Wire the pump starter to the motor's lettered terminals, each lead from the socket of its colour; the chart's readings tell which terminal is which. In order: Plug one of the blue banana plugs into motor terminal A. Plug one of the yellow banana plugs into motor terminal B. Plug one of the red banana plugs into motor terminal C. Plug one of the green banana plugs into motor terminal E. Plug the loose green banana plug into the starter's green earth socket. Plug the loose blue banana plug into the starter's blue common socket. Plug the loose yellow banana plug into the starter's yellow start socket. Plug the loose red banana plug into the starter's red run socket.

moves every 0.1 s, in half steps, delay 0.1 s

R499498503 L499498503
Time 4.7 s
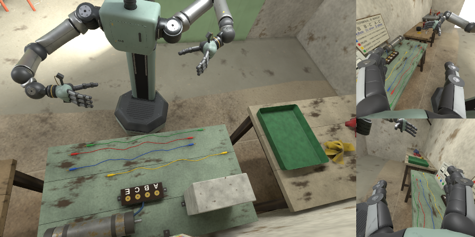C560 R415690387599507508510466407126t500425645i523574647m500574647r477574647e326701455 L529664426422529444445512583126t500576645i523426647m500426647r477426647e570645549

Li500498499r500498499
Li500490495r500490495
Li500486493r500486493
Li500480489r500480489
Li500484491r500484491
Li500487491r500487491
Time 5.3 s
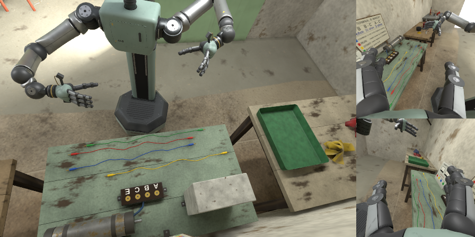C560 R415690387599507508510466407126t500425645i523574647m500574647r477574647e326700455 L529664426422529444445512583126t500576645i523407637m500426647r477407637e570645549

Li500491492r500491492
hold
hold
Ri500503499r500503499
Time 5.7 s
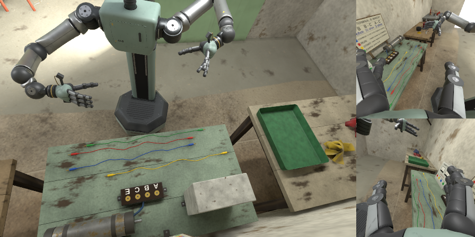C560 R415690387599507508510465407126t500425645i523574647m500574647r477574647e326700455 L529664426422529444445512583126t500576645i523399630m500426647r477399630e570645549

Ri500511495r500511495 Li500499500r500499500
Ri500517491r500517491
Ri500519489r500519489
Ri500514491r500514491
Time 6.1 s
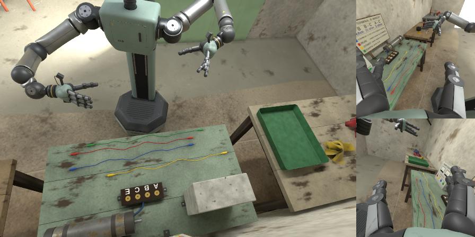C560 R415690387599507508510465407126t500425645i523585641m500574647r477585641e326700455 L529664426422529444445512583126t500576645i523397629m500426647r477397629e570645549

Ri500512491r500512491
Ri500509493r500509493
hold
Ri500504497r500504497
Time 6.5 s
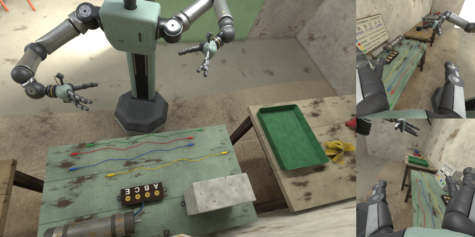C560 R415690387599507508510465407126t500424645i523601630m500574647r477601630e326700455 L529664426422529444445512583126t500576645i523397629m500426647r477397629e570645549

R499494503 L499494503
R499482503e502484499 L499482503e502482499
R499466503e502466499 L499468503e501464497
R499454503e499454498 L499454503e501456497
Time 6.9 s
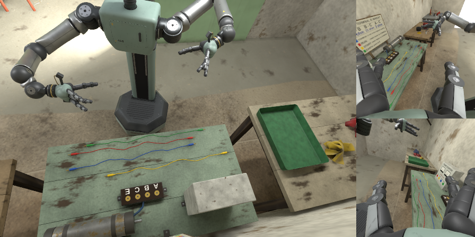C560 R415687387599507508510466407126t500424645i523603629m500574647r477603629e326697455 L529661426422529444445512583126t500576645i523397629m500426647r477397629e570641549

R499450503e501456497 L499448503e502462499
R499452503e501458497 L499452503e502462499
R499460503e502460499 L499460503e502460499
R499458503e502458499 L499458503e502458499
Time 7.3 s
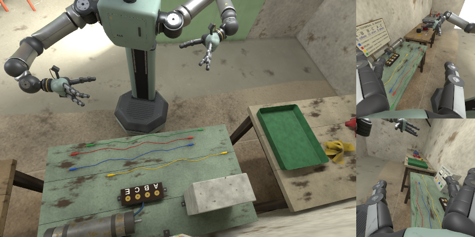C560 R415677387599507508510465407126t500424645i523603629m500574647r477603629e326688455 L529651426422529444445512583126t500576645i523397629m500426647r477397629e570633549

R499456503e502456499 L499456503e501456497
R499458503e502458499 L499458503e501456497
R499460503e500458500 L499460503e501456497
R499466503e500460500 L499466503e501458497
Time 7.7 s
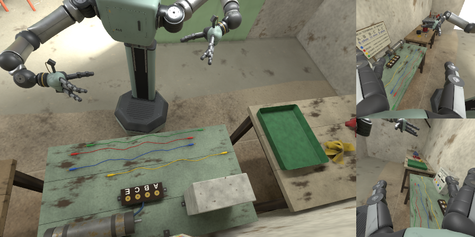C560 R415668387599507508510465407126t500424645i523603629m500574647r477603629e326679455 L529642426422529444445512583126t500576645i523397629m500426647r477397629e570624549

R499480503e500472500 L499480503e502470499
hold
hold
hold
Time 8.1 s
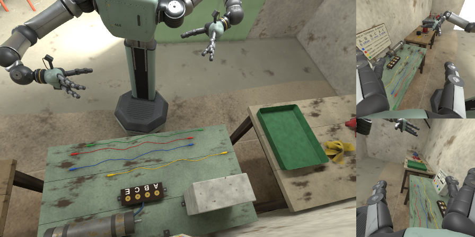C560 R415665387599507508510466407126t500424645i523603629m500574647r477603629e326675455 L529639426422529444445512583126t500576645i523397629m500426647r477397629e570620549

hold
hold
B503501502
B511503508
B522505516
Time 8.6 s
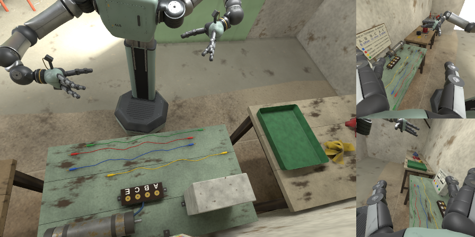C560 R417664386599507509511465407126t500424645i523603629m500574647r477603629e327675452 L530638426423529443444512582126t500576645i523397629m500426647r477397629e570620548

B533508523
B542511529
B549514533
B554515537
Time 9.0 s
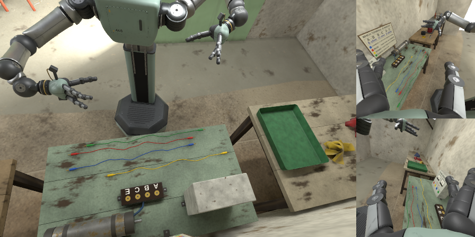C560 R428665368598507516517465408126t500424645i523603629m500574647r477603629e336675425 L539638416427529438438512578126t500576645i523397629m500426647r477397629e570620540

B557516540
B556516541
B554515540
B551514537
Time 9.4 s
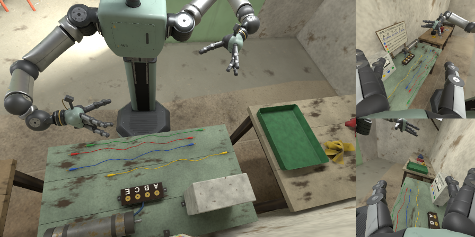C560 R452665341596507528529466411126t500424645i523603629m500574647r477603629e353675386 L556639402435529430430512570126t500576645i523397629m500426647r477397629e572620529

B545512532
B538510526
B528507520
B518505513
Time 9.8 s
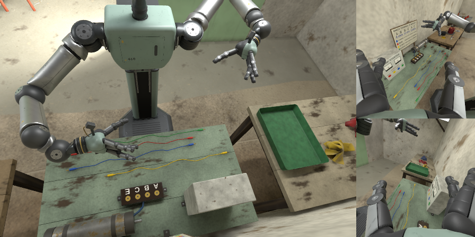C560 R474665321593507537537466414126t500424645i523603629m500574647r477603629e367675361 L571639392442529424423512563126t500576645i523397629m500426647r477397629e573620522

hold
hold
hold
hold
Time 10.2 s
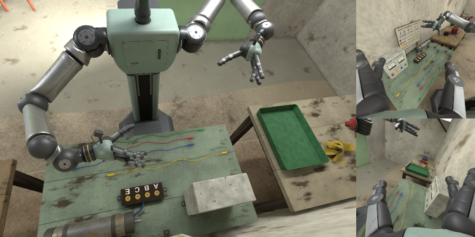C560 R475664321592507538538465414126t500424645i523603629m500574647r477603629e368675359 L572638393443529423422512562126t500576645i523397629m500426647r477397629e573620522

hold
hold
hold
hold
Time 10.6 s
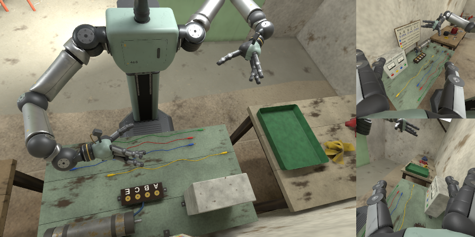C560 R475665320592507538538466414126t500424645i523603629m500574647r477603629e369675358 L572639391443529423422512562126t500576645i523397629m500426647r477397629e574620521

hold
hold
R487514498500504507500t500502500m500499500 L501528490509494530500t500498500m500502500
R475530494498506515500t500505500m500495500 L504556476520488558500t500495500m500505500
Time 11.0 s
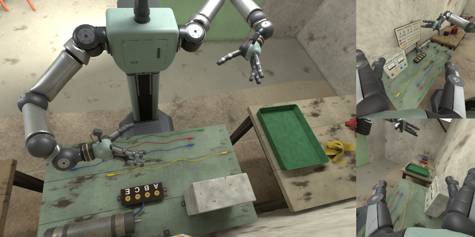C560 R474666320592509537538466414126t500425645i523603629m500573647r477603629e368675359 L572640391442526423421504561126t500575645i523397629m500426647r477397629e575621521

R468540494497508521500t500508500m500492500 L504568472526486569500t500492500m500508500
R464544494496510524500t500510500m500490500 L505566474528486567500t500490500m500510500
R459548495496510524500t500510500m500489500 L501564476531486568500t500490500m500511500
R455546495496510524500t500509500m500489500 L501562476532488567500t500491500m500511500
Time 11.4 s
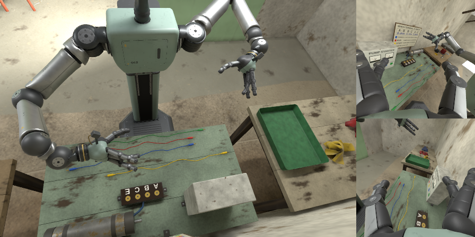C560 R468675318592523531537470412113t500434645i523603629m500564647r477603629e362671362 L573653385440513421425457550113t500566645i523397629m500436647r477397629e586630516

R455546495496510524500t500507499m500489499 L501560476534488566500t500493500m500511500
R455548495496510524500t500506499m500489499 L502562473538490566500t500494500m500511500
R457548496496508524500t500506500m500489500 L502558473540490565500t500494499m500511500
R457546496496508524500t500507500m500489497 L503558475540490565500t500493499m500511496
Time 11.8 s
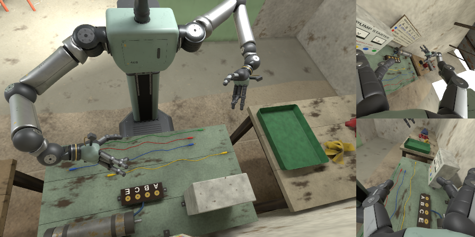C560 R458686317589540523536474410091t500442645i523603629m500551646r477603629e357668365 L573666379442505419455415527091t500558646i523397629m500449647r477397629e594636510

R454546498496508524500t500508500m500489492e479474511 L501558476540488565500t500492499m500511491
R454546498496506524500t500509500m500488488e480468513 L500554477541488562500t500492500m500511488
R452546499496506524500t500509498m500489487 L499552475544488562500t500491498m500511487
R454546498497508521500t500509495m500490491 L501552476544488560500t500491495m500510491
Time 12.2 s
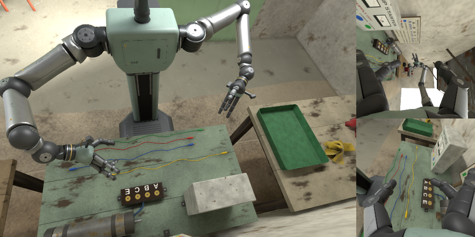C560 R448697315581556518535478409068t500450645i523603629m500536637r477603629e353663368 L574679373447503415501400496069t500550645i523397629m500464637r477397629e600642504

R454544498497508521500t500509492m500490495e485484514 L501552476544486560500t500491492m500510495
R453546501495506522500t500509490m500490499e486478508 L501550476544484560500t500491490m500510499e515520474
R452544499495506522500t500509487m500490499 L500548477547482560500t500490488m500511500
R453544501497506521500t500510490m500495500 L500546477546480559500t500490490m500505500
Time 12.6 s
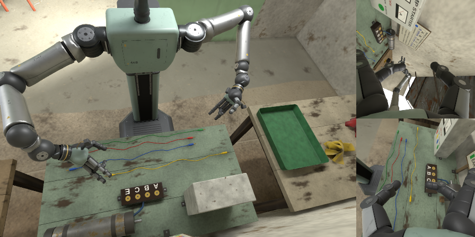C560 R437708315571570511533481408041t500463635i523603629m500522631r477603629e349660372 L575692366454511412551422464042t500537635i523397629m500477631r477397629e604645498

R453544501498506523500t500509494m500495500 L500546477546478559500t500491494m500505500
R453546501496506524500t500508498 L500544477545476557500t500493498m500503500
R453544501495506522500t500507500m500497500 L498542478544472555500t500494500
R452544502495504522500t500507501 L499542479544470555500t500493501
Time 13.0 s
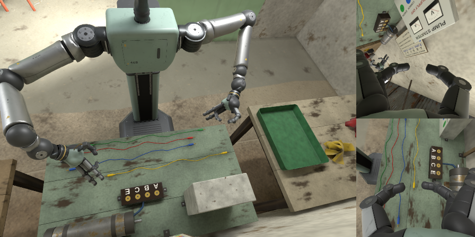C560 R428717314560580507532484407029t500472628i523603629m500518631r477603629e348660374 L575701361461521410580460456029t500528628i523397629m500482631r477397629e608647492

R453544504495504522500 L497540480543466553500
R453544504495506522500t500504500 L499538479543464553500t500495500e514514470
R454544502497506521500t500504500 L497538480540460553500t500496500e515516467
R453544504498504523500t500504500 L497536480537456552500t500496500
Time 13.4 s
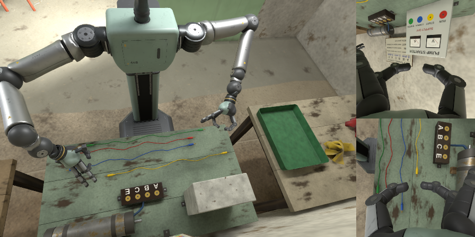C560 R417728314547588502531486406022t500477629i523603629m500517631r477603629e346660376 L575710356472536411596509474022t500522629i523397629m500483631r477397629e611649486

R453544504496504524500t500501499i500499501m500496499r500499501e498494501 L496536482536454551500t500499499m500504499
R453544504494506525500t500505497i500496503m500490495r500496503e497492502 L496534482535452549500t500495497i500503502m500511495r500503502
R454544505494506525500t500500499i500500499m500499500r500500499e498498501 L494532483531446546500t500498500i500500499m500499500r500500499
R455544507496506524500t500501500i500501499m500503501r500501499e500502500 L495532484529444546500i500499499m500497501r500499499
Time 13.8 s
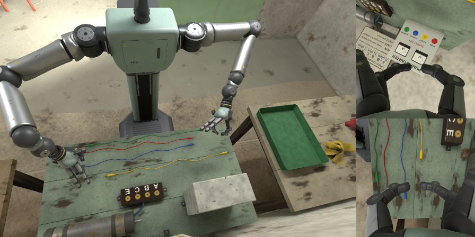C560 R406738315530595498530489405013t500481628i523600631m500512628r477600631e346659376 L575719352486552416587546515013t500519628i523399631m500488628r477399631e615651476

R455546507494506525500t500500501 L493532485525442543500
R455546507494504525500 L492532486521438541500
R459544509495504526500 L490530487515436540500
R465538508496506524500 L491528489511436536500
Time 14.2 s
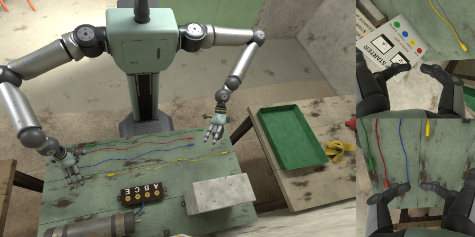C560 R396748316512599494528491405018t500481629i523603629m500516630r477603629e346661377 L573727349503565424553563556017t500518629i523397629m500484630r477397629e618653459

R472532508496506519500 L489526493507438534500
R476526508496504517500 L488526496500440531500
R481522507497502511500 L487526498497448525500
R482522509 L485530502497458521500
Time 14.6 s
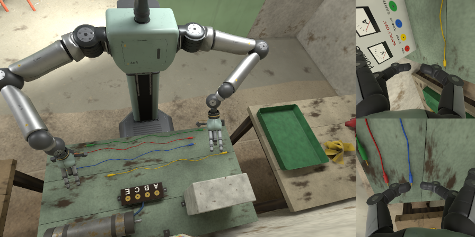C560 R390755317498600491526492404018t500481629i523603629m500516630r477603629e346663376 L572733347519570431507569572017t500518629i523397629m500483630r477397629e617656441

R486516508 L488526503497474514500
L492512503
hold
L502498503500498500500
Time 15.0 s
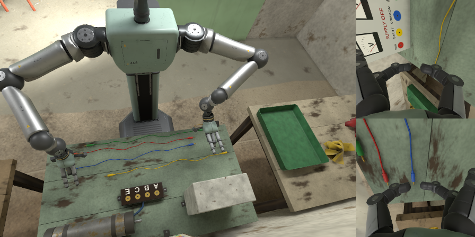C560 R388758318497600491526492404018t500481629i523603629m500516630r477603629e346663377 L569737347524571434490570571017t500518629i523397629m500483630r477397629e616658435

hold
L500500500
hold
hold
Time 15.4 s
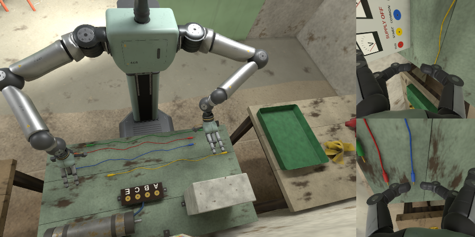C560 R388758318497600491526492404018t500481629i523603629m500516630r477603629e346663377 L570737347525571434490570571017t500518629i523397629m500483630r477397629e616658434

hold
R502496503 L501498506
hold
hold
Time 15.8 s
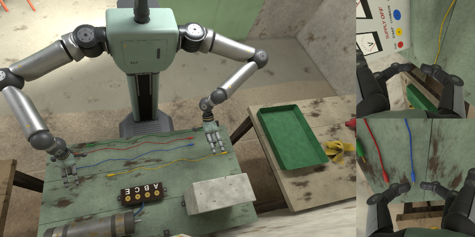C560 R388758318497600491526492404018t500481629i523603629m500516630r477603629e346663377 L570737348525571434490570571017t500518629i523397629m500483630r477397629e616658435

hold
R495522503500502500500
R492544503
R492548503500502500500
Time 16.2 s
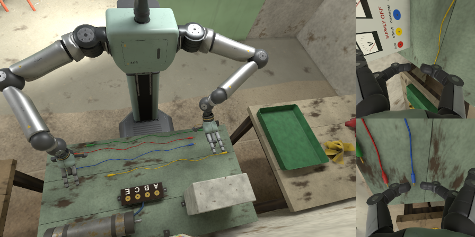C560 R387764318497600491525492403018t500481629i523603629m500516630r477603629e346665377 L570737348525571434490570571017t500518629i523397629m500483630r477397629e616658435

R494540501500502500500
R498534504 L501498502
R499526503
R500516504
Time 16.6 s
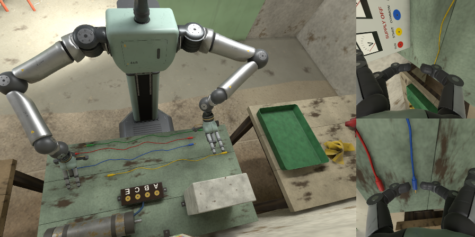C560 R386771318497600492524493403018t500481629i523603629m500516630r477603629e348668376 L570737348525571434490570571017t500518629i523397629m500483630r477397629e616658435

hold
hold
hold
R500504500498502501500
R499512498
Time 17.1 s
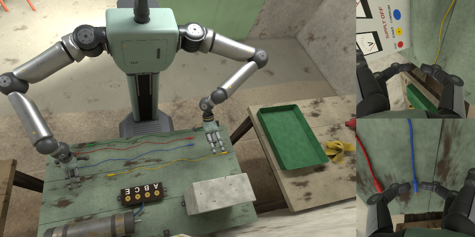C560 R387772318497600491524492403018t500481629i523603629m500516630r477603629e348668376 L570737348525571434490570571017t500518629i523397629m500483630r477397629e616658435

R500518500
R501518502
R501516502
R498510501
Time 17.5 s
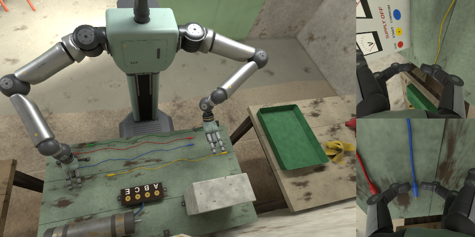C560 R387776318496600491524492403018t500481629i523603629m500516630r477603629e349670375 L570737347525571434490570571017t500518629i523397629m500483630r477397629e616658435

R498504501
hold
Rt500500501
hold
Rt500502501m500499500
Rt500505501m500495500
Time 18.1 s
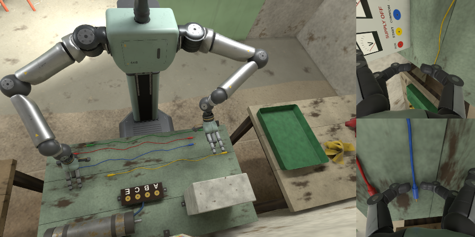C560 R386776318496600491524492403017t500482628i523603629m500516630r477603629e349671375 L570737348525571434490570571017t500518629i523397629m500483630r477397629e616658435

hold
Rm500495500
Rt500503501m500495500
R501500502m500495500
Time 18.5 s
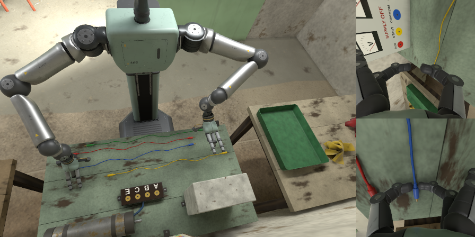C560 R386776318496600491524492403006t500487629i523603629m500510631r477603629e349671375 L570737348525571434490570571017t500518629i523397629m500483630r477397629e616658435

Rt500498500m500498500
Rt500499499i500499501m500498498r500499501
Rt500501499i500494505m500497497r500494505
hold
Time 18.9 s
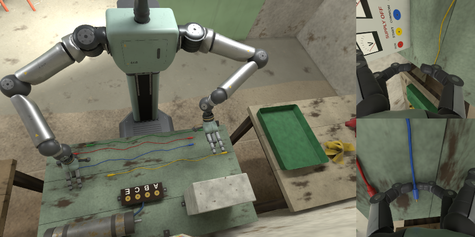C560 R386777318496600491524492403005t500486628i523602630m500509630r477602630e349671375 L570737347525571434490570571017t500518629i523397629m500483630r477397629e616658435

Ri500494505m500498500r500494505
Ri500494505m500499500r500494505
Ri500494505r500494505
Ri500496503m500498500r500496503
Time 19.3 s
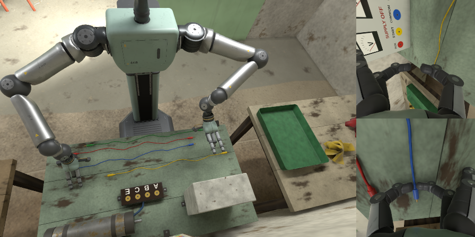C560 R387777318496600491524492403004t500487628i523594636m500509630r477594636e349671375 L570737348525571434490570571017t500518629i523397629m500483630r477397629e616658435

Ri500500499r500500499
Ri500502498r500502498
hold
Rt500502500m500497499
Ri500502498m500497498r500504497
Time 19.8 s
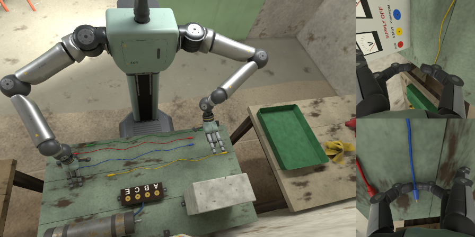C560 R387776318496600491524492403004t500487628i523592638m500508630r477591639e349671375 L570737348525571434490570571017t500518629i523397629m500483630r477397629e616658435

Rr500503498
Rt500503499i500501499m500496498
Ri500501499r500501499
Ri500499500m500495498r500499501
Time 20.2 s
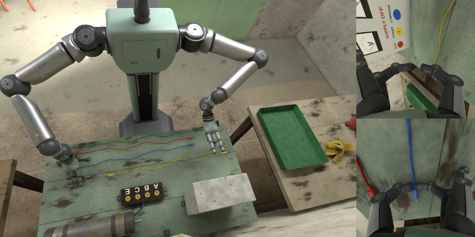C560 R387776318496599491524492403002t500488628i523591639m500508630r477592638e349670376 L570737348525571434490570571017t500518629i523397629m500483630r477397629e616658435

Rt500503499m500494497r500498502
R499498503t500504498m500493496r500497502
R499490503t500507496m500489493r500499501
R501476502t500509495m500487492r500499500
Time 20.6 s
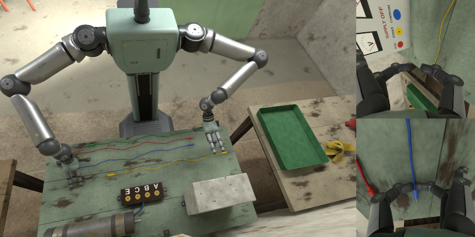C560 R387776318497599490524492403002t500488628i523589640m500507630r477589640e348670376 L570737348525571434490570571017t500518629i523397629m500483630r477397629e616658435

R509458499501502497500t500506497i500501499m500491495r500501499
R519442500497504492500t500504499m500495498
R538428500494508487500i500503498e488474507
R557420497493512481500m500494497r500503498e488472507
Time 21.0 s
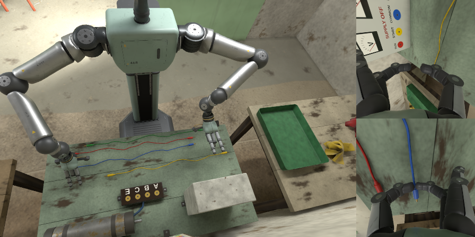C560 R389766318500599489521489403001t500488629i523585643m500507630r477585642e346666378 L570737347525571434490570571017t500518629i523397629m500483630r477397629e616658435

R573426497492514476500e493482504
R582438496492516476500m500493496e499490498
R592446492491516475500
R598452491490516473500
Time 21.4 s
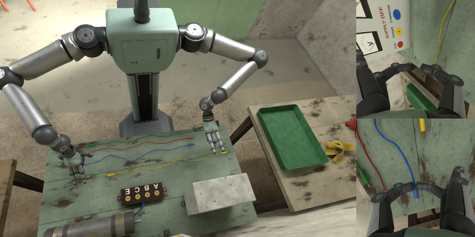C560 R409750316517597481505480402001t500488629i523585642m500507631r477585643e345663378 L570737348525571434490570571017t500518629i523397629m500483630r477397629e616658435

R598462491492516472500t500505497
R599466488491518470500
R600470487488518470500
R602474486488518470500t500504498
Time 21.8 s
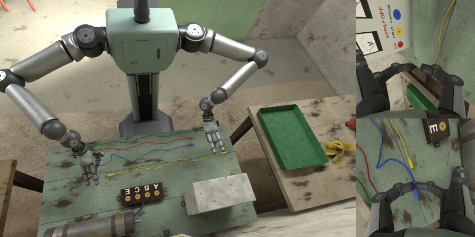C560 R431743312534589471488473404001t500488629i523585642m500507631r477585642e347665376 L570737347525571434490570571017t500518629i523397629m500483630r477397629e616658435

R604478485488520470500t500505497m500492495e521522480
R601482484487520468500t500504498m500493496e523524481
R597486482487520468500t500505497m500492495
R592490481487518468500t500506497m500491495
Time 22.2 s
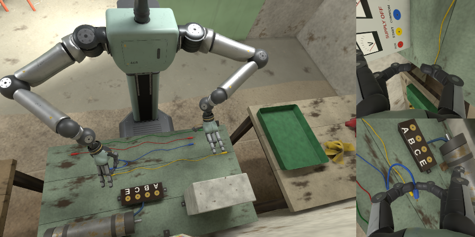C560 R451739309546578459470471409001t500488629i523585642m500507631r477585642e352671372 L570737348525571434490570571017t500518629i523397629m500483630r477397629e616658435

R589492480487518468500t500507496m500489493
R582496480487520468500t500508496m500488493
R579500479487520468500t500508495m500487492
R576502478487520468500t500509495m500486491
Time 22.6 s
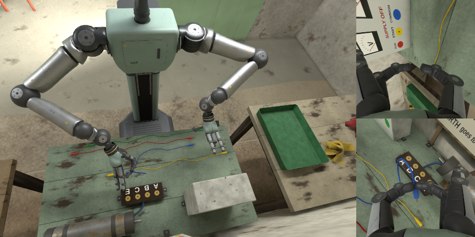C560 R471737303556562445450473418000t500489629i523585642m500507630r477585642e360683369 L570737348525571434490570571017t500518629i523397629m500483630r477397629e616658435

R568504477487520468500e547560496
R563506477487520468500e551560499
R558510476487520468500e558566502
R552512474487520468500e564568505
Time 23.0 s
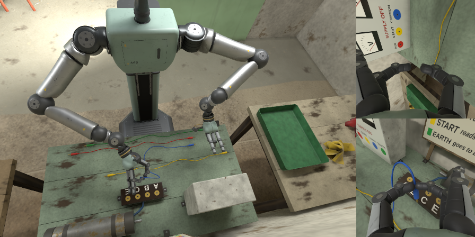C560 R486738298560543432433480429000t500489629i523585642m500507630r477585642e371696369 L570737348525571434490570571017t500518629i523397629m500483630r477397629e616658435

R546516476487520468500
R539518476485520469500
R532524475485522469500
R526528477486520471500
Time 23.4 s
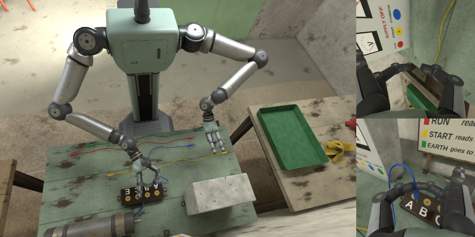C560 R496741291556522420420492441000t500490629i523585642m500507631r477585642e386710372 L570737348525571434490570571017t500518629i523397629m500483630r477397629e616658435

R516534483490516476500
R508534490491512482500t500507496m500488493
R502522496t500506496m500489493
R498508501498502497500t500504498i500503498m500493496
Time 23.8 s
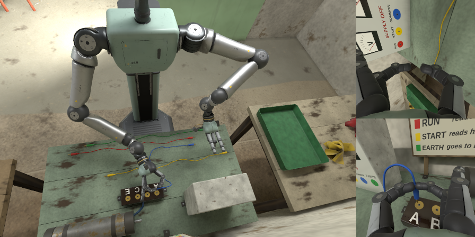C560 R499749288550508414413502450000t500489629i523585642m500507631r477585642e397718376 L570737348525571434490570571017t500518629i523397629m500483630r477397629e616658435

R496498500
hold
hold
hold
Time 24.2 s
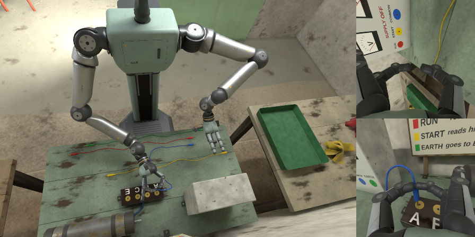C560 R499749288550507414413502450000t500489629i523585642m500507631r477585642e398718376 L570737348525571434490570571017t500518629i523397629m500483630r477397629e616658435

hold
R496498500
hold
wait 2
R500500496502500499500e506494491
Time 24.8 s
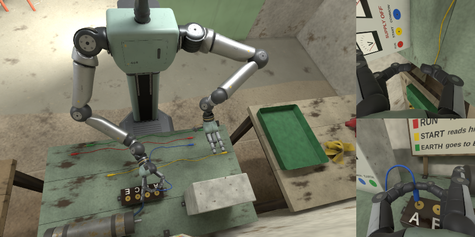C560 R499749287550507414413502450000t500489629i523585642m500507631r477585642e397718376 L570737348525571434490570571017t500518629i523397629m500483630r477397629e616658435

R502504487502500496500
R504508483502500496500
R503512486502500496500
R501512490
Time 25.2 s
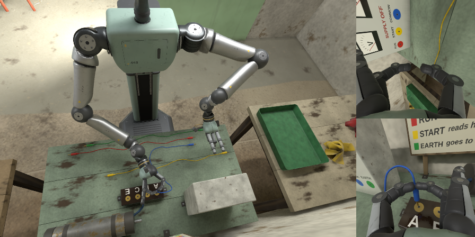C560 R500751284550508414413505450000t500489629i523585642m500507631r477585642e400717375 L570737348525571434490570571017t500518629i523397629m500483630r477397629e616658435

R498512497502502499500
R498512501
R500510500
R501512497
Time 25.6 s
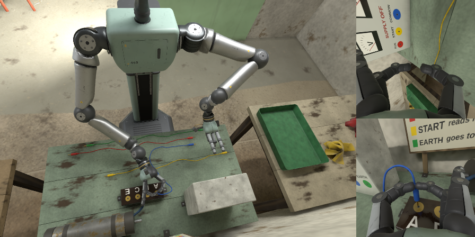C560 R500754283549508413413506451000t500489629i523585642m500507631r477586642e402718376 L570737348525571434490570571017t500518629i523397629m500483630r477397629e616658435

R501514497
R498510501
R495504508
R493502511
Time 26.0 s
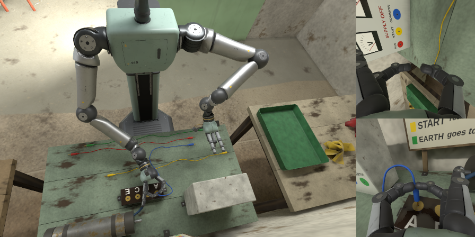C560 R500756283549508413413506451000t500489629i523585642m500507631r477586642e404719377 L570737348525571434490570571017t500518629i523397629m500483630r477397629e616658435

R493504511
R493506511t500505497m500491495
R491508512t500506497m500490494
R491510512t500507496m500488493
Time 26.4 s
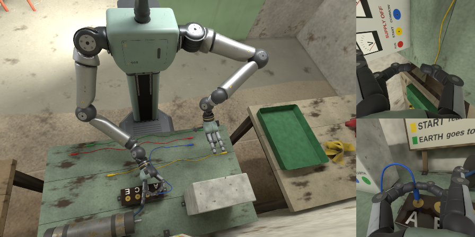C560 R499756285549508413413506451000t500489629i523585642m500507631r477586642e402720378 L570737348525571434490570571017t500518629i523397629m500483630r477397629e616658435

R491512512t500508495m500487491
R492510510t500509494m500485490
hold
hold
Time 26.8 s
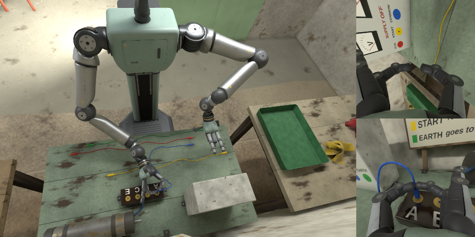C560 R499757286549508413413506451000t500489629i523585642m500507632r477586642e402720378 L570737348525571434490570571017t500518629i523397629m500483630r477397629e616658435

hold
hold
R497506502
R497512502e504498495
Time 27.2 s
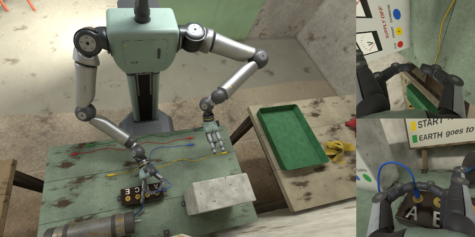C560 R499757286549508413413506451000t500489629i523585642m500507632r477586642e402720378 L570737348525571434490570571017t500518629i523397629m500483630r477397629e616658435

R496518505
R494522506
R494526506
R494528506
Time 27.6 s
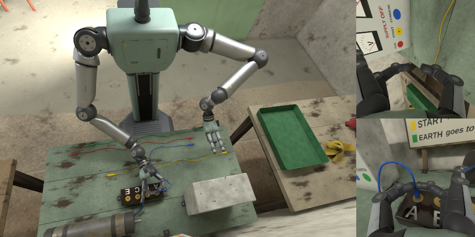C560 R499758286549507413413507451001t500489629i523585642m500508632r477586642e403720378 L570737348525571434490570571017t500518629i523397629m500483630r477397629e616658434

R493530507
R494526506
R496522505
R496514505
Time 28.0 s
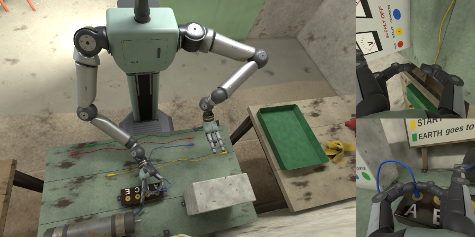C560 R498759286549507413413507451001t500489629i523586642m500508632r477586642e404721378 L570737348525571434490570571017t500518629i523397629m500483630r477397629e616658434

R495504503
R497498502
R497494502
R497494502
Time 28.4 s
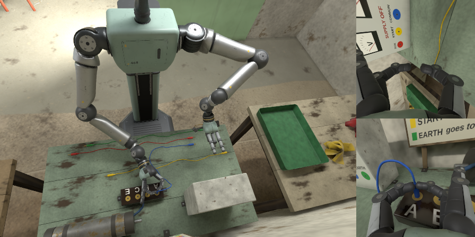C560 R498759286549508413413506451000t500489629i523586642m500507632r477586642e402720378 L570737347525571434490570571017t500518629i523397629m500483630r477397629e616658434

Rt500507496m500488492
Rm500487491
R498494501t500509495m500485490
Rt500509494m500484489
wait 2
R498496501t500508495i500504497m500486490r500504497
R498498501t500502497m500495494
Rt500494500i500511492m500506498r500511492
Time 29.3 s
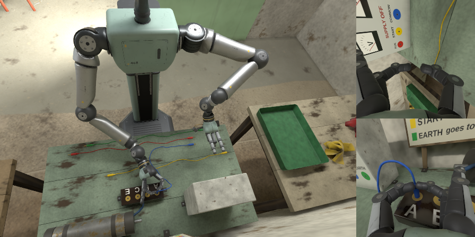C560 R498759286549508413413506451000t500489629i523586642m500507632r477586642e402720378 L570737348525571434490570571017t500518629i523397629m500483630r477397629e616658435

R496500505t500492501i500518486m500510499r500517486
R489496516t500491501m500510500
R480492529501498502500t500495500i500512490m500507501
R470486540505492511500m500502501e437480494
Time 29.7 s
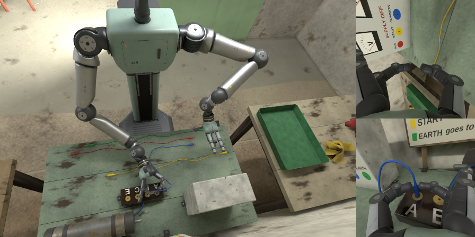C560 R497758289550509414413506451017t500482629i523600632m500517630r477598633e399720379 L570737348525571434490570571017t500518629i523397629m500483630r477397629e616658435

R465482546509486522500r500507494
R464480541514482529500r500504496
R466480536515482531500r500504496
R465480531515482531500m500500499r500501499
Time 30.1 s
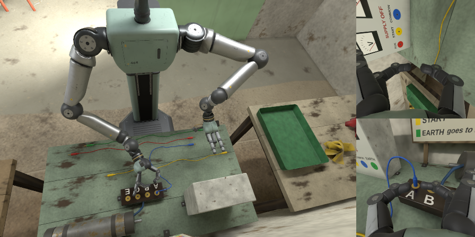C560 R491755297555524420418496442018t500481628i523601631m500517631r477602630e381711376 L570737348525571434490570571017t500518629i523397629m500483630r477397629e616658435

R465482527514480529500
R465484524514480529500
R462486522514482529500
R461486520514482529500e463436478
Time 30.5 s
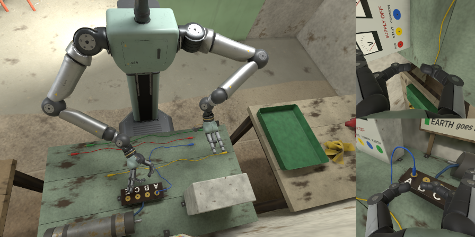C560 R482752303557546433431484430018t500481629i523601630m500517630r477603629e368699373 L570737348525571434490570571017t500518629i523397629m500483630r477397629e616658435

R461488517515482531500
R460488515515480531500
R460490515515480531500
R459494514515482531500
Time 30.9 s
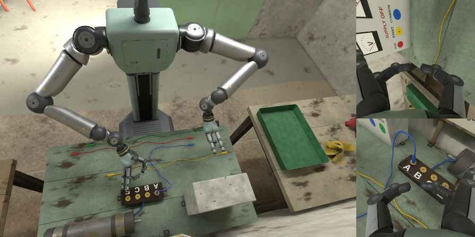C560 R475750307554563444444478420018t500481629i523601630m500517630r477603629e363687369 L570737348525571434490570571017t500518629i523397629m500483630r477397629e616658435

R458496512515482531500
R455498511515482531500
R454498510515482531500
R454500510516482533500
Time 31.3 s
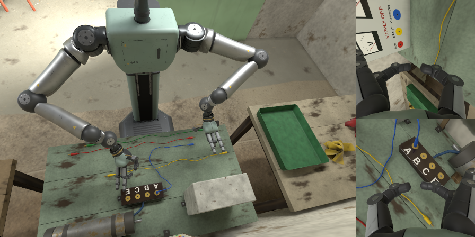C560 R465750309544579458460475412018t500481629i523601630m500517630r477602629e363679365 L570737348525571434490570571017t500518629i523397629m500483630r477397629e616658435

R454504510516482533500
R455508507515482531500
R455510507515482531500
R452516506515482531500e533480470
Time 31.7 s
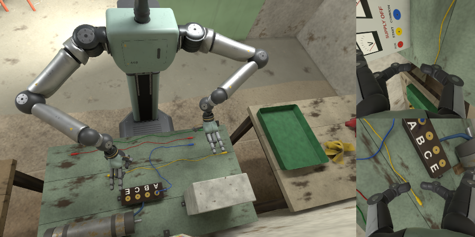C560 R455751311529592472478478405018t500481629i523601630m500517630r477602629e367674359 L570737348525571434490570571017t500518629i523397629m500483630r477397629e616658435

R453520504514482529500e532482473
R453526504512482530500e534488474
R455536504513482532500e541488472
R460548504514482529500e548482468
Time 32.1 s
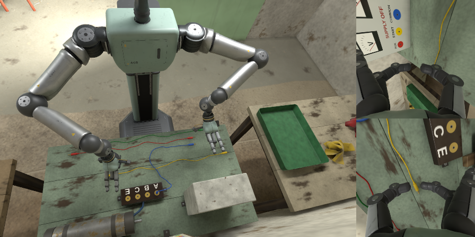C560 R444757312510598485496485401018t500481629i523601630m500517630r477602629e374671354 L570737348525571434490570571017t500518629i523397629m500483630r477397629e616658435

R465556501511484526500e554486469
R477556500506490517500e538498481
R489544502
R494526501
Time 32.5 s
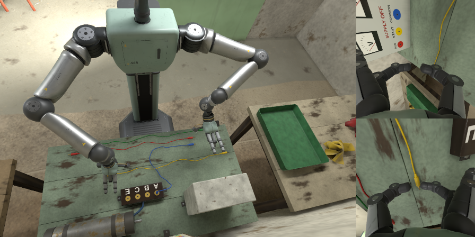C560 R438769312496600492507492401018t500481629i523601630m500517630r477602629e381670350 L570737347525571434490570571017t500518629i523397629m500483630r477397629e616658435

R497508502500500500500
hold
hold
R503500498500502500500
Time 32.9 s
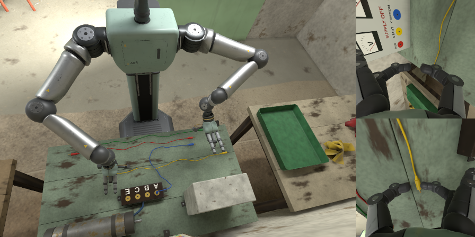C560 R437771312496600492507493401018t500481629i523601630m500517630r477602629e382671350 L570737348525571434490570571017t500518629i523397629m500483630r477397629e616658435

R507502496498504501500
R505506497
R502510496500502500500
R501516497500502500500
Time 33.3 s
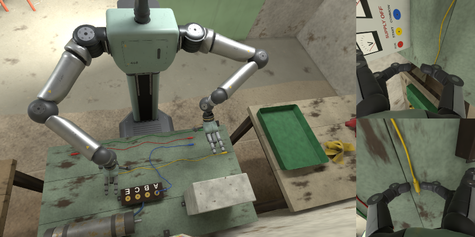C560 R439773311495600492505492400018t500481629i523601630m500517630r477602629e384672349 L570737348525571434490570571017t500518629i523397629m500483630r477397629e616658435

R500518500
R499516503
R499512503
R499508503
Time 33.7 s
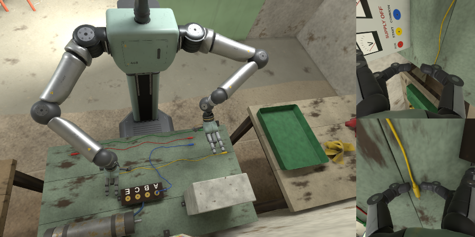C560 R439776311495600492505492400018t500481629i523601630m500517630r477602629e385674349 L570737348525571434490570571017t500518629i523397629m500483630r477397629e616658435

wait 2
Rt500500501
R498502501t500501501i500501499m500499500
Rt500504501m500495501
hold
Rt500504501m500495500
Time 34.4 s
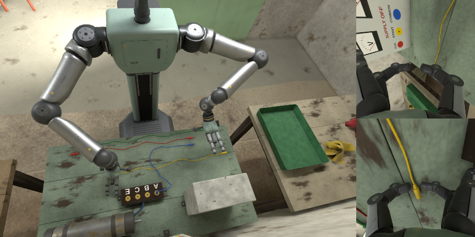C560 R439777311495600492505492400012t500484628i523601631m500514631r477602629e385674349 L570737348525571434490570571017t500518629i523397629m500483630r477397629e616658435

Rt500503501i500502498m500494500
Rt500503501m500494500
Rt500503501m500495500
Rt500503500
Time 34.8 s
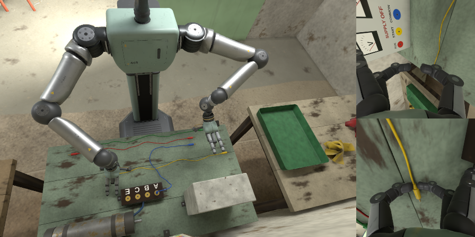C560 R439777311495600492505492400005t500487629i523600631m500509631r477602629e385674349 L570737348525571434490570571017t500518629i523397629m500483630r477397629e616658435

Rt500501500i500502498m500496498r500499501
Rt500502498i500499501m500493496r500495504
Ri500496503r500494505
Ri500495504r500494505
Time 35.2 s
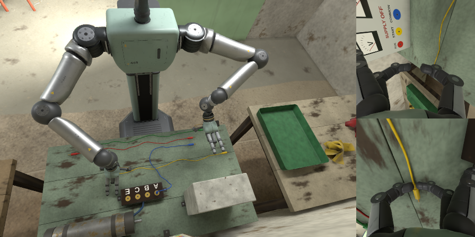C560 R439777311495600492505492400002t500487628i523598633m500507631r477599632e385674349 L570737348525571434490570571017t500518629i523397629m500483630r477397629e616658435

Ri500495504r500494505
Ri500494504r500494505
Rr500493505
R497498502t500504499i500497502m500493496r500497502
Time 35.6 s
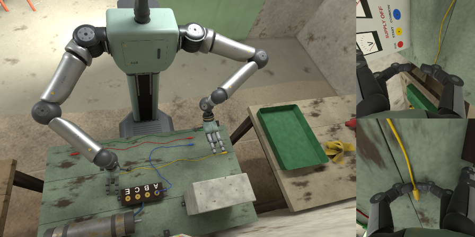C560 R439777311495600492505492400002t500487628i523593637m500507631r477593637e385674349 L570737348525571434490570571017t500518629i523397629m500483630r477397629e616658435

R497488502t500506497i500495503m500489493
R498476501t500507497i500494504m500488493r500498501
R503456501498502497500t500505498i500494504m500492495r500496503
R507440503497504492500t500504499i500494503m500494497r500495503
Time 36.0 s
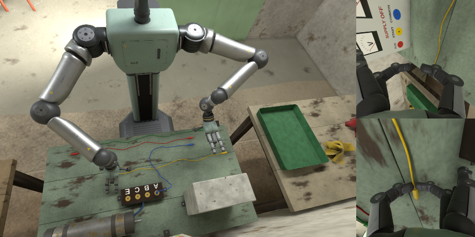C560 R439773311495600492504492400001t500488628i523588640m500506630r477590639e383672350 L570737347525571434490570571017t500518629i523397629m500483630r477397629e616658435

R517422501492510484500
R527412497491514478500m500493496r500499500e458466512
R536416497489516471500i500496502r500498501
R542428492488518470500i500495502r500497502
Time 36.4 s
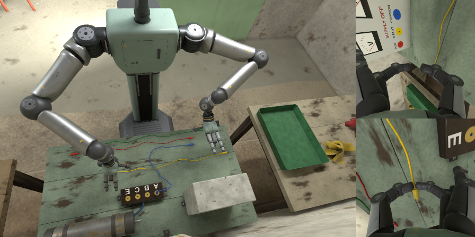C560 R445754310510598484493485401001t500487629i523582643m500506631r477586642e374665352 L570737348525571434490570571017t500518629i523397629m500483630r477397629e616658435

R544446491485518469500m500492495r500496502
R546456490485518469500m500493496
R546464490487518468500t500505497m500492495r500499500
R544472487487518468500t500504498m500493496r500498501
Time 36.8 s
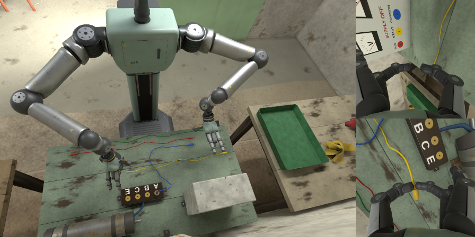C560 R454745308527593473477479405001t500487629i523578645m500506631r477582644e368666356 L570737348525571434490570571017t500518629i523397629m500483630r477397629e616658435

R542478488484518467500t500505497m500492495r500497501
R541482486484518467500t500506497m500491494
R540486485485518469500m500489493e484520517
R541490482485518469500t500507496m500488492r500499500
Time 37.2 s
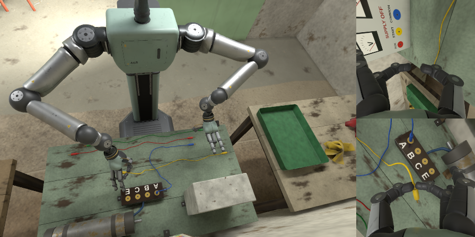C560 R464740304543581459459477412001t500488629i523578645m500506631r477579645e364671361 L570737348525571434490570571017t500518629i523397629m500483630r477397629e616658435

R538494481486518466500t500508496m500487492
R536496482486518466500t500507496m500488493r500499500
R533498482484518467500t500508496m500487492
R532502480484518467500t500509495m500486491
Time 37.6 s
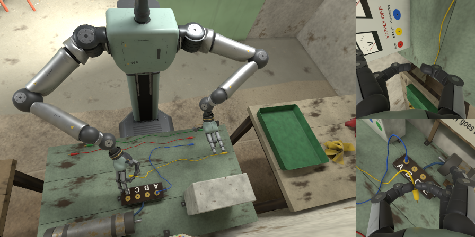C560 R473739299553564445443480421000t500488629i523578645m500506631r477578645e363679364 L570737348525571434490570571017t500518629i523397629m500483630r477397629e616658435

R531504478484518467500
R530506477484520467500
R527510476484520467500e532552506
R526512477484518467500e539554506
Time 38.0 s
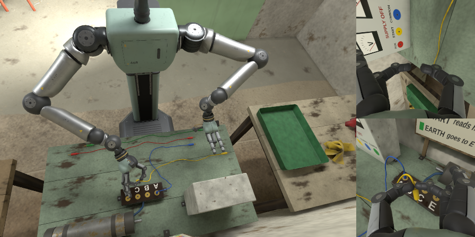C560 R480741293557542430427488433000t500488629i523578645m500506631r477577645e367690367 L570737348525571434490570571017t500518629i523397629m500483630r477397629e616658435

R522512475484518467500
R519516474484520467500
R517522475484520467500
R514526477485518469500
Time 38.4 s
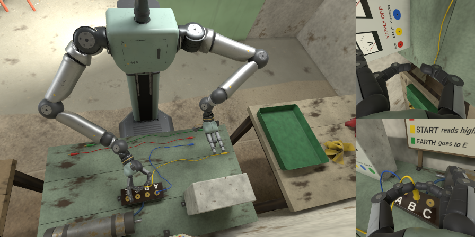C560 R484744287555523420418499443000t500488629i523578645m500506631r477577645e378703370 L570737348525571434490570571017t500518629i523397629m500483630r477397629e616658435

R510532482487516475500
R505534490491512482500
R501522497
Rt500506497m500489494
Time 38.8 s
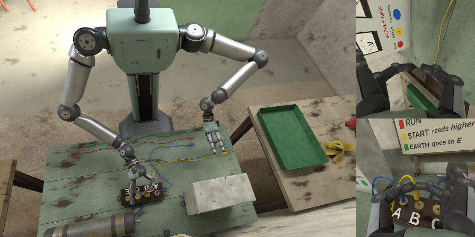C560 R486751284550508414413509451000t500488629i523578645m500506631r477577645e389712373 L570737348525571434490570571017t500518629i523397629m500483630r477397629e616658435

Rt500504498i500499500m500493496
hold
hold
R500502500497500502500i500501500m500492495
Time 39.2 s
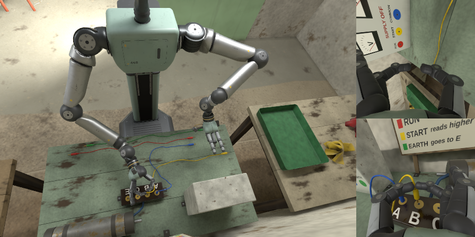C560 R486751284549508413413509451001t500488629i523577645m500507631r477577645e389712373 L570737348525571434490570571017t500518629i523397629m500483630r477397629e616658435

R500506500496500505500e509498492
R498510501498500504500
R498508501
R502512499498500501500
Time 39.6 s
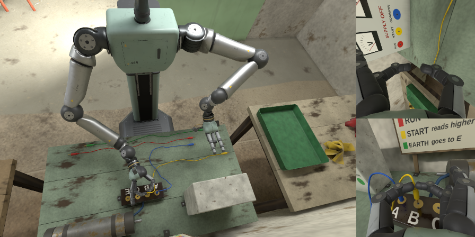C560 R486753283549508413413505451001t500488629i523578645m500507631r477577645e390712373 L570737348525571434490570571017t500518629i523397629m500483630r477397629e616658435

R502512496
R500512500
R498508504
R494506506
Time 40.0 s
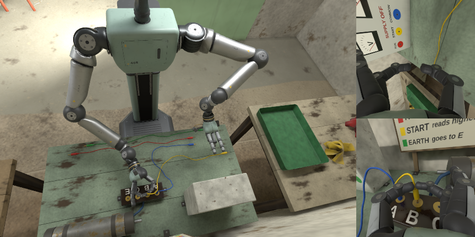C560 R487756283549507413413505451001t500488629i523578645m500507631r477577645e392714373 L570737348525571434490570571017t500518629i523397629m500483630r477397629e616658435

R493508507
Rm500491495
Rt500506497m500490494
Rt500507496m500488493
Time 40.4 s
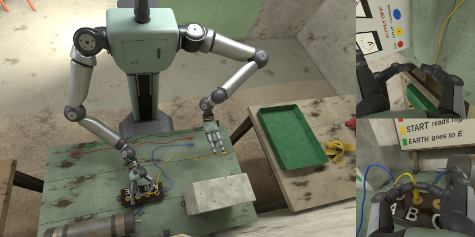C560 R486756284549507413413505451001t500488629i523578645m500507631r477577645e392714374 L570737348525571434490570571017t500518629i523397629m500483630r477397629e616658435

Rm500487492
Rt500509495m500485490
R498508504
R498514504
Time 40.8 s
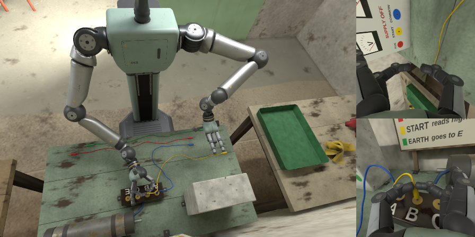C560 R486756284549507413413505451000t500488629i523578645m500506631r477577645e392714374 L570737348525571434490570571017t500518629i523397629m500483630r477397629e616658435

R498518504m500485490
R497518502
R496520505
R497522507m500486491
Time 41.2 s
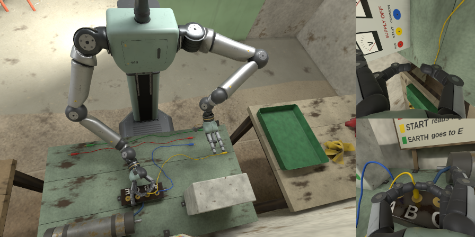C560 R486758284549506413413505451000t500488629i523578645m500506631r477577645e394715375 L570737348525571434490570571017t500518629i523397629m500483630r477397629e616658435

R497526507t500506497i500502499m500490494r500503499
R496526505t500505497i500505498m500491495r500506498
Ri500507497m500490494r500507497
R497522507t500504498i500508496m500493496r500507496
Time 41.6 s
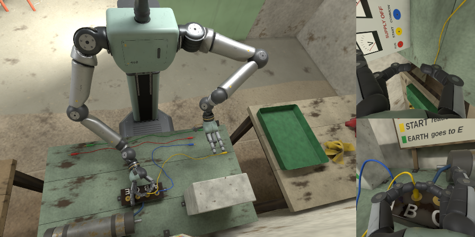C560 R486759284549506413413505451000t500488629i523582643m500506631r477583643e394716375 L570737348525571434490570571017t500518629i523397629m500483630r477397629e616658434

R499514506
R498504504t500505497i500504497m500492495r500504497
R499498503t500504498i500504497m500493496r500504498
R499494503i500505497r500505497e497492492
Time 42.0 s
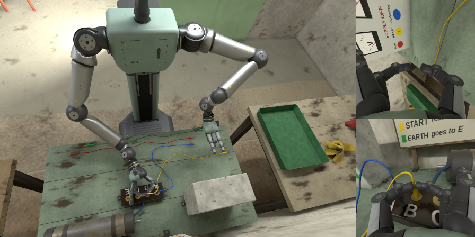C560 R486759284549508413413505451000t500488629i523588639m500506631r477589639e393716375 L570737347525571434490570571017t500518629i523397629m500483630r477397629e616658434

R499494503
hold
hold
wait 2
Rt500503498i500501499m500494496r500501500
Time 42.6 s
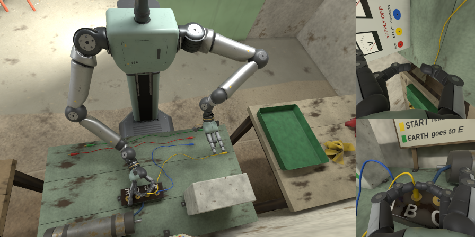C560 R486759284549507413413505451000t500488629i523592638m500506631r477591637e393715374 L570737348525571434490570571017t500518629i523397629m500483630r477397629e616658435

R501500502t500499499i500505496m500501498r500505497
Rt500495500i500509493m500508499r500509494
R498500504t500493500i500509493m500510499r500509492
R489496516i500507495m500510500r500507494
R479492530502498503500m500506500
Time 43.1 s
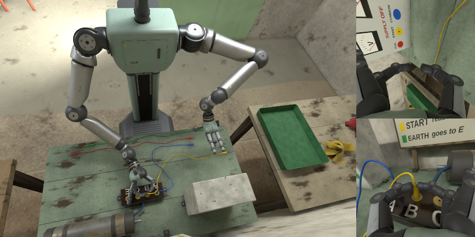C560 R486759284549507413413505451012t500484629i523600631m500513630r477600631e392715375 L570737348525571434490570571017t500518629i523397629m500483630r477397629e616658435

R467486542506492513500
R459480547509484522500
R453476546511480529500e408434489
R452478544513480532500m500499500e413424488
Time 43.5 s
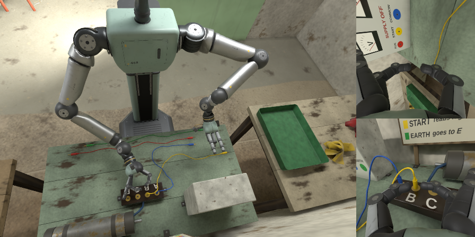C560 R479756293554518418417497445018t500481629i523603629m500518630r477603629e375706374 L570737348525571434490570571017t500518629i523397629m500483630r477397629e616658435

R450482541513480532500
R449484539512480530500
R445484537512480530500
R442484536513480532500
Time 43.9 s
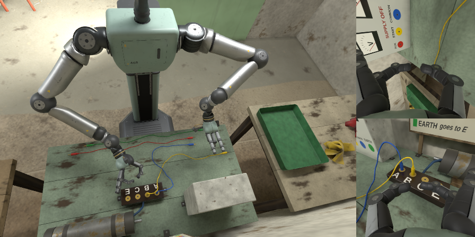C560 R467752303559541430430483431018t500481629i523602629m500517630r477603629e359690375 L570737348525571434490570571017t500518629i523397629m500483630r477397629e616658435

R437486535513480532500
R435488536513480532500
R432490535513480532500
R430492534515480531500
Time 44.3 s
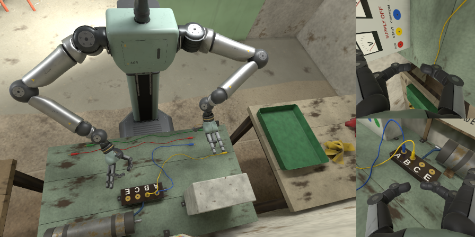C560 R455750310556558442444476421018t500481629i523602629m500517630r477603629e348675379 L570737348525571434490570571017t500518629i523397629m500483630r477397629e616658435

R427494534515480531500
R424494533513480532500
R424496533512480530500
R421500535515480531500
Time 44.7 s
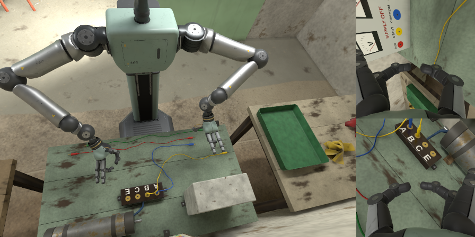C560 R439749318548576456462472412018t500481629i523602629m500517630r477603629e341665385 L570737348525571434490570571017t500518629i523397629m500483630r477397629e616658435

R419502536515480531500
R417504533513482532500
R414508532513482532500
R412512533513480532500
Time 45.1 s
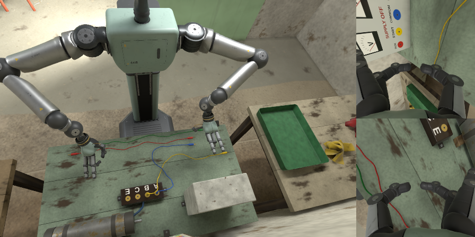C560 R420751326534589470482475405018t500481629i523602629m500517630r477603629e338660389 L570737348525571434490570571017t500518629i523397629m500483630r477397629e616658435

R411518534513480532500e494486506
R411522534513480532500e497488502
R411528532513482532500
R411538532513482532500
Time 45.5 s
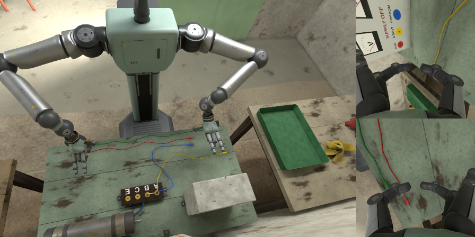C560 R400755333516597482501482402018t500481629i523602629m500517630r477603629e337657391 L570737348525571434490570571017t500518629i523397629m500483630r477397629e616658435

R425548528511482529500
R441556523510484524500
R463554516506490517500
R482544509
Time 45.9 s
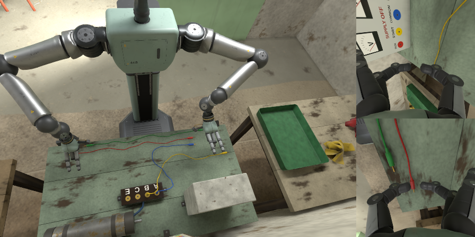C560 R385766339498600491516492402018t500481629i523602629m500517630r477603629e338660388 L570737348525571434490570571017t500518629i523397629m500483630r477397629e616658435

R493526504499500503500
hold
R501498502500500500500
R501498502
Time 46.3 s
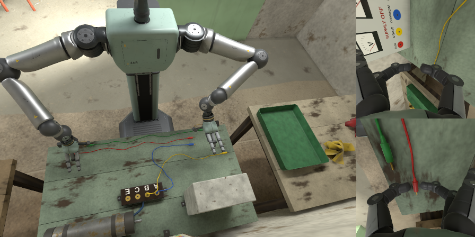C560 R383771339496600492517493402018t500481629i523602629m500517630r477603629e339662388 L570737348525571434490570571017t500518629i523397629m500483630r477397629e616658435

hold
R502506499
R502514499
R500518500500498500500
R500518500
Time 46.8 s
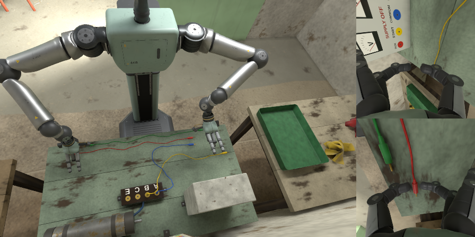C560 R383774339496600492517493402018t500481629i523602629m500517630r477603629e340663387 L570737348525571434490570571017t500518629i523397629m500483630r477397629e616658435

R501516502
R499512503
hold
hold
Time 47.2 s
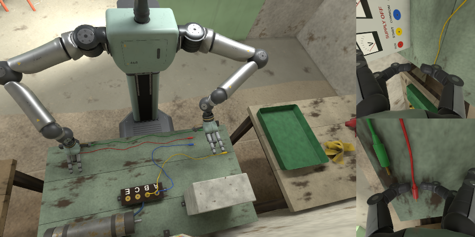C560 R383776339496600492518493402017t500481628i523602629m500517630r477603629e340664386 L570737348525571434490570571017t500518629i523397629m500483630r477397629e616658435

hold
Rt500501501m500499500
Rt500504501m500496500
hold
Rt500504501m500496501
Rt500503501m500495501
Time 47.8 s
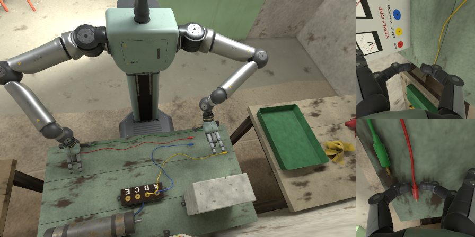C560 R383776339496600492518493402011t500485628i523602629m500514630r477603629e340664386 L570737348525571434490570571017t500518629i523397629m500483630r477397629e616658434

Rt500503501m500495500
Rt500503501m500495500
Rt500503500m500494499
Rt500499499m500497498r500499501
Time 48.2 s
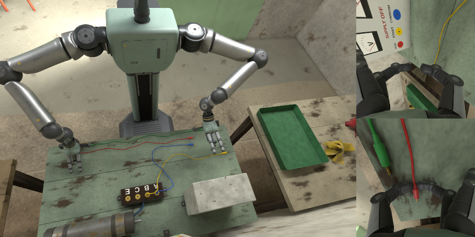C560 R383776339496600492518493402004t500487629i523602629m500509631r477603629e340664386 L570737348525571434490570571017t500518629i523397629m500483630r477397629e616658434

Rt500501498i500497503m500495496r500494505
Ri500494505
Rt500503499i500494505m500496498r500494505
R501500502i500494505r500494505
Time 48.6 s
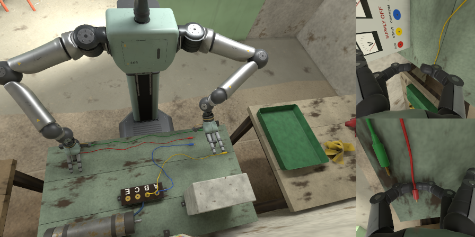C560 R383777339496600492518493402003t500487627i523598633m500508630r477598633e340664386 L570737347525571434490570571017t500518629i523397629m500483630r477397629e616658434

Rt500502500i500494505m500497499r500494505
Ri500496503r500495504
R501498502i500499500m500495498r500499501
R501488502t500504499m500492496r500501499
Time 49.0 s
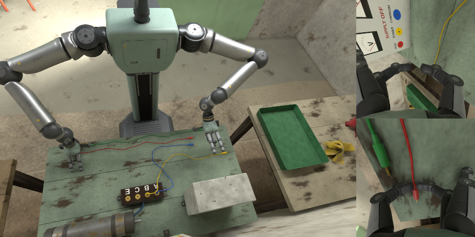C560 R383777339496600492518493402003t500487628i523594637m500508630r477592638e340664386 L570737348525571434490570571017t500518629i523397629m500483630r477397629e616658435

R503476501t500505498i500497502m500490495r500500499
R506460499498502497500t500504499i500493504m500494497r500497502
R511446495496504493500m500494497
R527432490495508489500i500493504r500499500
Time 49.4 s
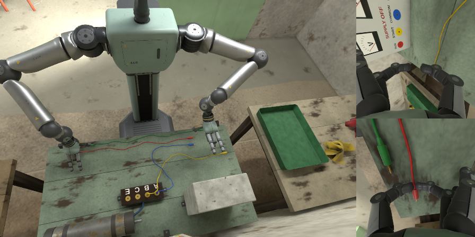C560 R385769338499600490516491402002t500487629i523588640m500507631r477588640e338661389 L570737347525571434490570571017t500518629i523397629m500483630r477397629e616658435

R544422484494512483500t500504498i500493504m500493496
R561424476491514478500i500493504
R571432470489516474500t500505498i500493504
R579442465489516471500t500504498
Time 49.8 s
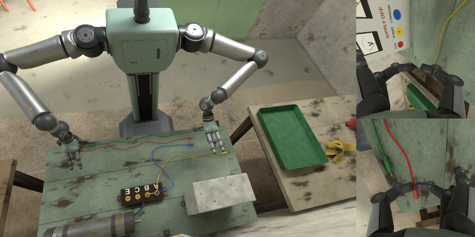C560 R395755334511598484506483402002t500487629i523582643m500507631r477584643e337657391 L570737348525571434490570571017t500518629i523397629m500483630r477397629e616658435

R581454464489516471500
R586460460489518471500e509500480
R586466460488518470500e511500479
R585472459488518470500
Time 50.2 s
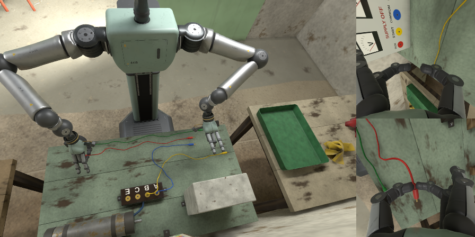C560 R414745325528592474488476404002t500488629i523578645m500507631r477584643e338657388 L570737347525571434490570571017t500518629i523397629m500483630r477397629e616658435

R582478461486518471500t500505498m500492496
R581484459485518469500
R578486459487518468500t500505497m500491494
R572490457487518468500t500506496m500489493
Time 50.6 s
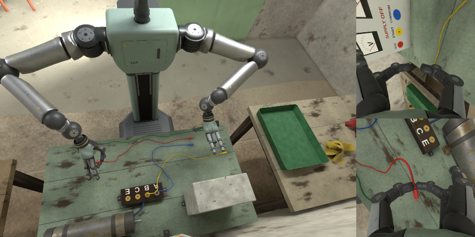C560 R435740314545579459467472410001t500488629i523578645m500507631r477584643e342661383 L570737348525571434490570571017t500518629i523397629m500483630r477397629e616658435

R571492458485520469500t500507496m500488492
R569496459485520469500t500508496m500487492
R566498459486520471500t500509495m500486491
R562502459488518470500
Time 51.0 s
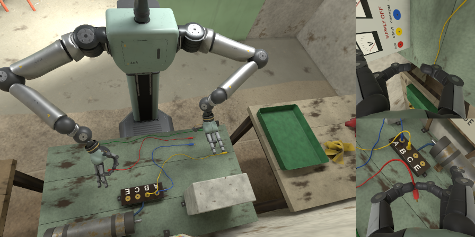C560 R450739304555563445448474419000t500489628i523578645m500507631r477584643e347669378 L570737348525571434490570571017t500518629i523397629m500483630r477397629e616658435

R558504461487518468500e535548476
R554506462485520469500e539550476
R551508461486520471500
R545512463486520471500
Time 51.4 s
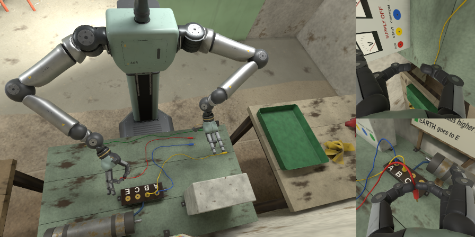C560 R461739295558547434434479427000t500489628i523578645m500507631r477584643e355680373 L570737347525571434490570571017t500518629i523397629m500483630r477397629e616658435

R542514465485520469500
R537516468485518469500
R532520468485518469500
R526524470486520471500
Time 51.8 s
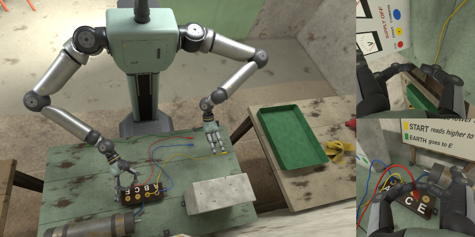C560 R471743286556524421420491441000t500489628i523578645m500507631r477584643e367695371 L570737348525571434490570571017t500518629i523397629m500483630r477397629e616658435

R521528473488520472500
R514534482490516476500e566556504
R507534489492510484500
R502520496t500507496m500488492
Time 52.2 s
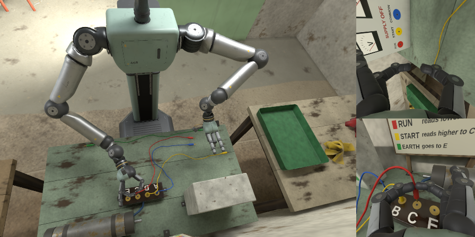C560 R474749281550510414414501450000t500489628i523578645m500507631r477584643e380707372 L570737348525571434490570571017t500518629i523397629m500483630r477397629e616658435

R498506501499502498500t500504498i500499500m500492495
Rm500493496r500505497
hold
Rt500504498
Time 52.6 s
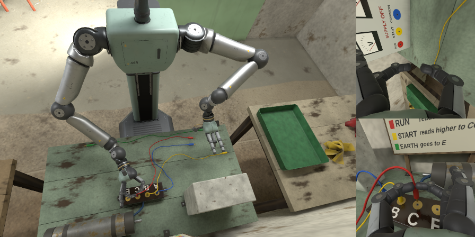C560 R474751281549508413413502451001t500489629i523577645m500507631r477586642e381708373 L570737348525571434490570571017t500518629i523397629m500483630r477397629e616658435

hold
hold
R498504504501500497500
R498508504
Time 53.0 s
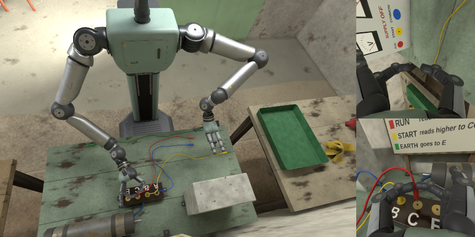C560 R474752281549508413413503451001t500488629i523577645m500507631r477588641e381708373 L570737348525571434490570571017t500518629i523397629m500483630r477397629e616658435

R498510504501500497500
R499510503
R502512499
R502514496
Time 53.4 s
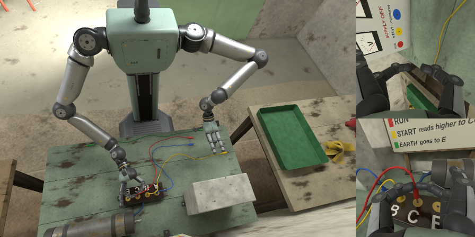C560 R474754281549508413413504451001t500488629i523577645m500507631r477588641e382709373 L570737348525571434490570571017t500518629i523397629m500483630r477397629e616658435

R498516501
R495514508
hold
R498504504m500492495
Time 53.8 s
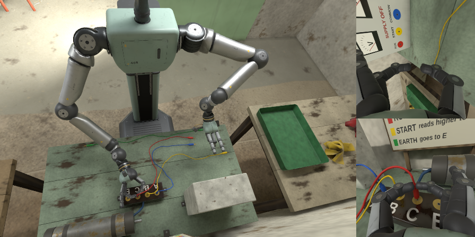C560 R474756281549507413413504451001t500488629i523577645m500507631r477588641e383711374 L570737348525571434490570571017t500518629i523397629m500483630r477397629e616658435

Rt500505497m500490494
Rt500506496i500501500m500489493
Rt500507496m500487492
R498502504t500508495m500486491
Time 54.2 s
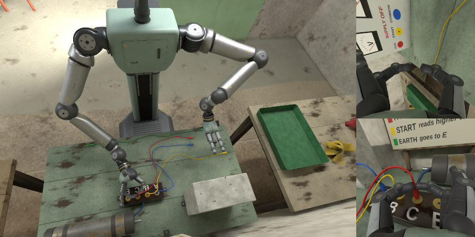C560 R474757281549508413413504451001t500489629i523578645m500507631r477588641e384711374 L570737348525571434490570571017t500518629i523397629m500483630r477397629e616658435

R497504502t500509495m500485491
R498508501
R499514503
R498516504
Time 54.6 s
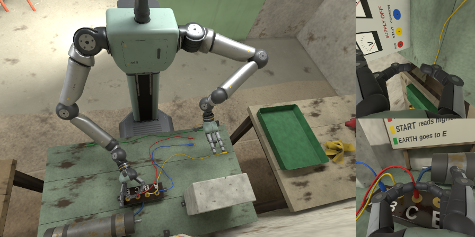C560 R474758281549507413413504451000t500489629i523578645m500507631r477588641e385711375 L570737348525571434490570571017t500518629i523397629m500483630r477397629e616658435

R496520505
R496520505
R497520507
R497524507
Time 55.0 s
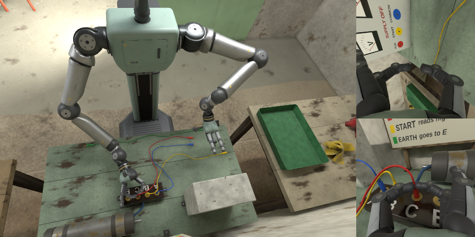C560 R474759281549506413413504451000t500489629i523578645m500507631r477588641e386712375 L570737348525571434490570571017t500518629i523397629m500483630r477397629e616658434

hold
R497520507
R496512505e497496495
R498502504e494492494
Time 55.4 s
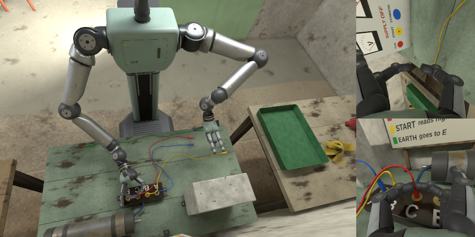C560 R474759281549507413413505451000t500489629i523578645m500507631r477588641e386712375 L570737348525571434490570571017t500518629i523397629m500483630r477397629e616658434

R498498504
R498494504
hold
Rm500486491
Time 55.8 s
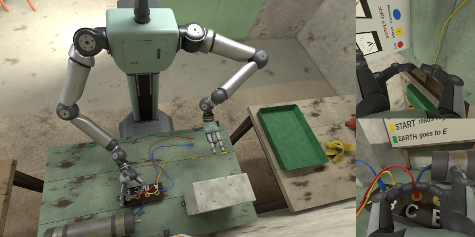C560 R474759281549508413413504451000t500489629i523578645m500507631r477588641e384711374 L570737347525571434490570571017t500518629i523397629m500483630r477397629e616658435

Rt500507496m500488492
Rt500508496m500487492
Rt500509495m500485490
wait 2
R498496501t500508495i500501499m500486491r500501499
R498498501t500503497i500509495m500494494r500504497
R498500501t500496499i500517490m500505498r500508494
R498500504t500492500m500510499r500516488
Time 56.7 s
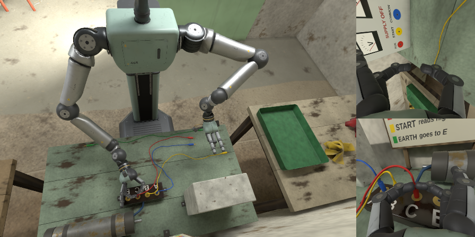C560 R474759281549508413413504451001t500488628i523585641m500508630r477588640e385711374 L570737348525571434490570571017t500518629i523397629m500483630r477397629e616658435

R489496516t500492501i500513491m500511500
R481490531501498502500t500494501i500511491m500508501
R473484543505492511500m500503501
R465480550509484522500t500499500e420442496
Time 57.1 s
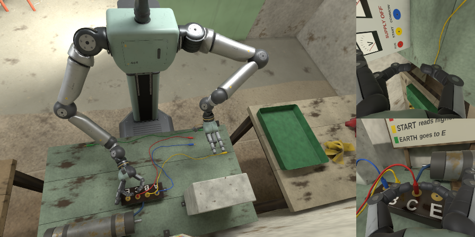C560 R470757288552513415415500448018t500481629i523601630m500517631r477601631e377709376 L570737348525571434490570571017t500518629i523397629m500483630r477397629e616658435

R461478550512480530500
R460480549513480532500
R461482548512480530500
R460482546512480530500
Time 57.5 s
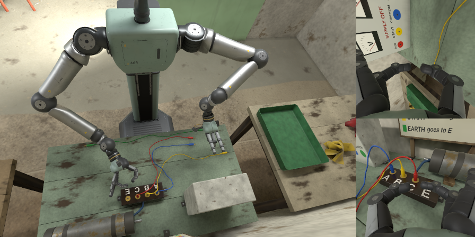C560 R462753299558533426425487435018t500481629i523602629m500517631r477601631e360693376 L570737348525571434490570571017t500518629i523397629m500483630r477397629e616658435

R458484545513480532500
R458486545513480532500
R455488545513480532500
R455488545512480530500
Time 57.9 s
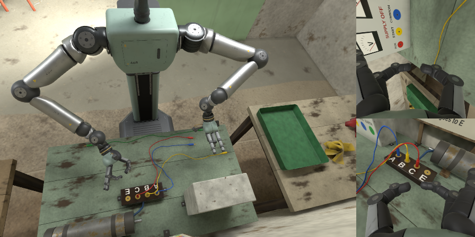C560 R453751308558551436437478425018t500481629i523602629m500517631r477601631e349679380 L570737348525571434490570571017t500518629i523397629m500483630r477397629e616658435

R453488546512480530500
R453490546515480531500
R450492545515480531500
R449494546513480532500e483458511
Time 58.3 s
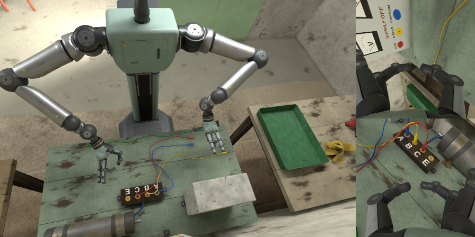C560 R443750318553569450455473415018t500481629i523602629m500517631r477601631e342668384 L570737348525571434490570571017t500518629i523397629m500483630r477397629e616658435

R448498549513480532500e488464507
R448500549512480530500e491472508
R446502550513480532500
R444504549513480532500
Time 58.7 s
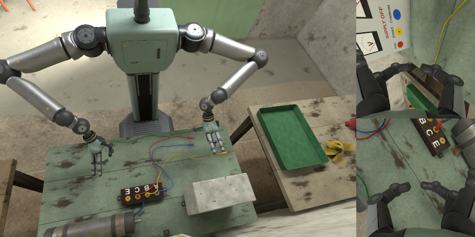C560 R431750329541584464475473407018t500481629i523602629m500517631r477601631e339661387 L570737348525571434490570571017t500518629i523397629m500483630r477397629e616658435

R444506549515480531500
R442512550515480531500
R442516550513480532500
R442522550513480532500
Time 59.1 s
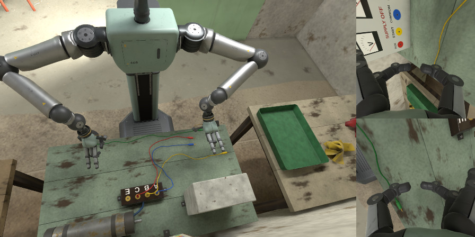C560 R418753340524594478495478403018t500481629i523602629m500517631r477601631e338659388 L570737348525571434490570571017t500518629i523397629m500483630r477397629e616658435

R444530549513480532500
R445538548512482530500
R451548542511482529500
R460556534510484527500
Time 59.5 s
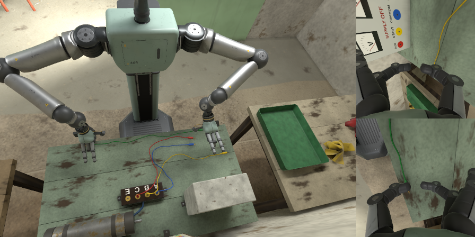C560 R405761350505599488513488402018t500481629i523602629m500517631r477601631e340661386 L570737348525571434490570571017t500518629i523397629m500483630r477397629e616658434

R474556526506490517500
R487546513503496508500
R494526506
R499508503
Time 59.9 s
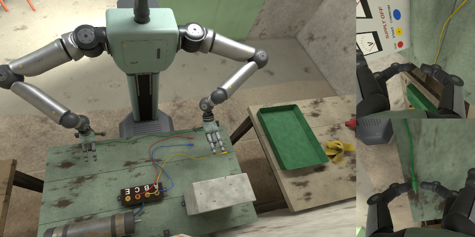C560 R401771353497600492518493402018t500481629i523602629m500517631r477601631e342666383 L570737347525571434490570571017t500518629i523397629m500483630r477397629e616658435

hold
hold
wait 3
R503498501
hold
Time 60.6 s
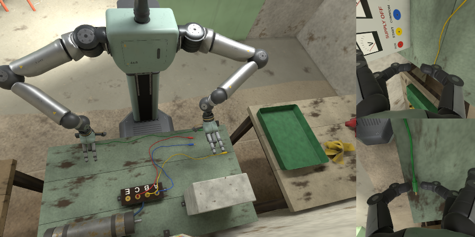C560 R401771353497600492518492402018t500481629i523602629m500517631r477601631e343666382 L570737348525571434490570571017t500518629i523397629m500483630r477397629e616658435

hold
hold
R498506501
R498514501
R499520503e506502491
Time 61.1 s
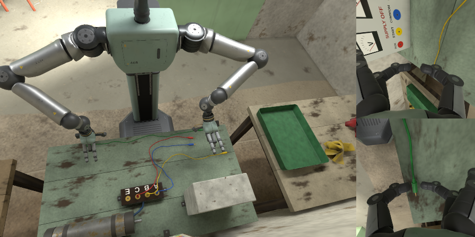C560 R401773353497600492518492402018t500481629i523602629m500517631r477601631e343666382 L570737348525571434490570571017t500518629i523397629m500483630r477397629e616658435

R499520503498498501500
R500516500
R499512503500500500500
hold
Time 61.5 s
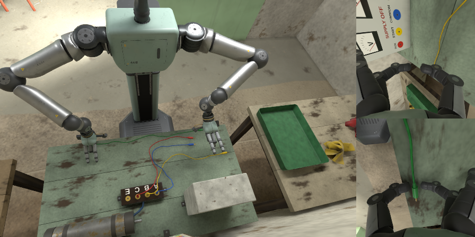C560 R401776353496600491519492402018t500482628i523602629m500517631r477601631e344667381 L570737348525571434490570571017t500518629i523397629m500483630r477397629e616658435

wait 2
R498502501
Rt500501501m500498500
R500502500t500504501m500495500
Rm500495500
R500502500m500495500
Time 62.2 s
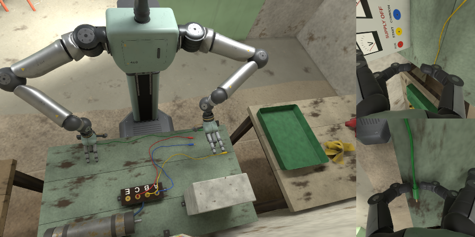C560 R402777353496600492519492402012t500484628i523602629m500514631r477601631e344667381 L570737348525571434490570571017t500518629i523397629m500483630r477397629e616658435

Rt500503501m500495500
Rm500495500
Rt500503501m500495500
Rt500500501m500499500
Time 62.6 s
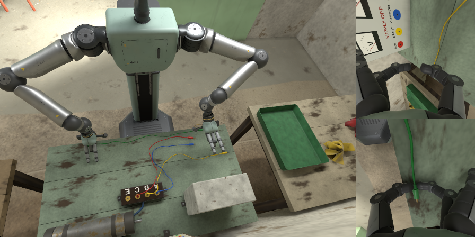C560 R402776353496600492519492402004t500487628i523602629m500509631r477601631e344667381 L570737348525571434490570571017t500518629i523397629m500483630r477397629e616658434

Rt500499500i500499501m500497498r500501499
Rt500501499i500496504m500495497r500497502
Ri500494505r500495504
Rt500502500i500494505r500494505
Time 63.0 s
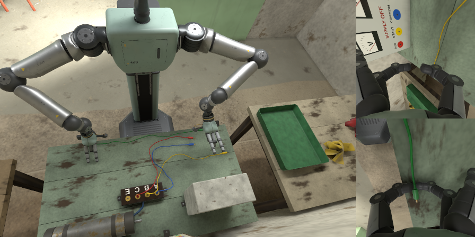C560 R402777353496600492519492402003t500487627i523600632m500508630r477596635e344667381 L570737348525571434490570571017t500518629i523397629m500483630r477397629e616658434

Ri500494505r500496503
Ri500494505
Ri500493505r500498501
R498500501t500503499m500494497
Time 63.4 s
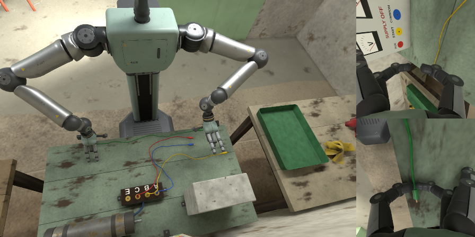C560 R402777353496600491519492402003t500487627i523593637m500508630r477592638e344667381 L570737348525571434490570571017t500518629i523397629m500483630r477397629e616658435

R498490501t500506498i500497502m500490495r500497502
R500478500t500508497i500495503m500487492r500495503
R503460498499502498500t500505498i500494504m500490495r500494504
R507446493497504495500t500503499i500494504m500494497r500495503
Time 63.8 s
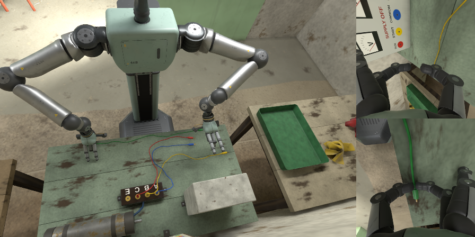C560 R402772352497600491518492402001t500488628i523588640m500507630r477587641e343665382 L570737347525571434490570571017t500518629i523397629m500483630r477397629e616658435

R517432485494508487500i500495503r500496502
R528420473493512481500m500493496
R539422461492514476500t500504498i500499500r500497501
R550430452490516473500i500499500r500497502
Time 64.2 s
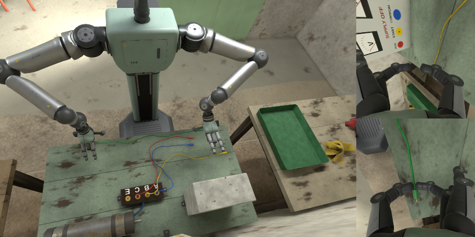C560 R408757347509599486509485402002t500488628i523583643m500507631r477583643e339660386 L570737348525571434490570571017t500518629i523397629m500483630r477397629e616658435

R555440445488518470500i500498501r500496502
R555452445488520470500i500497501
R554462443488520470500i500497502r500499500
R556468442488518470500i500497501r500499500
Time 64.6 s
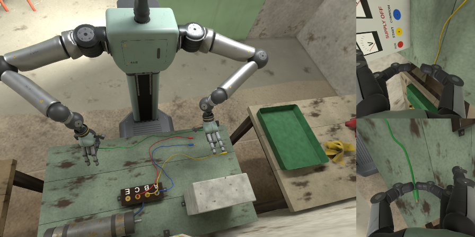C560 R420746334527593475490477403002t500488628i523581644m500507631r477579645e339658387 L570737348525571434490570571017t500518629i523397629m500483630r477397629e616658435

R554474443487518468500t500505498i500497501m500492495r500499500
R552480444486518471500i500499500m500492496r500498501
R552484444486518471500i500499500m500491495e506506487
R551488445487518468500i500499500m500492496e509512488
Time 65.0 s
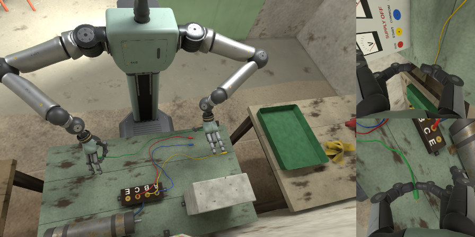C560 R433741321543582462471472408001t500488629i523578645m500507631r477578645e340660385 L570737348525571434490570571017t500518629i523397629m500483630r477397629e616658435

R546490445487520468500t500505497m500491494e510522489
R544494446486520471500t500506497m500489494e514526484
R544496446486518471500t500507496m500488493e514526482
R542500450486518471500t500508496m500487492
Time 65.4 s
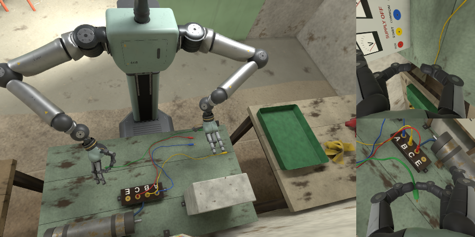C560 R444739306554565447451473417001t500488629i523577645m500506631r477578645e343664382 L570737348525571434490570571017t500518629i523397629m500483630r477397629e616658435

R539502450487520468500t500509495m500486491
R538502451487518468500
R535504454486518471500
R534508456486520471500
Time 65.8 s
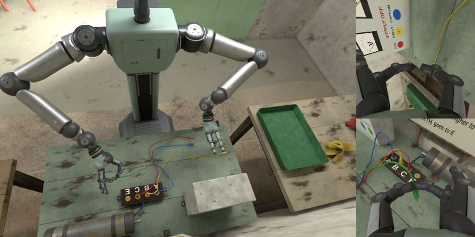C560 R451740296559549435436478426000t500488629i523577645m500506631r477578645e348674378 L570737348525571434490570571017t500518629i523397629m500483630r477397629e616658435

R532512457488520470500
R528512459488518470500
R527514460486518471500e549560481
R523518462485520469500e556564484
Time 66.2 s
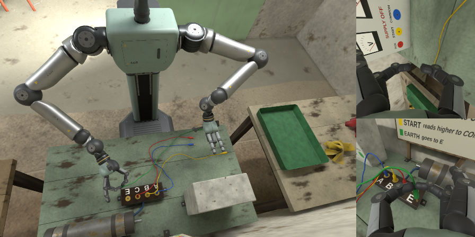C560 R458742286557530424423488438000t500488629i523577645m500506631r477578645e357686374 L570737348525571434490570571017t500518629i523397629m500483630r477397629e616658435

R519524467487520468500
R515528472489518471500
R510530482489514479500
R505532490492512484500
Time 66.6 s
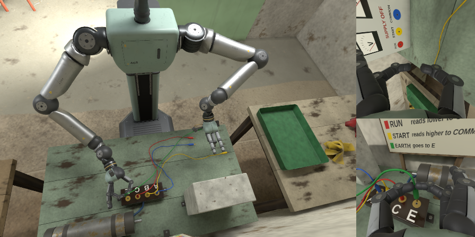C560 R461748279551511415414500448000t500488629i523577645m500506631r477578645e369700373 L570737347525571434490570571017t500518629i523397629m500483630r477397629e616658435

R502520496
R500506500t500506497m500489494
Rt500504498m500493496
hold
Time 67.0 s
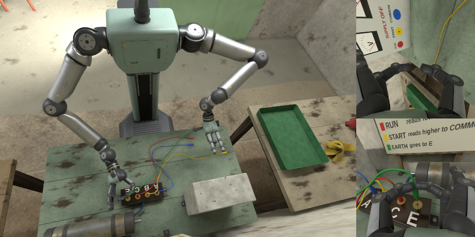C560 R462751279549508413413503451001t500488629i523577645m500507631r477578645e373704374 L570737348525571434490570571017t500518629i523397629m500483630r477397629e616658435

hold
hold
hold
R497498502
hold
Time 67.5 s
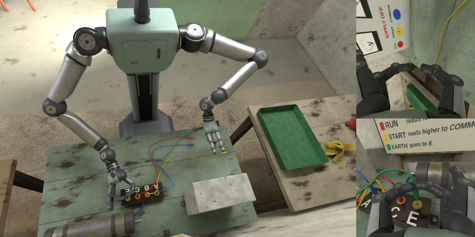C560 R461751279549509413413503451001t500488629i523577645m500507631r477578645e373704374 L570737348525571434490570571017t500518629i523397629m500483630r477397629e616658435

hold
hold
R500504504499500498500
R501508506
R500510504
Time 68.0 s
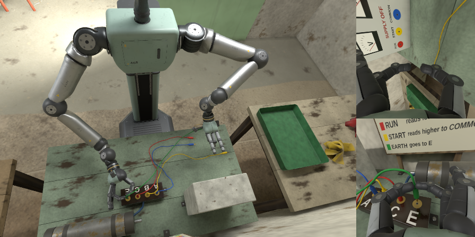C560 R462752279549508413413503451001t500488629i523577645m500507631r477578645e373704375 L570737348525571434490570571017t500518629i523397629m500483630r477397629e616658435

R499508503
R502512499
R502514496499500498500
R500514500
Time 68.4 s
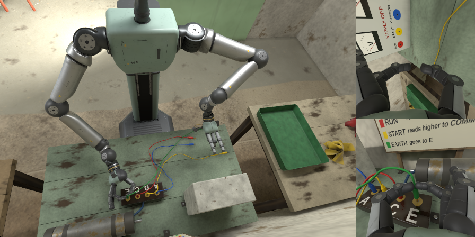C560 R462755279549508413413503451001t500488629i523577645m500507631r477578645e375706375 L570737348525571434490570571017t500518629i523397629m500483630r477397629e616658435

R498514504
hold
Rt500505497m500491495
R498502504t500506497m500490494
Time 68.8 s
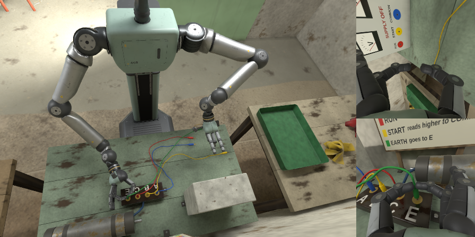C560 R462757279549507413413503451001t500488629i523577645m500507631r477578645e376707375 L570737348525571434490570571017t500518629i523397629m500483630r477397629e616658435

Rt500507496m500489493
Rt500508495m500487491
R498506501t500509495m500486491
R498510501m500485490
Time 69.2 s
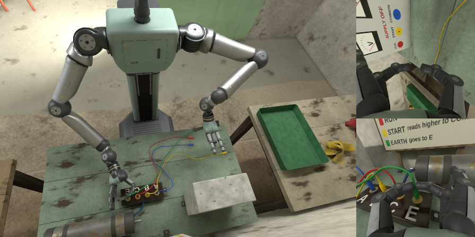C560 R462757279549507413413503451001t500488629i523577645m500506631r477578645e377708375 L570737348525571434490570571017t500518629i523397629m500483630r477397629e616658435

R498514504e508502495
R496516505e510502496
R496520505
R496522505
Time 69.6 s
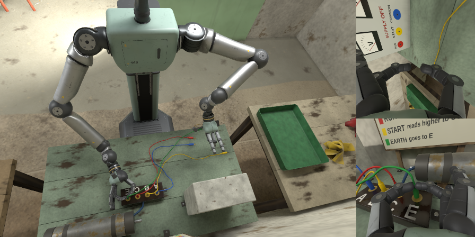C560 R462759279549506413413503451000t500488629i523577645m500506631r477578645e378708375 L570737348525571434490570571017t500518629i523397629m500483630r477397629e616658435

R497522507
R498524508
hold
hold
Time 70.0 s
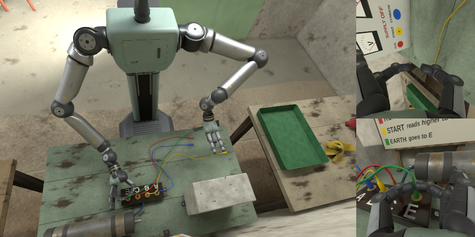C560 R462759279549505413413504451000t500488629i523577645m500506631r477578645e379709375 L570737348525571434490570571017t500518629i523397629m500483630r477397629e616658434

R497514507
R497504507
R499500506
R499496503
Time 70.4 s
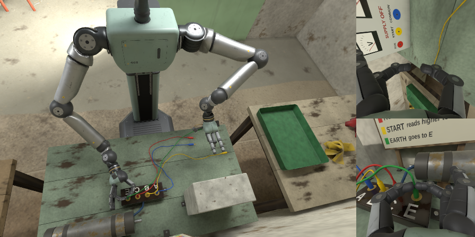C560 R462759279549507413413504451000t500488629i523577645m500506631r477578645e378708375 L570737347525571434490570571017t500518629i523397629m500483630r477397629e616658434

R499494503
hold
Rt500507496m500489494
Rm500488493
Rt500508495m500487492
Rt500509494m500485490
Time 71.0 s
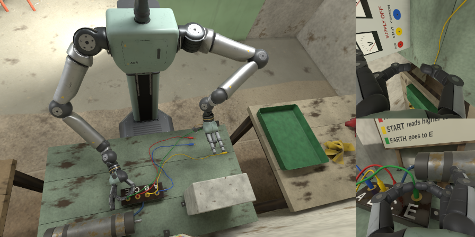C560 R462759279549507413413503451000t500488629i523577645m500506631r477578645e377708375 L570737347525571434490570571017t500518629i523397629m500483630r477397629e616658435

R499496503
hold
hold
hold
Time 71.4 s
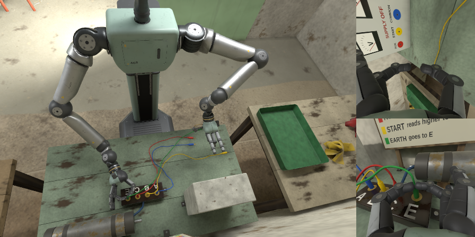C560 R462759279549507413413503451000t500489629i523577645m500506631r477578645e377708375 L570737347525571434490570571017t500518629i523397629m500483630r477397629e616658435

R499498503t500508495i500502500m500486491r500501499
Rt500503497i500509496m500494495r500510495
R499500503t500496499i500515492m500505498r500516491
R498500504t500493501i500521486m500510500r500518489 L498498504
R491498515t500492501i500518487m500511500r500514490 L494498513509498504500
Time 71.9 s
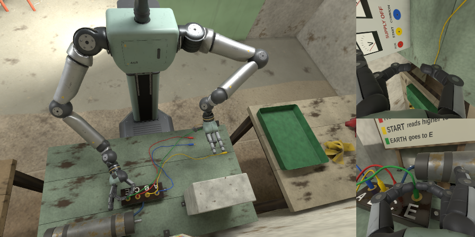C560 R462759279549507413413503451006t500486628i523591638m500510630r477591638e378708375 L570737348525571434490570571017t500518629i523397629m500483630r477397629e616658435

R480492532501498502500t500494501r500512491 L491498524519496507500
R466480547503496512500t500497500m500504500 L488498538524492511500
R458470557507494522500t500499500m500501500e423442508 L484500550526490512500
R452464556508490528500 L481504561528490511500
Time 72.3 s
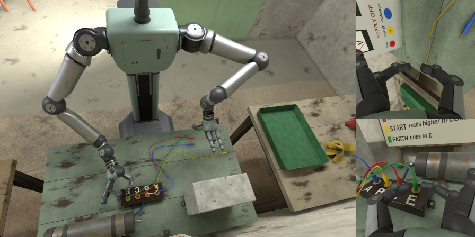C560 R454755290551516415415495448019t500481629i523602629m500518630r477603629e366701378 L567738357521583449480555581017t500518629i523397629m500483630r477397629e615656428

R451464550508488532500 L482508565530490510500
R450464541508488535500 L480514569530492510500e494476471
R451464531508488535500 L481520571529492513500e493466478
R448466523509488537500e447420517 L481528571529490513500e494470483
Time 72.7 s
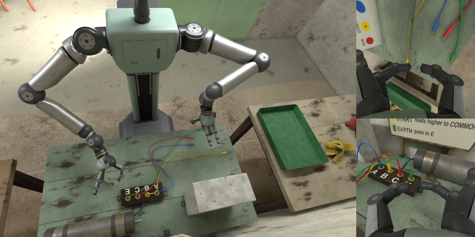C560 R444748298551534421423478440019t500481629i523602629m500518630r477603629e350685382 L563742372516594470471534589017t500518629i523397629m500483630r477397629e613651424

R448466518511488536500 L482536570531490511500e496492486
R450466510509488534500 L483548563528492511500e497508488
R449474508509488534500 L485564559525494510500e496522490
R448470499509488534500 L488562541520494509500
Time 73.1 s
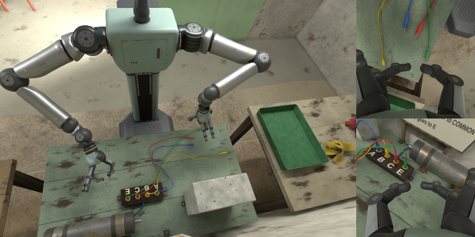C560 R434742300547550428435465433019t500481629i523602629m500518630r477603629e341669386 L560752384511599488465515592017t500518629i523397629m500483630r477397629e613652421

R447472498511488536500 L494558528514496508500
R453476496509490534500 L497548514
R456480494507490531500 L500538507
R475488497504494518500 L500522504500500500500
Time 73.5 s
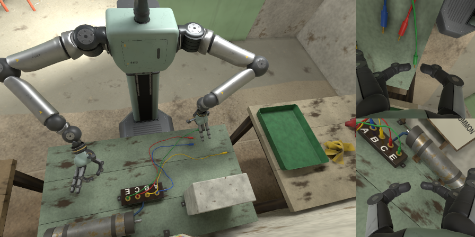C560 R422737298538566435452454425019t500481629i523602629m500518630r477603629e338661389 L559764388508600495463508592017t500518629i523397629m500483630r477397629e612658420

R491496501503498508500
hold
hold
hold
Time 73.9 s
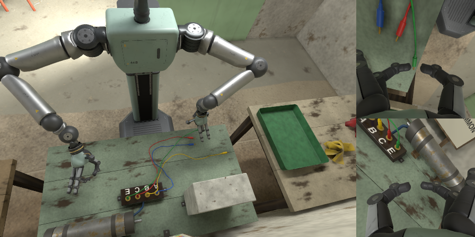C560 R422737299537567436453454425019t500481629i523602629m500518630r477603629e338661389 L558764388508600495462508592017t500518629i523397629m500483630r477397629e612658420

hold
R501498502 L498498501
hold
R501498502
hold
R501498502
hold
L504508500
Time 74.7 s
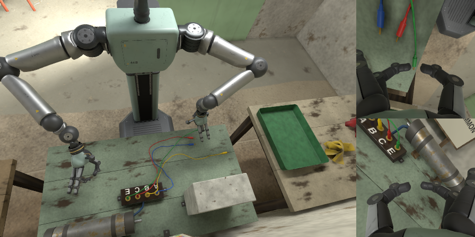C560 R422737298537567436453454425019t500481629i523602629m500518630r477603629e338661388 L558764388508600495463508592017t500518629i523397629m500483630r477397629e612658420

L508526495500502500500
L510536496500504500500
L506532499500504500500
L504522500
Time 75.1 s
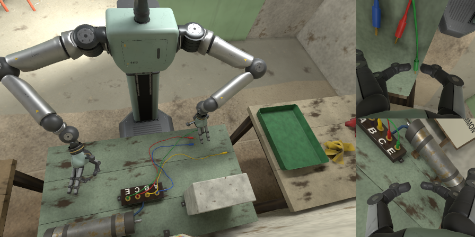C560 R422737298537567436453454425019t500481629i523602629m500518630r477603629e338661388 L560770387508600495464508593017t500518629i523397629m500483630r477397629e611661420

hold
hold
hold
L499506503
L499514503
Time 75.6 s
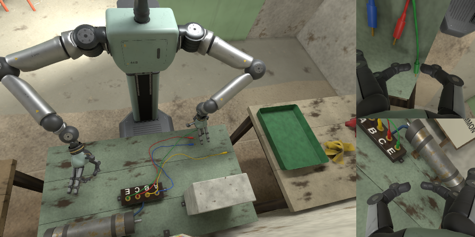C560 R422737299537567436453454425019t500481629i523602629m500518630r477603629e338661388 L560772387508600495465508593017t500518629i523397629m500483630r477397629e611662420

L499518503
L499520503
L501516502
L501512502
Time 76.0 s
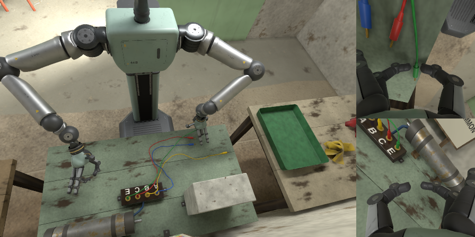C560 R422737298537567436453454425019t500481629i523602629m500518630r477603629e338661388 L560776387508600495465508593017t500518629i523397629m500483630r477397629e610664419

hold
Lt500501501
hold
Lt500502502
hold
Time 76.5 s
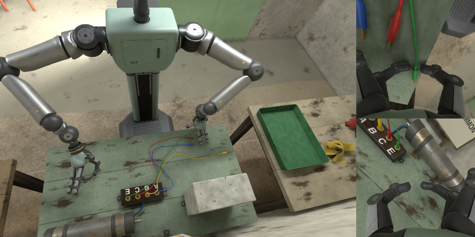C560 R422737299537567436453454425019t500481629i523602629m500518630r477603629e339661388 L560776387508600495465507593017t500518628i523397629m500483630r477397629e610664419

L501500502
Lt500500502m500502500
L501500502t500496501m500505500
hold
Lt500496501m500505500
Lt500497501m500505500
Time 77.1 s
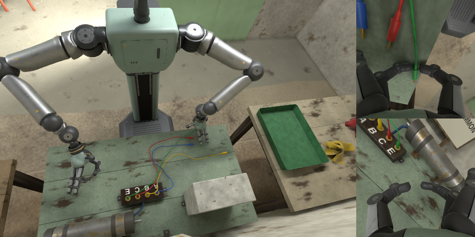C560 R422737299537567436453454425019t500481629i523602629m500518630r477603629e338661388 L560776387508600495465508593009t500515628i523397629m500488630r477397629e610664419

Lt500497501m500505500
Lt500497501m500505500
Lt500501500m500501499
Lt500499499i500504503m500504497r500504503
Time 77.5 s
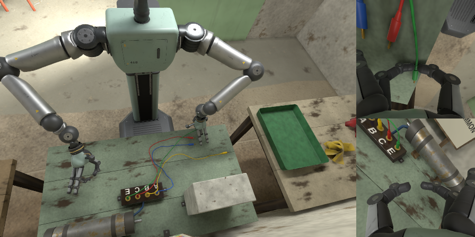C560 R422737299537567436453454425019t500481629i523602629m500518630r477603629e338661388 L560776387508600495465508593004t500513629i523397629m500491631r477397629e610664419

Li500506505r500506505
Lt500497499i500506505m500505498r500506505
Li500506505r500506505
Li500506505r500506505
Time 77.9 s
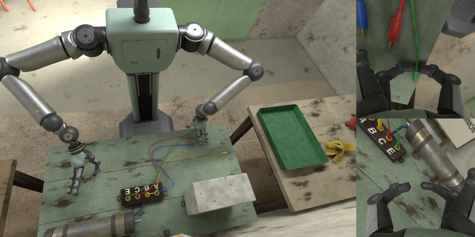C560 R422737298537567436453454425019t500481629i523602629m500518630r477603629e338661388 L560776387508600495465508593003t500513628i523404635m500492630r477404635e610664419

Li500507505r500507505
Li500507504m500505498r500507504
L500498500t500496499i500504503m500507497r500504503
L500488500t500494497i500505503m500511494r500504502
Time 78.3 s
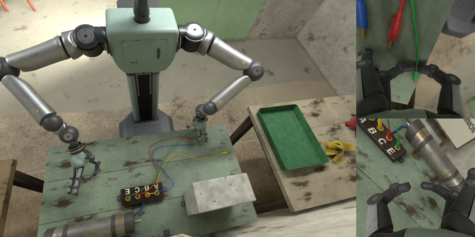C560 R422737298537567436453454425019t500481629i523602629m500518630r477603629e338661388 L560776387508600494465508593002t500512629i523409639m500493631r477410639e610664419

L500474500500502500500t500493496i500507504m500512493r500505503
L497458495498506501500t500495498i500504502m500508496r500503502
L493444488498510501500t500496498i500504502m500506497r500505502
L488430472498520501500i500505502r500504502
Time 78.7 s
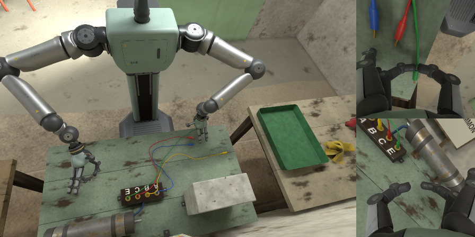C560 R422737298537567436453454425019t500481629i523602629m500518630r477603629e338661388 L559768385507600493469509595001t500512629i523415642m500493631r477415642e612661420

L480424453497530502500t500495498r500503501
L475434440497536502500i500505502r500504502
L472450433495538503500
L474464431494538501500e483478461
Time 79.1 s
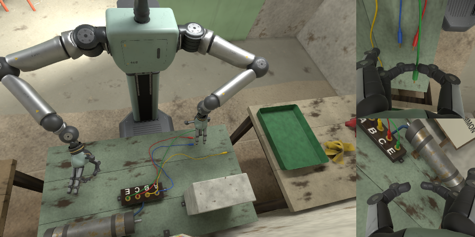C560 R422737298537567436453454425019t500481629i523602629m500518630r477603629e338661388 L553753371502599488497512599001t500512629i523421644m500493631r477420644e610655416

L474474431494538501500e482480459
L475482433495538503500
L476488435495538503500
L477494437495538503500
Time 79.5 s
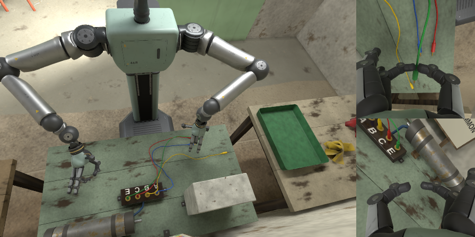C560 R422737298537567436453454425019t500481629i523602629m500518630r477603629e338661388 L549750358498599485522515596001t500512629i523421644m500493631r477421645e606652408

L479500440495538503500i500501501m500507496r500501500
L479504440492538503500
L482506441492538503500
L484508444494538501500
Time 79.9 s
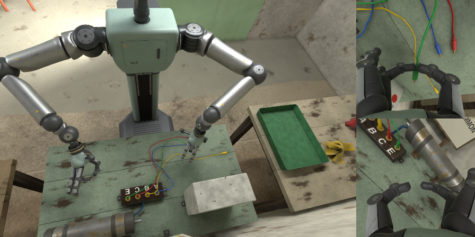C560 R422737298537567436453454425019t500481629i523602629m500518630r477603629e338661388 L544751344491598482548520585001t500512629i523422645m500493631r477422645e602653401

L485508446495538503500e474500466
L487512449495538503500e478502472
L490512450492538503500e477504470
L491516451494538501500
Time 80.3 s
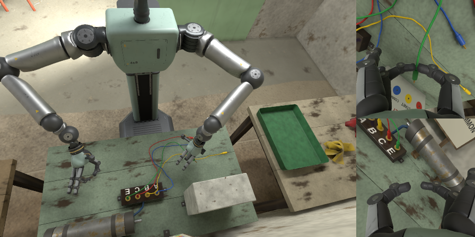C560 R422737298537567436453454425019t500481629i523602629m500518630r477603629e338661389 L540754331483597482573524564001t500512629i523422645m500493631r477422645e597653395

L494514452495538503500
L496516455495538503500
L499518456492538503500
L500518455492538503500
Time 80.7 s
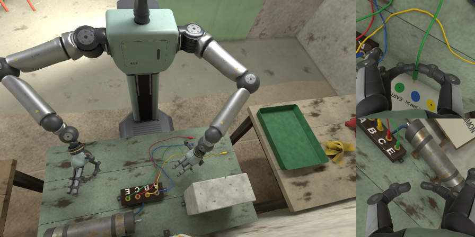C560 R422737298537567436453454425019t500481629i523602629m500518630r477603629e338661389 L539758321477596484586527543001t500512629i523422645m500493631r477422645e592655389

L503516456495536503500
L504512457497528502500t500495497m500508495
L507506462496520500500m500507496
L506502480
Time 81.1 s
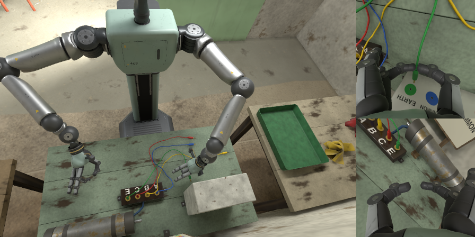C560 R422737298537567436453454425019t500481629i523602629m500518630r477603629e338661389 L540761311473595487593530523001t500512629i523422645m500493631r477422645e585656383

hold
hold
L501496502
hold
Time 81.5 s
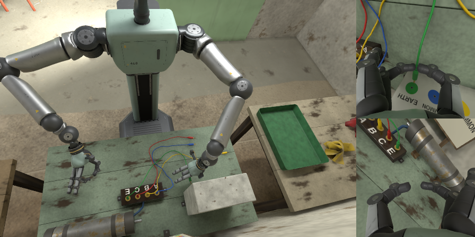C560 R422737299537567436453454425019t500481629i523602629m500518630r477603629e338661389 L541761311473595486593530522001t500512629i523422645m500493631r477422645e585657383

hold
L498496497
L497494492500498500500
L498492489
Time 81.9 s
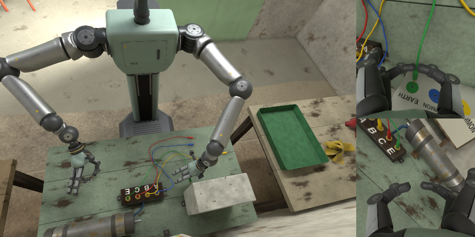C560 R422737298537567436453454425019t500481629i523602629m500518630r477603629e338661389 L540760309473595486593530522001t500512629i523422645m500493631r477422645e584656382

L502494487
L502496487
L503500489
L503504489500498500500
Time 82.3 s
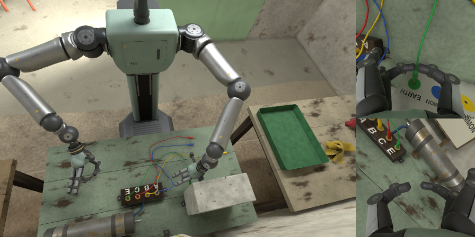C560 R422737298537567436453454425019t500481629i523602629m500518630r477603629e338661389 L540760306473595486593530523001t500512629i523422645m500493631r477422645e581657380

L504506488
L503500486e477496486
L504494488e480494487
L505492492500500500500
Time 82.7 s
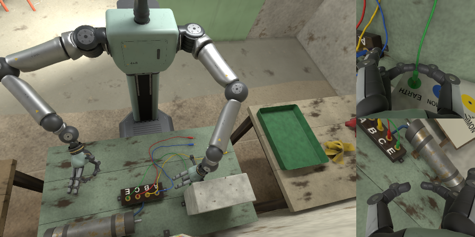C560 R422737299537567436453454425019t500481629i523602629m500518630r477603629e338661389 L541760303473595487593529523001t500512629i523422645m500493631r477422645e578656378

Lm500509495
Lt500494496m500510494
Lt500493496m500511493
L502496499t500491495m500513492
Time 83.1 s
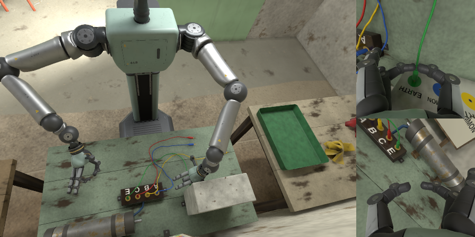C560 R422737298537567436453454425019t500481629i523602629m500518630r477603629e338661388 L541760303473595487593529524001t500512629i523422645m500493631r477422645e577656378

Lm500514491
Lt500490494
L502498496m500514491
L502498492
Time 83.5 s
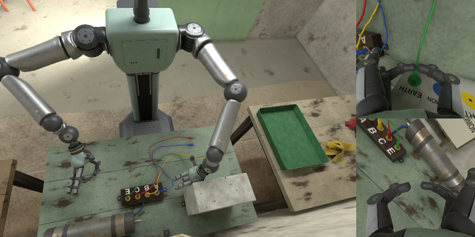C560 R422737299537567436453454425019t500481629i523602629m500518630r477603629e338661389 L541760302473595487593529524000t500512629i523422645m500494631r477422645e577657378

L504496488
L506494482
L506494480
L507494477
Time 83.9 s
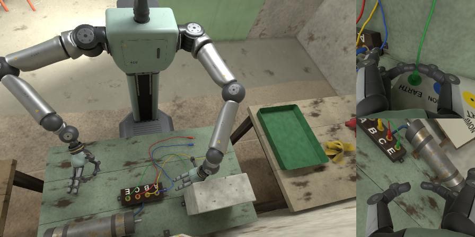C560 R422737299537567436453454425019t500481629i523602629m500518630r477603629e338661388 L542760301473595487593529524000t500512629i523422645m500494630r477422645e575657376

L504494481
L505492478
L507492477
L506492480
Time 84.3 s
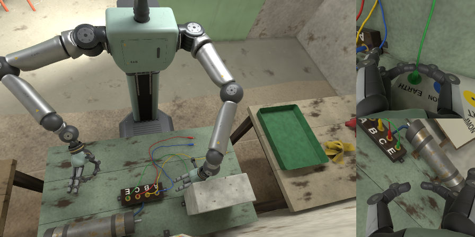C560 R422737299537567436453454425019t500481629i523602629m500518630r477603629e339661388 L542760301473596488593529524000t500512629i523422645m500494630r477422645e573658376

L503494489
L501494497
L499496503
L498496504
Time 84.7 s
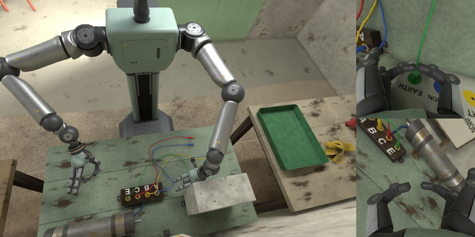C560 R422737298537567436453454425019t500481629i523602629m500518630r477603629e339661388 L542760301473595487593529524000t500512629i523422645m500494630r477422645e575657377

hold
hold
hold
hold
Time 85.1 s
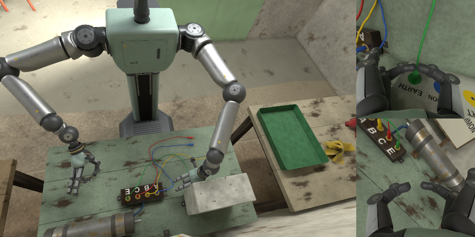C560 R422737298537567436453454425019t500481629i523602629m500518630r477603629e338661388 L542760301473595487593529524000t500512629i523422645m500494630r477422645e576657377

hold
Lt500491495i500499499m500513492r500499500
L500496500t500496496i500491495m500505495r500491495
Lt500503499i500483490m500495499r500486492
L502494499t500507500i500482489m500489500r500482489
L504480502t500507500i500487491m500489501r500483489
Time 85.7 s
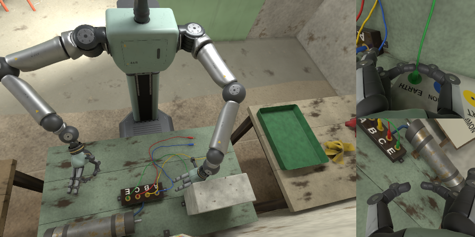C560 R422737299537567436453454425019t500481629i523602629m500518630r477603629e338661389 L542760301473595487593530523004t500514629i523411639m500492629r477413640e576657377

L508464509500498500500t500506500i500490492m500491501r500488491
L514450522502486499500t500503500i500493494m500497501
L514442534503474498500t500501500r500497497
L512446542505466497500t500499500
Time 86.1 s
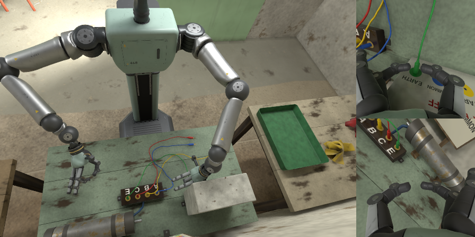C560 R422737298537567436453454425019t500481629i523602629m500518630r477603629e338661389 L543752303475596485591529530019t500520629i523399630m500482631r477399630e583651381

L509458544507462496500t500499500
L506468548507462496500e529482524
L503476550505462497500e525484525
L503482554505462497500
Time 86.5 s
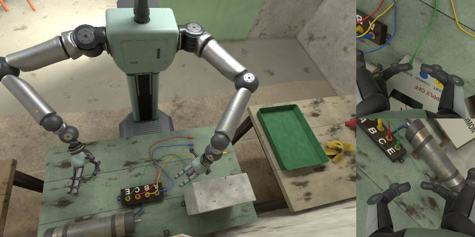C560 R422737298537567436453454425019t500481629i523602629m500518630r477603629e338661389 L545743312482597483580525555018t500519629i523398629m500483631r477398629e591647388

L503486557508462497500
L501494558508462497500
L501500558505462497500
L500506561505462497500
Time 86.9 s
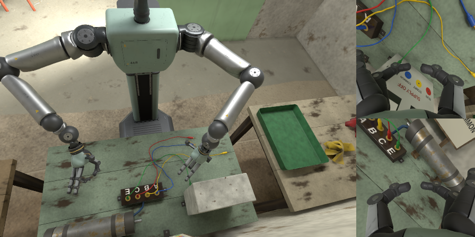C560 R422737299537567436453454425019t500481629i523602629m500518630r477603629e338661389 L545741324489598483561520577018t500519629i523398629m500483631r477398629e596647393

L500510564507462496500
L498516565507462496500
L496520566505462497500e506508506
L495528567505462497500e505510504
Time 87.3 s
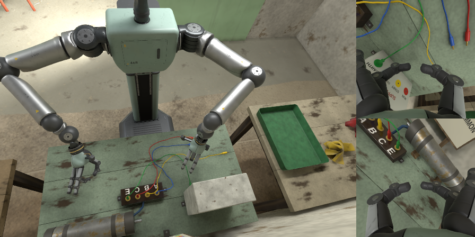C560 R422737298537567436453454425019t500481629i523602629m500518630r477603629e338661388 L545744338497599485537515592018t500519629i523398629m500483631r477398629e598649396

L497536568507462496500
L498550569508462497500
L497558563505462497500
L498570553505466497500
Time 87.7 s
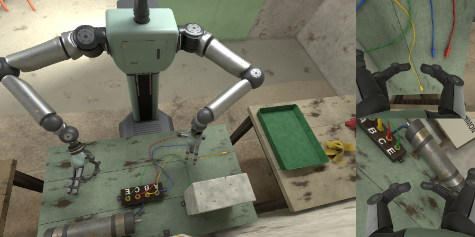C560 R422737298537567436453454425019t500481629i523602629m500518630r477603629e338661389 L544753352503599489509510599018t500519629i523398629m500483631r477398629e599655397

L498574542503474498500
L498566527502484499500e490536495
L500552514500492500500e489524493
L500528504e492514495
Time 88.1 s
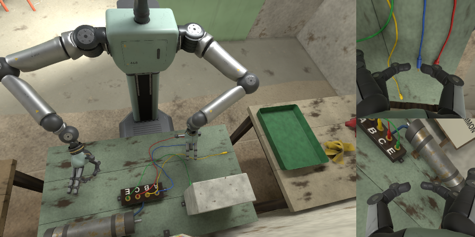C560 R422737298537567436453454425019t500481629i523602629m500518630r477603629e338661388 L544768360506600492492508599018t500519629i523398629m500483631r477398629e597663396

L500508504
hold
hold
L503506501
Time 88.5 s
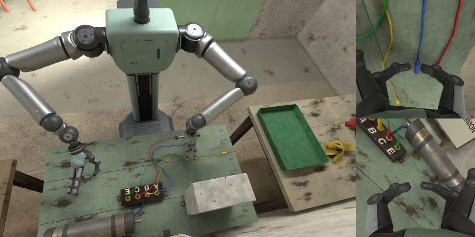C560 R422737298537567436453454425019t500481629i523602629m500518630r477603629e338661388 L544771360506600492492508599018t500519629i523398629m500483631r477398629e597664396

L503514501
L504520502502500499500
L502522503
L499518503
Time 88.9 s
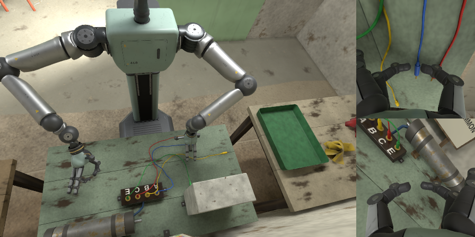C560 R422737298537567436453454425019t500481629i523602629m500518630r477603629e338661388 L544774360506600493492507599018t500519629i523398629m500483631r477398629e596666396

L500512500
hold
hold
hold
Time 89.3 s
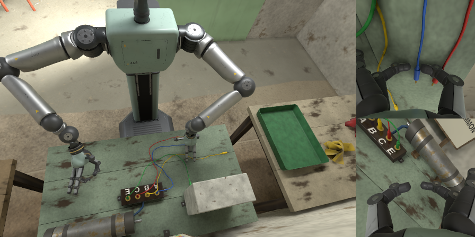C560 R422737298537567436453454425019t500481629i523602629m500518630r477603629e338661388 L544776360506600493492507599018t500518628i523398629m500483631r477398629e595667395

L501502502
L501504502t500499501m500502500
Lt500496501m500506500
L501504502
Lm500506500
Lt500497501m500506500
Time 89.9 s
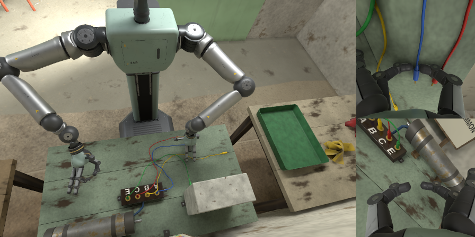C560 R422737299537567436453454425019t500481629i523602629m500518630r477603629e338661388 L544777360506600493492507599008t500515628i523398629m500489631r477398629e595667395

Lm500506500
Lt500497501m500506500
Lt500501500m500501499
Lt500500499i500501502m500504497r500503503
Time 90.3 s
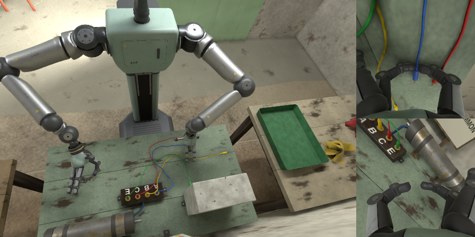C560 R422737299537567436453454425019t500481629i523602629m500518630r477603629e338661388 L544776360506600493492507599003t500514629i523398629m500492631r477398629e595667395

Lt500499499i500504504r500506505
Lt500498499i500506505m500505497r500506505
Lt500498500i500506505r500506505
Li500506505r500506505
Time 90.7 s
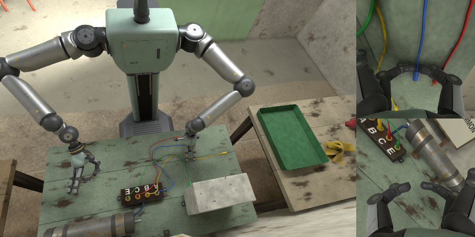C560 R422737298537567436453454425019t500481629i523602629m500518630r477603629e338661388 L544777360506600493492507599003t500514627i523403634m500493630r477404635e595667395

Li500506505m500505498r500507505
Lt500498500i500507505r500507505
L501500502t500497500i500504503m500506497
L502490503t500494498i500502501m500510494r500505503
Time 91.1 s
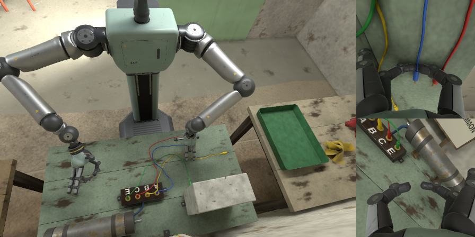C560 R422737298537567436453454425019t500481629i523602629m500518630r477603629e338661388 L544777360506600493492508599002t500514628i523407637m500494630r477409638e595667395

L502476503t500491496i500504502m500513491
L500456500500502500500t500493497i500504503m500512493r500505503
L501438497498504501500t500495498i500507504m500508496r500506503
L503418493498510501500t500497499m500506497e512450504
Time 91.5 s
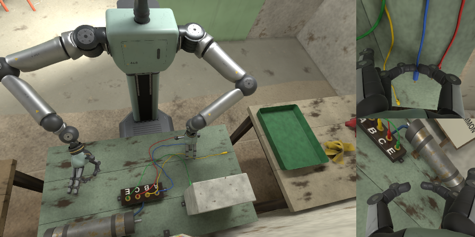C560 R422737298537567436453454425019t500481629i523602629m500518630r477603629e338661388 L544768359506600492493508599001t500513628i523412640m500494630r477415642e597663397

L505402485498518501500t500496499i500502501r500504502
L507398474497526502500t500495498i500503501m500508496r500504502
L510408468495532503500t500494497i500503502m500509494r500504502
L511426460495536503500t500493497m500511494
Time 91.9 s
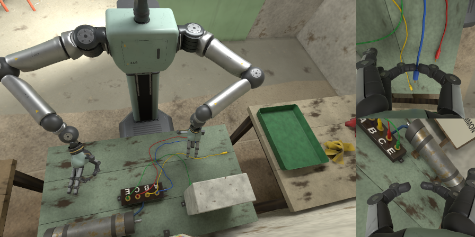C560 R422737298537567436453454425019t500481629i523602629m500518630r477603629e338661388 L546748354502599488511511599001t500513629i523417643m500494631r477420644e601651400

L511446458495538503500t500494497i500504502m500509494r500503501
L511468458495538503500i500501500m500511494
L513482457495538503500t500493496m500512492r500501500e502488503
L512496459495538503500i500501500m500511493e500492500
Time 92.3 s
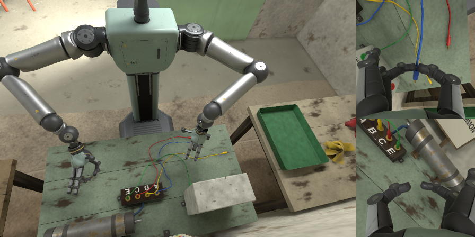C560 R422737298537567436453454425019t500481629i523602629m500518630r477603629e338661388 L548740344496599485539515591001t500512629i523420644m500494631r477423645e602647402

L511504460493538504500t500494497i500502501m500510494
L511510460493538504500t500496498i500503501m500507496
L512518462495538503500
L512524462493540504500
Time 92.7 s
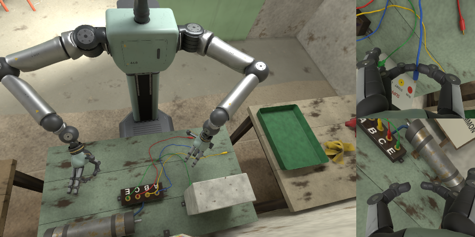C560 R422737299537567436453454425019t500481629i523602629m500518630r477603629e338661388 L550743334488598483565521573001t500513629i523422645m500494631r477423645e602648401

L510528463493540504500
L510530463492538503500
L510534463492538503500
L508536464493538504500e480510472
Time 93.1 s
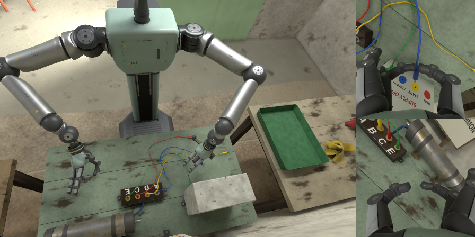C560 R422737298537567436453454425019t500481629i523602629m500518630r477603629e338661389 L552750325480597483583526550001t500513629i523423645m500494631r477423645e600651398

L510538463495538503500e474514469
L511540460495538503500e468518463
L511542460493536504500
L511530460494526501500
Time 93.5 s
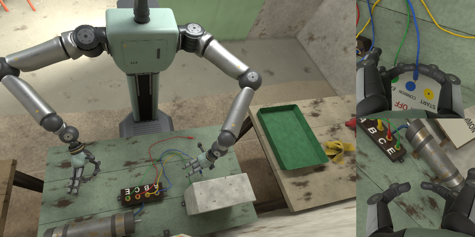C560 R422737298537567436453454425019t500481629i523602629m500518630r477603629e338661389 L554758317474595486592529527001t500513629i523423645m500494631r477423645e594655391

L508520467496514500500
L504508481498506501500
hold
hold
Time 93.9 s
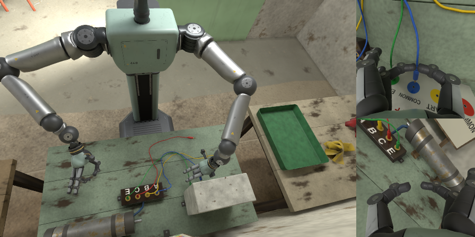C560 R422737298537567436453454425019t500481629i523602629m500518630r477603629e338661389 L555761312472595487593530520001t500513629i523423645m500494631r477423645e590656388

L501498502499500498500
L501498502
hold
L501498502
L501494497498500501500
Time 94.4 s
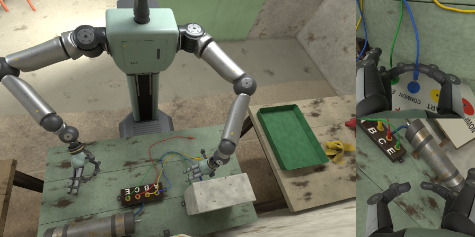C560 R422737298537567436453454425019t500481629i523602629m500518630r477603629e338661389 L555761312473595486593529520001t500513629i523423645m500494631r477423645e590656388

L502492492
L503492489
L501496490499502498500
L502502487
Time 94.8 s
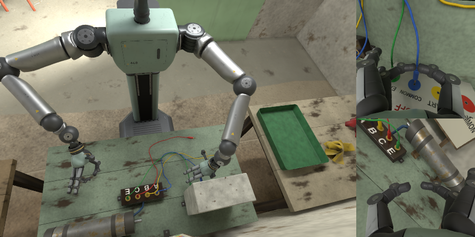C560 R422737298537567436453454425019t500481629i523602629m500518630r477603629e338661389 L555760310473595486593530520001t500513629i523423645m500494631r477423645e588656386

L503506486
L503502486
L504496488
L502494492
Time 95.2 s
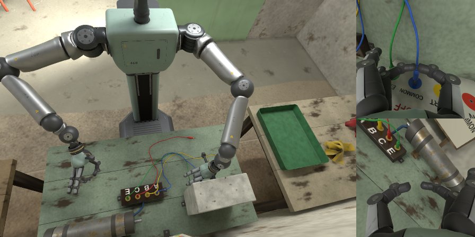C560 R422737298537567436453454425019t500481629i523602629m500518630r477603629e338661389 L556761307473595486594529519001t500513629i523423645m500494631r477423645e586657384

Lt500495497m500509494
Lt500494497m500511494
Lt500493496m500512493
Lt500492495m500514491
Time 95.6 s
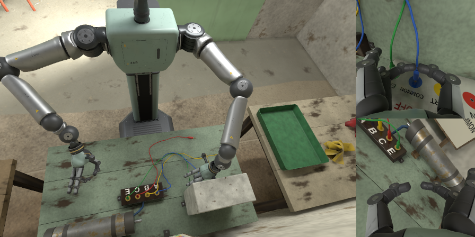C560 R422737299537567436453454425019t500481629i523602629m500518630r477603629e338661388 L556760307473595486594529519001t500513629i523423645m500494631r477423645e585657384

L503496493t500490495m500515490
L505498490
L505498485
L504496483
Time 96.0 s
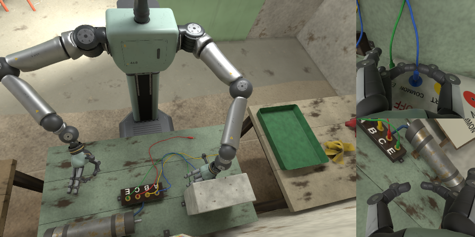C560 R422737299537567436453454425019t500481629i523602629m500518630r477603629e338661388 L556761305473595486594529519000t500512629i523423645m500495631r477423645e584658383

L504492481
L506492475
L506494472t500492495m500513491
L507492470t500494496i500498499m500511493r500498499
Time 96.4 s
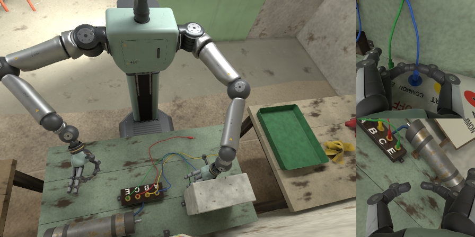C560 R422737299537567436453454425019t500481629i523602629m500518630r477603629e339661388 L556761305473595487594529520000t500512629i523423645m500495631r477423645e582658381

Lt500493496i500496498m500512493r500496498
hold
L506492480t500492496m500513492
L503492489
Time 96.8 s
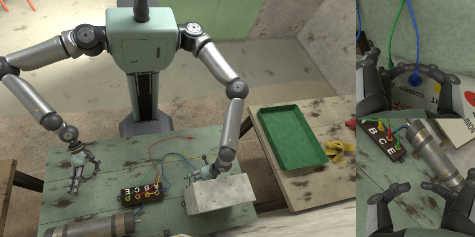C560 R422737299537567436453454425019t500481629i523602629m500518630r477603629e339661388 L556761305473596487594529520000t500512629i523419644m500495631r477420643e582658381

L501494494t500491495i500501500m500515491r500500501
L501494497i500502501m500515490r500502501
L499494498
hold
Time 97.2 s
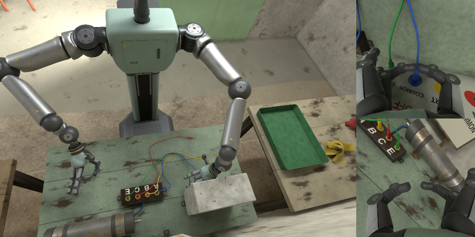C560 R422737298537567436453454425019t500481629i523602629m500518630r477603629e338661388 L556761305473595486594529519000t500512629i523420644m500495631r477420644e584658383

L500496496498500501500
Lt500493496m500511493
Lt500496498i500497499m500507496r500496498
L501496497i500492496m500506496r500492496
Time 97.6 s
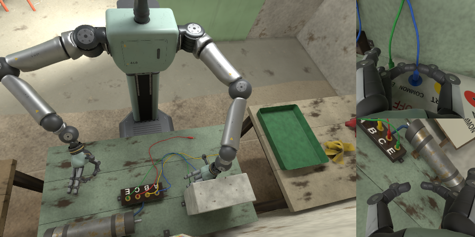C560 R422737299537567436453454425019t500481629i523602629m500518630r477603629e338661388 L556761305473595486594529519000t500512629i523420644m500495631r477421644e584658383

Li500490495r500490495
hold
Lt500495497m500508495r500495497
L501496494t500494497i500499499m500509495r500499499
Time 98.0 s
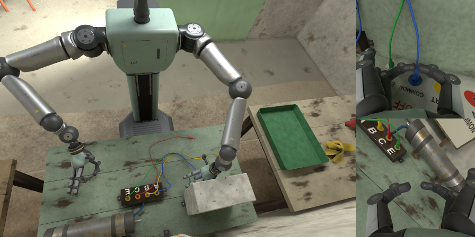C560 R422737298537567436453454425019t500481629i523602629m500518630r477603629e338661389 L556761305473595486594529519001t500513629i523411640m500494631r477412640e584658383

L503496489i500501500m500510494
L503496486i500502501m500511494r500502501
L503494482t500493496i500502501m500511493r500503502
L504494481i500503502m500512493r500503502
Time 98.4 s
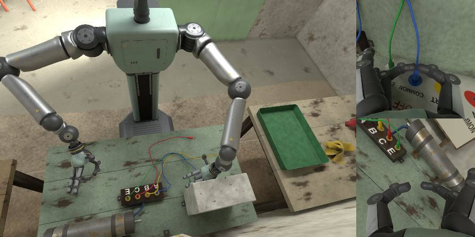C560 R422737299537567436453454425019t500481629i523602629m500518630r477603629e338661388 L556761305473595486594529520000t500512629i523412640m500494631r477412639e583658382

Lt500492496i500504502m500513492r500504502
Lt500491495i500504502m500514491r500504502
Li500504502r500504502
Li500504502m500515490r500504502
Lt500490495i500504502r500504502
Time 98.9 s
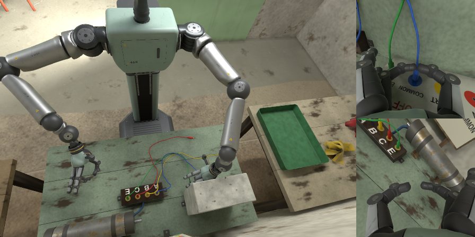C560 R422737299537567436453454425019t500481629i523602629m500518630r477603629e339661388 L556761305473595487594529520000t500512629i523419643m500495631r477419643e582658382

hold
Li500503502r500503502
L506492482
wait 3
L505492478
L506490475
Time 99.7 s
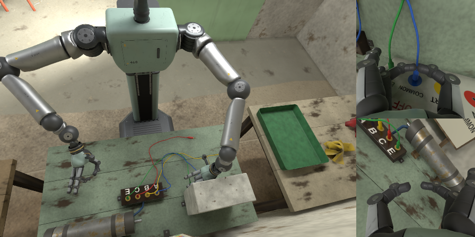C560 R422737299537567436453454425019t500481629i523602629m500518630r477603629e339661388 L557761305473595487594529520000t500512629i523422645m500495631r477422645e582658382

hold
hold
hold
hold
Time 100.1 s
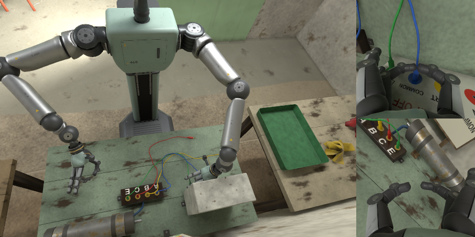C560 R422737299537567436453454425019t500481629i523602629m500518630r477603629e339661388 L557760304473595487594529520000t500512629i523422645m500495631r477422645e582658381

hold
L503494489
L500496496
L498496501
L497496507
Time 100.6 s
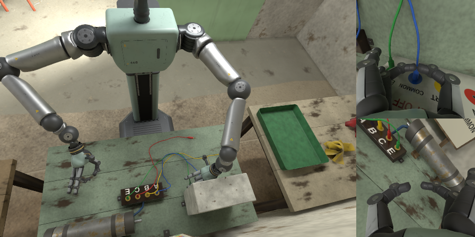C560 R422737298537567436453454425019t500481629i523602629m500518630r477603629e338661388 L557760304473595486594529520000t500512629i523422645m500495631r477422645e583658382

hold
L497496507t500492495i500501500m500513491r500501500
Lt500493496m500512493
Lt500492495m500513491
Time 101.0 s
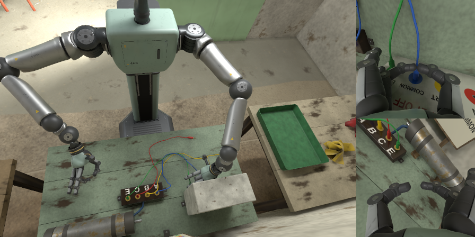C560 R422737298537567436453454425019t500481629i523602629m500518630r477603629e338661389 L557760304473595485594529519000t500512629i523423645m500495631r477423645e584658383

Lt500491494m500515490
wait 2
L499498506t500492495i500497499m500513491r500497499
Lt500498497i500488494m500503495r500488494
L499498503t500504499i500482489m500492498r500484491
L499496503t500506500i500480487m500489499r500482489
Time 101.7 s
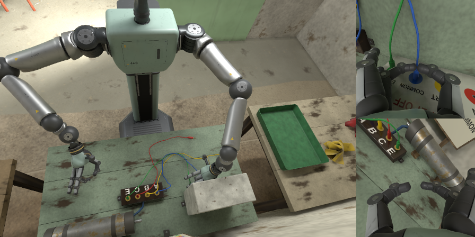C560 R422737298537567436453454425019t500481629i523602629m500518630r477603629e338661389 L557760304473595485594530519002t500513629i523413641m500493630r477414641e584658383

L503482505t500507501i500485490m500488501r500485490
L509466511500498500500t500505500i500491493m500493501r500489491
L516450518502486499500t500502500i500496496e523466518
L519440526503474498500i500498498
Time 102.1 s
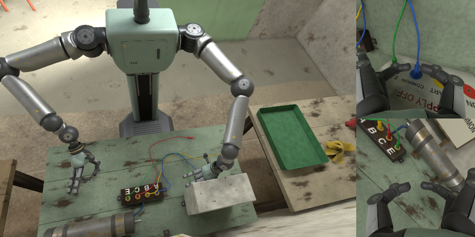C560 R422737298537567436453454425019t500481629i523602629m500518630r477603629e338661389 L559752306475595484592529526018t500519629i523401632m500483630r477401632e588653385

L523440533505466497500r500498498
L523448537506462499500i500498498
L523454537506462499500i500496496
L525460536506462499500r500498498
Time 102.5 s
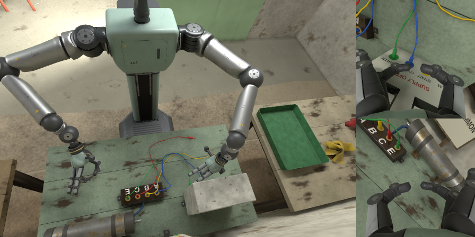C560 R422737299537567436453454425019t500481629i523602629m500518630r477603629e338661389 L563742313480596482583526548018t500519629i523401632m500483630r477402633e596648394

L528466537506462499500i500496496
L529470539508464497500
L530472540507464496500r500495495
L531474542505462497500
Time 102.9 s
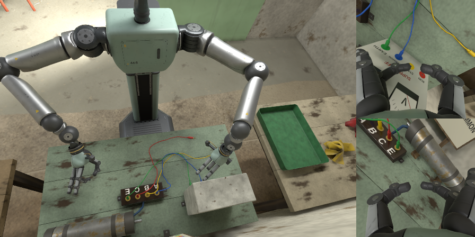C560 R422737298537567436453454425019t500481629i523602629m500518630r477603629e338661389 L569735321487598482567522571018t500519629i523401632m500483630r477403634e602645401

L534480543506462499500
L535484542506462499500e517492527
L535490542505464497500e512488523
L538494542505464497500e512494523
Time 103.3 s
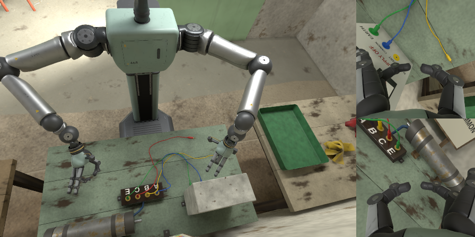C560 R422737298537567436453454425019t500481629i523602629m500518630r477603629e338661389 L577732329494598483544518588018t500519629i523401632m500483630r477402633e606643409

L541502543506462499500
L541510543506464499500
L542522545507464496500
L544530544507462496500
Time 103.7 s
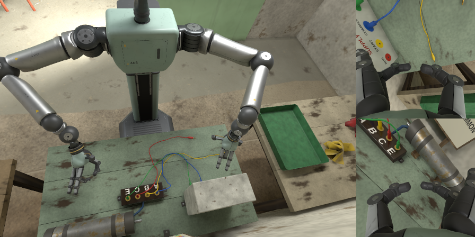C560 R422737299537567436453454425019t500481629i523602629m500518630r477603629e338661388 L586734338500599486518513597018t500519629i523401632m500483630r477402633e610645415

L544550544505462497500
L543568542505464497500
L537586533505470497500
L529594524503476498500
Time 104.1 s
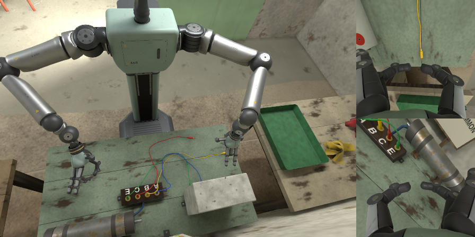C560 R422737299537567436453454425019t500481629i523602629m500518630r477603629e338661388 L595749347505599491492509599018t500519629i523401632m500483630r477402633e611651418

L518594517502482499500e492534484
L509586511500488500500e489532479
L503568505e490528485
L500550504
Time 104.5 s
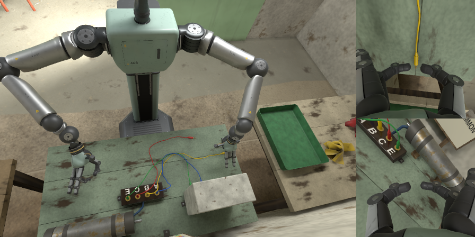C560 R422737298537567436453454425019t500481629i523602629m500518630r477603629e338661388 L598767349506600493482508598018t500519629i523401632m500483630r477402633e610658415

L500528504
hold
hold
hold
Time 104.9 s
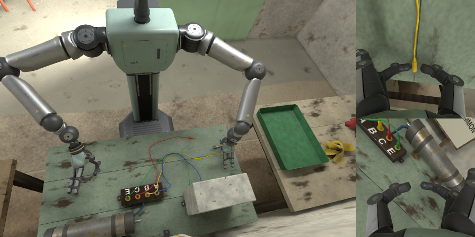C560 R422737299537567436453454425019t500481629i523602629m500518630r477603629e338661388 L598771349506600493482508598018t500519629i523401632m500483630r477402633e609659415

hold
L498500497500496500500
L496502493502494499500
L494506494502494499500
L497510495499494498500
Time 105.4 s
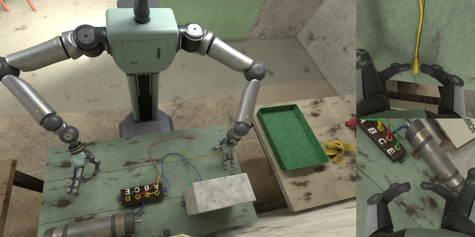C560 R422737298537567436453454425019t500481629i523602629m500518630r477603629e338661388 L597772348507600494479507598018t500519629i523401632m500483630r477402633e608660413

L499516498
L499518503
L499516503
L501512502
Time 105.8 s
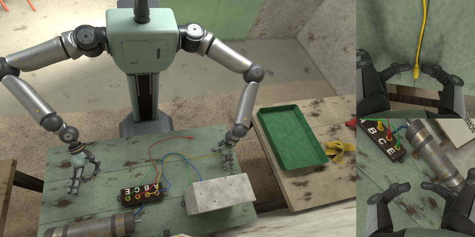C560 R422737299537567436453454425019t500481629i523602629m500518630r477603629e338661388 L597776347507600494478508597018t500519629i523401632m500483630r477402633e607662412

hold
L499502503
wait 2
Lt500499501i500496497m500501500
Lt500496501m500505500
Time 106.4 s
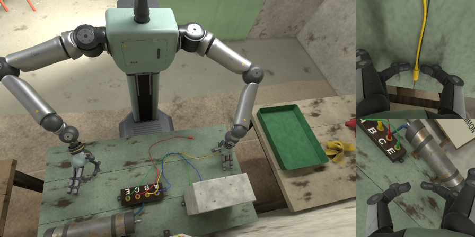C560 R422737299537567436453454425019t500481629i523602629m500518630r477603629e338661388 L597777348507600494478508597018t500518628i523401632m500483630r477402633e607663411

hold
Lt500496501
Lt500497500m500505500
Lt500497500m500505500
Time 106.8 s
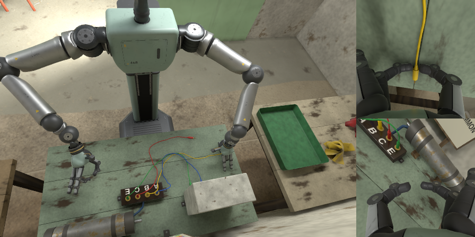C560 R422737299537567436453454425019t500481629i523602629m500518630r477603629e338661388 L597777348507600494478508597009t500514628i523398629m500487630r477402633e607663411

hold
Lt500497501m500505500
Lt500501500i500501500m500502499
Lt500499499i500504503m500504497r500498499
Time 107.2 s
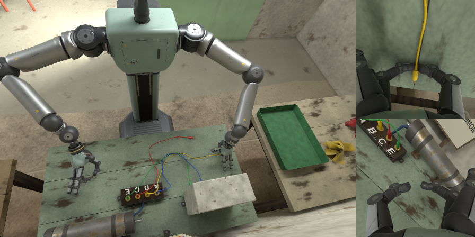C560 R422737299537567436453454425019t500481629i523602629m500518630r477603629e338661388 L597777348507600494478508597004t500512629i523398630m500491631r477402633e607663411

Li500506505r500502501
Lt500497499i500506505m500505497r500504503
Li500506505r500506504
Li500506505m500504498r500507505
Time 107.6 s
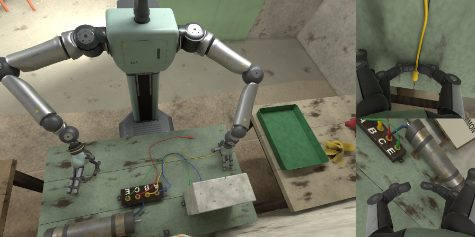C560 R422737298537567436453454425019t500481629i523602629m500518630r477603629e338661388 L597777348507600494478508597003t500512628i523404635m500492630r477405636e607663411

Li500507505m500505498r500507504
L501498502t500497499i500507504m500506497r500507504
L501488502t500494497i500504502m500510494r500505503
L499476503t500492496i500506504m500513492r500507504
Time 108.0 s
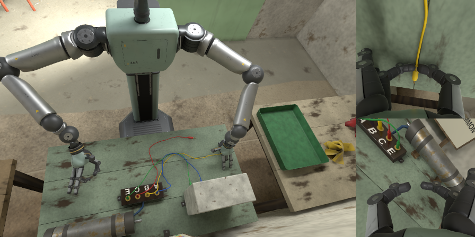C560 R422737298537567436453454425019t500481629i523602629m500518630r477603629e338661388 L597776348507600493478508597002t500512628i523410639m500492630r477413640e607662412

L497458499i500507504m500513492r500507504
L494442499500504500500t500492496i500507504
L491420496498510501500r500504502e510462513
L485406495499516503500i500504502r500503501e509456511
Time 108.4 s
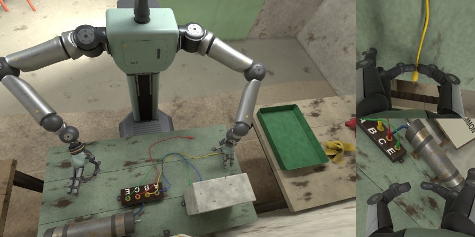C560 R422737298537567436453454425019t500481629i523602629m500518630r477603629e338661389 L596767347507599493480508598000t500511628i523417643m500493629r477419644e610657415

L478402490498524504500i500504502e507456512
L470408486497532502500
L465424482497536502500
L461444479495538503500
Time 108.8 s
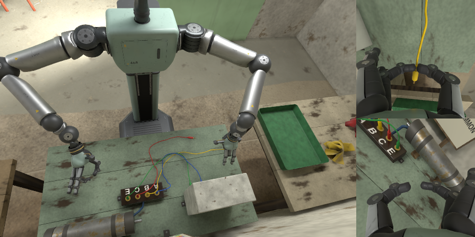C560 R422737299537567436453454425019t500481629i523602629m500518630r477603629e338661388 L590745344503599489503511599000t500511628i523421645m500493630r477422645e611649417

L460464478495538503500
L463478478495536503500
L466488479495536503500
L467496481495536503500
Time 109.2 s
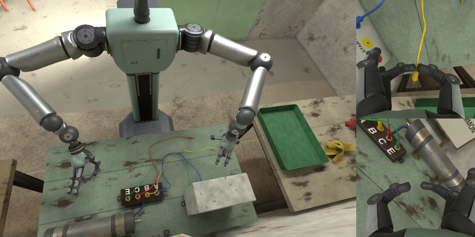C560 R422737298537567436453454425019t500481629i523602629m500518630r477603629e338661388 L582739339497599485530515594000t500511628i523421645m500493630r477422645e610647415

L469504481495536503500
L470510479493538504500
L475516478495538503500e488504477
L476520480495538503500e487500475
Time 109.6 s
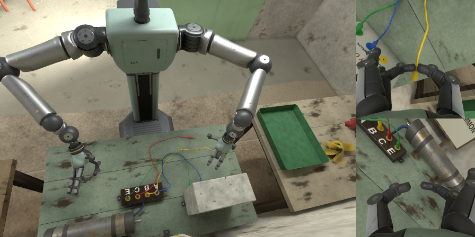C560 R422737298537567436453454425019t500481629i523602629m500518630r477603629e338661388 L576741334491598483552519583000t500511628i523421645m500493630r477422645e608648411

L477522479493536504500
L481526477493536504500
L483532477495538503500
L486532478495536503500
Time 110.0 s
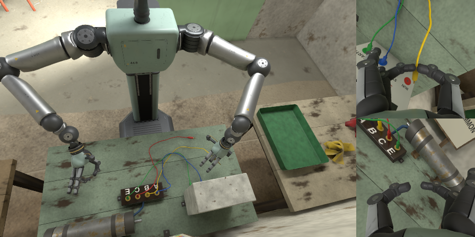C560 R422737299537567436453454425019t500481629i523602629m500518630r477603629e338661389 L571747329484597483573524565000t500511628i523421645m500493630r477422645e605650406

L490534476495536503500
L492536472495538503500
L496536467492536503500
L501536464492534503500
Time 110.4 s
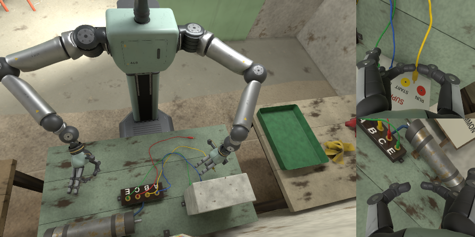C560 R422737298537567436453454425019t500481629i523602629m500518630r477603629e338661389 L569756322476596485588528538000t500511628i523421645m500493630r477422645e600653399

L504530465495526503500
L506520468498516501500
L504508481
hold
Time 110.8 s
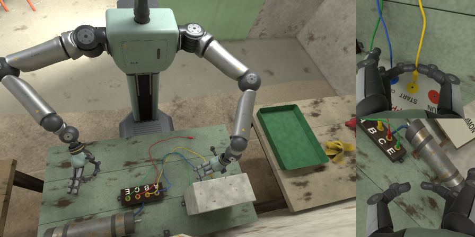C560 R422737298537567436453454425019t500481629i523602629m500518630r477603629e338661389 L570761315473595487592530525000t500511628i523421645m500493630r477422645e594656392

hold
L500498504
hold
L501500502500502500500
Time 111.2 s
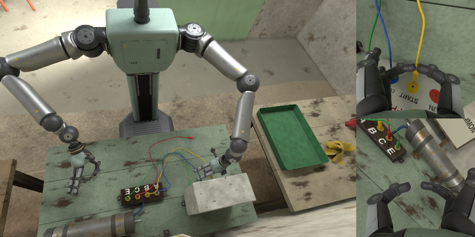C560 R422737299537567436453454425019t500481629i523602629m500518630r477603629e338661389 L570761315473595487592529525000t500511628i523421645m500493630r477422645e594657392

L500498500
L501494494
L502492492
L502496492
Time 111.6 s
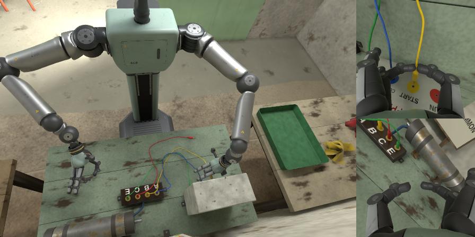C560 R422737298537567436453454425019t500481629i523602629m500518630r477603629e338661389 L570760314473595487592529524000t500511628i523421645m500493630r477422645e593656391

L503500489
L502504487
L502504487498500501500
L504498488
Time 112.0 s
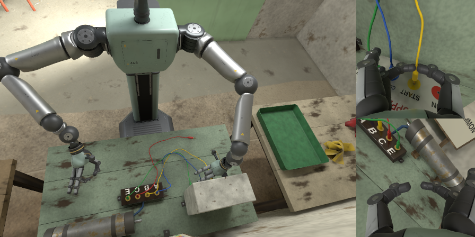C560 R422737298537567436453454425019t500481629i523602629m500518630r477603629e338661389 L571761310473595487592530524000t500511628i523421645m500493630r477422645e591657388

L505492490
hold
hold
hold
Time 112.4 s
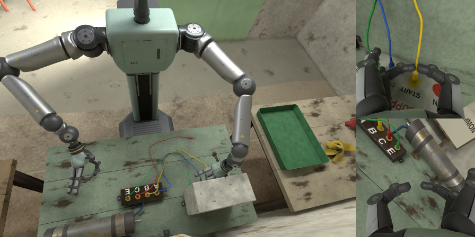C560 R422737299537567436453454425019t500481629i523602629m500518630r477603629e338661389 L571760309473595487592530524000t500511628i523421645m500493630r477422645e590657387

L501498497
L502498492
L504496488
L504496483
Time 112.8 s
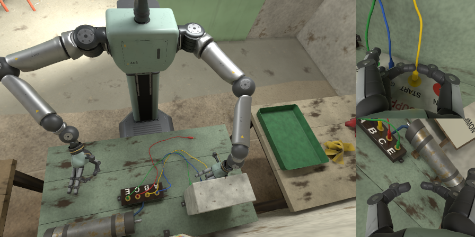C560 R422737299537567436453454425019t500481629i523602629m500518630r477603629e338661389 L572760308473595487592530524000t500511628i523421645m500493630r477422645e588658386

L504494481
L503492479
L503492479
L505492474497498499500
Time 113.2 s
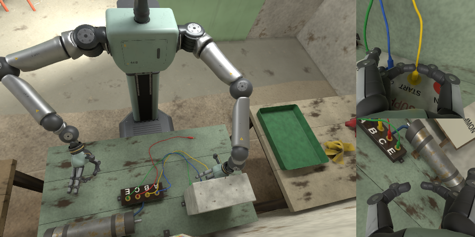C560 R422737299537567436453454425019t500481629i523602629m500518630r477603629e338661388 L572761307473595488592530524000t500511628i523421645m500493630r477422645e585659384

L505492474
hold
L502492485
L500494496
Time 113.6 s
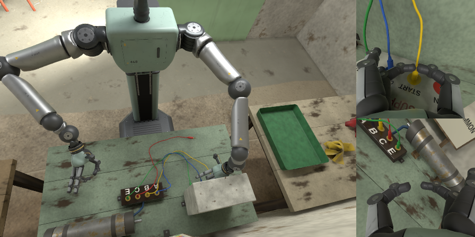C560 R422737299537567436453454425019t500481629i523602629m500518630r477603629e339661388 L572761307473595487592529524000t500511628i523421645m500493630r477421645e585659384

L497494502
L495496508
hold
hold
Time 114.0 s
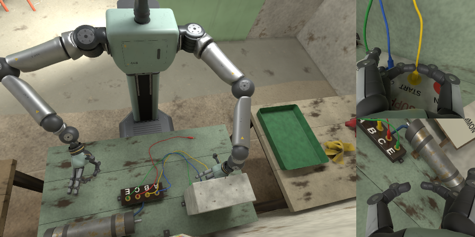C560 R422737298537567436453454425019t500481629i523602629m500518630r477603629e338661388 L572761307473595486592530524000t500511628i523421645m500493630r477422645e588658386

hold
hold
hold
Lt500493496i500499499m500511493r500498499
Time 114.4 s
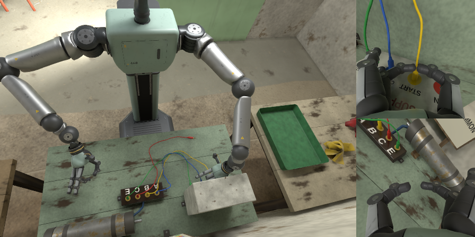C560 R422737298537567436453454425019t500481629i523602629m500518630r477603629e338661389 L572761307473595486592530524000t500511628i523421645m500493630r477422645e588658386

L498496504t500499498i500489494m500503497r500492496
L498496501t500505500i500481488m500493500r500484492
L498494501t500507501i500482489m500490501r500478486
L502482503t500507501i500487491m500489501r500481486
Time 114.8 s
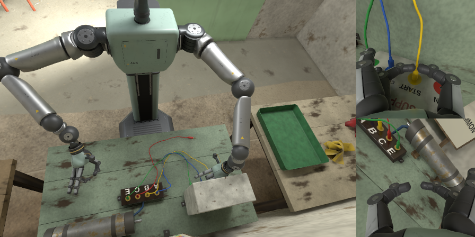C560 R422737299537567436453454425019t500481629i523602629m500518630r477603629e338661389 L572760307473595486592530524008t500515628i523406636m500489629r477408638e588658386

L507468507500498500500i500491493m500493501r500487488e508478505
L510452520502488499500t500502500m500497500r500490490e525466517
L507442531503476498500
L503444543505470497500r500496497
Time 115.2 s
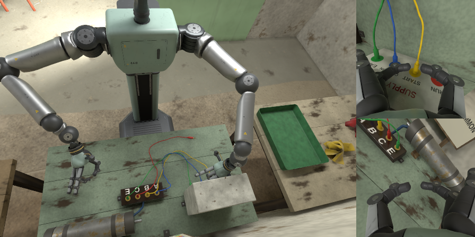C560 R422737298537567436453454425019t500481629i523602629m500518630r477603629e338661389 L573749311476596485589528536019t500519629i523398629m500482630r477398630e594651391

L494456551505466497500m500501500r500498498
L489464554505464497500r500498498
L483474556507464496500r500500499
L478482559507466496500
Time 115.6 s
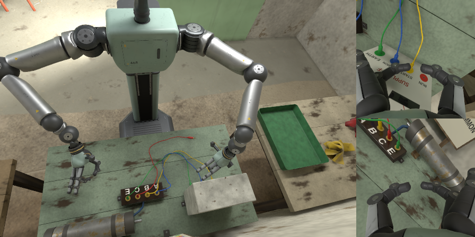C560 R422737299537567436453454425019t500481629i523602629m500518630r477603629e338661389 L571743321483597483579524557018t500519629i523397629m500483630r477397629e602648401

L475488563507466496500e520492528
L471494567505464497500
L468500569505464497500r500501501
L464508572508466497500r500500501
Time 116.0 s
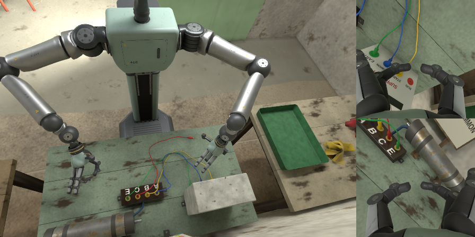C560 R422737299537567436453454425019t500481629i523602629m500518630r477603629e338660388 L565742335490598483562519576018t500519629i523397629m500483630r477398629e607648408

L461510574508464497500
Re502504496 L458518576507464496500e502508503
L456526577505466497500e497508495
L454534578505466497500
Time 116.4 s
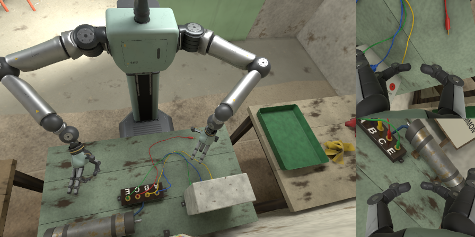C560 R422737298537567436453454425019t500481629i523602629m500518630r477603629e338661388 L556746351497599486540514591018t500519629i523397629m500483630r477397629e608649410

L453542576505464497500
L456554572507466496500
L459562566505468497500
L466564552503474498500
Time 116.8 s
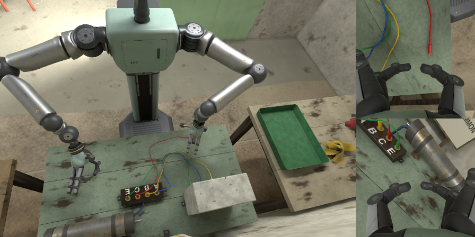C560 R422737298537567436453454425019t500481629i523602629m500518630r477603629e338661388 L546757367503599490516510598018t500519629i523397629m500483630r477398629e604657405

L475566539503480498500
L486558523e481532481
L494546513500496500500
L500524504
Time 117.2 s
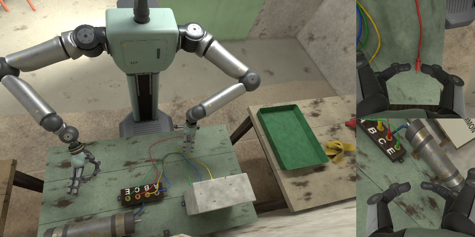C560 R422737298537567436453454425019t500481629i523602629m500518630r477603629e338661388 L543770373505600492506508599018t500519629i523397629m500483630r477398629e601664401

L500506504500500500500
L501498502
hold
L501500502
L504508502
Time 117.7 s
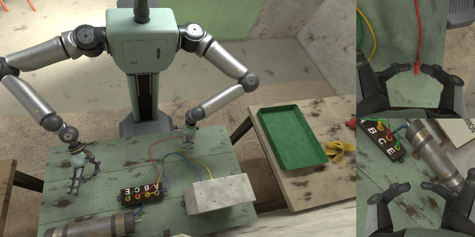C560 R422737298537567436453454425019t500481629i523602629m500518630r477603629e338661388 L543771373505600492506508599018t500519629i523397629m500483630r477398629e601665401

L507516503
L506520501
L504522502
L501518502
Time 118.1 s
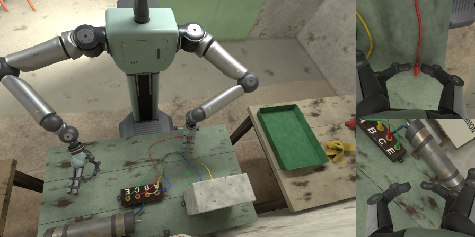C560 R422737298537567436453454425019t500481629i523602629m500518630r477603629e338661388 L544774372505600492506508599018t500519629i523397629m500483630r477398629e600667402

L501512502
L499506503
hold
hold
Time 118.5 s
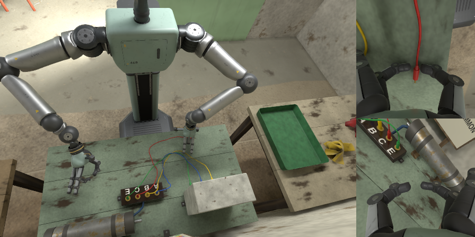C560 R422737299537567436453454425019t500481629i523602629m500518630r477603629e338661388 L544777373505600492506508599017t500518628i523397629m500483630r477398629e600668402

Lt500501502
Lt500500502m500501501
Lt500496501m500505500
L500502500
Lm500505500
Lt500497501m500505500
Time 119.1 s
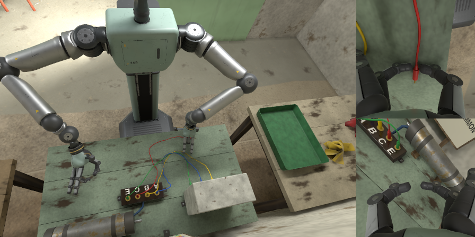C560 R422737299537567436453454425019t500481629i523602629m500518630r477603629e338661388 L544777373505600492506508599010t500515628i523397629m500487630r477398629e600668402

Lm500505500
Lt500498501m500505500
Lt500502501m500501500
Lt500500499i500502501m500503498r500501501
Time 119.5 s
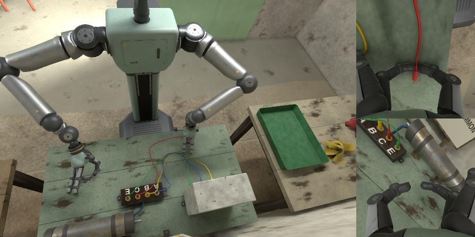C560 R422737299537567436453454425019t500481629i523602629m500518630r477603629e338661388 L544776373505600492506508599004t500513628i523397629m500491631r477398629e600668402

Lt500499499i500505504m500504497r500505504
Lt500497499i500506505m500505497r500507506
Li500506505r500507506
Lt500498500i500506505r500506505
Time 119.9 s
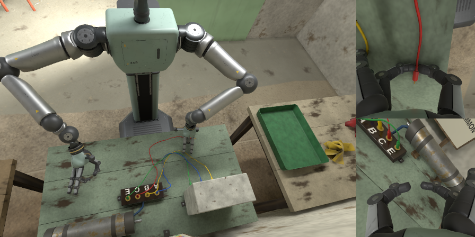C560 R422737298537567436453454425019t500481629i523602629m500518630r477603629e338661388 L544777373505600492506508599003t500513627i523402633m500492630r477403634e600668402

Lt500498500i500506505
Li500506505r500503502
L502500503t500497499m500506497
L502490503t500494498i500504503m500510495
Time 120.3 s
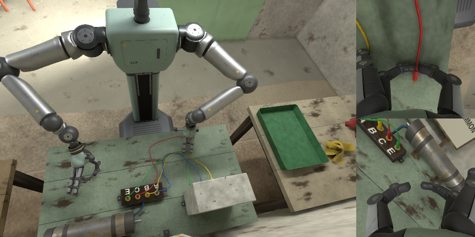C560 R422737298537567436453454425019t500481629i523602629m500518630r477603629e338661388 L544777372504599491506509599003t500513628i523404635m500493630r477408638e600668402

L502478503t500492496i500505504m500513492r500503502
L501462502t500493497i500504503m500511494r500505503
L503446498500502500500t500496498i500504502m500507496r500506504
L509426492500508500500t500497499i500503502m500506497r500505503e512454504
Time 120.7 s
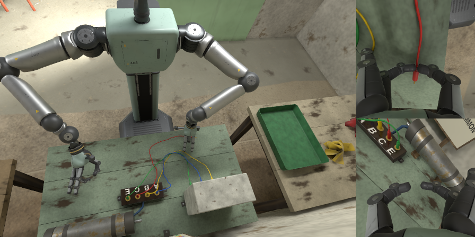C560 R422737298537567436453454425019t500481629i523602629m500518630r477603629e338661388 L544769372504600491507508599001t500512628i523410639m500493630r477412640e602664403

L517410485498512501500r500504502e517440513
L526406477497518502500t500496498i500504502m500507496
L535410469498524504500t500495498i500502501m500508495r500502501
L546422460498530504500i500502501m500507496r500504502
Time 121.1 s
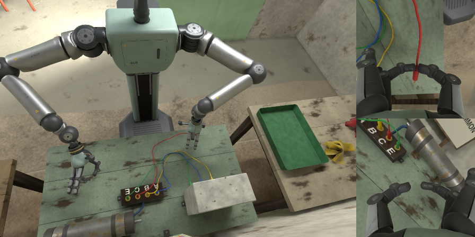C560 R422737298537567436453454425019t500481629i523602629m500518630r477603629e338661388 L549750367502599489520511597002t500513628i523414642m500493630r477416643e607652409

L552438451495532503500i500503502m500508495
L558456445495534503500t500494497m500510494
L558472445495536503500t500493496i500503501m500511493r500502501
L554488447495536503500t500492496i500501500m500513492
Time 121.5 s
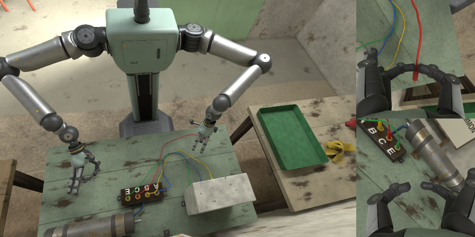C560 R422737298537567436453454425019t500481629i523602629m500518630r477603629e338661388 L561740355496599486544515589001t500512628i523417643m500493630r477420644e611648417

L550500448495536503500t500492495m500514491e502494503
L548508449493536504500t500494497i500503501m500510494r500501500
L546516453492536503500t500495497m500509495
L542524455492536503500t500496499i500504502m500507497r500502500
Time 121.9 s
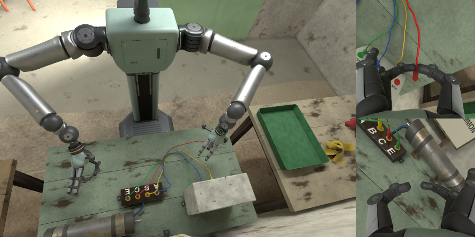C560 R422737298537567436453454425019t500481629i523602629m500518630r477603629e338661388 L572742342488598484568520571001t500512628i523420644m500493631r477421645e611648418

L540526454493536504500i500504501
L536532456495536503500t500496498i500503501m500507496
L532536457495538503500
L527540457493538504500
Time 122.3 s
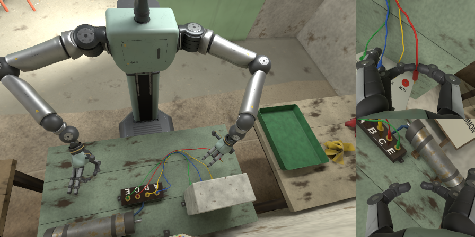C560 R422737299537567436453454425019t500481629i523602629m500518630r477603629e338661388 L579749333481597484582524552001t500512629i523423645m500493631r477423645e609651412

L525542456492536503500
L521542458494534501500
L517538456495532503500
L512530459495522503500
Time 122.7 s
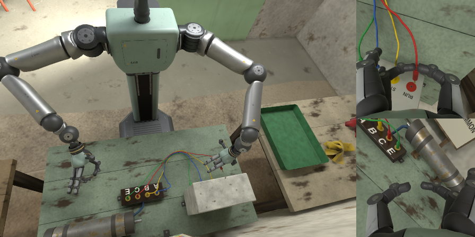C560 R422737299537567436453454425019t500481629i523602629m500518630r477603629e338661388 L584758323474596486592528528001t500512629i523423645m500493631r477423645e602655401

L508520467496512500500
L504508483
hold
hold
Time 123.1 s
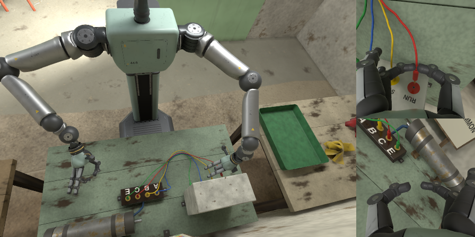C560 R422737298537567436453454425019t500481629i523602629m500518630r477603629e338660388 L585761319473595486593529522001t500512629i523423645m500493631r477423645e598657397

L501498502500500500500
hold
hold
L500496496
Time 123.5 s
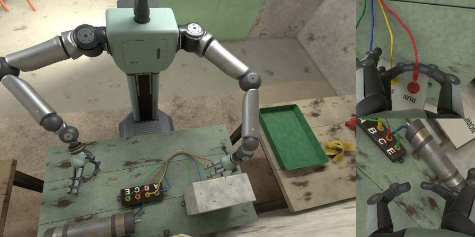C560 R422737298537567436453454425019t500481629i523602629m500518630r477603629e338661388 L585761318473595486593529522001t500512629i523423645m500493631r477423645e598657396

L501494490500502500500
L503494489
L503496489
L502500487
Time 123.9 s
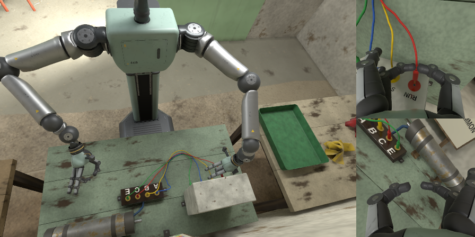C560 R422737298537567436453454425019t500481629i523602629m500518630r477603629e338661388 L586760316473595487593529521001t500512629i523423645m500493631r477423645e595657393

L500506486
L503502489
L503496493
L504492495
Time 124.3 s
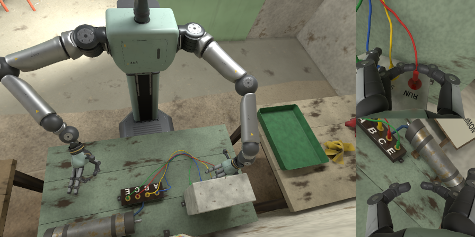C560 R422737298537567436453454425019t500481629i523602629m500518630r477603629e338661388 L586761313473595487593529521001t500512629i523423645m500493631r477423645e593658391

L503492493
Lt500495497i500499500m500509494
Lt500494497m500511494
Lt500493496m500512493
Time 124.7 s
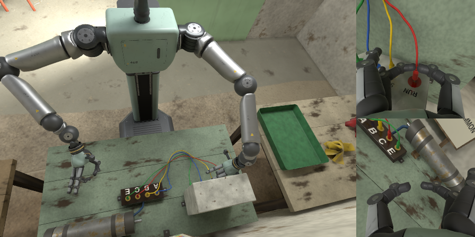C560 R422737299537567436453454425019t500481629i523602629m500518630r477603629e338661388 L586760313473595487593529521001t500512629i523422645m500493631r477423645e592658390

Lt500492496m500513492
Lt500491494m500515490
L501496494
L502496492
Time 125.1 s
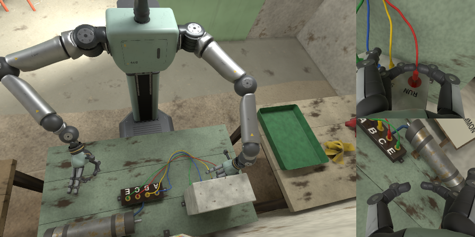C560 R422737299537567436453454425019t500481629i523602629m500518630r477603629e338661388 L586760312473595487593529521000t500512629i523422645m500494631r477423645e592659390

L502496485
L504496483
L504494481
L504492476t500493496i500499500m500511493r500499500
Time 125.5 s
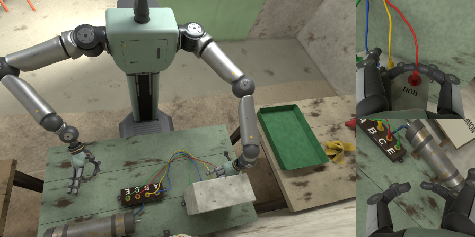C560 R422737299537567436453454425019t500481629i523602629m500518630r477603629e338661388 L587761311473596488593529522000t500512629i523422645m500494631r477423645e588659387

L504492472t500495498i500496498m500508496r500495498
L503494475i500494497m500509495r500493497
L503492475
L504492476t500494497i500496498m500511494r500496498
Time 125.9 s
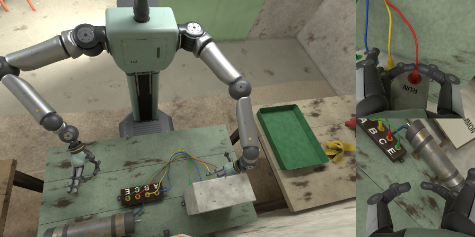C560 R422737299537567436453454425019t500481629i523602629m500518630r477603629e339661388 L587760310473596488593529522000t500512629i523417643m500494631r477416642e585661384

L502494487t500495498m500508495
L499496498t500496498i500496497m500506496r500496498
L498496504i500495497r500495497
L495496508i500494496r500494496
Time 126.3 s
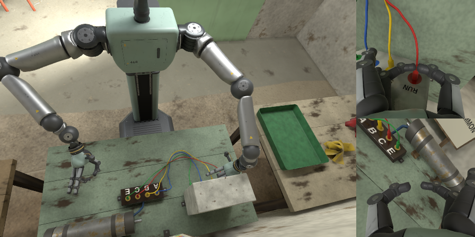C560 R422737298537567436453454425019t500481629i523602629m500518630r477603629e339661388 L587760310473595487593529522001t500512629i523412640m500493631r477412640e589659387

hold
Li500496498r500496498
hold
Lt500496498i500498499r500498499
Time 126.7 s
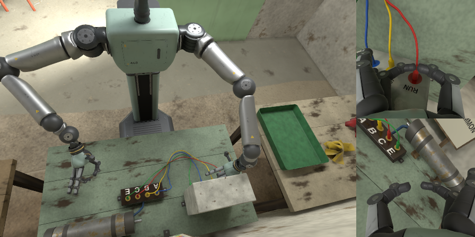C560 R422737298537567436453454425019t500481629i523602629m500518630r477603629e338661388 L587760310473595486593529521001t500512629i523407637m500494631r477407637e590659388

L496498505m500507496
hold
Lt500494497i500501501m500508495r500501501
Li500502501m500509495r500502501
Li500503502r500503502
Lt500497498i500499499m500505496r500499499
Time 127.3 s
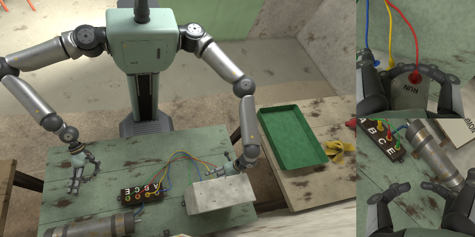C560 R422737298537567436453454425019t500481629i523602629m500518630r477603629e338660389 L587760310473595486593529521001t500512629i523409638m500494631r477409638e590659388

L498500504t500502499i500492494m500496498r500492494
Lt500506500i500489491m500490500r500489491
L499496503t500507500i500490492m500489500r500490492
L503482505t500506500i500494495r500494495e502484499
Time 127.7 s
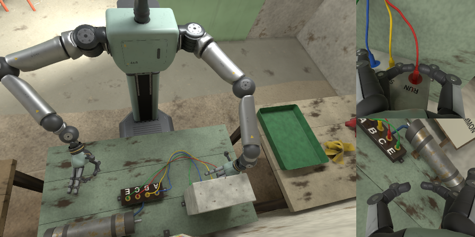C560 R422737299537567436453454425019t500481629i523602629m500518630r477603629e338660389 L587760310473595487593529521012t500516629i523400631m500487630r477400631e590659388

L509464511499500498500t500503500m500496500
L512442523491498494500t500501500
L512426535484494486500
L507424545478492480500
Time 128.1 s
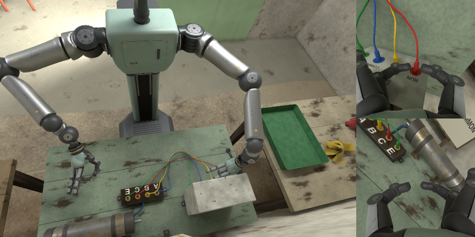C560 R422737298537567436453454425019t500481629i523602629m500518630r477603629e338661389 L589749314479596480594525522018t500519629i523397629m500483630r477397629e600650399

L500434549475490478500
L492446552474490476500
L486456549474490476500
L482464547474490476500
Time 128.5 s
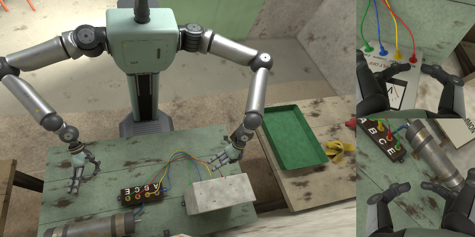C560 R422737299537567436453454425019t500481629i523602629m500518630r477603629e338661388 L588736324498592461596513525018t500519629i523397629m500483630r477397629e612646419

L479472546474490476500
L476478545472490475500e514504541
L475484544472490475500e508504528
L475488539472490475500
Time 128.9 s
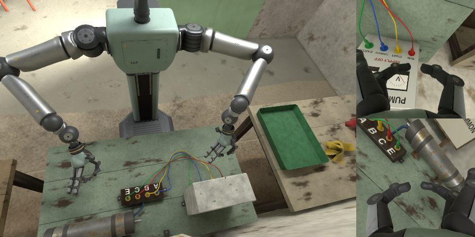C560 R422737299537567436453454425019t500481629i523602629m500518630r477603629e338661388 L584731333518581443595502532018t500519629i523397629m500483630r477397629e615647430

L475494532475490478500
L484498519484494486500
hold
hold
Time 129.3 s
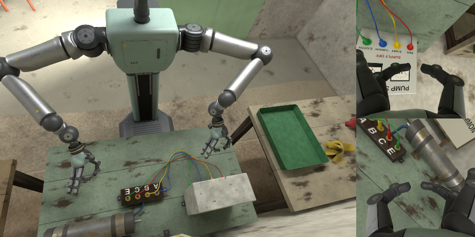C560 R422737298537567436453454425019t500481629i523602629m500518630r477603629e338661388 L581730337528571435593496536018t500519629i523397629m500483630r477397629e615649430

L501498502
hold
hold
hold
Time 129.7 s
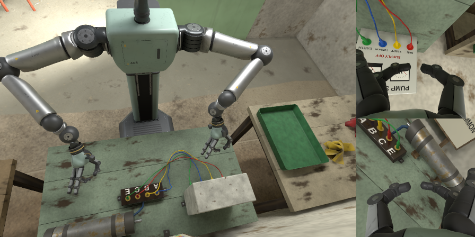C560 R422737298537567436453454425019t500481629i523602629m500518630r477603629e338661388 L581730337528571435593496536018t500519629i523397629m500483630r477397629e615649430

hold
hold
hold
hold
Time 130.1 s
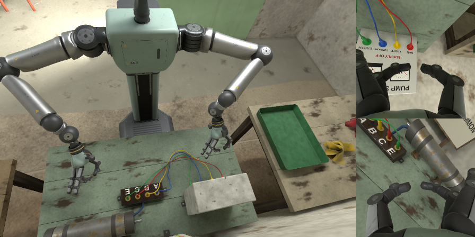C560 R422737298537567436453454425019t500481629i523602629m500518630r477603629e338661388 L581730337528571435593496536018t500519629i523397629m500483630r477397629e615649430

done
